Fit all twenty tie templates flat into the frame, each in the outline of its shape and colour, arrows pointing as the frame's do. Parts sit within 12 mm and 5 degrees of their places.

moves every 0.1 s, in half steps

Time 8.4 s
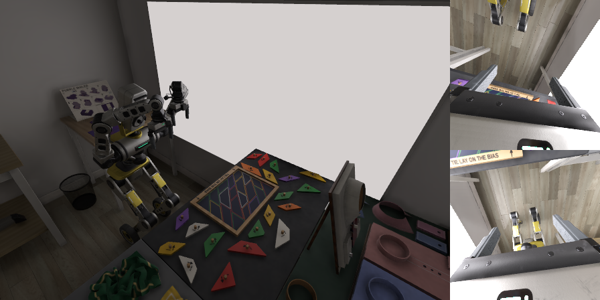C534 R423647483500600500446500416110e356618479 L434649550499600500554500584110e426625615

hold
R500498500 L500498500
R500490500e500490500 L500490500e500490500
R500480500e500478500 L500478500e500478500
R500470500e498466499 L500470500e500468500
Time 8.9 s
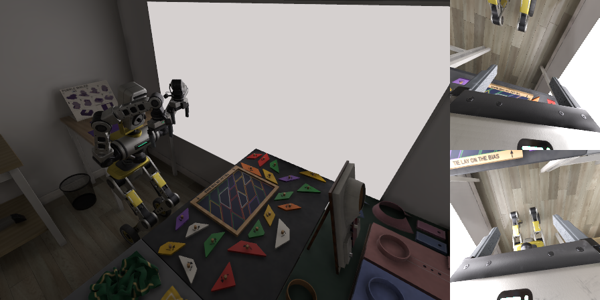C534 R423644483500600500446500416110e356616479 L434646550499600500554500584110e426622614

R500460500e500462500 L500462500e500462500
R500452500e503460502 L500454500e499458497
R500450500e505460503 L500448500e498458496
R500454500e502460501 L500454500e499458497
R500460500e500460500 L500460500e500460500
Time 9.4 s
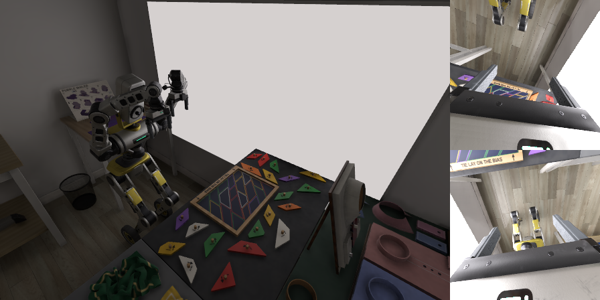C534 R423631483500600500446500416110e357605479 L434633550499600500554500584110e426611614

R500462500e500460500 L500462500e500460500
R500462500e498460499 L500462500e502460501
R500460500e498460499 L500460500e500460500
R500458500e500460500 L500458500e500460500
R500462500e500460500 L500460500e500460500
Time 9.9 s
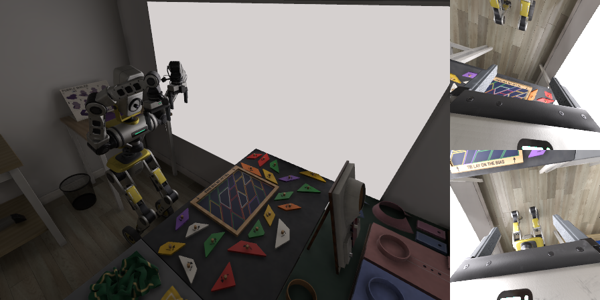C534 R423619483500600500446500416110e357594479 L434622550499600500554500584110e426600614

R500462500e500460500 L500462500e500460500
R500462500e500460500 L500462500e500460500
R500460500e500460500 L500460500e500460500
R500460500e500460500 L500460500e500460500
R500460500e500460500 L500460500e500460500
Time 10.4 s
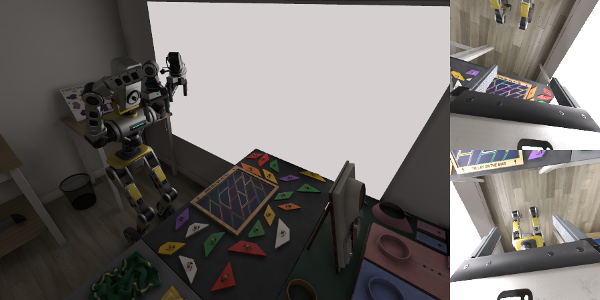C534 R423608483500600500446500416110e356583479 L434611550499600500554500584110e426589614

R500462500e500460500 L500462500e500460500
R500460500e500460500 L500462500e500460500
R500460500e500460500 L500462500e500460500
R500462500e500460500 L500462500e502460501
R500462500e500460500 L500460500e500460500
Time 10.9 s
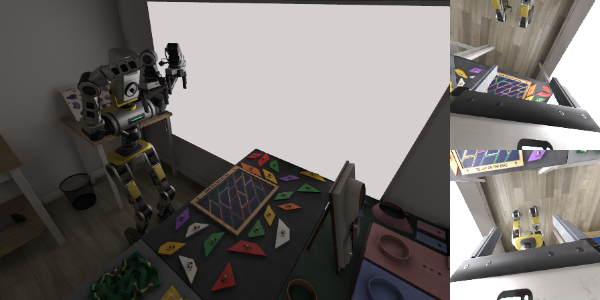C534 R423597483500600500446500416110e356571479 L434600550499600500554500584110e426578614

R500464500e498460499 L500462500e502462501
R500472500e495460497 L500472500e502464504
R500482500e495470497 L500482500e501474506
hold
R500498500
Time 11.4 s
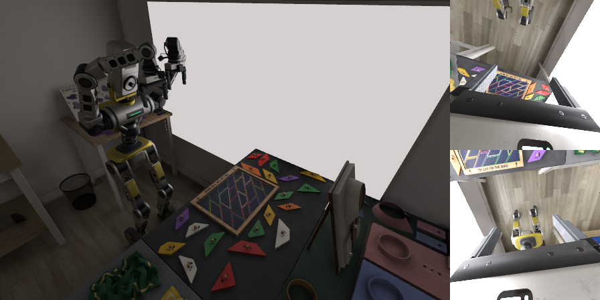C534 R423592483500600500446500416110e356563479 L434595550499600500554500584110e426570615

hold
hold
hold
B503500503
B512500512
B525501525
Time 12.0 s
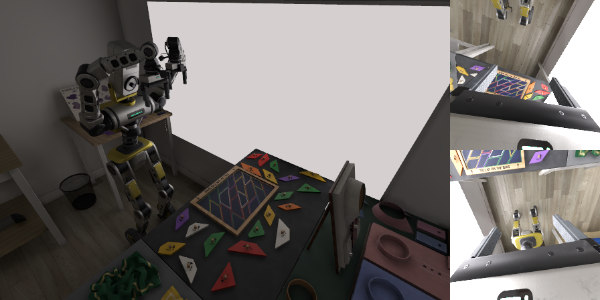C534 R427592483501600500448500414110e359563478 L436594550500600500552500586110e427570615

B539501538
R508502498 L507502500 B550502549
B556503556
R503500502 B559503559
B559503559
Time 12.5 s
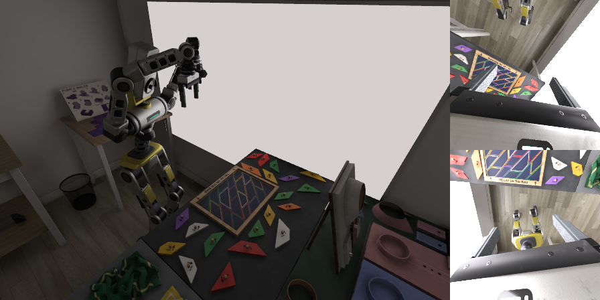C534 R466592487500600500467500406110e397563469 L462594555499600500533500594110e438570616

B555503555
B547503547
B536502537
B523501524
R494498499 B510500510
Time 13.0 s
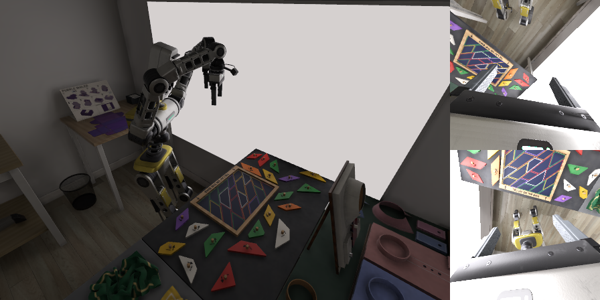C534 R493592495500600500481500402110e431563467 L479595561499600500519500598110e447570619

L495498497 B506500495
B513499479
B525499465
R509504494 B537498452
B545498442
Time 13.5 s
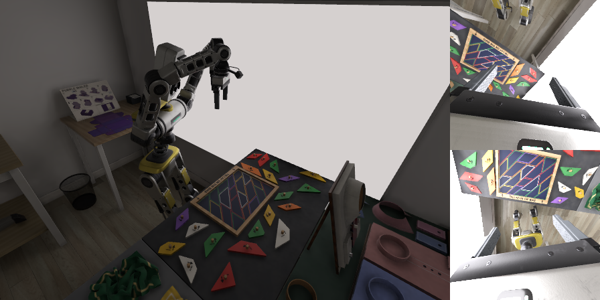C534 R499592480500600500469500405110e434563461 L493594548500600500531500595110e465570611

L502500497 B550497435
B552497431
B552497430
B550497433
B546497440
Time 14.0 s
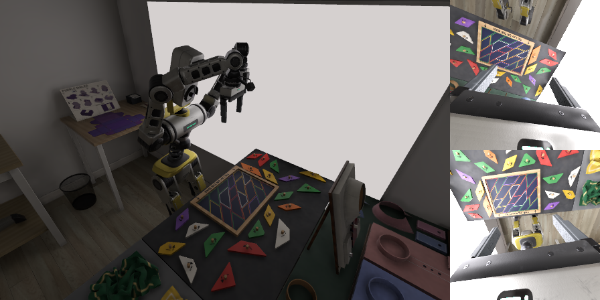C534 R509592446500600500445500416110e441563445 L522594513499600500555500584110e510570581

B538498449
B529499461
B519499474
B508500489
R498498503
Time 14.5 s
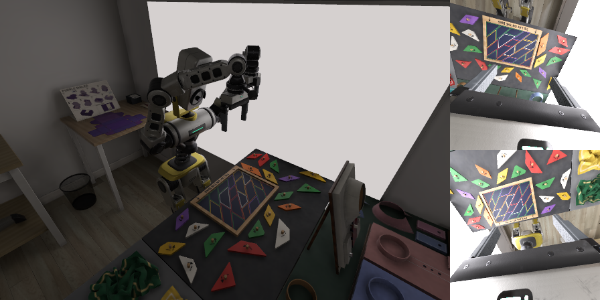C534 R511592432500600500436500423110e443563436 L530594497499600500563500577110e530570562

L499500506
L500500504
hold
hold
hold
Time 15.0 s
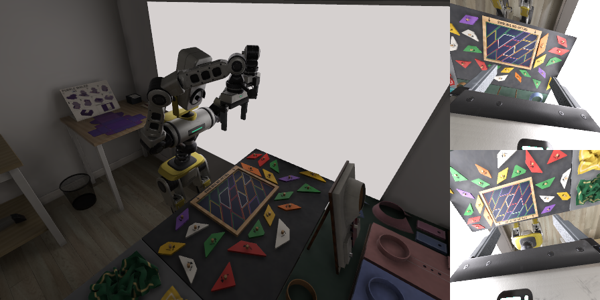C534 R511592433500600500437500423110e443563437 L530594498499600500563500577110e529570563

hold
hold
R498506496500504500460 L504506498500500500460
R491516495498510499460e483500485 L509516494500500500460e517510496
R479538485497524498460e462502462 L519538484500498500460e531520491
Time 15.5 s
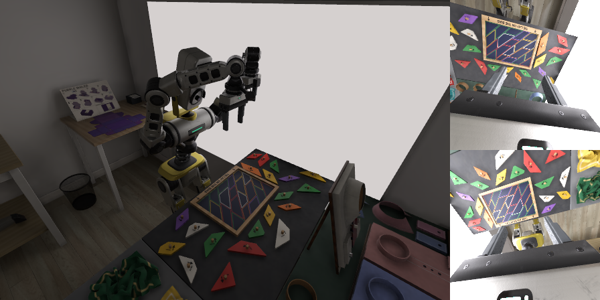C534 R509595432501600499432500427070e442563435 L531597497499600500563500578070e531571563

R466562474498540496460e443506444 L530562474500494500460
R455584467496554495461e433516430 L543582465500492500463
R447596465491564495500e433528423 L550596461500492500500
R444604461490568496500e440540423 L552602457500490500500
R443606460492568497500e450550425 L555604457500490500500
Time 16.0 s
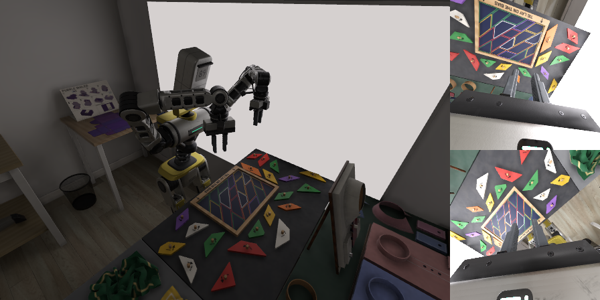C534 R496620422502600491403500474029e425569416 L544622487499600501556500583028e540577558

R441604459491568499500e458558427 L555604457500492500500
R442602461491566499500e466562434 L553602455498492499500
R442604461490566501500e472562443 L552600457498490499500
R442604461491568504500e476556455 L552600457498490499500e537544455
R443604460492570505500e478556460 L553602455499490497500e541556453
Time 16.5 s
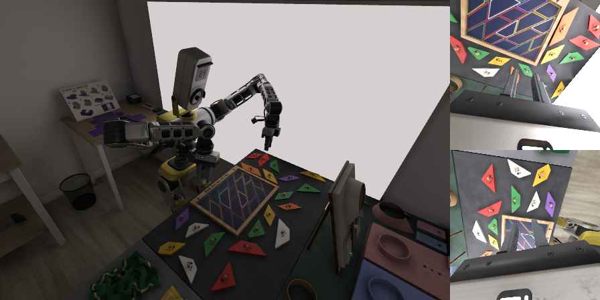C534 R479649410493598484407500537029e415586399 L559651475499600501549500587028e550586547

R443604460492570505500e480564460 L555602457498490499500e534552448
R442604461492568505500e480578457 L555602457498490499500
R440604463491568506500e478586460 L555602457498490499500e528566447
R442602461493568507500e476580471 L553600455500492500500e525574445
R443600462495568509500e473580479 L555600457500492500500
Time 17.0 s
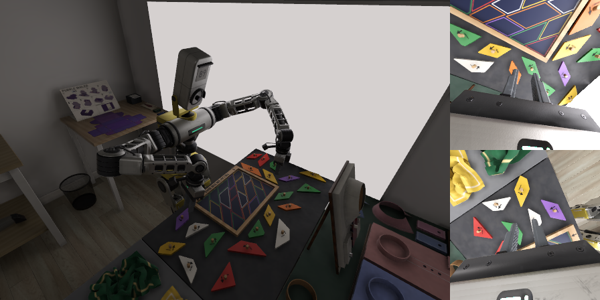C534 R464678400477596487449500586029e409607388 L574679463499600501541500591028e559603532

R443602462496568510500e470582484 L555600457498490499500
R442604461496568510500e468570492 L555602457498490499500
R442604461497568508500e468562499 L555602457499492497500
R443600462499566509500e471556501 L552598457499492497500
R450580467499556509500e477542502 L546576460498492499500
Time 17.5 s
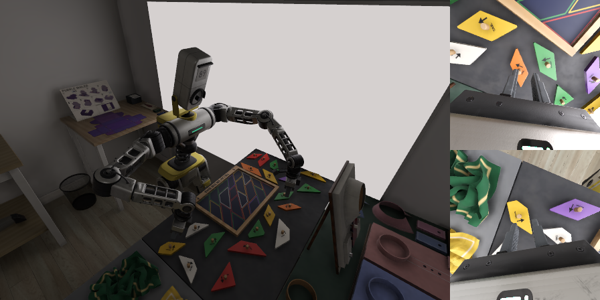C534 R447706389465593505512499599029e401626386 L588707452500600501533499594028e558625513

R462556474499546506500e482526503 L540554466498492499500
R476540485501530503500 L525540478
R488532493500514500500 L509532489
R497518498500504500500 L505518496
hold
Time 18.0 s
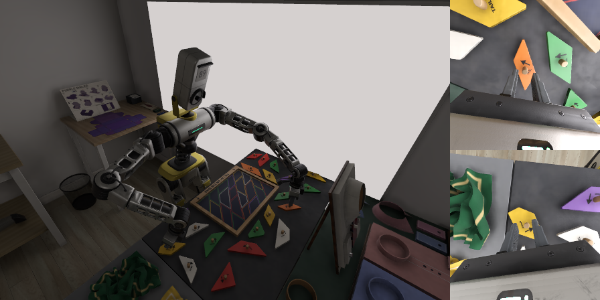C534 R443715386464593512531500595029e399631387 L593716448500600500531500595028e551639503

R502500501 L501498498
hold
R500500500 L500500500
L500512500
L499524502
L497528501
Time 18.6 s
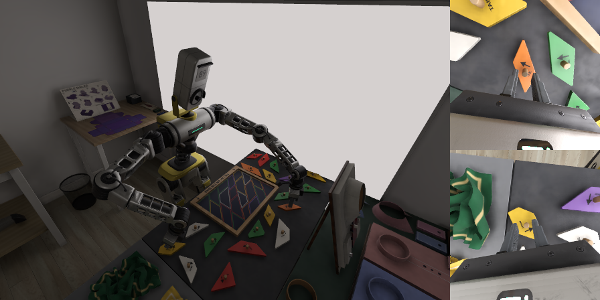C534 R443715386464593511530500595029e399631387 L593720448500600500531500595028e551641502

L500524500
L500516500
L500510500
hold
hold
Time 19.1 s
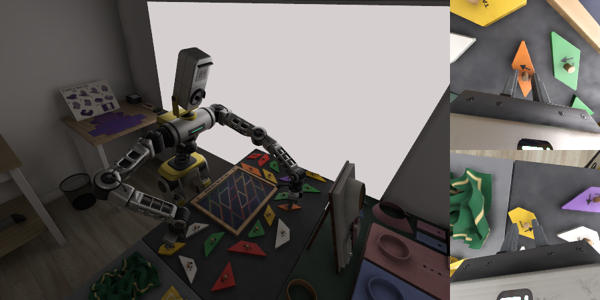C534 R443715386465593511530500595029e399631387 L593723448500600500531500595028e549644501

hold
L500500500500500500472
hold
hold
hold
L498484499500498500500
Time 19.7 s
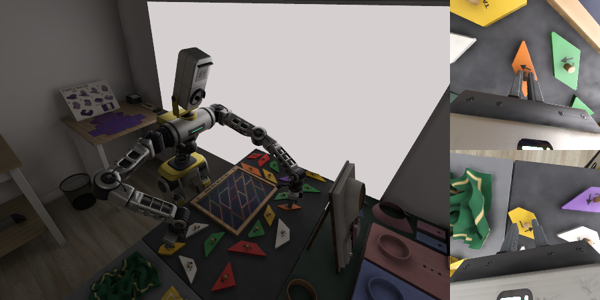C534 R443715386465593511530500595029e399631387 L593723448500600500531500595011e549644501

L491456499500494500500
L472442497500480500500
L443448493499460502500
L417462489499442502500
L395478487500430500500
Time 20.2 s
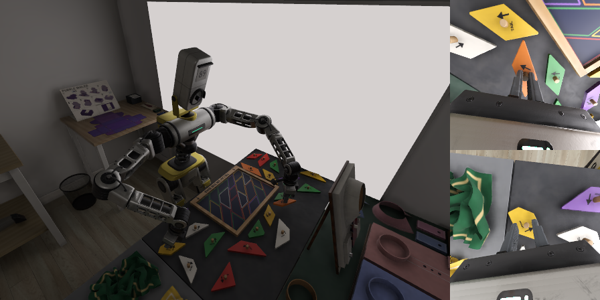C534 R443715386464593511530500595029e399631387 L581711446500600500502500600011e555628508

L382490486502422501500e489442491
L380496485501418503500
L382502486499416502500
L382508486499416502500e483488478
L391510486499424502500e488508478
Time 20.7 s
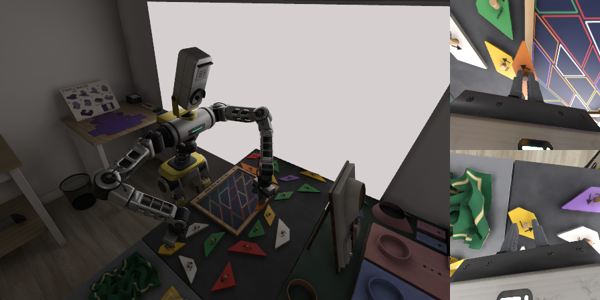C534 R443715386464593511530500595029e399630387 L549710442500600500432500574011e551617504

L407512487499434502500
L433520491500452500500
L463532496500472500500e492524483
L483532497499486502500e503536495
L497516498
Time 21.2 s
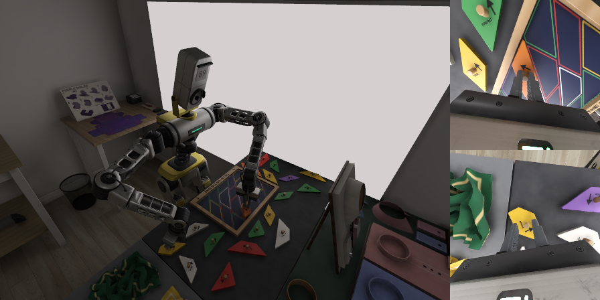C534 R443715386464593511530500595029e399630387 L533716440500600500410500543011e548622498

hold
hold
hold
R500514500 L501512503
R500526500 L500524504
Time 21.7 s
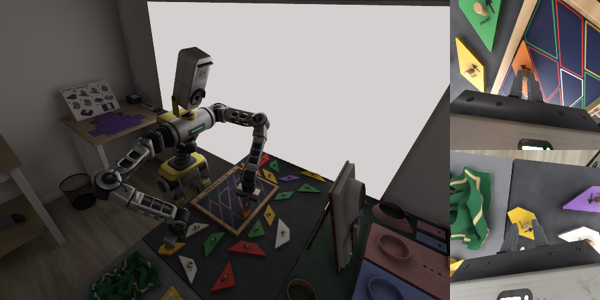C534 R443717386464593512530500595029e400631387 L533719440500600500410500543011e548623498

R500528500 L501522503
R500524500 L501510498
R500516500 L501504498
R500508500
L500502500
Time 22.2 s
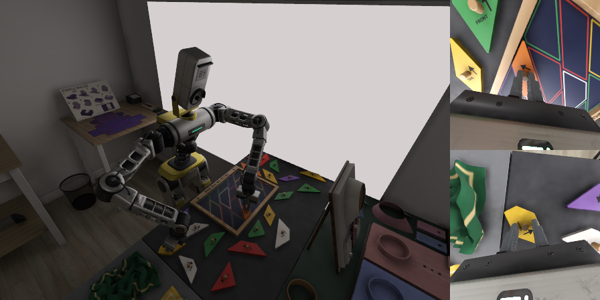C534 R443722386464593511530500595029e402632386 L533721440500600500410500543011e548625498

hold
R500500500 L500500500
hold
R500500500500500500471 L500500500500500500517
hold
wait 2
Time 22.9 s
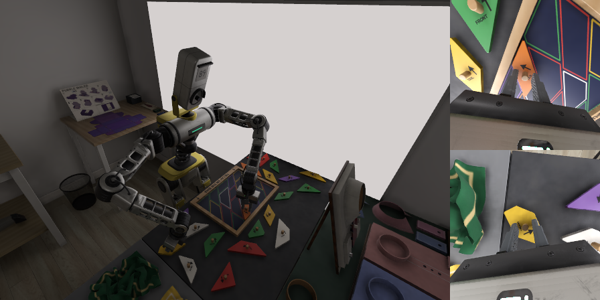C534 R443722386464593511530500595029e402632386 L533721440500600500410500543028e548625498

hold
hold
hold
hold
R500496500 L502494501
R504472505500496500500 L505470503500496500500
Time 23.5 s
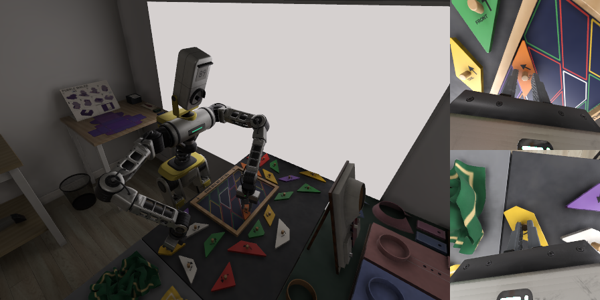C534 R443722386464593511530500595011e402632386 L533721440500600500410500543028e548625498

R510446514500488500500 L512448507500492500500
R523446535500466500500 L530452521496480502500
R537460558500444500500 L552468534493466503500
R553474578499426502500 L575482546491456504500e544492577
R562486590499416502500 L587490554487450502500e546500592
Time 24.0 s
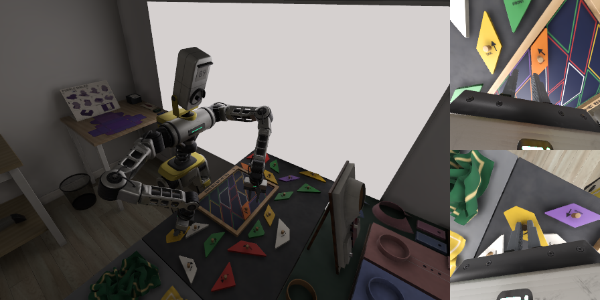C534 R451710398463593496490501599011e408629385 L544710447499600495402500519028e555617511

R563492596502410501500e616490492 L589494558487446502500e541512596
R562494597502408501500e626492502 L589492558488444500500e532510593
R563494596501408498500e632498516 L590494556489444498500e524516590
R566496595501408498500e632502530 L590496556488446497500e517514583
R568498596502408501500e631502543 L590496556489446495500e510508572
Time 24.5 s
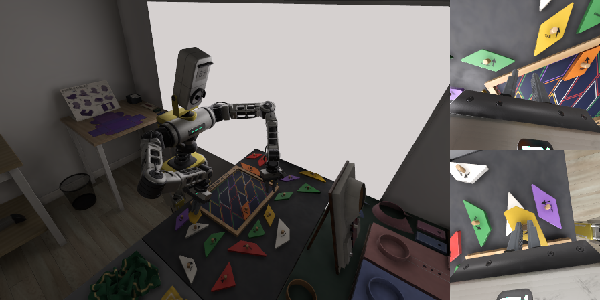C534 R469708425480593468416501555011e443628388 L569709463505599484406500467028e564621536

R566498595502408501500e623502555 L589496558490444494500e505516571
R565498597501410498500 L590496556490444494500
R565498599501410498500 L591500559491444492500
R567500600502410501500 L592498557492444490500
R568500599502408501500 L589500558492446490500
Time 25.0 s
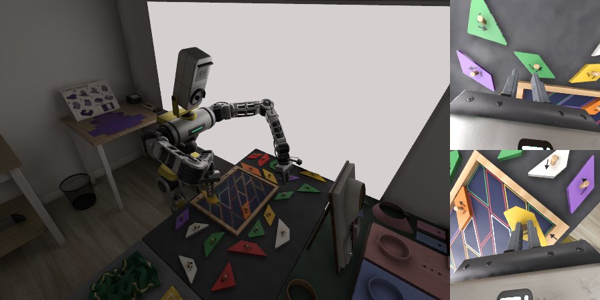C534 R487708452511593464404500470011e473628406 L594708480522596482436500423028e564624552

R567502598501408498500 L589502558494446491500
R564502598501408498500 L589504558495444490500e498516518
R565502599500408500500 L589504558496444488500e501520506
R565504599500408500500 L591504559498446487500
R564506598502408501500 L591504559498446487500
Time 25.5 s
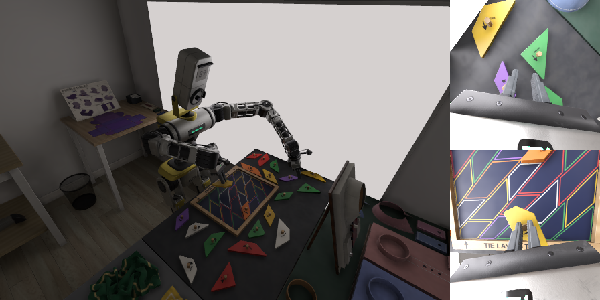C534 R505709480535593485463499407011e485625424 L619709496538592494484500401028e564628555

R564506598502408501500 L591504559498444487500
R564506598501408498500 L588506559501444487500
R562506597501410498500 L586506558503446488500
R555506586503420499500e513524532 L575506549504452490500
R546508571503434499500e509556512 L561508538503462492500
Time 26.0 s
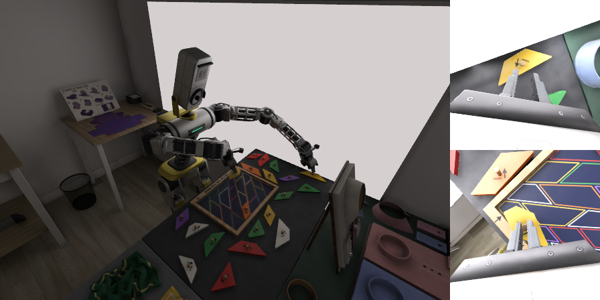C534 R521711507533593517545500411011e490626435 L643710512546587517535500406028e564635543

R530524542500458500500e501568506 L537518523503478495500
R514536518500480500500e497564501 L517528511502490497500
R504524505 L508520503501496498500
hold
R501502498
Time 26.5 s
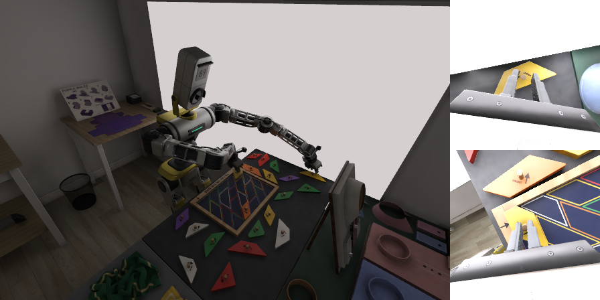C534 R525716513529593523563500422011e490638436 L648715516545586524546500411028e563643533

hold
R500502500 L500502500
R500512500e497524498 L500512500
R499524502500502500500e493542496 L500524500
R500520504e492542497 L500528500
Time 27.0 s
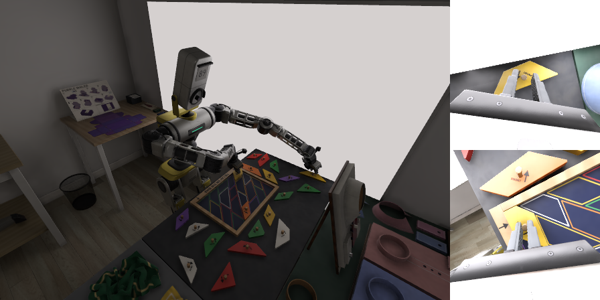C534 R525719513529593523562500422011e490642436 L648718516546586524546500411028e562645532

R501510506e494528501 L498524499
R501504503e496520500 L498518499
R499502502e495518497 L501512498
R499502502
hold
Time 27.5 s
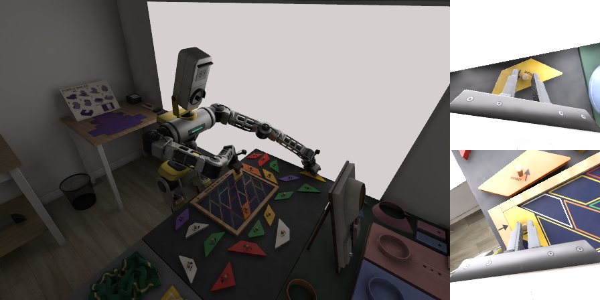C534 R526720514530593523562500421011e488648436 L648722516546586524546500411028e560650528

hold
R499502502500500500517 L500500500500500500472
hold
hold
hold
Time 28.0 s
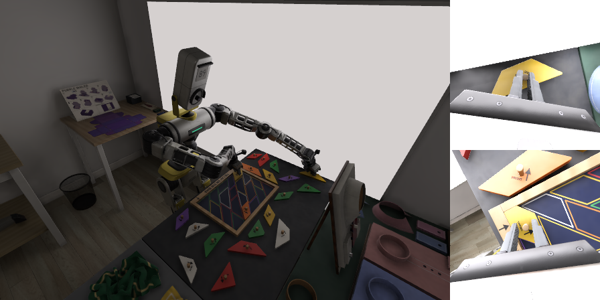C534 R525721514530593523562500421028e488648436 L648722516546586524546500411011e560650528

R501496498 L500496500
R499474494 L497474498500504500500
R495452492499502502500 L493450496500508500500
R489456484498506503500 L481450493500520500500
R483474471497508505500 L467466484500534500500
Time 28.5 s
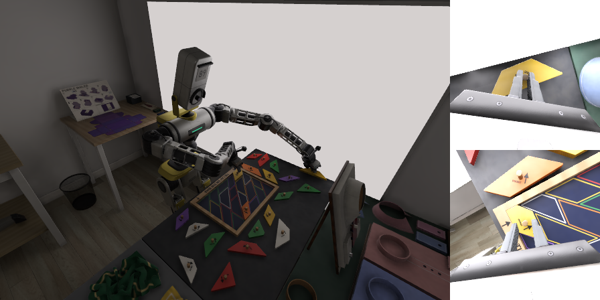C534 R524713512529593522560500420028e489643433 L646714515548586520538500408011e564639539

R481484462496510507500 L459476479500542500500
R472488450494514510500 L442482471499558502500
R464490433492518514500 L425490465499578502500
R458494424492520514500 L414492461500588500500
R457496422492522514500 L409494460500590500500
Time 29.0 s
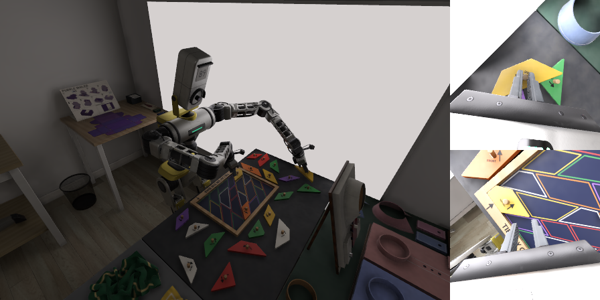C534 R516710496522597512548500412028e484638422 L629709507551586489478500402011e562629564

R456496423492522516500 L408496462500590500500
R456494423494522517500 L411496466500590500500
R458496424495520516500 L413496470502590501500
R458498427495518516500 L415496471502586501500
R459498425495520516500 L414498472499586502500
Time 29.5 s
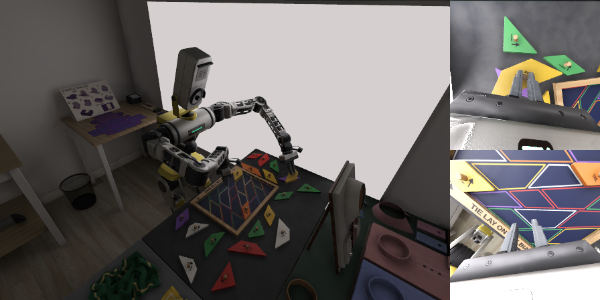C534 R504708475509600504530501404028e475635408 L605708498525586456413501451011e557630578

R459498423494522517500 L409500476499590502500
R456500423496520518500 L405500479500592500500
R454502422497520517500 L404500480500592500500
R452502421497522517500 L403502482500594500500
R455502420498522518500 L403504485500594500500
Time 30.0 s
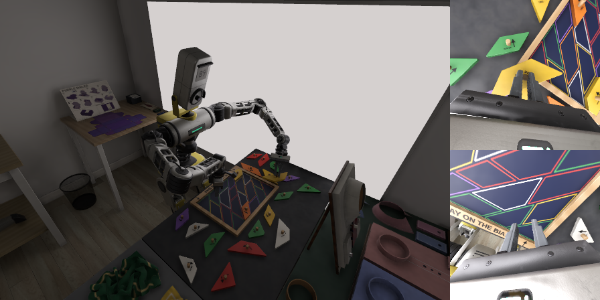C534 R492708453493600500509500400028e459632395 L579708492482586452406500535011e557633577

R455504420498522518500 L404504488500592500500
R454504422498522518500 L405506490500592500500
R454506422501522517500 L405506493500592500500
R455506420501520517500 L406506496500592500500
R458506420501520517500 L405506498500592500500e517500431
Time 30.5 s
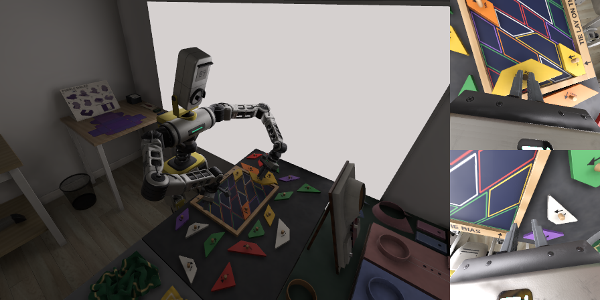C534 R479710431477597503488501401028e439631386 L552709489451586483468500595011e562636563

R457506422501522517500 L406508500501592498500
R458508427502520515500 L412508502501586498500
R464506437503516514500 L425508503500572500500
R474510455503512511500 L444514503500554500500
R485522474500506507500 L467530501500530500500
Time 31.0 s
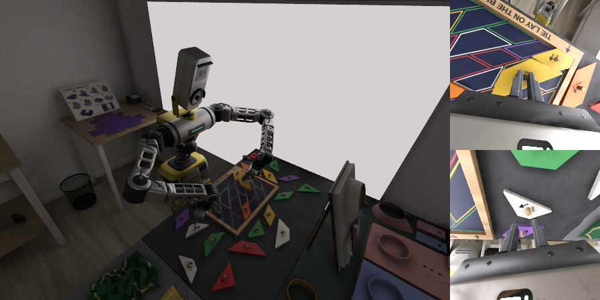C534 R469712413465593511471500404028e426632384 L530712490453586521541500591011e564637545

R493526489501502503500 L486534500502512501500
L496518500
hold
R500500500 L500498500498500499500
hold
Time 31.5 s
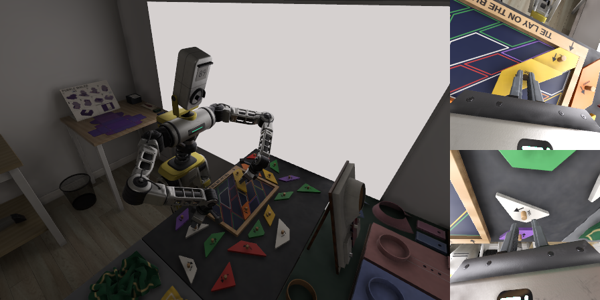C534 R468715412464593512470500404028e426633384 L528716490454586524546500589011e564640542

hold
R500514500 L503512499
R500526500 L500522500
R500528500 L496520502
R502522501 L496510502
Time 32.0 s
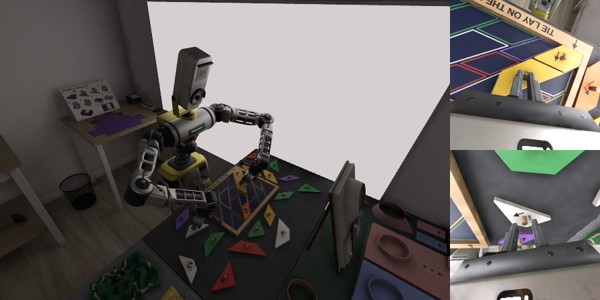C534 R468720412464593512470500404028e427635384 L528719490454586524546500589011e564641541

R500516500 L497504501
R500510500
L500502500
hold
hold
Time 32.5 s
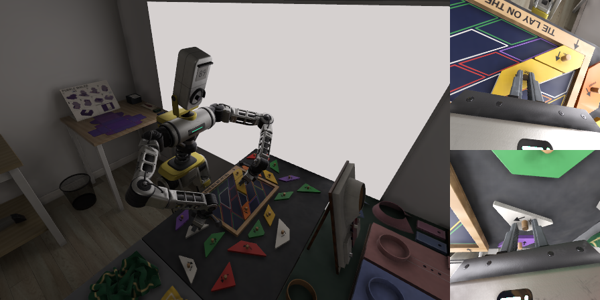C534 R468722412464593511471500404028e428637384 L528720490454586524546500589011e564642541

R500500500500500500472 L500500500500500500517
hold
hold
hold
R500494500 L500494500e502490501
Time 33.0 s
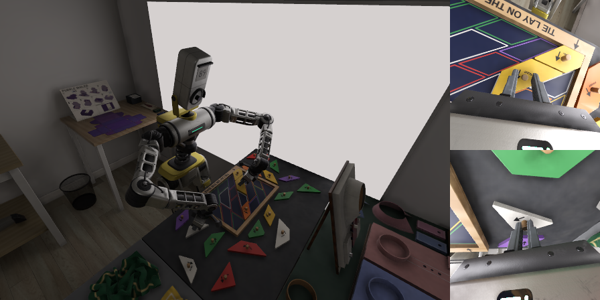C534 R468722412464593511471500404011e428637384 L528720490454586524546500589028e564642541

R504470505500504500500e498480499 L506470501e504476505
R510446514500510500500 L514448500498498496500
R526446537500522500500 L539454498496492491500
R545458561499536502500 L564470495492488486500
R561474580499552502500 L587484493491482480500
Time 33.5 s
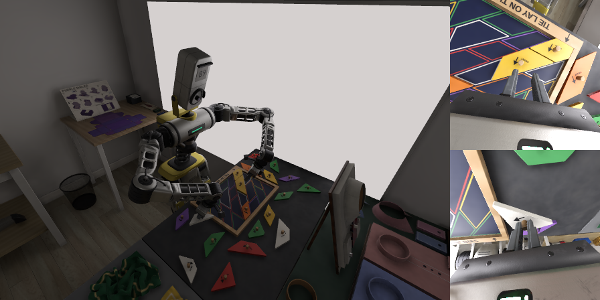C534 R476710422467593518450499413011e431632385 L539710489461590517539500592028e564635546

R573484595500562500500e561502512 L599490493491480476500
R574490600501564498500e562504515 L606492493491480473500e498494518
R575492599501564498500e559508518 L609492492491478473500e498482518
R576496597501564498500e562506522 L609494492491478473500e502480508
R578498598501564498500 L609498492494480472500
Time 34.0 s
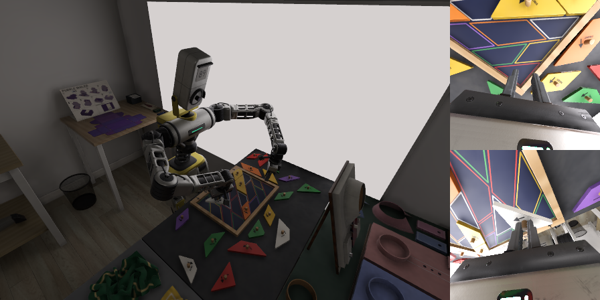C534 R496708449484593533410499457011e448633390 L568708487482598503520500598028e564630552

R577498600501566498500 L607500494496480472500
R577498600501566498500 L606500493496480472500
R577502600501564498500 L607500491496480472500
R577504600500564500500 L609504492497478470500
R578506598500564500500 L607506494499478471500
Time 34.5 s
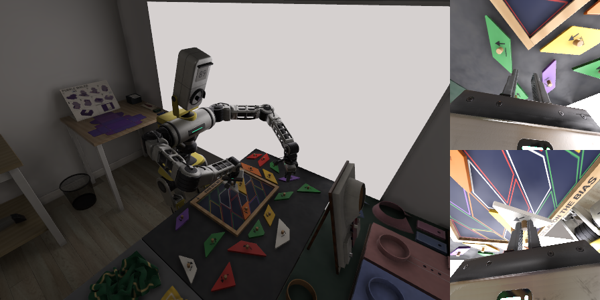C534 R517708477505593537401499517011e468635402 L598709486509600500499500600028e565631549

R579508596501564498500e576496578 L605506494501480472500
R578510595499564497500 L606508493502480471500
R577510592499564497500 L603510493503480472500
R568510584501556498500 L590510495503484476500
R555510567501546498500 L574510494504486479500
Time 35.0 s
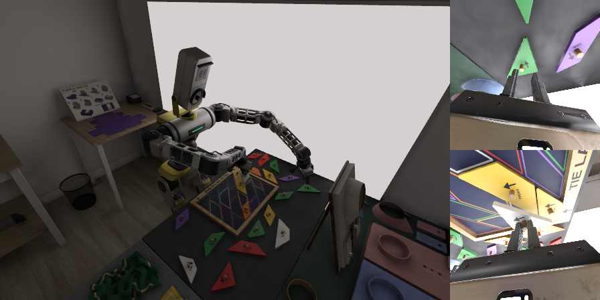C534 R536711502524593528426499567011e487636426 L626711485532595506482500598028e564635535

R536524541499530497500 L545520495502492485500
R517538518498514499500 L521530497501496494500
R507528504498506499500 L508522498
R502510501 L501508498
hold
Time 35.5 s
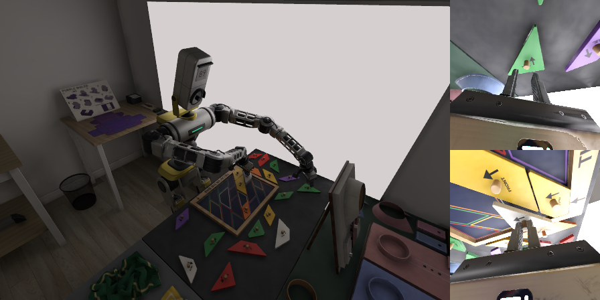C534 R540716506528593525434500575011e490640435 L630715484536593508478500598028e562640527

hold
R502512497 L497514501
R502524497 L497526501
R498520503 L497530501
R494510510e498516503 L498524499
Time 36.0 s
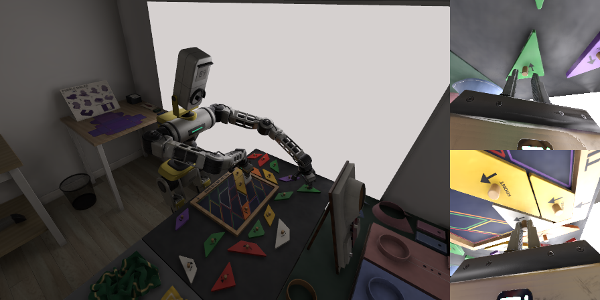C534 R540720507528593525434500575011e490642435 L630720484536593508478500598028e561642526

R495504509e496522500 L498516499
R498502503e495520497 L500510500
R500502500e498508499
L500502500
hold
hold
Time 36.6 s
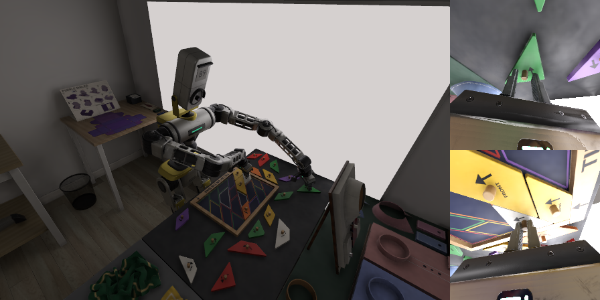C534 R539720507528593525434500575011e489645435 L630722484536593508478500598028e561644525

R500502500500500500517 L500500500500500500472
hold
hold
hold
R499484497 L497484498
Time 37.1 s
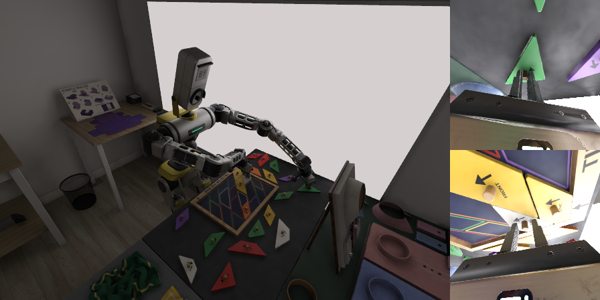C534 R539720507528593525434500575028e489646435 L630722484536593508478500598011e561644525

R498456492500502500500 L492456497500498500500
R486446473499508502500 L473442495498490499500
R472460447498516503500 L443452490500480500500
R460478421497526505500 L415468485500472500500e507456519
R451488401496532507500 L395482480500466500500e503462507
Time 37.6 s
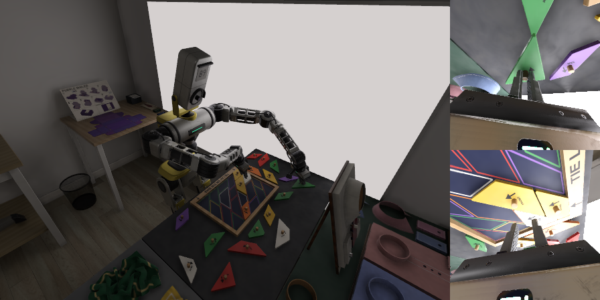C534 R532710493529594518446500584028e485638424 L615710481535593514462501593011e564633532

R445492391495534509500 L384490478502462501500
R445494388496534510500 L383494477502462501500
R445496388496534510500e439478427 L381494476499462502500
R444496390496534510500e433476430 L381496476499462502500
R444496390496534510500e426480433 L382496478500462500500
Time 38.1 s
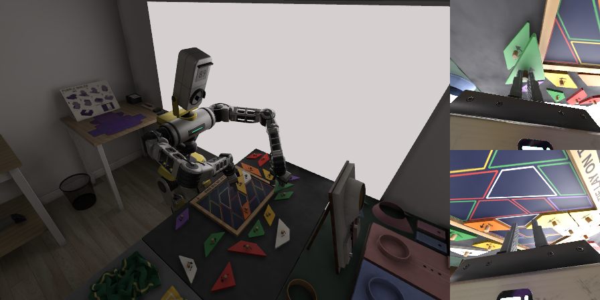C534 R517708463526596506476500597028e469632403 L583708475528593525432500573011e563629528

R442498389498536511500e417486437 L380496477499462502500
R442498389499536509500e412486445 L381498476501460503500e495500478
R444500390499534509500 L381500476502460501500
R445502391499534509500 L379502475502460501500e480508445
R444502390499534509500 L379502475500460500500e479504447
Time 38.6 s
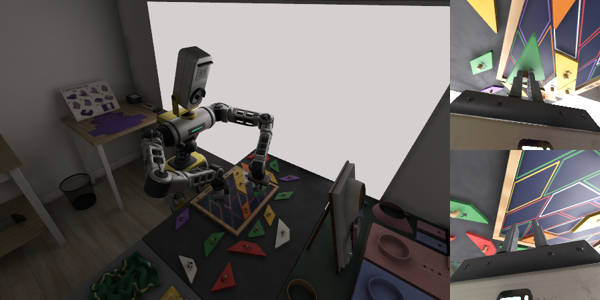C534 R501708432518598499510500600028e444628388 L549708468516593534410500544011e559630515

R444502390501534510500e406488477 L382500478500462500500
R445502391501534510500 L384502478499462502500
R445504391501534510500 L384504478499460502500
R443506391502534508500 L383506477500460500500
R444506390502534508500 L381506476500462500500
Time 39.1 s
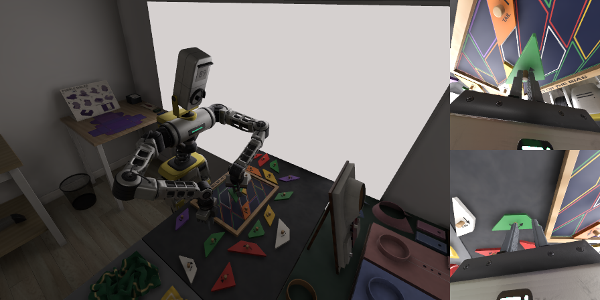C534 R486709401509600496542500591028e418628384 L517709461503593538400500508011e551634501

R444506390502536508500e439496504 L381506476499462502500
R445506391505536508500 L384506475499460502500
R445508391505534508500 L383508477500460500500
R447510399503532507500 L391510479500464500500
R455506413504528505500 L406506481500468500500
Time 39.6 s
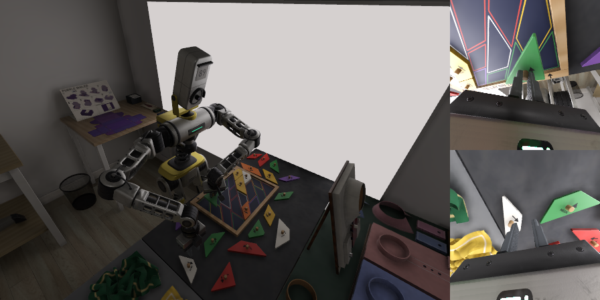C534 R471711372502600499569500573028e405628385 L485711455490593537404500473011e538640488

R468512438502520504500 L433514487499476502500
R483528466501510503500 L465530492499488502500
R495528485 L488532497500494500500
R499514494
L500504500
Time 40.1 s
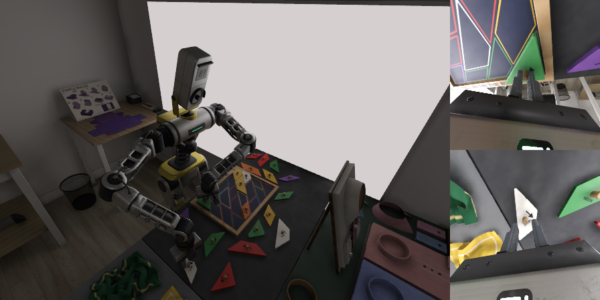C534 R467716365500600500574500568028e405631385 L478716453487593535407500464011e532645485

L500500500
hold
R500508500 L500506500
R499520502 L501518503500502500500
R499528502 L499522502
R499526502 L494514499
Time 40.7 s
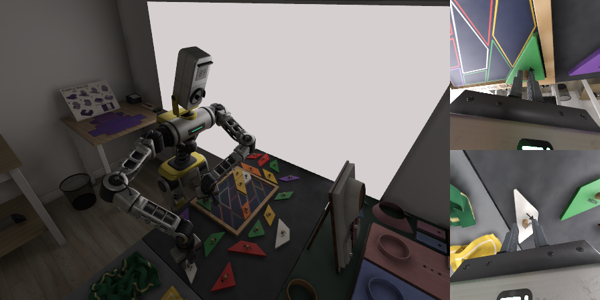C534 R467720365500600500574500568028e406632385 L478719454487593535406500465011e532647485

R500520500 L494508499
R500514500
hold
R500502500
hold
hold
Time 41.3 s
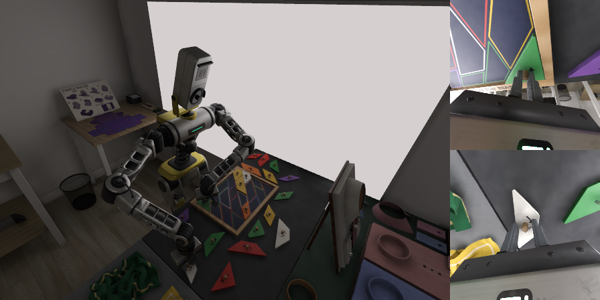C534 R467723365500600500574500568028e407633385 L477720453487593535406500465011e531647484

hold
R500500500500500500472 L499500502500500500517
hold
hold
hold
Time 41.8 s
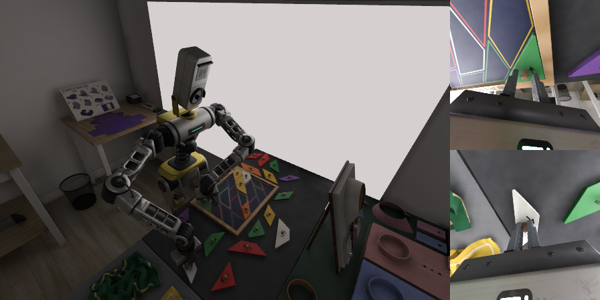C534 R467723365500600500573500568011e407633385 L477720454487593535406500465028e531647484

R502484504 L503486499
R505456508500502500500 L508458503
R516444524500504500500 L526446516496496500500
R532450551500504500500 L550460529494494499500
R549464573500508500500 L575476542492492497500
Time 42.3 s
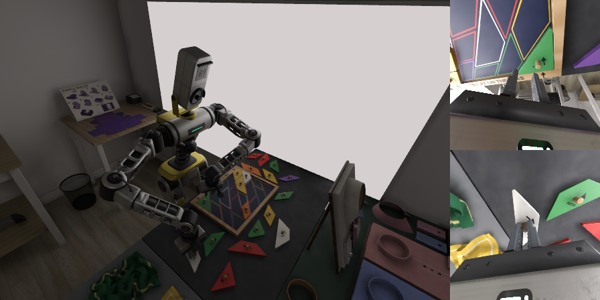C534 R472712373500600500576500565011e406630385 L485711458487594532407500462028e539641489

R558478588500512500500e545482495 L592486552490490496500
R561490599500512500500e558482494 L602492559491490495500
R564492601500512500500e569490495 L606492561491490495500
R564494601502512501500e578494499 L604492560491488495500
R566494602502512501500 L605494558491488495500
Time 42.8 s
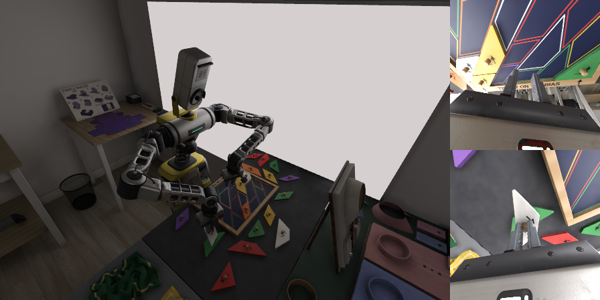C534 R490709400499600500583501556011e423626384 L513708474488597521412500452028e559634516

R566496602501514498500 L604498560491488495500
R564498601501514498500 L604500560490488494500
R563500600500512500500 L604502560490488494500
R564504601500512500500e601504534 L607504559491488492500e501486612
R564504601501514498500e599504542 L607506559493490493500e493488599
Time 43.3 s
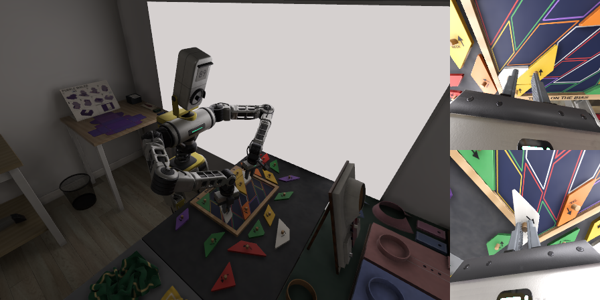C534 R508709429500600499589501546011e449628390 L542708491492599510418500443028e564631549

R564506601501512498500 L603506557493490493500
R565508599500512500500 L604508560491488492500
R565508599500514500500 L605510558491488492500
R560508593501512498500 L597510556493490493500
R549508580501510498500 L584508547493490493500
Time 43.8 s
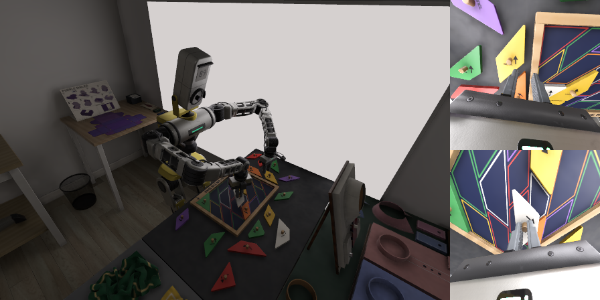C534 R525711456500600500594500535011e474632407 L570711507498600502424499434028e559631572

R535516557 L559514534496492495500
R520532532500502500500 L532528520
R507534511 L514528508499500497500
R503516502 L504514500
R500504500
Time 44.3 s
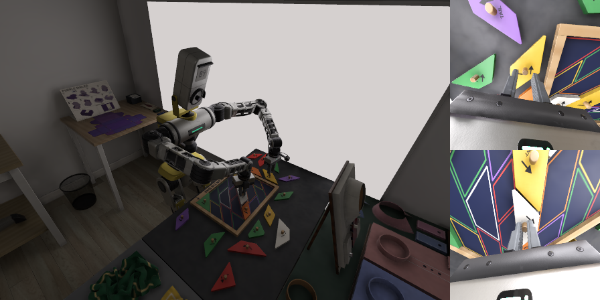C534 R529717462500600500594500533011e480637415 L577716511500600500426500433028e558633575

L498500499
hold
hold
R498512499500502500500 L497512501
R499522497 L497526501e505504489
R504520500 L499530502e505502489
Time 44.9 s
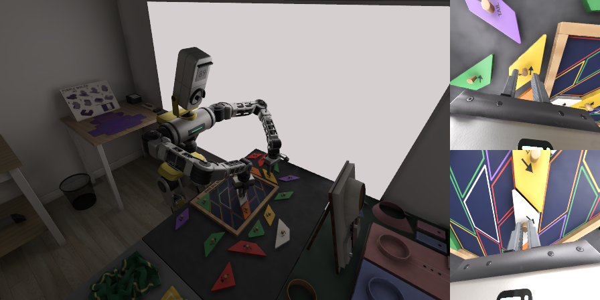C534 R528720462500600500595500532011e480639415 L576719511500600500426500433028e558633574

R509510501 L500524500
R506504501 L499518502
R503502499 L500512500
hold
R500500500
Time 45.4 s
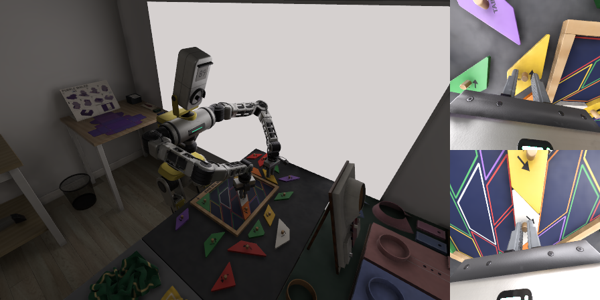C534 R530721462500600500595500532011e481640416 L576723511500600500426500433028e559634573

L500500500
hold
R500500500500500500517 L500500500500500500472
hold
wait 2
R500494500 L498496499
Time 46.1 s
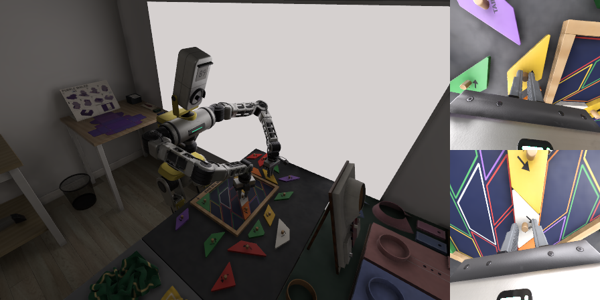C534 R530721462500600500595500532028e481640416 L576723511500600500426500433011e559634573

R499470494498498499500 L493470496
R495448481497496498500 L486446489
R489450453492490497500 L464444471
R483464421487482494500 L441456451
R476476394484474492500 L419472433
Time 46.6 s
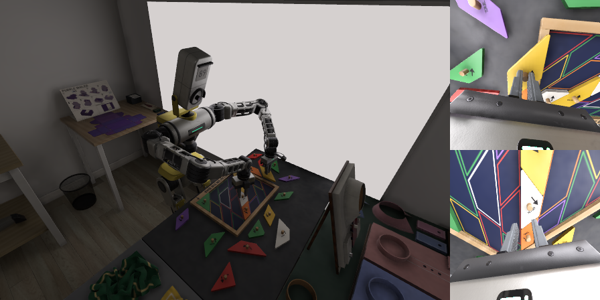C534 R527711452503600494592500540028e476632409 L568712505500600500426500433011e559631572

R473486377480468490500e440460442 L406484420e526494427
R472490370479468489500 L401490417e524494409
R472492370480468487500 L401492417e519496401
R472494370481468486500 L400496419
R474496371482468484500 L400498419
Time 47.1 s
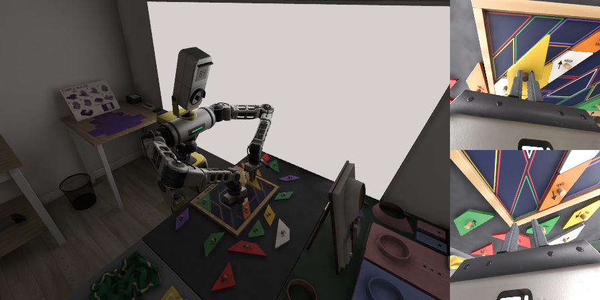C534 R520708416519596478575500566028e455624393 L541709482501600500426501433011e565631546

R473498373484470483500 L402500418
R472500374484470483500e402496468 L401502417e479510379
R472504374484468481500e398514475 L401504417499500502500e465512377
R473506373486468482500e397528481 L401506417e455516383
R471508372487468480500e403534489 L401508417
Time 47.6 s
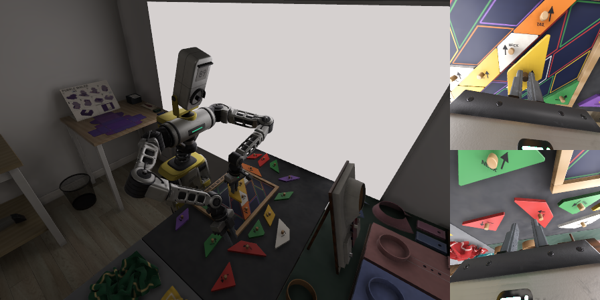C534 R513709381542587475552500585028e427626384 L514710459500600501426501433011e558635513

R473508377489468479500e422528496 L403508421
R475508395492474483500e448520501 L417508432
R482506416493478484500e471518501 L434510443
R490514444493484489500e487520502 L458522462
R494524468494492494500 L478536482
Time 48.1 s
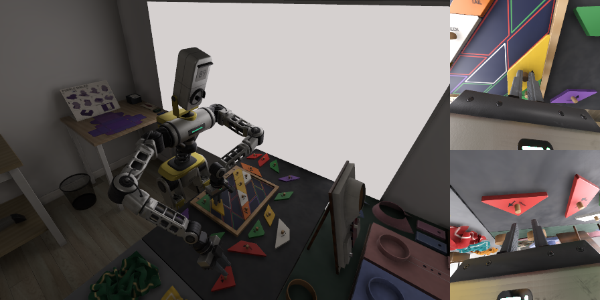C534 R507711355560577480532500595028e414632384 L494714442500600501426500433011e542640492

R497522489498496499500 L493528493
R501508498 L498512499
hold
hold
hold
hold
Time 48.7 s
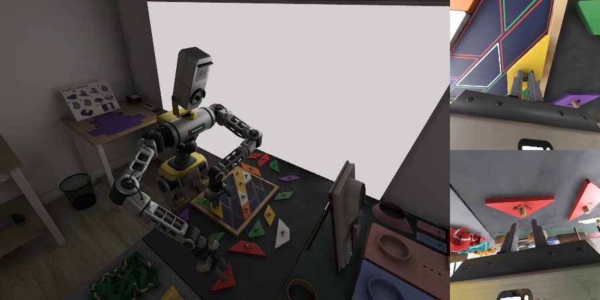C534 R507714353561577481530500595028e415634384 L493717441500600500426500433011e541642491

hold
R501502503
hold
hold
hold
R500514500 L501512503500498500500
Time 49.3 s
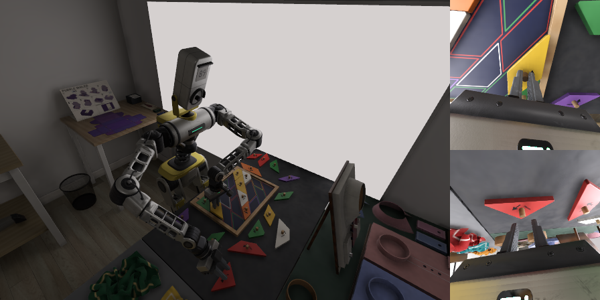C534 R507715354561577481530500595028e415634384 L493718441500600500426500433011e541642491

R500526500 L499522502
R500528500 L496520500
R499522497 L494512499
R498516499
R500510500 L498502499
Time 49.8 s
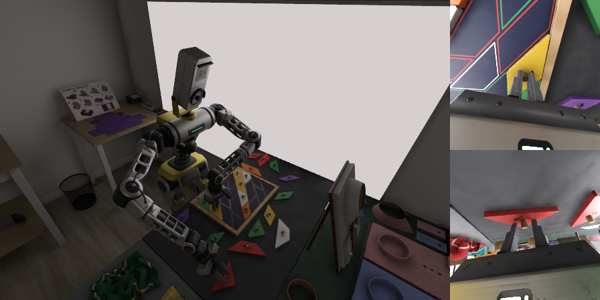C534 R507721354561577481530500595028e417637384 L492721441500600500426500432011e540644491

hold
hold
R500500500
hold
R500500500500500500472 L500500500500500500517
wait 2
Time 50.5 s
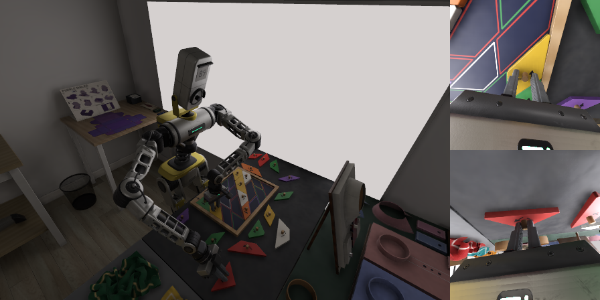C534 R507721354561577481530500595011e417638384 L492722441500600500426500432028e540644490

hold
R502496501 L502496501
R503472507500498500500 L505472503500498500500
R507446516 L514448508500496500500
R518444539500494500500 L534448521502490501500
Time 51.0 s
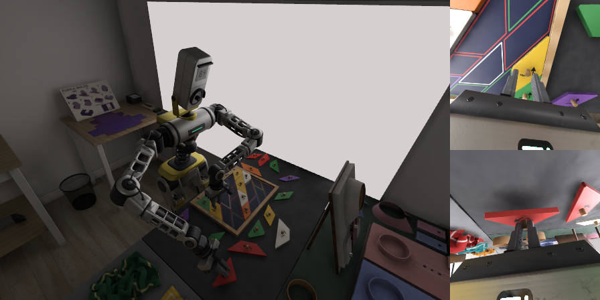C534 R508714356561577481529500596011e415635384 L494714443500600500428500431028e542641492

R533458565500490500500e501476498 L559464534502484504500
R546476590500486500500e519488500 L579480544502480504500
R551488607500484500500e529502499 L592488552504478505500
R551492612501484498500e538508500 L597492556504474505500
R554494611501484498500e544512501 L599494557505474503500
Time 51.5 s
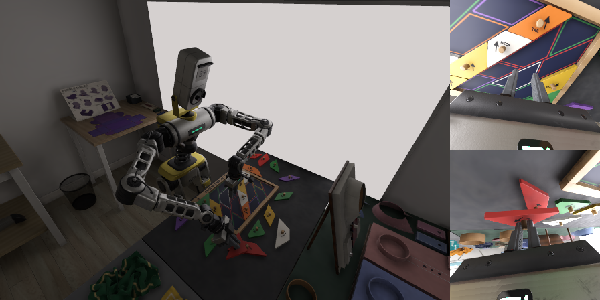C534 R521708383564576490515500599011e420633384 L518709456496600502445499417028e557636511

R555494609500484500500e550512503 L598494554503474502500
R555494609500484500500e558510505 L596496555502474504500
R554494611502484501500e565512510 L597498556504476505500
R554496611502484501500e569516514 L598498554504476505500
R552498610500484500500e573514519 L598498554502476504500
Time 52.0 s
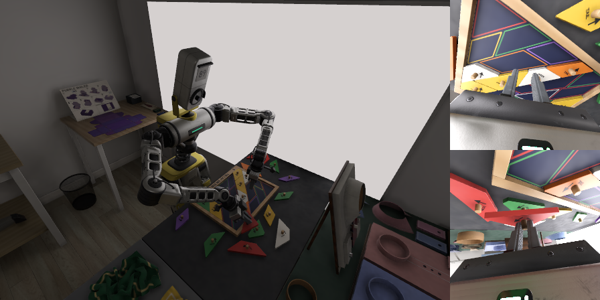C534 R535707414564577500500500600011e437636386 L545708472491599503466500406028e564634536

R550500609501484498500e576516526 L596500555502476504500
R552500610501484498500e577514531 L596500555501474506500
R552502610500482500500e580512538 L598502554501474506500
R552504610500482500500e580512545 L598504554501474503500
R553506608500484500500e579516554 L596504555501474503500
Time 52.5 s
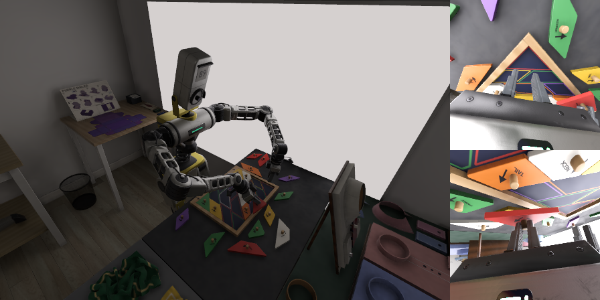C534 R550708445563577510484500599011e459640396 L572709487485599501491500400028e564634553

R553506608500484500500e575514558 L596504555501476506500
R552506610501484498500e574516567 L598508554501476506500
R552506610501484498500e570514574 L598510554500474504500
R551506607500484500500e565512581 L595508552501476503500
R544506593500486500500e554512576 L584508547501480503500
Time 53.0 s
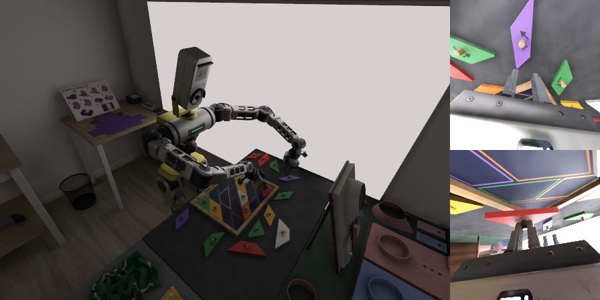C534 R564710475561577520469500595011e479644415 L598711502480598497514500401028e563636556

R536508574501490498500e540512565 L567510537501482503500
R521522546501492498500 L542518524499488502500
R508538521 L520526510
R503528507 L508520503501498498500
hold
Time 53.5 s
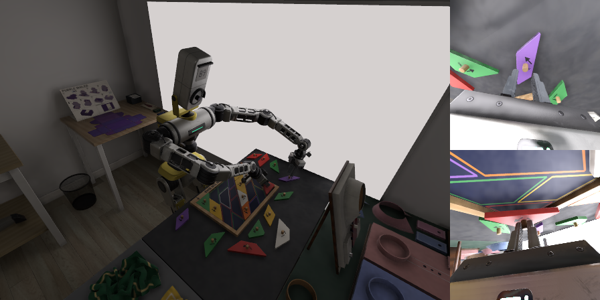C534 R569716484560576523465500594011e484648426 L606716507479598496521500402028e564640552

hold
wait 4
R499500497
hold
hold
hold
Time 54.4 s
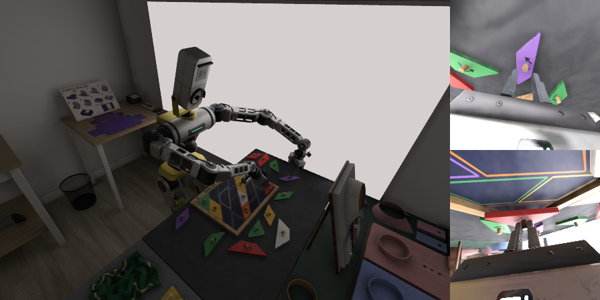C534 R568716483560576523465500594011e484648426 L606715507480598496521500402028e564639552

R501510498 L500514500
R501522498500502500500 L502526501
R506520499 L502528501
R509510501 L499524502
R506504501 L500518500
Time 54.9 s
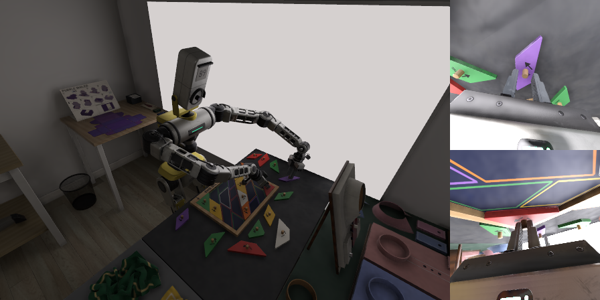C534 R570719483561576523465500594011e485651428 L606721507480598496521500402028e563642550

L500510500
R499502497 L500504500
L500502500
hold
hold
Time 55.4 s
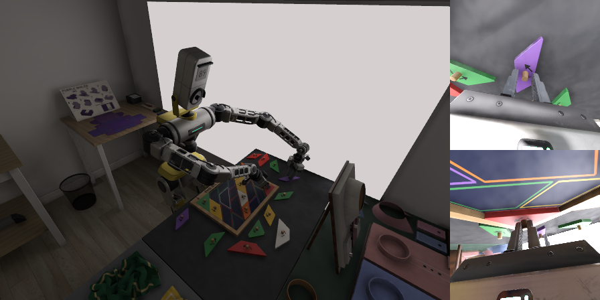C534 R570720483561576523465500594011e485651428 L606722507480598496521500402028e563643550

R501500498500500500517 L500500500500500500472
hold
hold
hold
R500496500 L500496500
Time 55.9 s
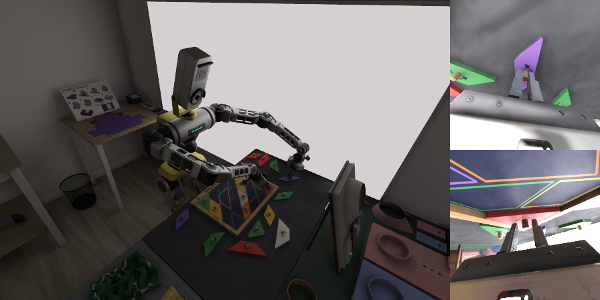C534 R570720483561576522466500594028e485651428 L606722507480598496521500402011e563643550

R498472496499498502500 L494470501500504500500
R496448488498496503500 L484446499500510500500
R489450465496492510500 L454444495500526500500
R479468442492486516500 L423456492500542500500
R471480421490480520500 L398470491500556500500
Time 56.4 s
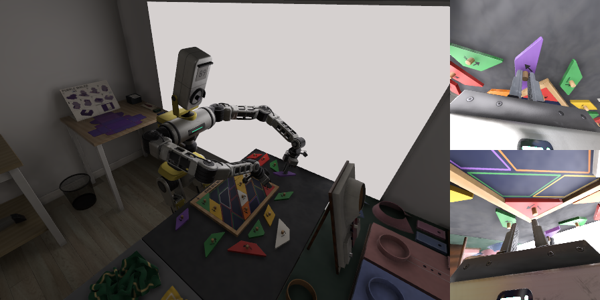C534 R566709473551583523458501591028e483642421 L594711505480598501497500400012e563636559

R465488408488476523500 L380482489501568503500
R463492404487474525500 L372490486501572503500
R463496404487472525500 L372494486502572501500
R462498401486472522500 L371496488502574501500
R463502400483474520500 L372500486499574502500e505494480
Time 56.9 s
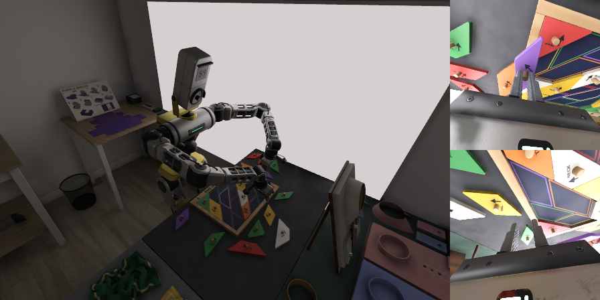C534 R556708446526594522437500577028e477638411 L559708502485598514434501425011e562634564

R465504401480474521500 L373504485499572502500
R465508401480474521500 L375506486502572501500
R463510400480474521500 L374510488502572501500
R462512401480474518500 L377512485501568503500
R468512414480478513500 L391512489501560503500
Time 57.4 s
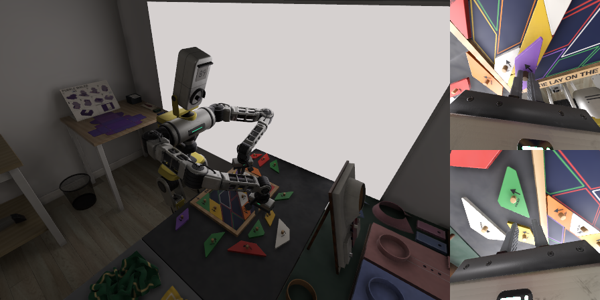C534 R546710419505600507420500560028e474637408 L524710498497598521401500483011e564636547

R475514430484482511500 L413512493500550500500
R486524458490488508500 L444524496500532500500
R494534480493494503500 L474534496499516502500
R499524494 L492526497e496512488
Le499498494
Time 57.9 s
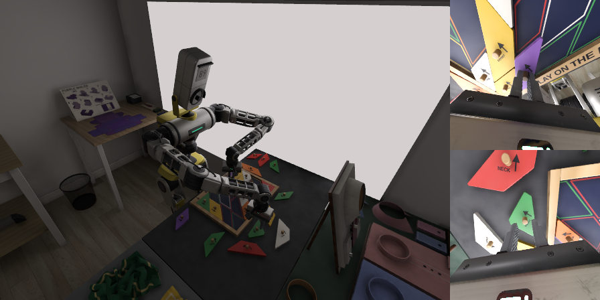C534 R544716410501600500415500553028e474639409 L514717497501598521400500505011e563642534

R500500500
hold
R500502500
R500512500 L499502502
R499524497 L496506502
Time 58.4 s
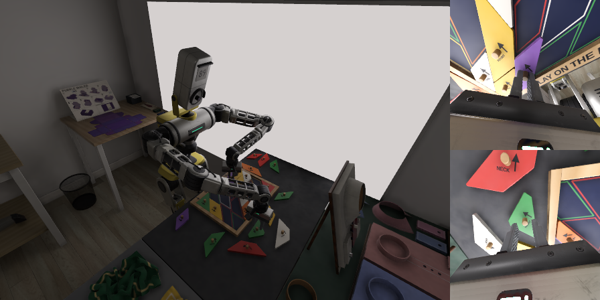C534 R544718410501600500415501553028e475640409 L514717497501598521400500505011e563641533

R501526498 L497514501
R500524500 L500520500
R500516500 L503516507
R500510500 L505508510
L504504509
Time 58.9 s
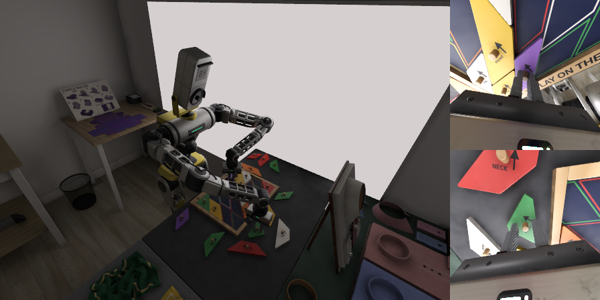C534 R544722410501600500416501554028e475643410 L514720498501598520400500505011e563644535

R500502500
L500502500
hold
hold
hold
R500500500499500502472 L500500500500500500517
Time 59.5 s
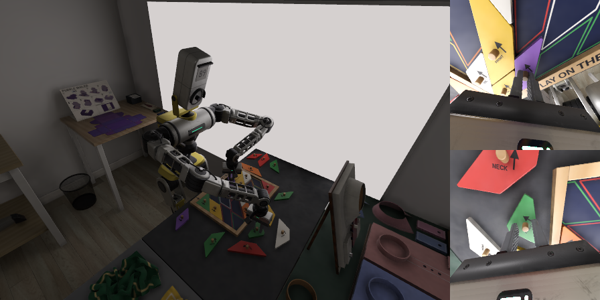C534 R544723410501600500416501553028e475643411 L514721499501598521400500505011e563644535

hold
R500500500500500500500
hold
R497484501500498500500 L503484499
R496458502500496500500 L511456502500498500500
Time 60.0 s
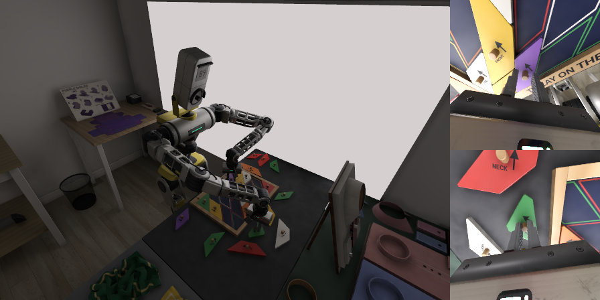C534 R543721410500600500415500553011e475643410 L515719499501598521400500505028e563643535

R486444508500488500500 L530446509496494500500
R471450517500478500500 L558458517493490500500
R458466526502468501500 L581476529490488501500
R448482531502458501500e463470465 L593486544487484499500
R441494534500452500500 L591494561485482498500
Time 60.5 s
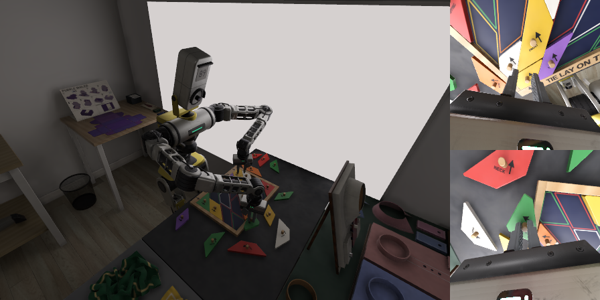C534 R535711415501600500405501530011e467633401 L532710505499599513400500494028e563634560

R440502536500452500500 L579502577485480498500
R444506533502456501500 L563506584488482497500
R452506529501462503500 L545510582489486498500
R467514519500472500500 L530518566492490497500
R481532512500484500500 L515530540497494498500
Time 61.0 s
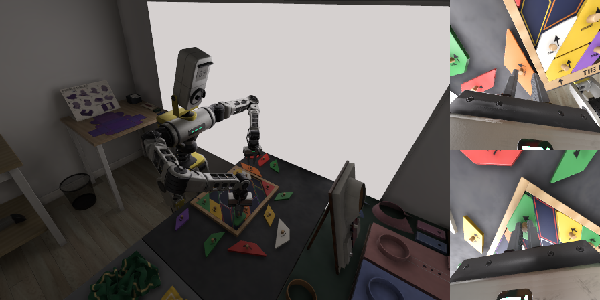C534 R521712423501600500400501492011e459631395 L547712526500600500402500480028e546633594

R492536505 L507530516
R499520502502498501500 L502516504
hold
R500498500
hold
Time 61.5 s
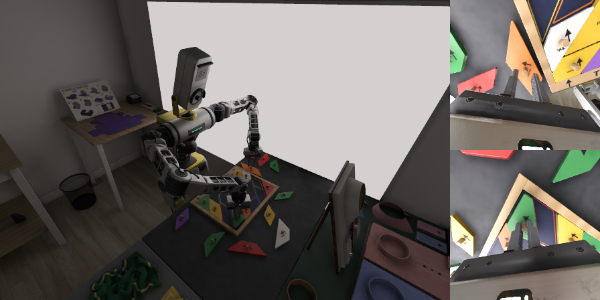C534 R520717424500600501401500489011e459634395 L548716528500600500402500479028e545634595

R500506500 L500506500
R499518502500502500500 L497520501
R501522498 L497528501
R504514490 L499526502
R504506490 L500520500
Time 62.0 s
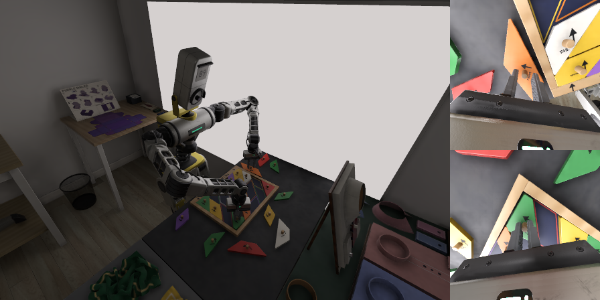C534 R520721423500600501401500490011e460636396 L547721528500600500402500479028e546635593

R502504497 L500514500
L500506500
hold
hold
L500500500
R500500500500500500517 L500500500500500500472
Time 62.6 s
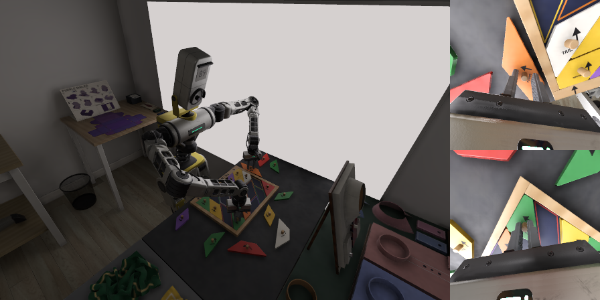C534 R520721423500600501401500490011e460636396 L547723528500600500402500479028e547635592

hold
hold
hold
R501496498 L500496500
R503472495500504500500 L499472494499502502500
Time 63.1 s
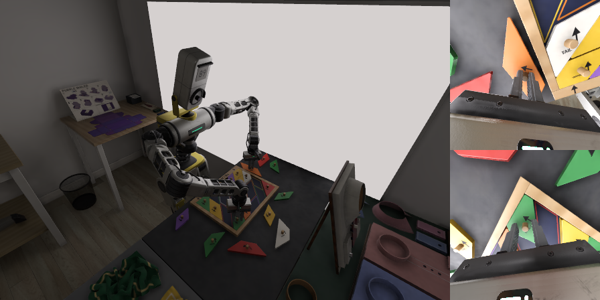C534 R520720422500600501400500490028e460636396 L547722528500600501402500479011e547635592

R503448488500508500500 L499446483500508500500
R508450468500518500500 L495442455500522500500
R515468446500528500500 L493454425500538500500e549490441
R520484426500538500500 L492472399500552500500e566486397
R520492414500544500500 L490486383500560500500e565494373
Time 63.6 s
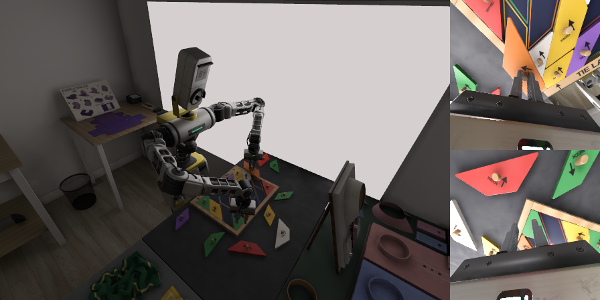C534 R524710409500600500401500516028e457632394 L546710509500600500401500513011e555632580

R521500409499546502500 L487498377500562500500e553502366
R522506412499546502500 L488506379500560500500e537502368
R521508424500542500500 L489510392498554499500e521502386
R516510437498534499500 L491512412497544501500e508508411
R511520460498520499500 L493526446497528501500e501516442
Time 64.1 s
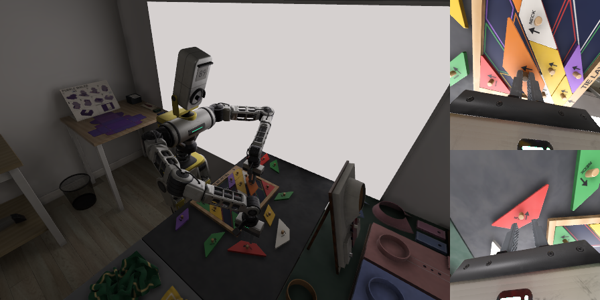C534 R529712388500600500414500551028e461635396 L543712481500600500419500558011e565633547

R504530482498510499500 L497538475500514500500e499518467
R500520496 L500526493500506500500
R501506498 L501508498
hold
hold
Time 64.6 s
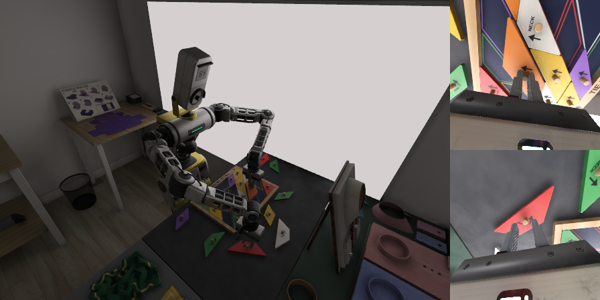C534 R530716387500600500416500554028e462638398 L543717479500600500421500562011e564636542

R500514500 L501512503
R501526498 L501524503
R501528498 L496520502
R500522500 L493510503
R499516502 L493504503
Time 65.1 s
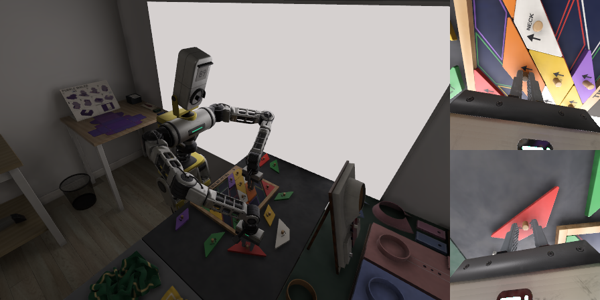C534 R530722386500600500416500554028e463641399 L542721479500600500421500562011e564638542

R500510500 L496502502
hold
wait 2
L500500500
R500498500500500500472 L500500500500500500517
hold
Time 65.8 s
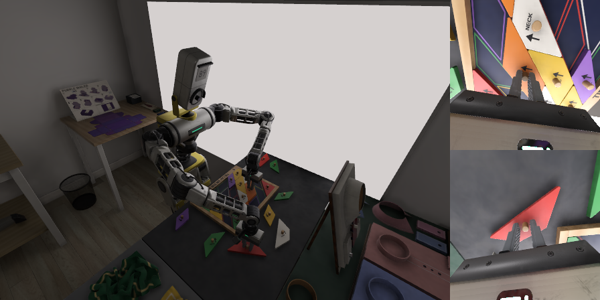C534 R530723386500600500416500554012e464642399 L542721480500600500422500562027e564638542

R500500500
hold
R500496500 L500496500
R499472506500494500500 L504472498500498500500
R498446515500488500500 L511448497
R494442536500470500500 L526450495500494500500
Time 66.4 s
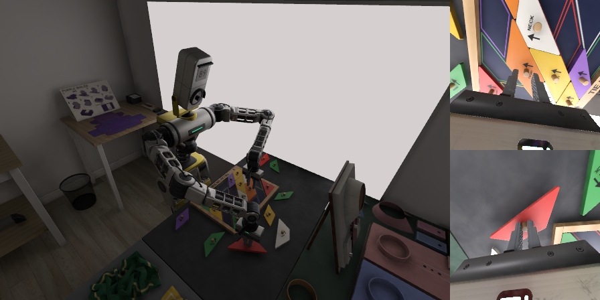C534 R530717388500600500413500550011e462638397 L543715479500600500421500561028e564635543

R491454560502450501500 L546468491500490500500
R488470580502432501500e489468491 L565482486500486500500
R485482592500420500500 L573488484500484500500
R486492599500416500500 L576492484500484500500
R484496601502414501500 L577496482500484500500
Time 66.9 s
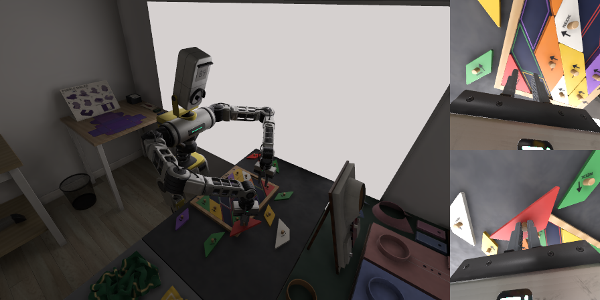C534 R526709410500600500401500486011e459631395 L560710476500600500414500550028e565633544

R484500601502414501500 L577500482500484500500
R483502603500414500500 L577504482500484500500
R484506601500414500500 L575506481499482497500
R485510597500418500500 L574508483499482497500
R487512586502428501500e534500526 L566508484500486500500
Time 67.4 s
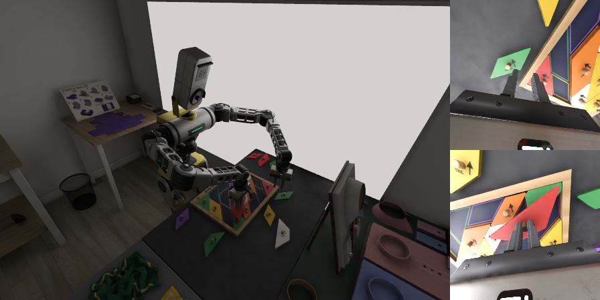C534 R522710438500600500443500418011e465631400 L581711471500600500406500535028e564635538

R490514569502442501500 L555510487500488500500e495504471
R494526543500464500500 L534518491
R496538521500482500500 L518526494499496497500
R497528508 L506522499
R499510502500498500500
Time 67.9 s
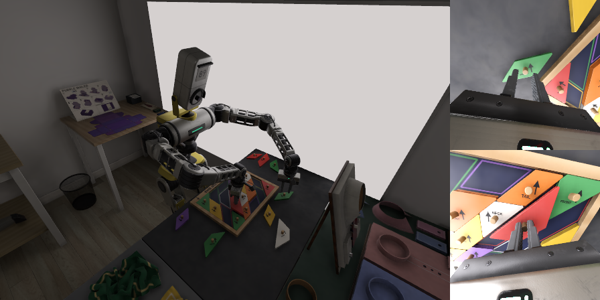C534 R520717449500600500472500404011e471634404 L590716469500600500404500529028e563638532

hold
hold
R500512500500502500500 L498512499
R500522500 L497526501
R503520495 L497530501
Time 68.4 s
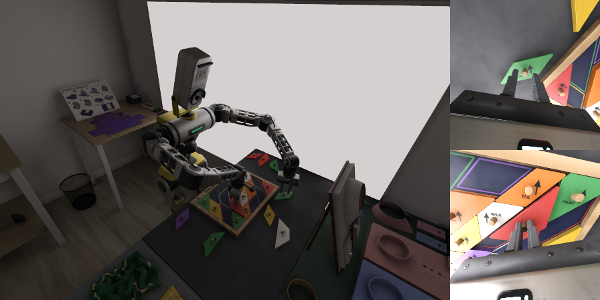C534 R520720449500600500472500404011e471636405 L590719469500600500404500529028e563639531

R508510486 L499524502
R506504490 L500516500
R502502497 L500510500
hold
L500502500
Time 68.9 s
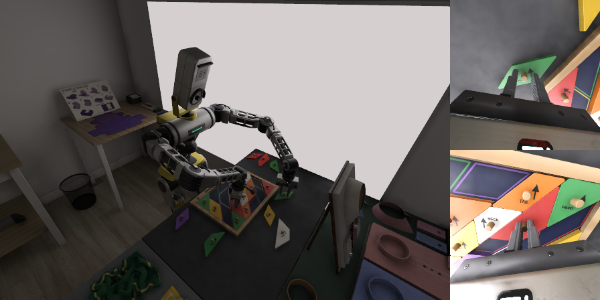C534 R521721447500600500472500404011e471637405 L589723469500600500404500530028e563642531

hold
hold
R500502500500502500517 L500500500500500500472
hold
hold
hold
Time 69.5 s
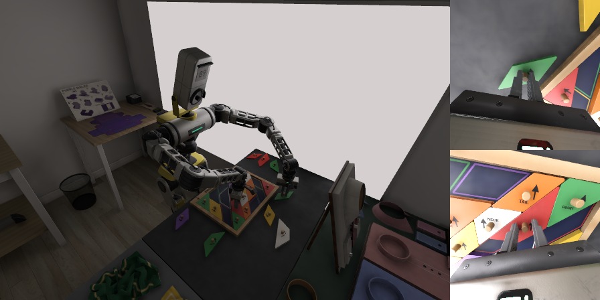C534 R521721447500600500471500404028e471637405 L589723469500600500404500529011e562642531

R500494500 L499494502
R496470500 L494470501500498500500
R486448496501506503500 L483446504500496500500
R464448490501516506500 L457444509500490500500
R441460482504526509500 L428456514500484500500
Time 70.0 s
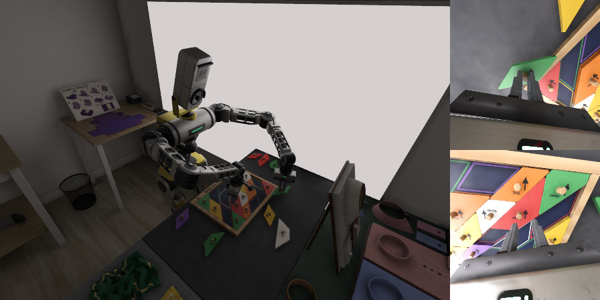C534 R515712446497600501463500407028e468632401 L582713470501600500403501524011e564636535

R422474478507534511500 L404470518500478500500
R408484474507538511500 L386482524501472503500
R402492472509540512500 L381490525501470503500e502486527
R402494472509540512500 L381494525501472503500e501488517
R404496473510542514500 L379498524501472503500e501494503
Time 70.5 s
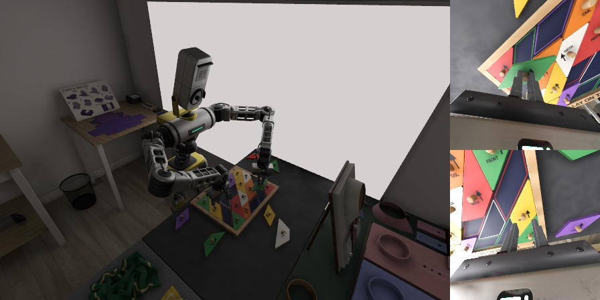C534 R490708438488599512431501427028e447629389 L551708476500600500400500499011e565632544

R404498473511542512500 L378502526502470501500e501502491
R404504473513540510500e384504478 L378504526500470500500
R404506473513540510500e383502488 L379504524500470500500
R405508472514542508500 L379510524501470503500
R406512473512542507500 L382514523501470503500
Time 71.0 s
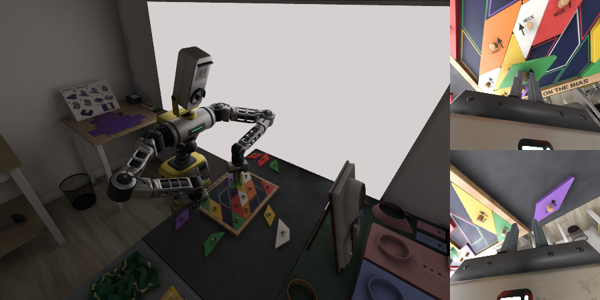C534 R463709430488595529408501460028e413630384 L518710483500600500404500471011e564634537

R416512476510534506500 L397512521500474500500
R434510481510528504500 L418512518500480500500
R458520488508518503500 L448526512501486503500
R480528495503508502500 L474538505
R494520499 L493526500500498500500
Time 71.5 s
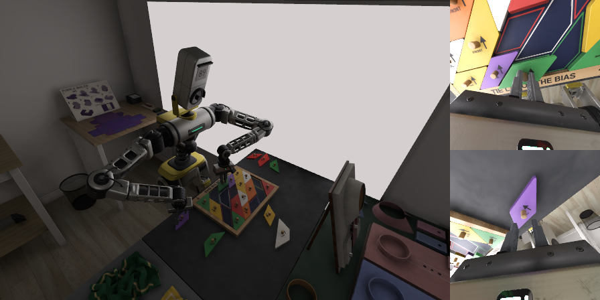C534 R450714427492593537402500478028e391633389 L502717486500600500409500458011e561644525

L498508499
R500500500
hold
R501502498
R502514501 L499502502
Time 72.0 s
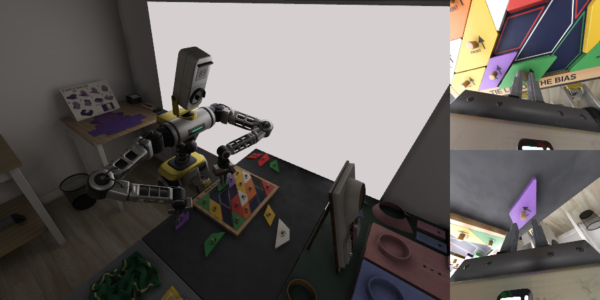C534 R450715427492593537402500478028e392633389 L502717486500600500409500458011e560645524

R502526501 L499506502
R500528500 L499514502
R500524500 L499518502
R499516502 L503516507
R500510500 L505510510
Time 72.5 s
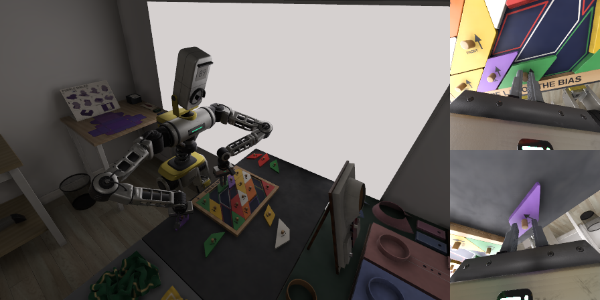C534 R450721427492593537402500478028e395635388 L502721488500600500409500458011e560647525

Re497506501 L504504509
L501502503
hold
hold
hold
R500500500500500500472 L500502500500500500517
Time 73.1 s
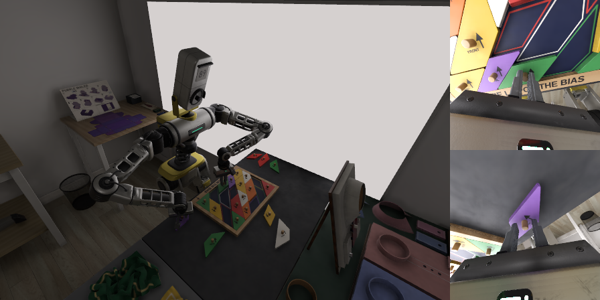C534 R450722427492593537402500478028e395635388 L502721488500600500409500458011e560647526

hold
L500500500
hold
R502496501 L502494501
R506472501 L507472500
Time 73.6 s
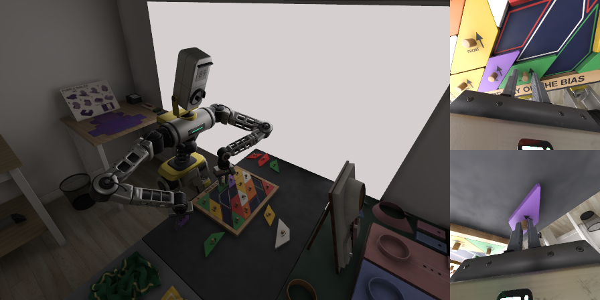C534 R450721427492593537402500478011e395635388 L502721488500600500409500458028e560647526

R514446504 L520448503e513456517
R534444509 L549452512
R558458517500502500500 L578468518500504500500
R582474523 L602482525500506500500
R596484527 L613488535500506500500
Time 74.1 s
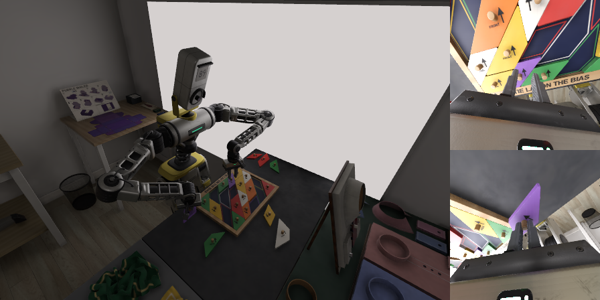C534 R463710430492593536402500479011e405633385 L518711492500600500408500460028e564636544

R600490529 L611490545500506500500
R598494528500502500500 L602492552500508500500
R599494526 L591494559501508498500
R599496526e600500513 L581496567501508498500e468488593
R599498526501502498500e598498521 L570498574500508500500
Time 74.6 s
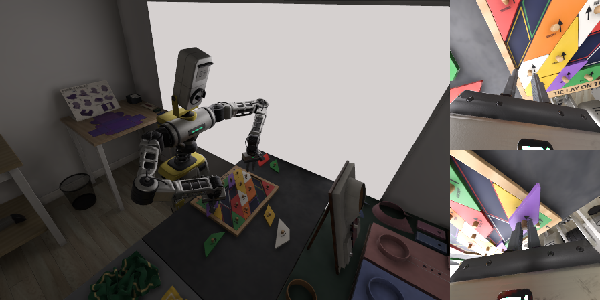C534 R490708438492593537402499480011e435634385 L545709507500600500406500467028e558631575

R599498526e592504526 L559500579500506500500
R598502528499502497500 L550502587501506498500e445506586
R598504528 L541504594501506498500
R599504526500502500500 L531506602501506498500
R599508526500502500500 L522508608503506499500
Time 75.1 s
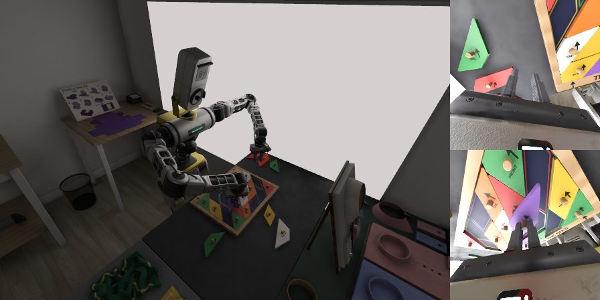C534 R518708446492593537402499481011e460636396 L558709533500600499404500472028e540632599

R599510526 L511508615502508501500
R595510526498502499500 L501510620500508500500
R584510524 L495510610500506500500
R569512517499502497500 L493510592e417504536
R545526507 L492520559503502499500
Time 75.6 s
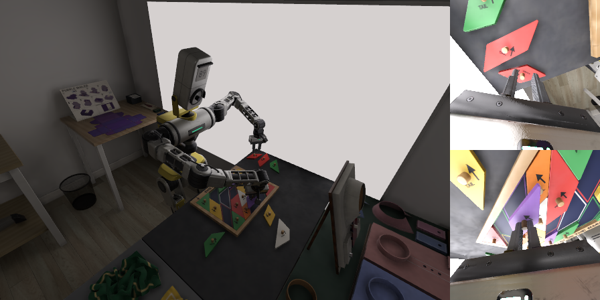C534 R542711453493593537402500483011e479642414 L558712562500600499403499477028e514634615

R521538501 L494528529
R507528500 L498520511
hold
L500500500
hold
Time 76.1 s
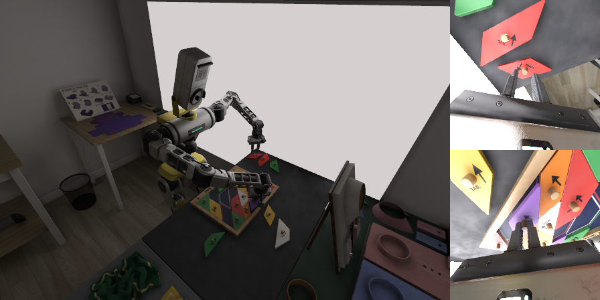C534 R545716454494593537401500483011e481645418 L557716566500600500403500478028e512634615

L500502500
R500504500 L500514500
R500506500 L500526500
R500514500 L499526502
R500518500 L499522502
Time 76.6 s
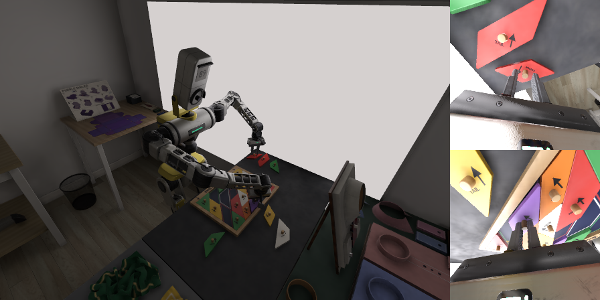C534 R545718454494593537401500483011e481646419 L557721567500600500403500477028e514634615

R497516498 L498516499
R494510494 L501510498
L500506500
R498502499
hold
hold
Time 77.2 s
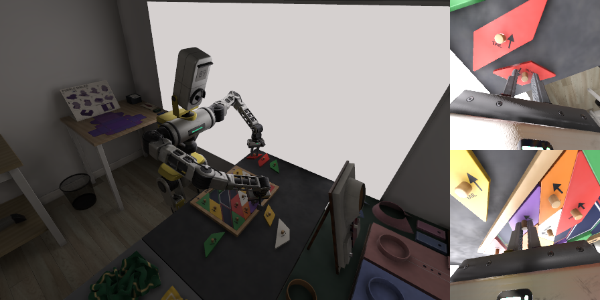C534 R545720453494593537401500483011e480647419 L557723567500600500403500477028e516633614

R500502500500498500517 L500500500500500500472
hold
hold
hold
R497484498 L500484496500502500500
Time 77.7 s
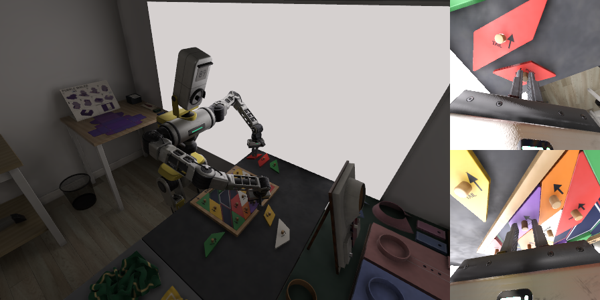C534 R544720453493593537402500482028e481648419 L557723566500600500403500478011e516633614

R494456494 L502456489500506500500e481506507
R486446482500496500500 L502444466500518500500
R469458467500490500500 L503450434500538500500
R453476450502486501500 L503464403500554500500
R442484438502484501500 L498478381500566500500
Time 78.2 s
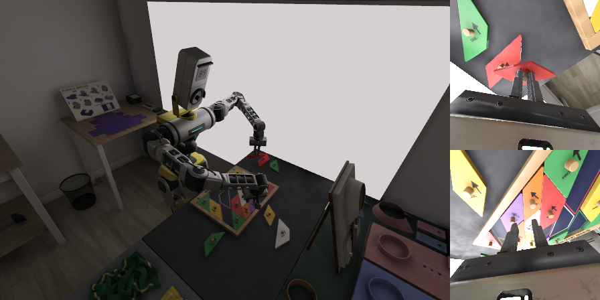C534 R536710444491593536403500474028e475641409 L558710549500600500401500511011e523633611

R438488433500482500500 L489486373500572500500
R436490432500480500500 L481492375500574500500
R436492432499480502500 L473494380499576502500
R436496432499480502500 L464496384499576502500
R434500431502480501500 L456498388500576500500
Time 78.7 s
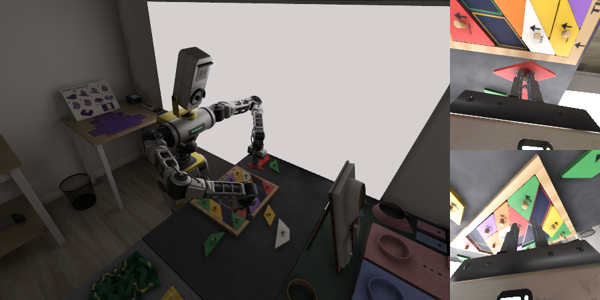C534 R518708425484593534410500457028e460638396 L551709516500600501433499574011e551632587

R434502431502480501500e446488469 L447500392498574499500e565488380
R434504431499482502500 L438502396499574502500e553486373
R436506432499482502500 L431504399499574502500e540496367
R436508432500480500500 L422508402500574500500e525502360
R436510432500480500500 L414510407498574499500
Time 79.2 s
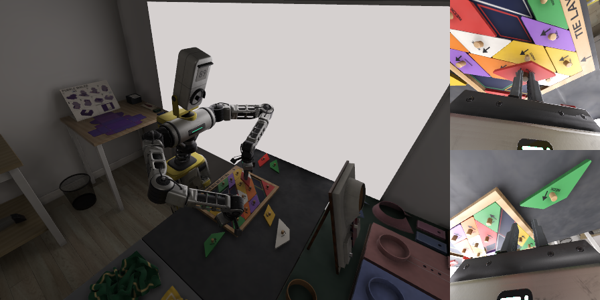C534 R501709406478593530419501441028e445636389 L532710487500600501499499600011e564630551

R440510437500482500500 L413510416497568501500
R448510447499484502500 L421508430499560502500
R465514462499488502500 L439516450500544500500
R480524478 L465534473500524500500
R491526492500498500500 L487534490499510502500
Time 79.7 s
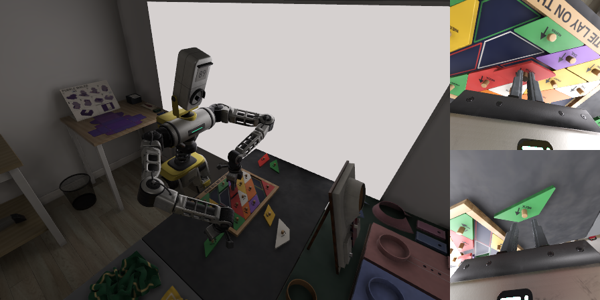C534 R490714395475593528426500432028e437637386 L516716473500600501540499592011e562635524

R497514498 L497516498
hold
hold
R500512500 L502514501
R498526499 L502528501
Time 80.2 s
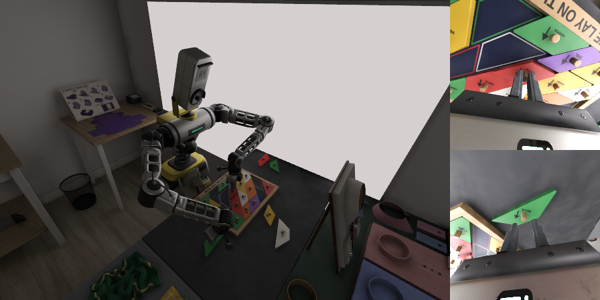C534 R490717394475593528427500432028e437639386 L516719473500600500540500592011e561637523

R498530499 L501524503
R500526500 L503510502
R502516501 L503504502
R499510502
L502502501
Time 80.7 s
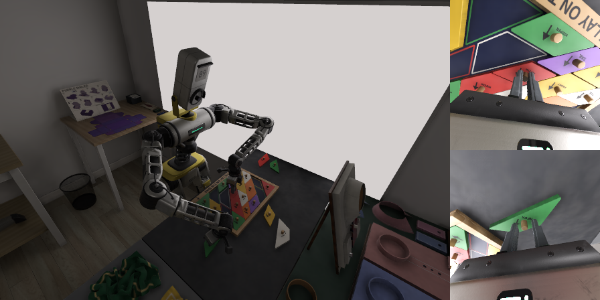C534 R490722394475593528427500432028e438642387 L517722474500600500540500592011e561639524

hold
hold
R503500499500500500472 L502502501501500498517
hold
R500500500
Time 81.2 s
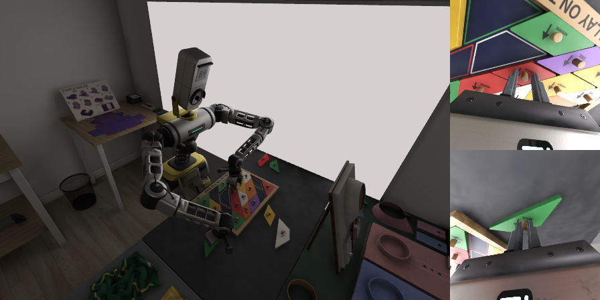C534 R490722394475593528427500432011e438642387 L517722474500600500540499592028e561639523

hold
R501484503500502500500 L502484501499498502500
R506456506500506500500 L507456504499494502500
R521442523500520500500 L522446518500484500500
R540448546500540500500e506474499 L541456540501470498500e516466562
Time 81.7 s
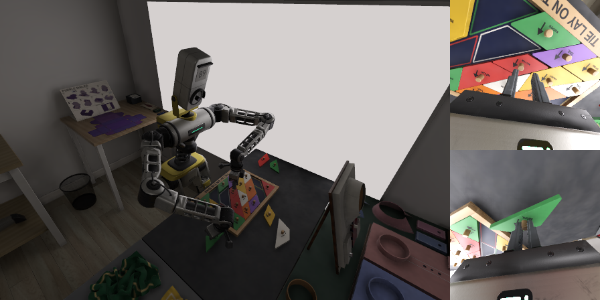C534 R493713398478593530419500441011e437639386 L520713477500600500532500595028e563635528

R557464568500558500500e513482501 L562470555500454500500e514472591
R570478584500574500500e518492504 L578482567500440500500e513482612
R580488592500582500500 L583490575500434500500
R582492591500584500500 L586494577500434500500
R582494591501584498500 L586496577500436500500
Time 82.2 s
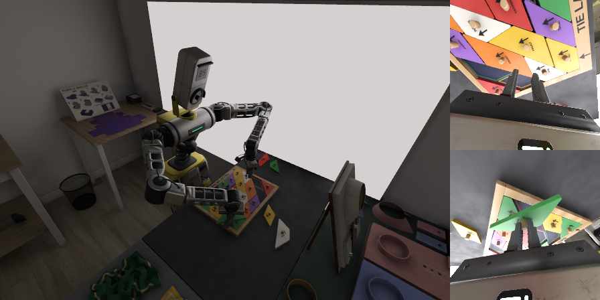C534 R513708422503593537400500509011e443636388 L542709496500600500474500597028e563630558

R581496593501586498500 L588496578500436500500
R578498591500582500500e553482521 L585498576502436501500
R574500586500576500500e566476529 L579500570503438499500
R571502579501574498500 L574504567501442498500
R570504576500574500500 L574504567500444500500
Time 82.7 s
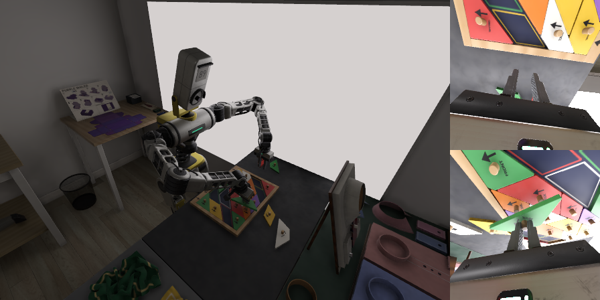C534 R534708446528593525433500574011e459632395 L564709516500600500424500565028e554631582

R569504578500574500500e582498561 L578504567500442500500e483500527
R573508583500578500500e584520573 L582508569500440500500e491496515
R578510583501582498500e586526593 L584510573501438498500e480500528
R569510578501576498500 L576510568499444497500
R556510565500564500500 L560512558500452500500
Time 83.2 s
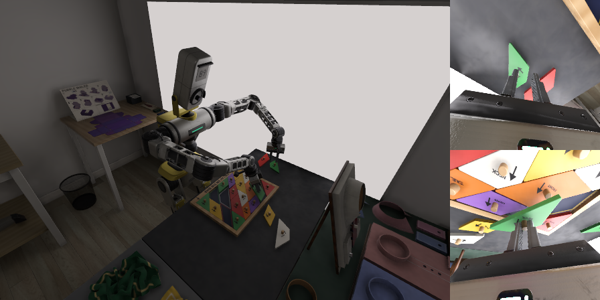C534 R553710468537593501497500600011e482635417 L586712535500600500401500515028e548631591

R536524541500542500500 L542518535500468500500
R516538519500520500500 L521528515501484498500
R505530503 L507522504
R500512500500502500500
hold
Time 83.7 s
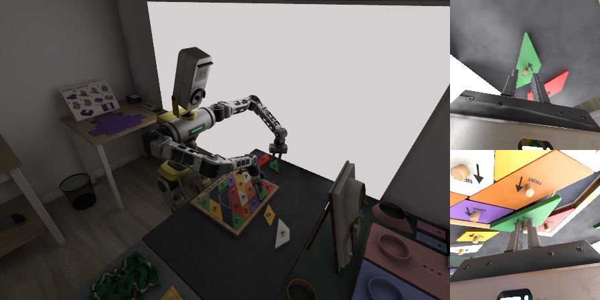C534 R557716472537593495512500599011e487641428 L590716539500600500400500504028e549632590

R498500499
L500500500
hold
R500500500 L500506500
R502504501 L499518502
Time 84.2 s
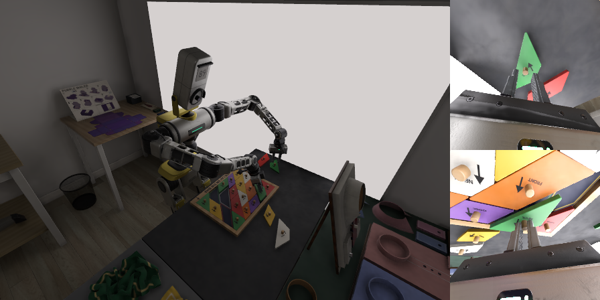C534 R557716472537593495512500599011e487641428 L590717539500600500400500504028e549632590

R502510501 L497526501
R499516502 L500526500
R499518497 L500522500
R499512490 L500514500
R498506487 L500508500
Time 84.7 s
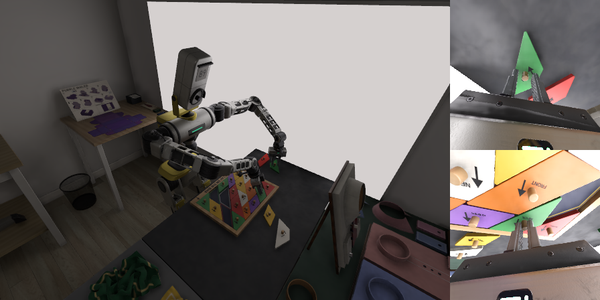C534 R557720471537593495512500599011e487643428 L590723539500600500400500504028e550633589

R498504492
hold
hold
R500502500500500500517 L500500500500500500472
hold
hold
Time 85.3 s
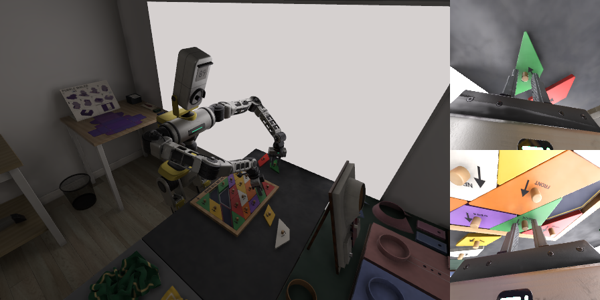C534 R557721470537593495512500599028e486643428 L590723539500600500400500504028e550633588

hold
hold
hold
hold
hold
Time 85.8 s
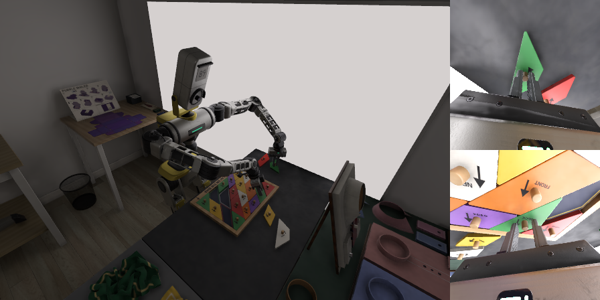C534 R557721470537593495512500599028e486643428 L590723539500600500400500504011e550633588

R499486497 L498486496
R501460494500502500500 L494460494
R505446480501504498500 L477444484
R511454460499508497500 L451450465500496500500
R517470438498512496500 L428464446500494500500
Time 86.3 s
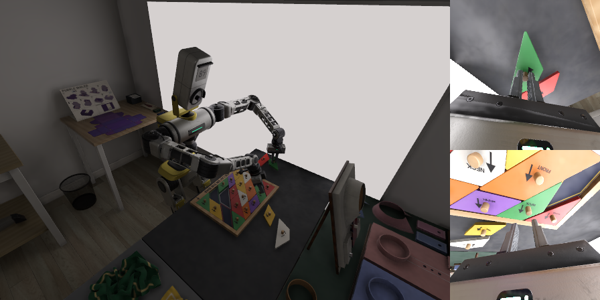C534 R558711466538592494515500599028e485638424 L584713535500600500400500503011e548632591

R522482422499516494500 L409478434499494502500
R523488413499518494500 L399486428499494502500
R524490412499518494500 L395492426500494500500e529494461
R524494412499516494500 L395494426500494500500e539492444
R524498412497516493500 L396496424499492502500e541494429
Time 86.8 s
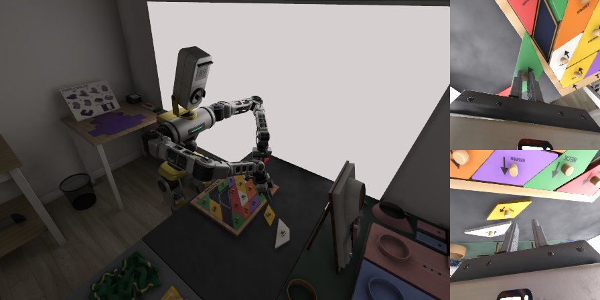C534 R565708442541590487531500595028e481636417 L557709515501600500400501497011e554631583

R524502412497516493500 L396498424499492502500
R524502412497518493500 L395498426499492502500
R524506412497518493500 L394500425499492502500
R523510413497518493500 L395502426499492502500e526512368
R522512419499516494500 L396504424499492502500e511516356
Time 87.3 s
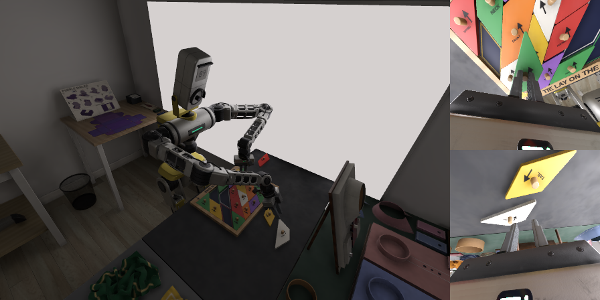C534 R571709418543587477546500589028e480640416 L528709494500600500400500490011e564633553

R520510430498514496500 L396506424499492502500e496522354
R514514447498510496500 L394508425499492502500
R509524470497506498500 L395510426500494500500
R504524486 L403508428500494500500
R502514497 L416508438499494502500
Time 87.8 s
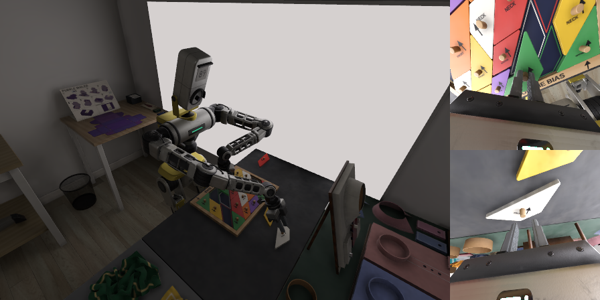C534 R575714406543586472553500585028e482645420 L500711473500600501401501484011e557641514

R500504500 L436514456499496502500
L464530475
L485534491
L495518497
L500504500498498499500
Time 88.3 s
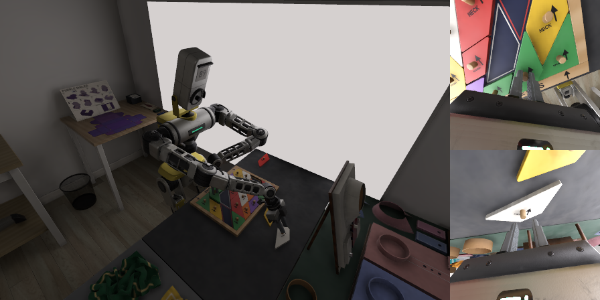C534 R575715406543586472553501585028e482646421 L490717467500600500402500482011e550647504

hold
L502500501500500500500
R500506500
R501518498 L503500499500498500500
R501528498 L503506499500496500500e502498501
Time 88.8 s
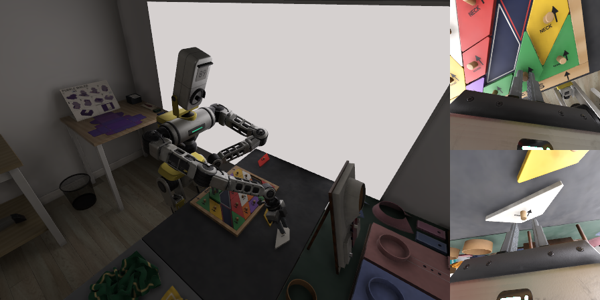C534 R575716405543586472553501585028e482647422 L491717467500600500402500481011e551647504

R501526498 L502514501e498502499
R500520500 L498518499
R500514500 L496514500
R499510502 L496506500
L498502499
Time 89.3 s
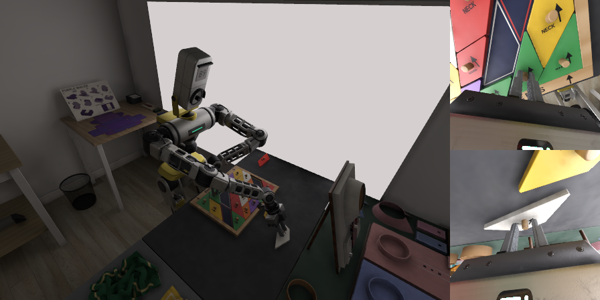C534 R575722405543586472553501585028e483650425 L490721467500600500402500480011e550648503

R500500500 L498502499
hold
hold
R500500500501500498472 L500500500500500500517
hold
hold
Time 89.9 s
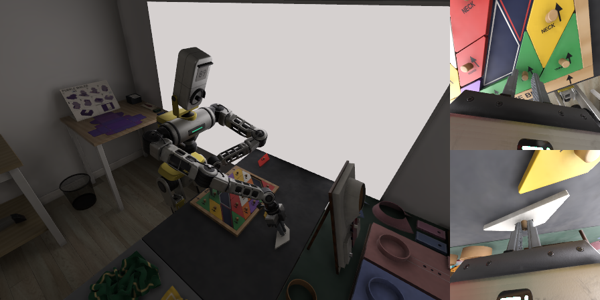C534 R575722405544586473553500585011e483650424 L490721466500600500402500480028e550648503

hold
R500496500 L500498500
R499472502500496500500 L505474503
R494446506500488500500 L514448508500502500500
R480444518500468500500 L531452522500506500500
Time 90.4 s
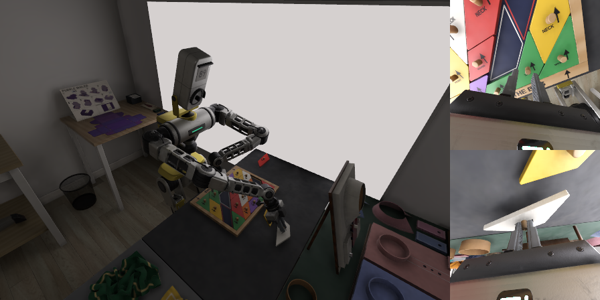C534 R574714406546585476547500588011e481646419 L492714468500600500402500481028e551645504

R463456533500446500500 L552472537500508500500
R450472547502424501500 L575484554500510500500
R439486556501410503500e437486435 L588490564500512500500
R437492560500406500500 L590492567502514501500
R435494559500408500500 L587494568502514501500e526468622
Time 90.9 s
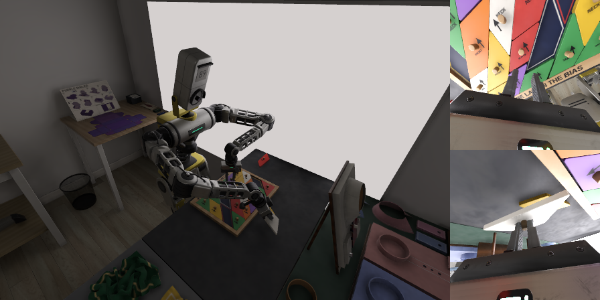C534 R558708420550586513473501596011e465640400 L514710484499600500400499492028e563637530

R436494557502406501500 L585496572501512498500
R435496559502404501500 L585496576501512498500
R433498559503402499500 L584496578501514498500
R433498559502402501500 L582496581501514498500
R433500559502402501500 L580500583500514500500
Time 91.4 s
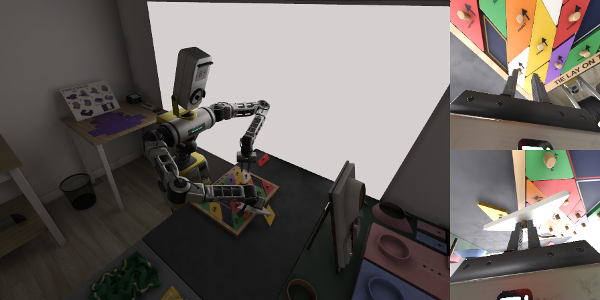C534 R540707435519586547407500538011e459645397 L537709506500600500400500504028e561632567

R431500558502404501500 L578502586500514500500
R432504557500404500500 L577502585501514498500
R433506555500404500500 L574504586503514499500
R433508555502404501500 L572506589503514499500
R434506553502404501500 L568506592501514498500
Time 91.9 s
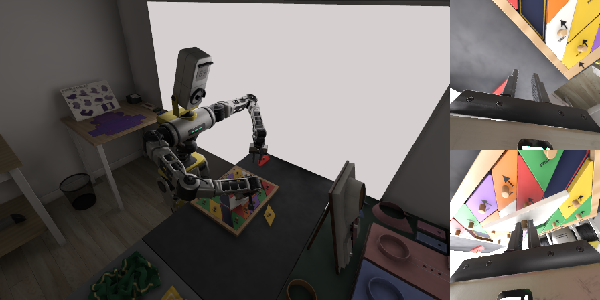C534 R521708451474586545414500449011e467648403 L557710530500600500401500517028e545632595

R432506552500404500500 L563508596500516500500
R432508552500406500500 L562510597500516500500e440508548
R441508546500416500500 L557508587501514498500e453510534
R454508537500430500500 L546508573501512498500e467508522
R468520525500452500500 L531516549e485502509
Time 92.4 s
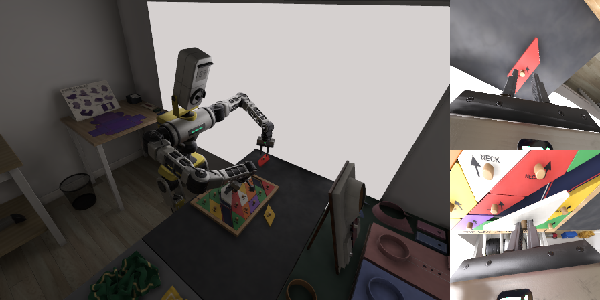C534 R505711463450586513475500403011e476648413 L572712553500600500404500529028e530634607

R483536513500476500500 L516528524e501500498
R494530506500492500500 L506522506
R499512502 L502508501
hold
hold
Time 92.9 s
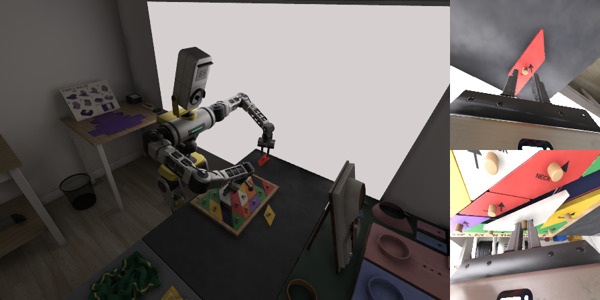C534 R504716464449586509482500402011e477650415 L573716555500600500404500529028e531634607

R501502498 L497514501
R500508500500502500500 L496526502
R500516500 L499528502
R502518501 L500522500
R503514507 L500516500
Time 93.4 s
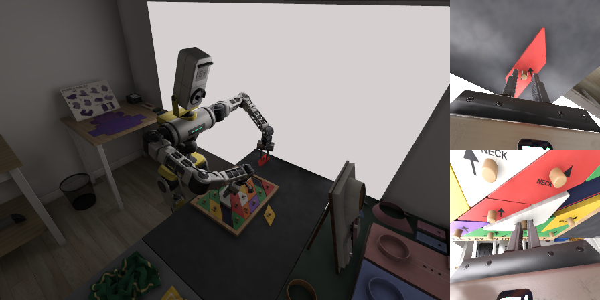C534 R504719464449586510481500402011e477652416 L573722556500600500404500529028e533633606

R504510509 L503510499
R501506506 L500506500
hold
R500500500
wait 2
R500500500500500500517 L500500500500500500472
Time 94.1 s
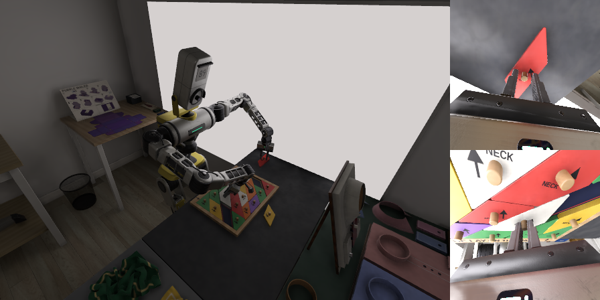C534 R504720465450586510481500402011e478653417 L573723556500600500404500529028e533633605

hold
hold
L500500500
R498484499 L499484497
R498456496 L496456491
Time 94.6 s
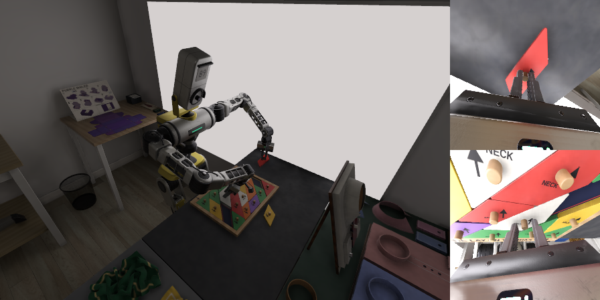C534 R504719465449586510481500402028e477652417 L573722555500600500404500529011e533633605

R492446483499502497500 L485444472500496500500
R483458466498504492500 L468450445500488500500
R475476449497506489540e458470443 L456464419500484500500
R470486439497508486540e446472439 L446480398500482500500
R467492435498508485521 L439490387500480500500
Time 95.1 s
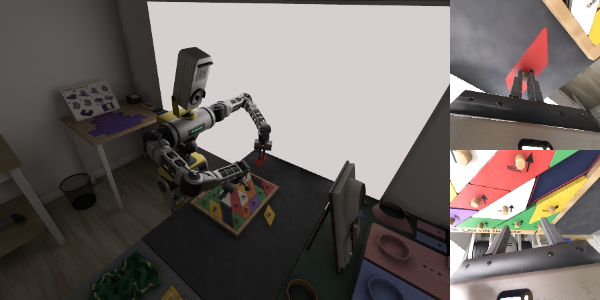C534 R499709455458590510477500403068e468644404 L563710538500600500402500518011e538633601

R467494432497508486500 L437494386499480502500
R465494431495508485500 L436494387499478502500e581488404
R464496433495508485500 L436494387499476502500e574486388
R467498432495508485500 L437494386499478502500e566490374
R467500432495508485500 L437498386499478502500e554498364
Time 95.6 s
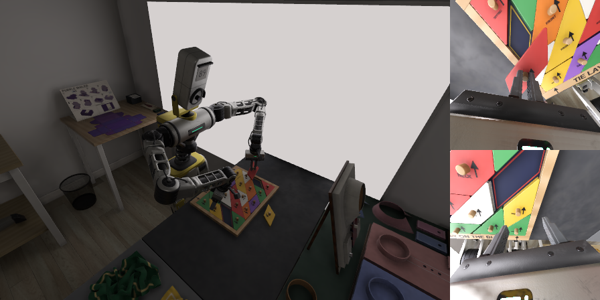C534 R490708436472596509469500405071e448639390 L546709506500600501400500499011e559630573

R467496432495508485500 L440500385498478499500e540504360
R465488431495506485500 L439500387498478499500e522506358
R465480431492506486500 L436500387499478502500e507508363
R467476432492508486500 L436502387499478502500e491512363
R467476432495508485500 L437504386500478500500
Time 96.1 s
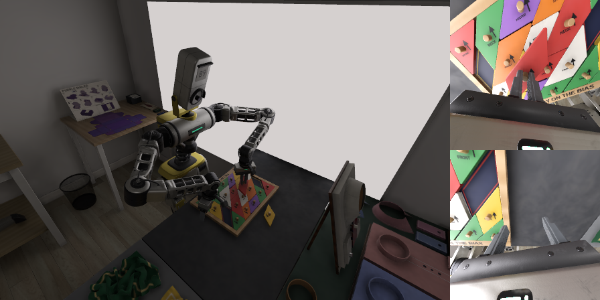C534 R480704417487599505463500407071e423634384 L529709475500600501403500478011e564632533

R467478432495508485500 L435506384498480499500
R468480438494508487500 L437506386497480501500
R474480446493508489500 L439508387497478501500
R482486461495506492500 L443508394498480499500
R490494478498502496500 L451508408498484499500
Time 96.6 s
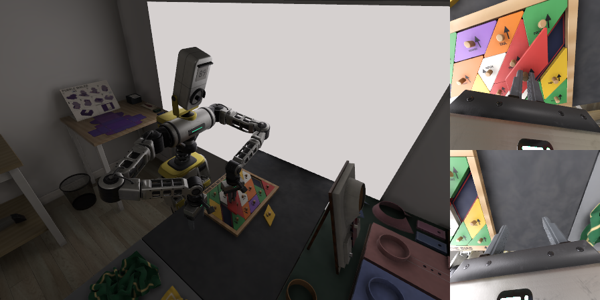C534 R473699401499600501456501410071e403632386 L512711443500600501409500458011e550638501

R496498491 L466516434498488499500
L483532463
L495534485
L499518497499500502500
hold
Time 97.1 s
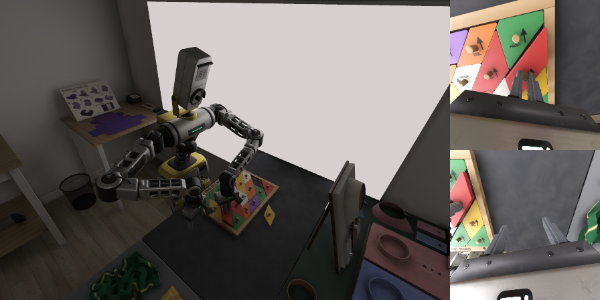C534 R472698400500600500456500410071e402632386 L507717434500600500412500453011e543643493

hold
hold
L502502501
L502508504
L501516503
L500518500
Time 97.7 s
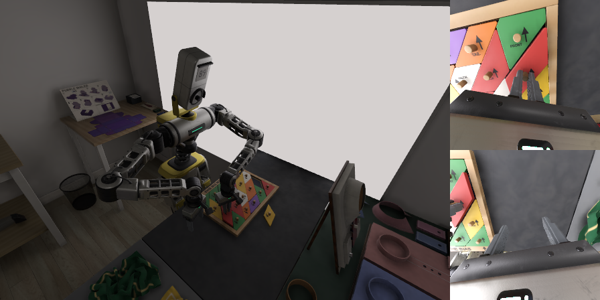C534 R472698400500600500456500410071e402632386 L507719434499600500412500453011e543644493

L501514498
L501510498
hold
L498502499
hold
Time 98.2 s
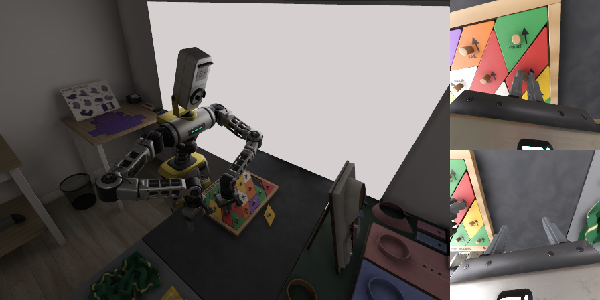C534 R472698400500600500456500410071e402632386 L507721434500600500412500453011e542645493

hold
L500502500500500500517
hold
hold
hold
hold
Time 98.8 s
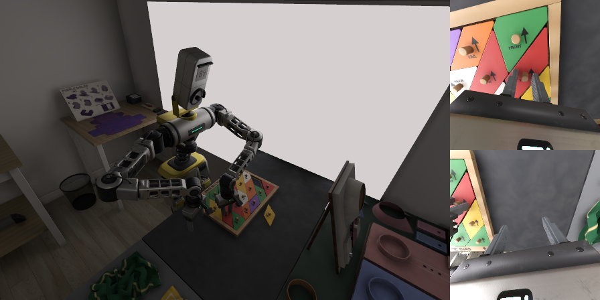C534 R472698400500600500456500410071e402632386 L507722434500600500411500453028e542645493

hold
L500494500
L506470499500502500500
L514446500500506500500
L540448499500516500500
L568464500500526500500
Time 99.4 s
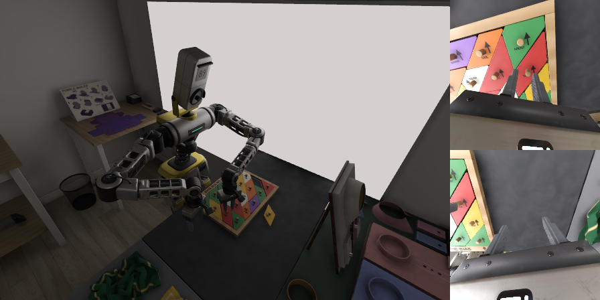C534 R472698400500600500456500410071e402632386 L511713434500600500409500459028e545640495

L590478499500536500500
L603486498500542500500
L609492499500544500500
L609498499500544500500
L609506499500546500500
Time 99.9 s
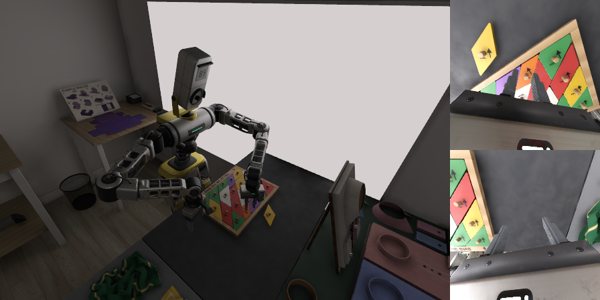C534 R472698400500600500456500410071e402632386 L539709434499600500400499496028e552638503

L608512501501546498500
L594512500499540497500
L577512498498532499500
L548522499500520500500
L523530500
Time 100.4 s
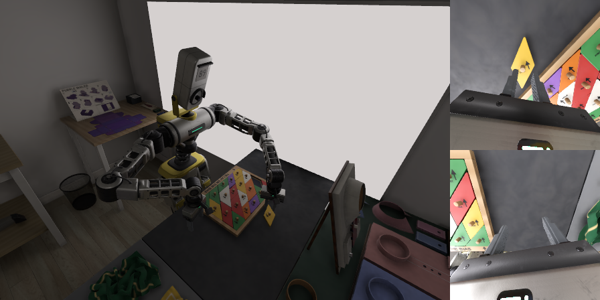C534 R472698400500600500456500410071e402632386 L562713434499600500404499528028e551641503

L507520500499504497500
hold
L500500500500500500500
hold
hold
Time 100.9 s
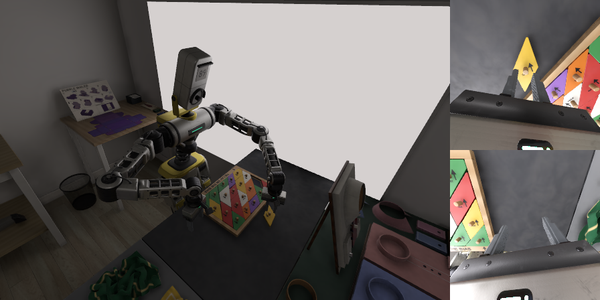C534 R472698400500600500456500410071e402632386 L563716434500600500404500530028e550642502

L499514502
L497526501
L498528499
L500522500
L500518500
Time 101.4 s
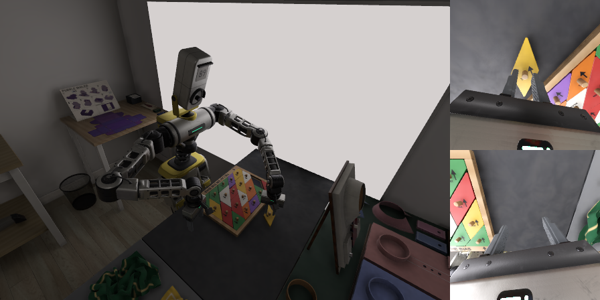C534 R472698400500600500456500410071e402632386 L563721434500600500404500529028e549645502

L500512500
hold
hold
hold
L500500500500500500472
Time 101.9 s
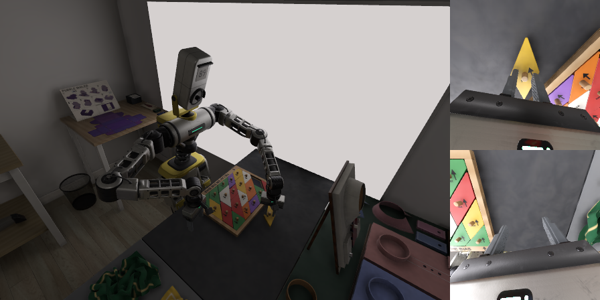C534 R472698400500600500456500410071e402632386 L563723434500600500404500530027e549646501

hold
hold
L500500500
L501484503
L499456509500498500500
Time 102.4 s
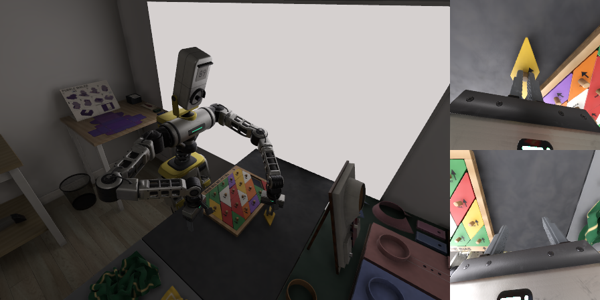C534 R472698400500600500456500410071e402632386 L563720434500600500404500529011e549646502

L497442528500492500500
L492448559500484500500
L490462588500476500500
L486476609502470501500e546468608
L485488620501468503500e536474612
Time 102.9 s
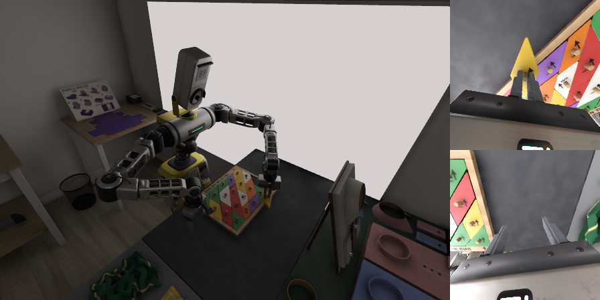C534 R472698400500600501456500410071e402632386 L560709456501600499400501509011e561636522

L484496622501468503500
L484504622502468501500
L484510622502468501500
L484514613502470501500
L488514596502474501500
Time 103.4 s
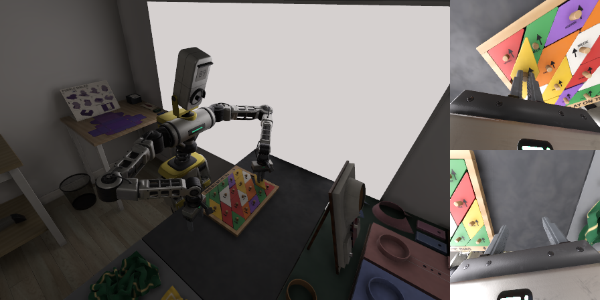C534 R472698400500600500456500410071e402632386 L555711488500600500402500480011e564634554

L490522569502480501500
L493536538500488500500
L497534517
L500518504
hold
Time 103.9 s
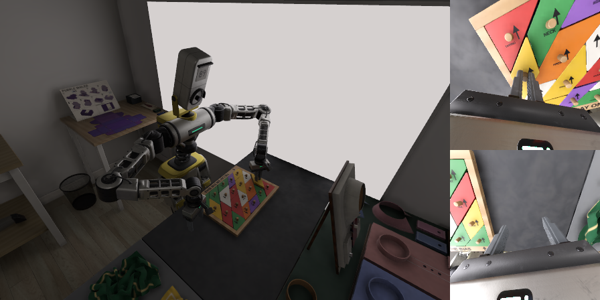C534 R472698400500600500456500410071e402632386 L554717495500600500404500473011e562636562

L500500500
hold
L500500500
L500504500
L500512500
L500518500
L500518500
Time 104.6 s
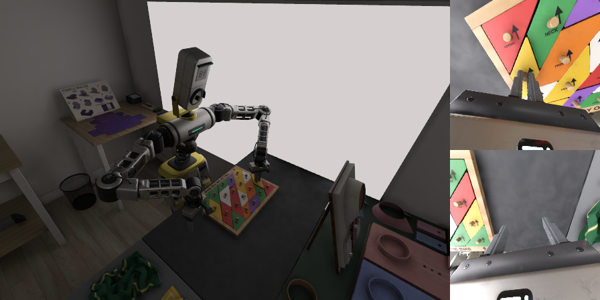C534 R472698400500600500456500410071e402632386 L554720495500600500404500473011e562638562

L499512502
L501506503
L501504503
L500502500
L500502500500502500500
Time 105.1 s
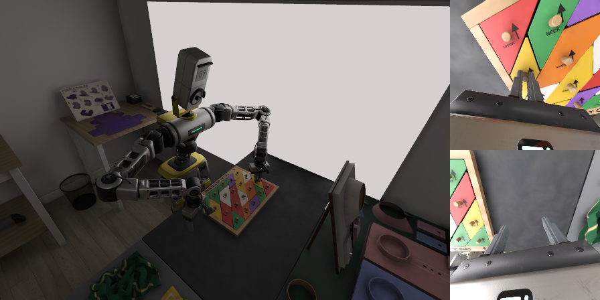C534 R472698400500600500456500410071e402632386 L554721496500600500404500473011e562638562

hold
hold
L500502500500500500517
hold
hold
hold
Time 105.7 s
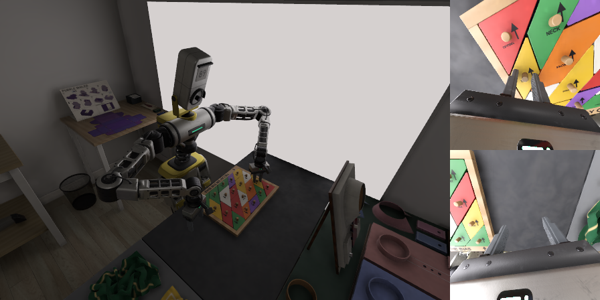C534 R472698400500600500456500410071e402632386 L554722496500600500404500474028e562638561

L500494500
L500470500e500482507
L497448501e500472512
L491448499
L486454496500500500540
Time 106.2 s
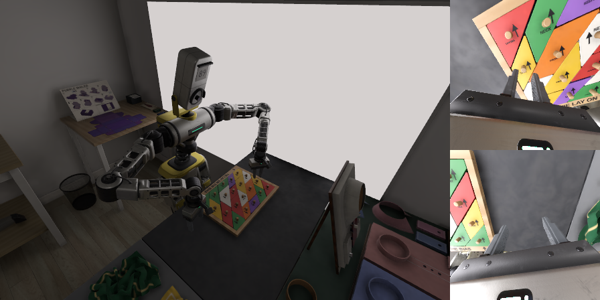C534 R472698400500600500456500410071e402632386 L552712495500600500404500474031e562634563

L484440495500500500540
L484426495500500500524
L488444497
L496472500
hold
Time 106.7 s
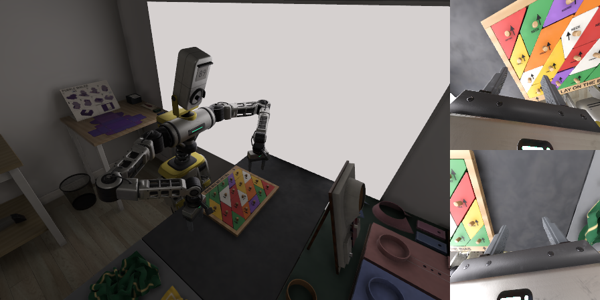C534 R472698400500600500456500410071e402632386 L550698495500600500404500474070e562629564

L500498500
hold
hold
hold
hold
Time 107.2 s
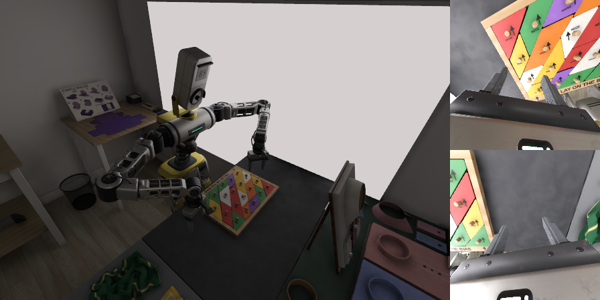C534 R472698400500600500456500410071e402632386 L550698495500600500404500474070e562629564

hold
hold
hold
hold
hold
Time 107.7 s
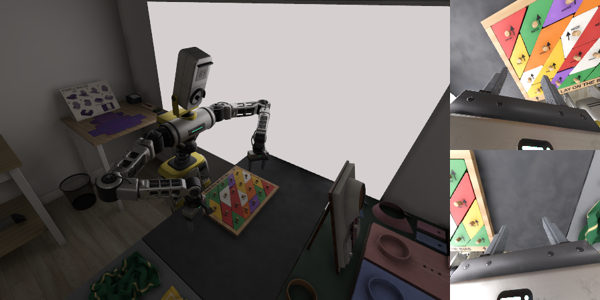C534 R472698400500600500456500410071e402632386 L550698495500600500404500474070e562629564

done
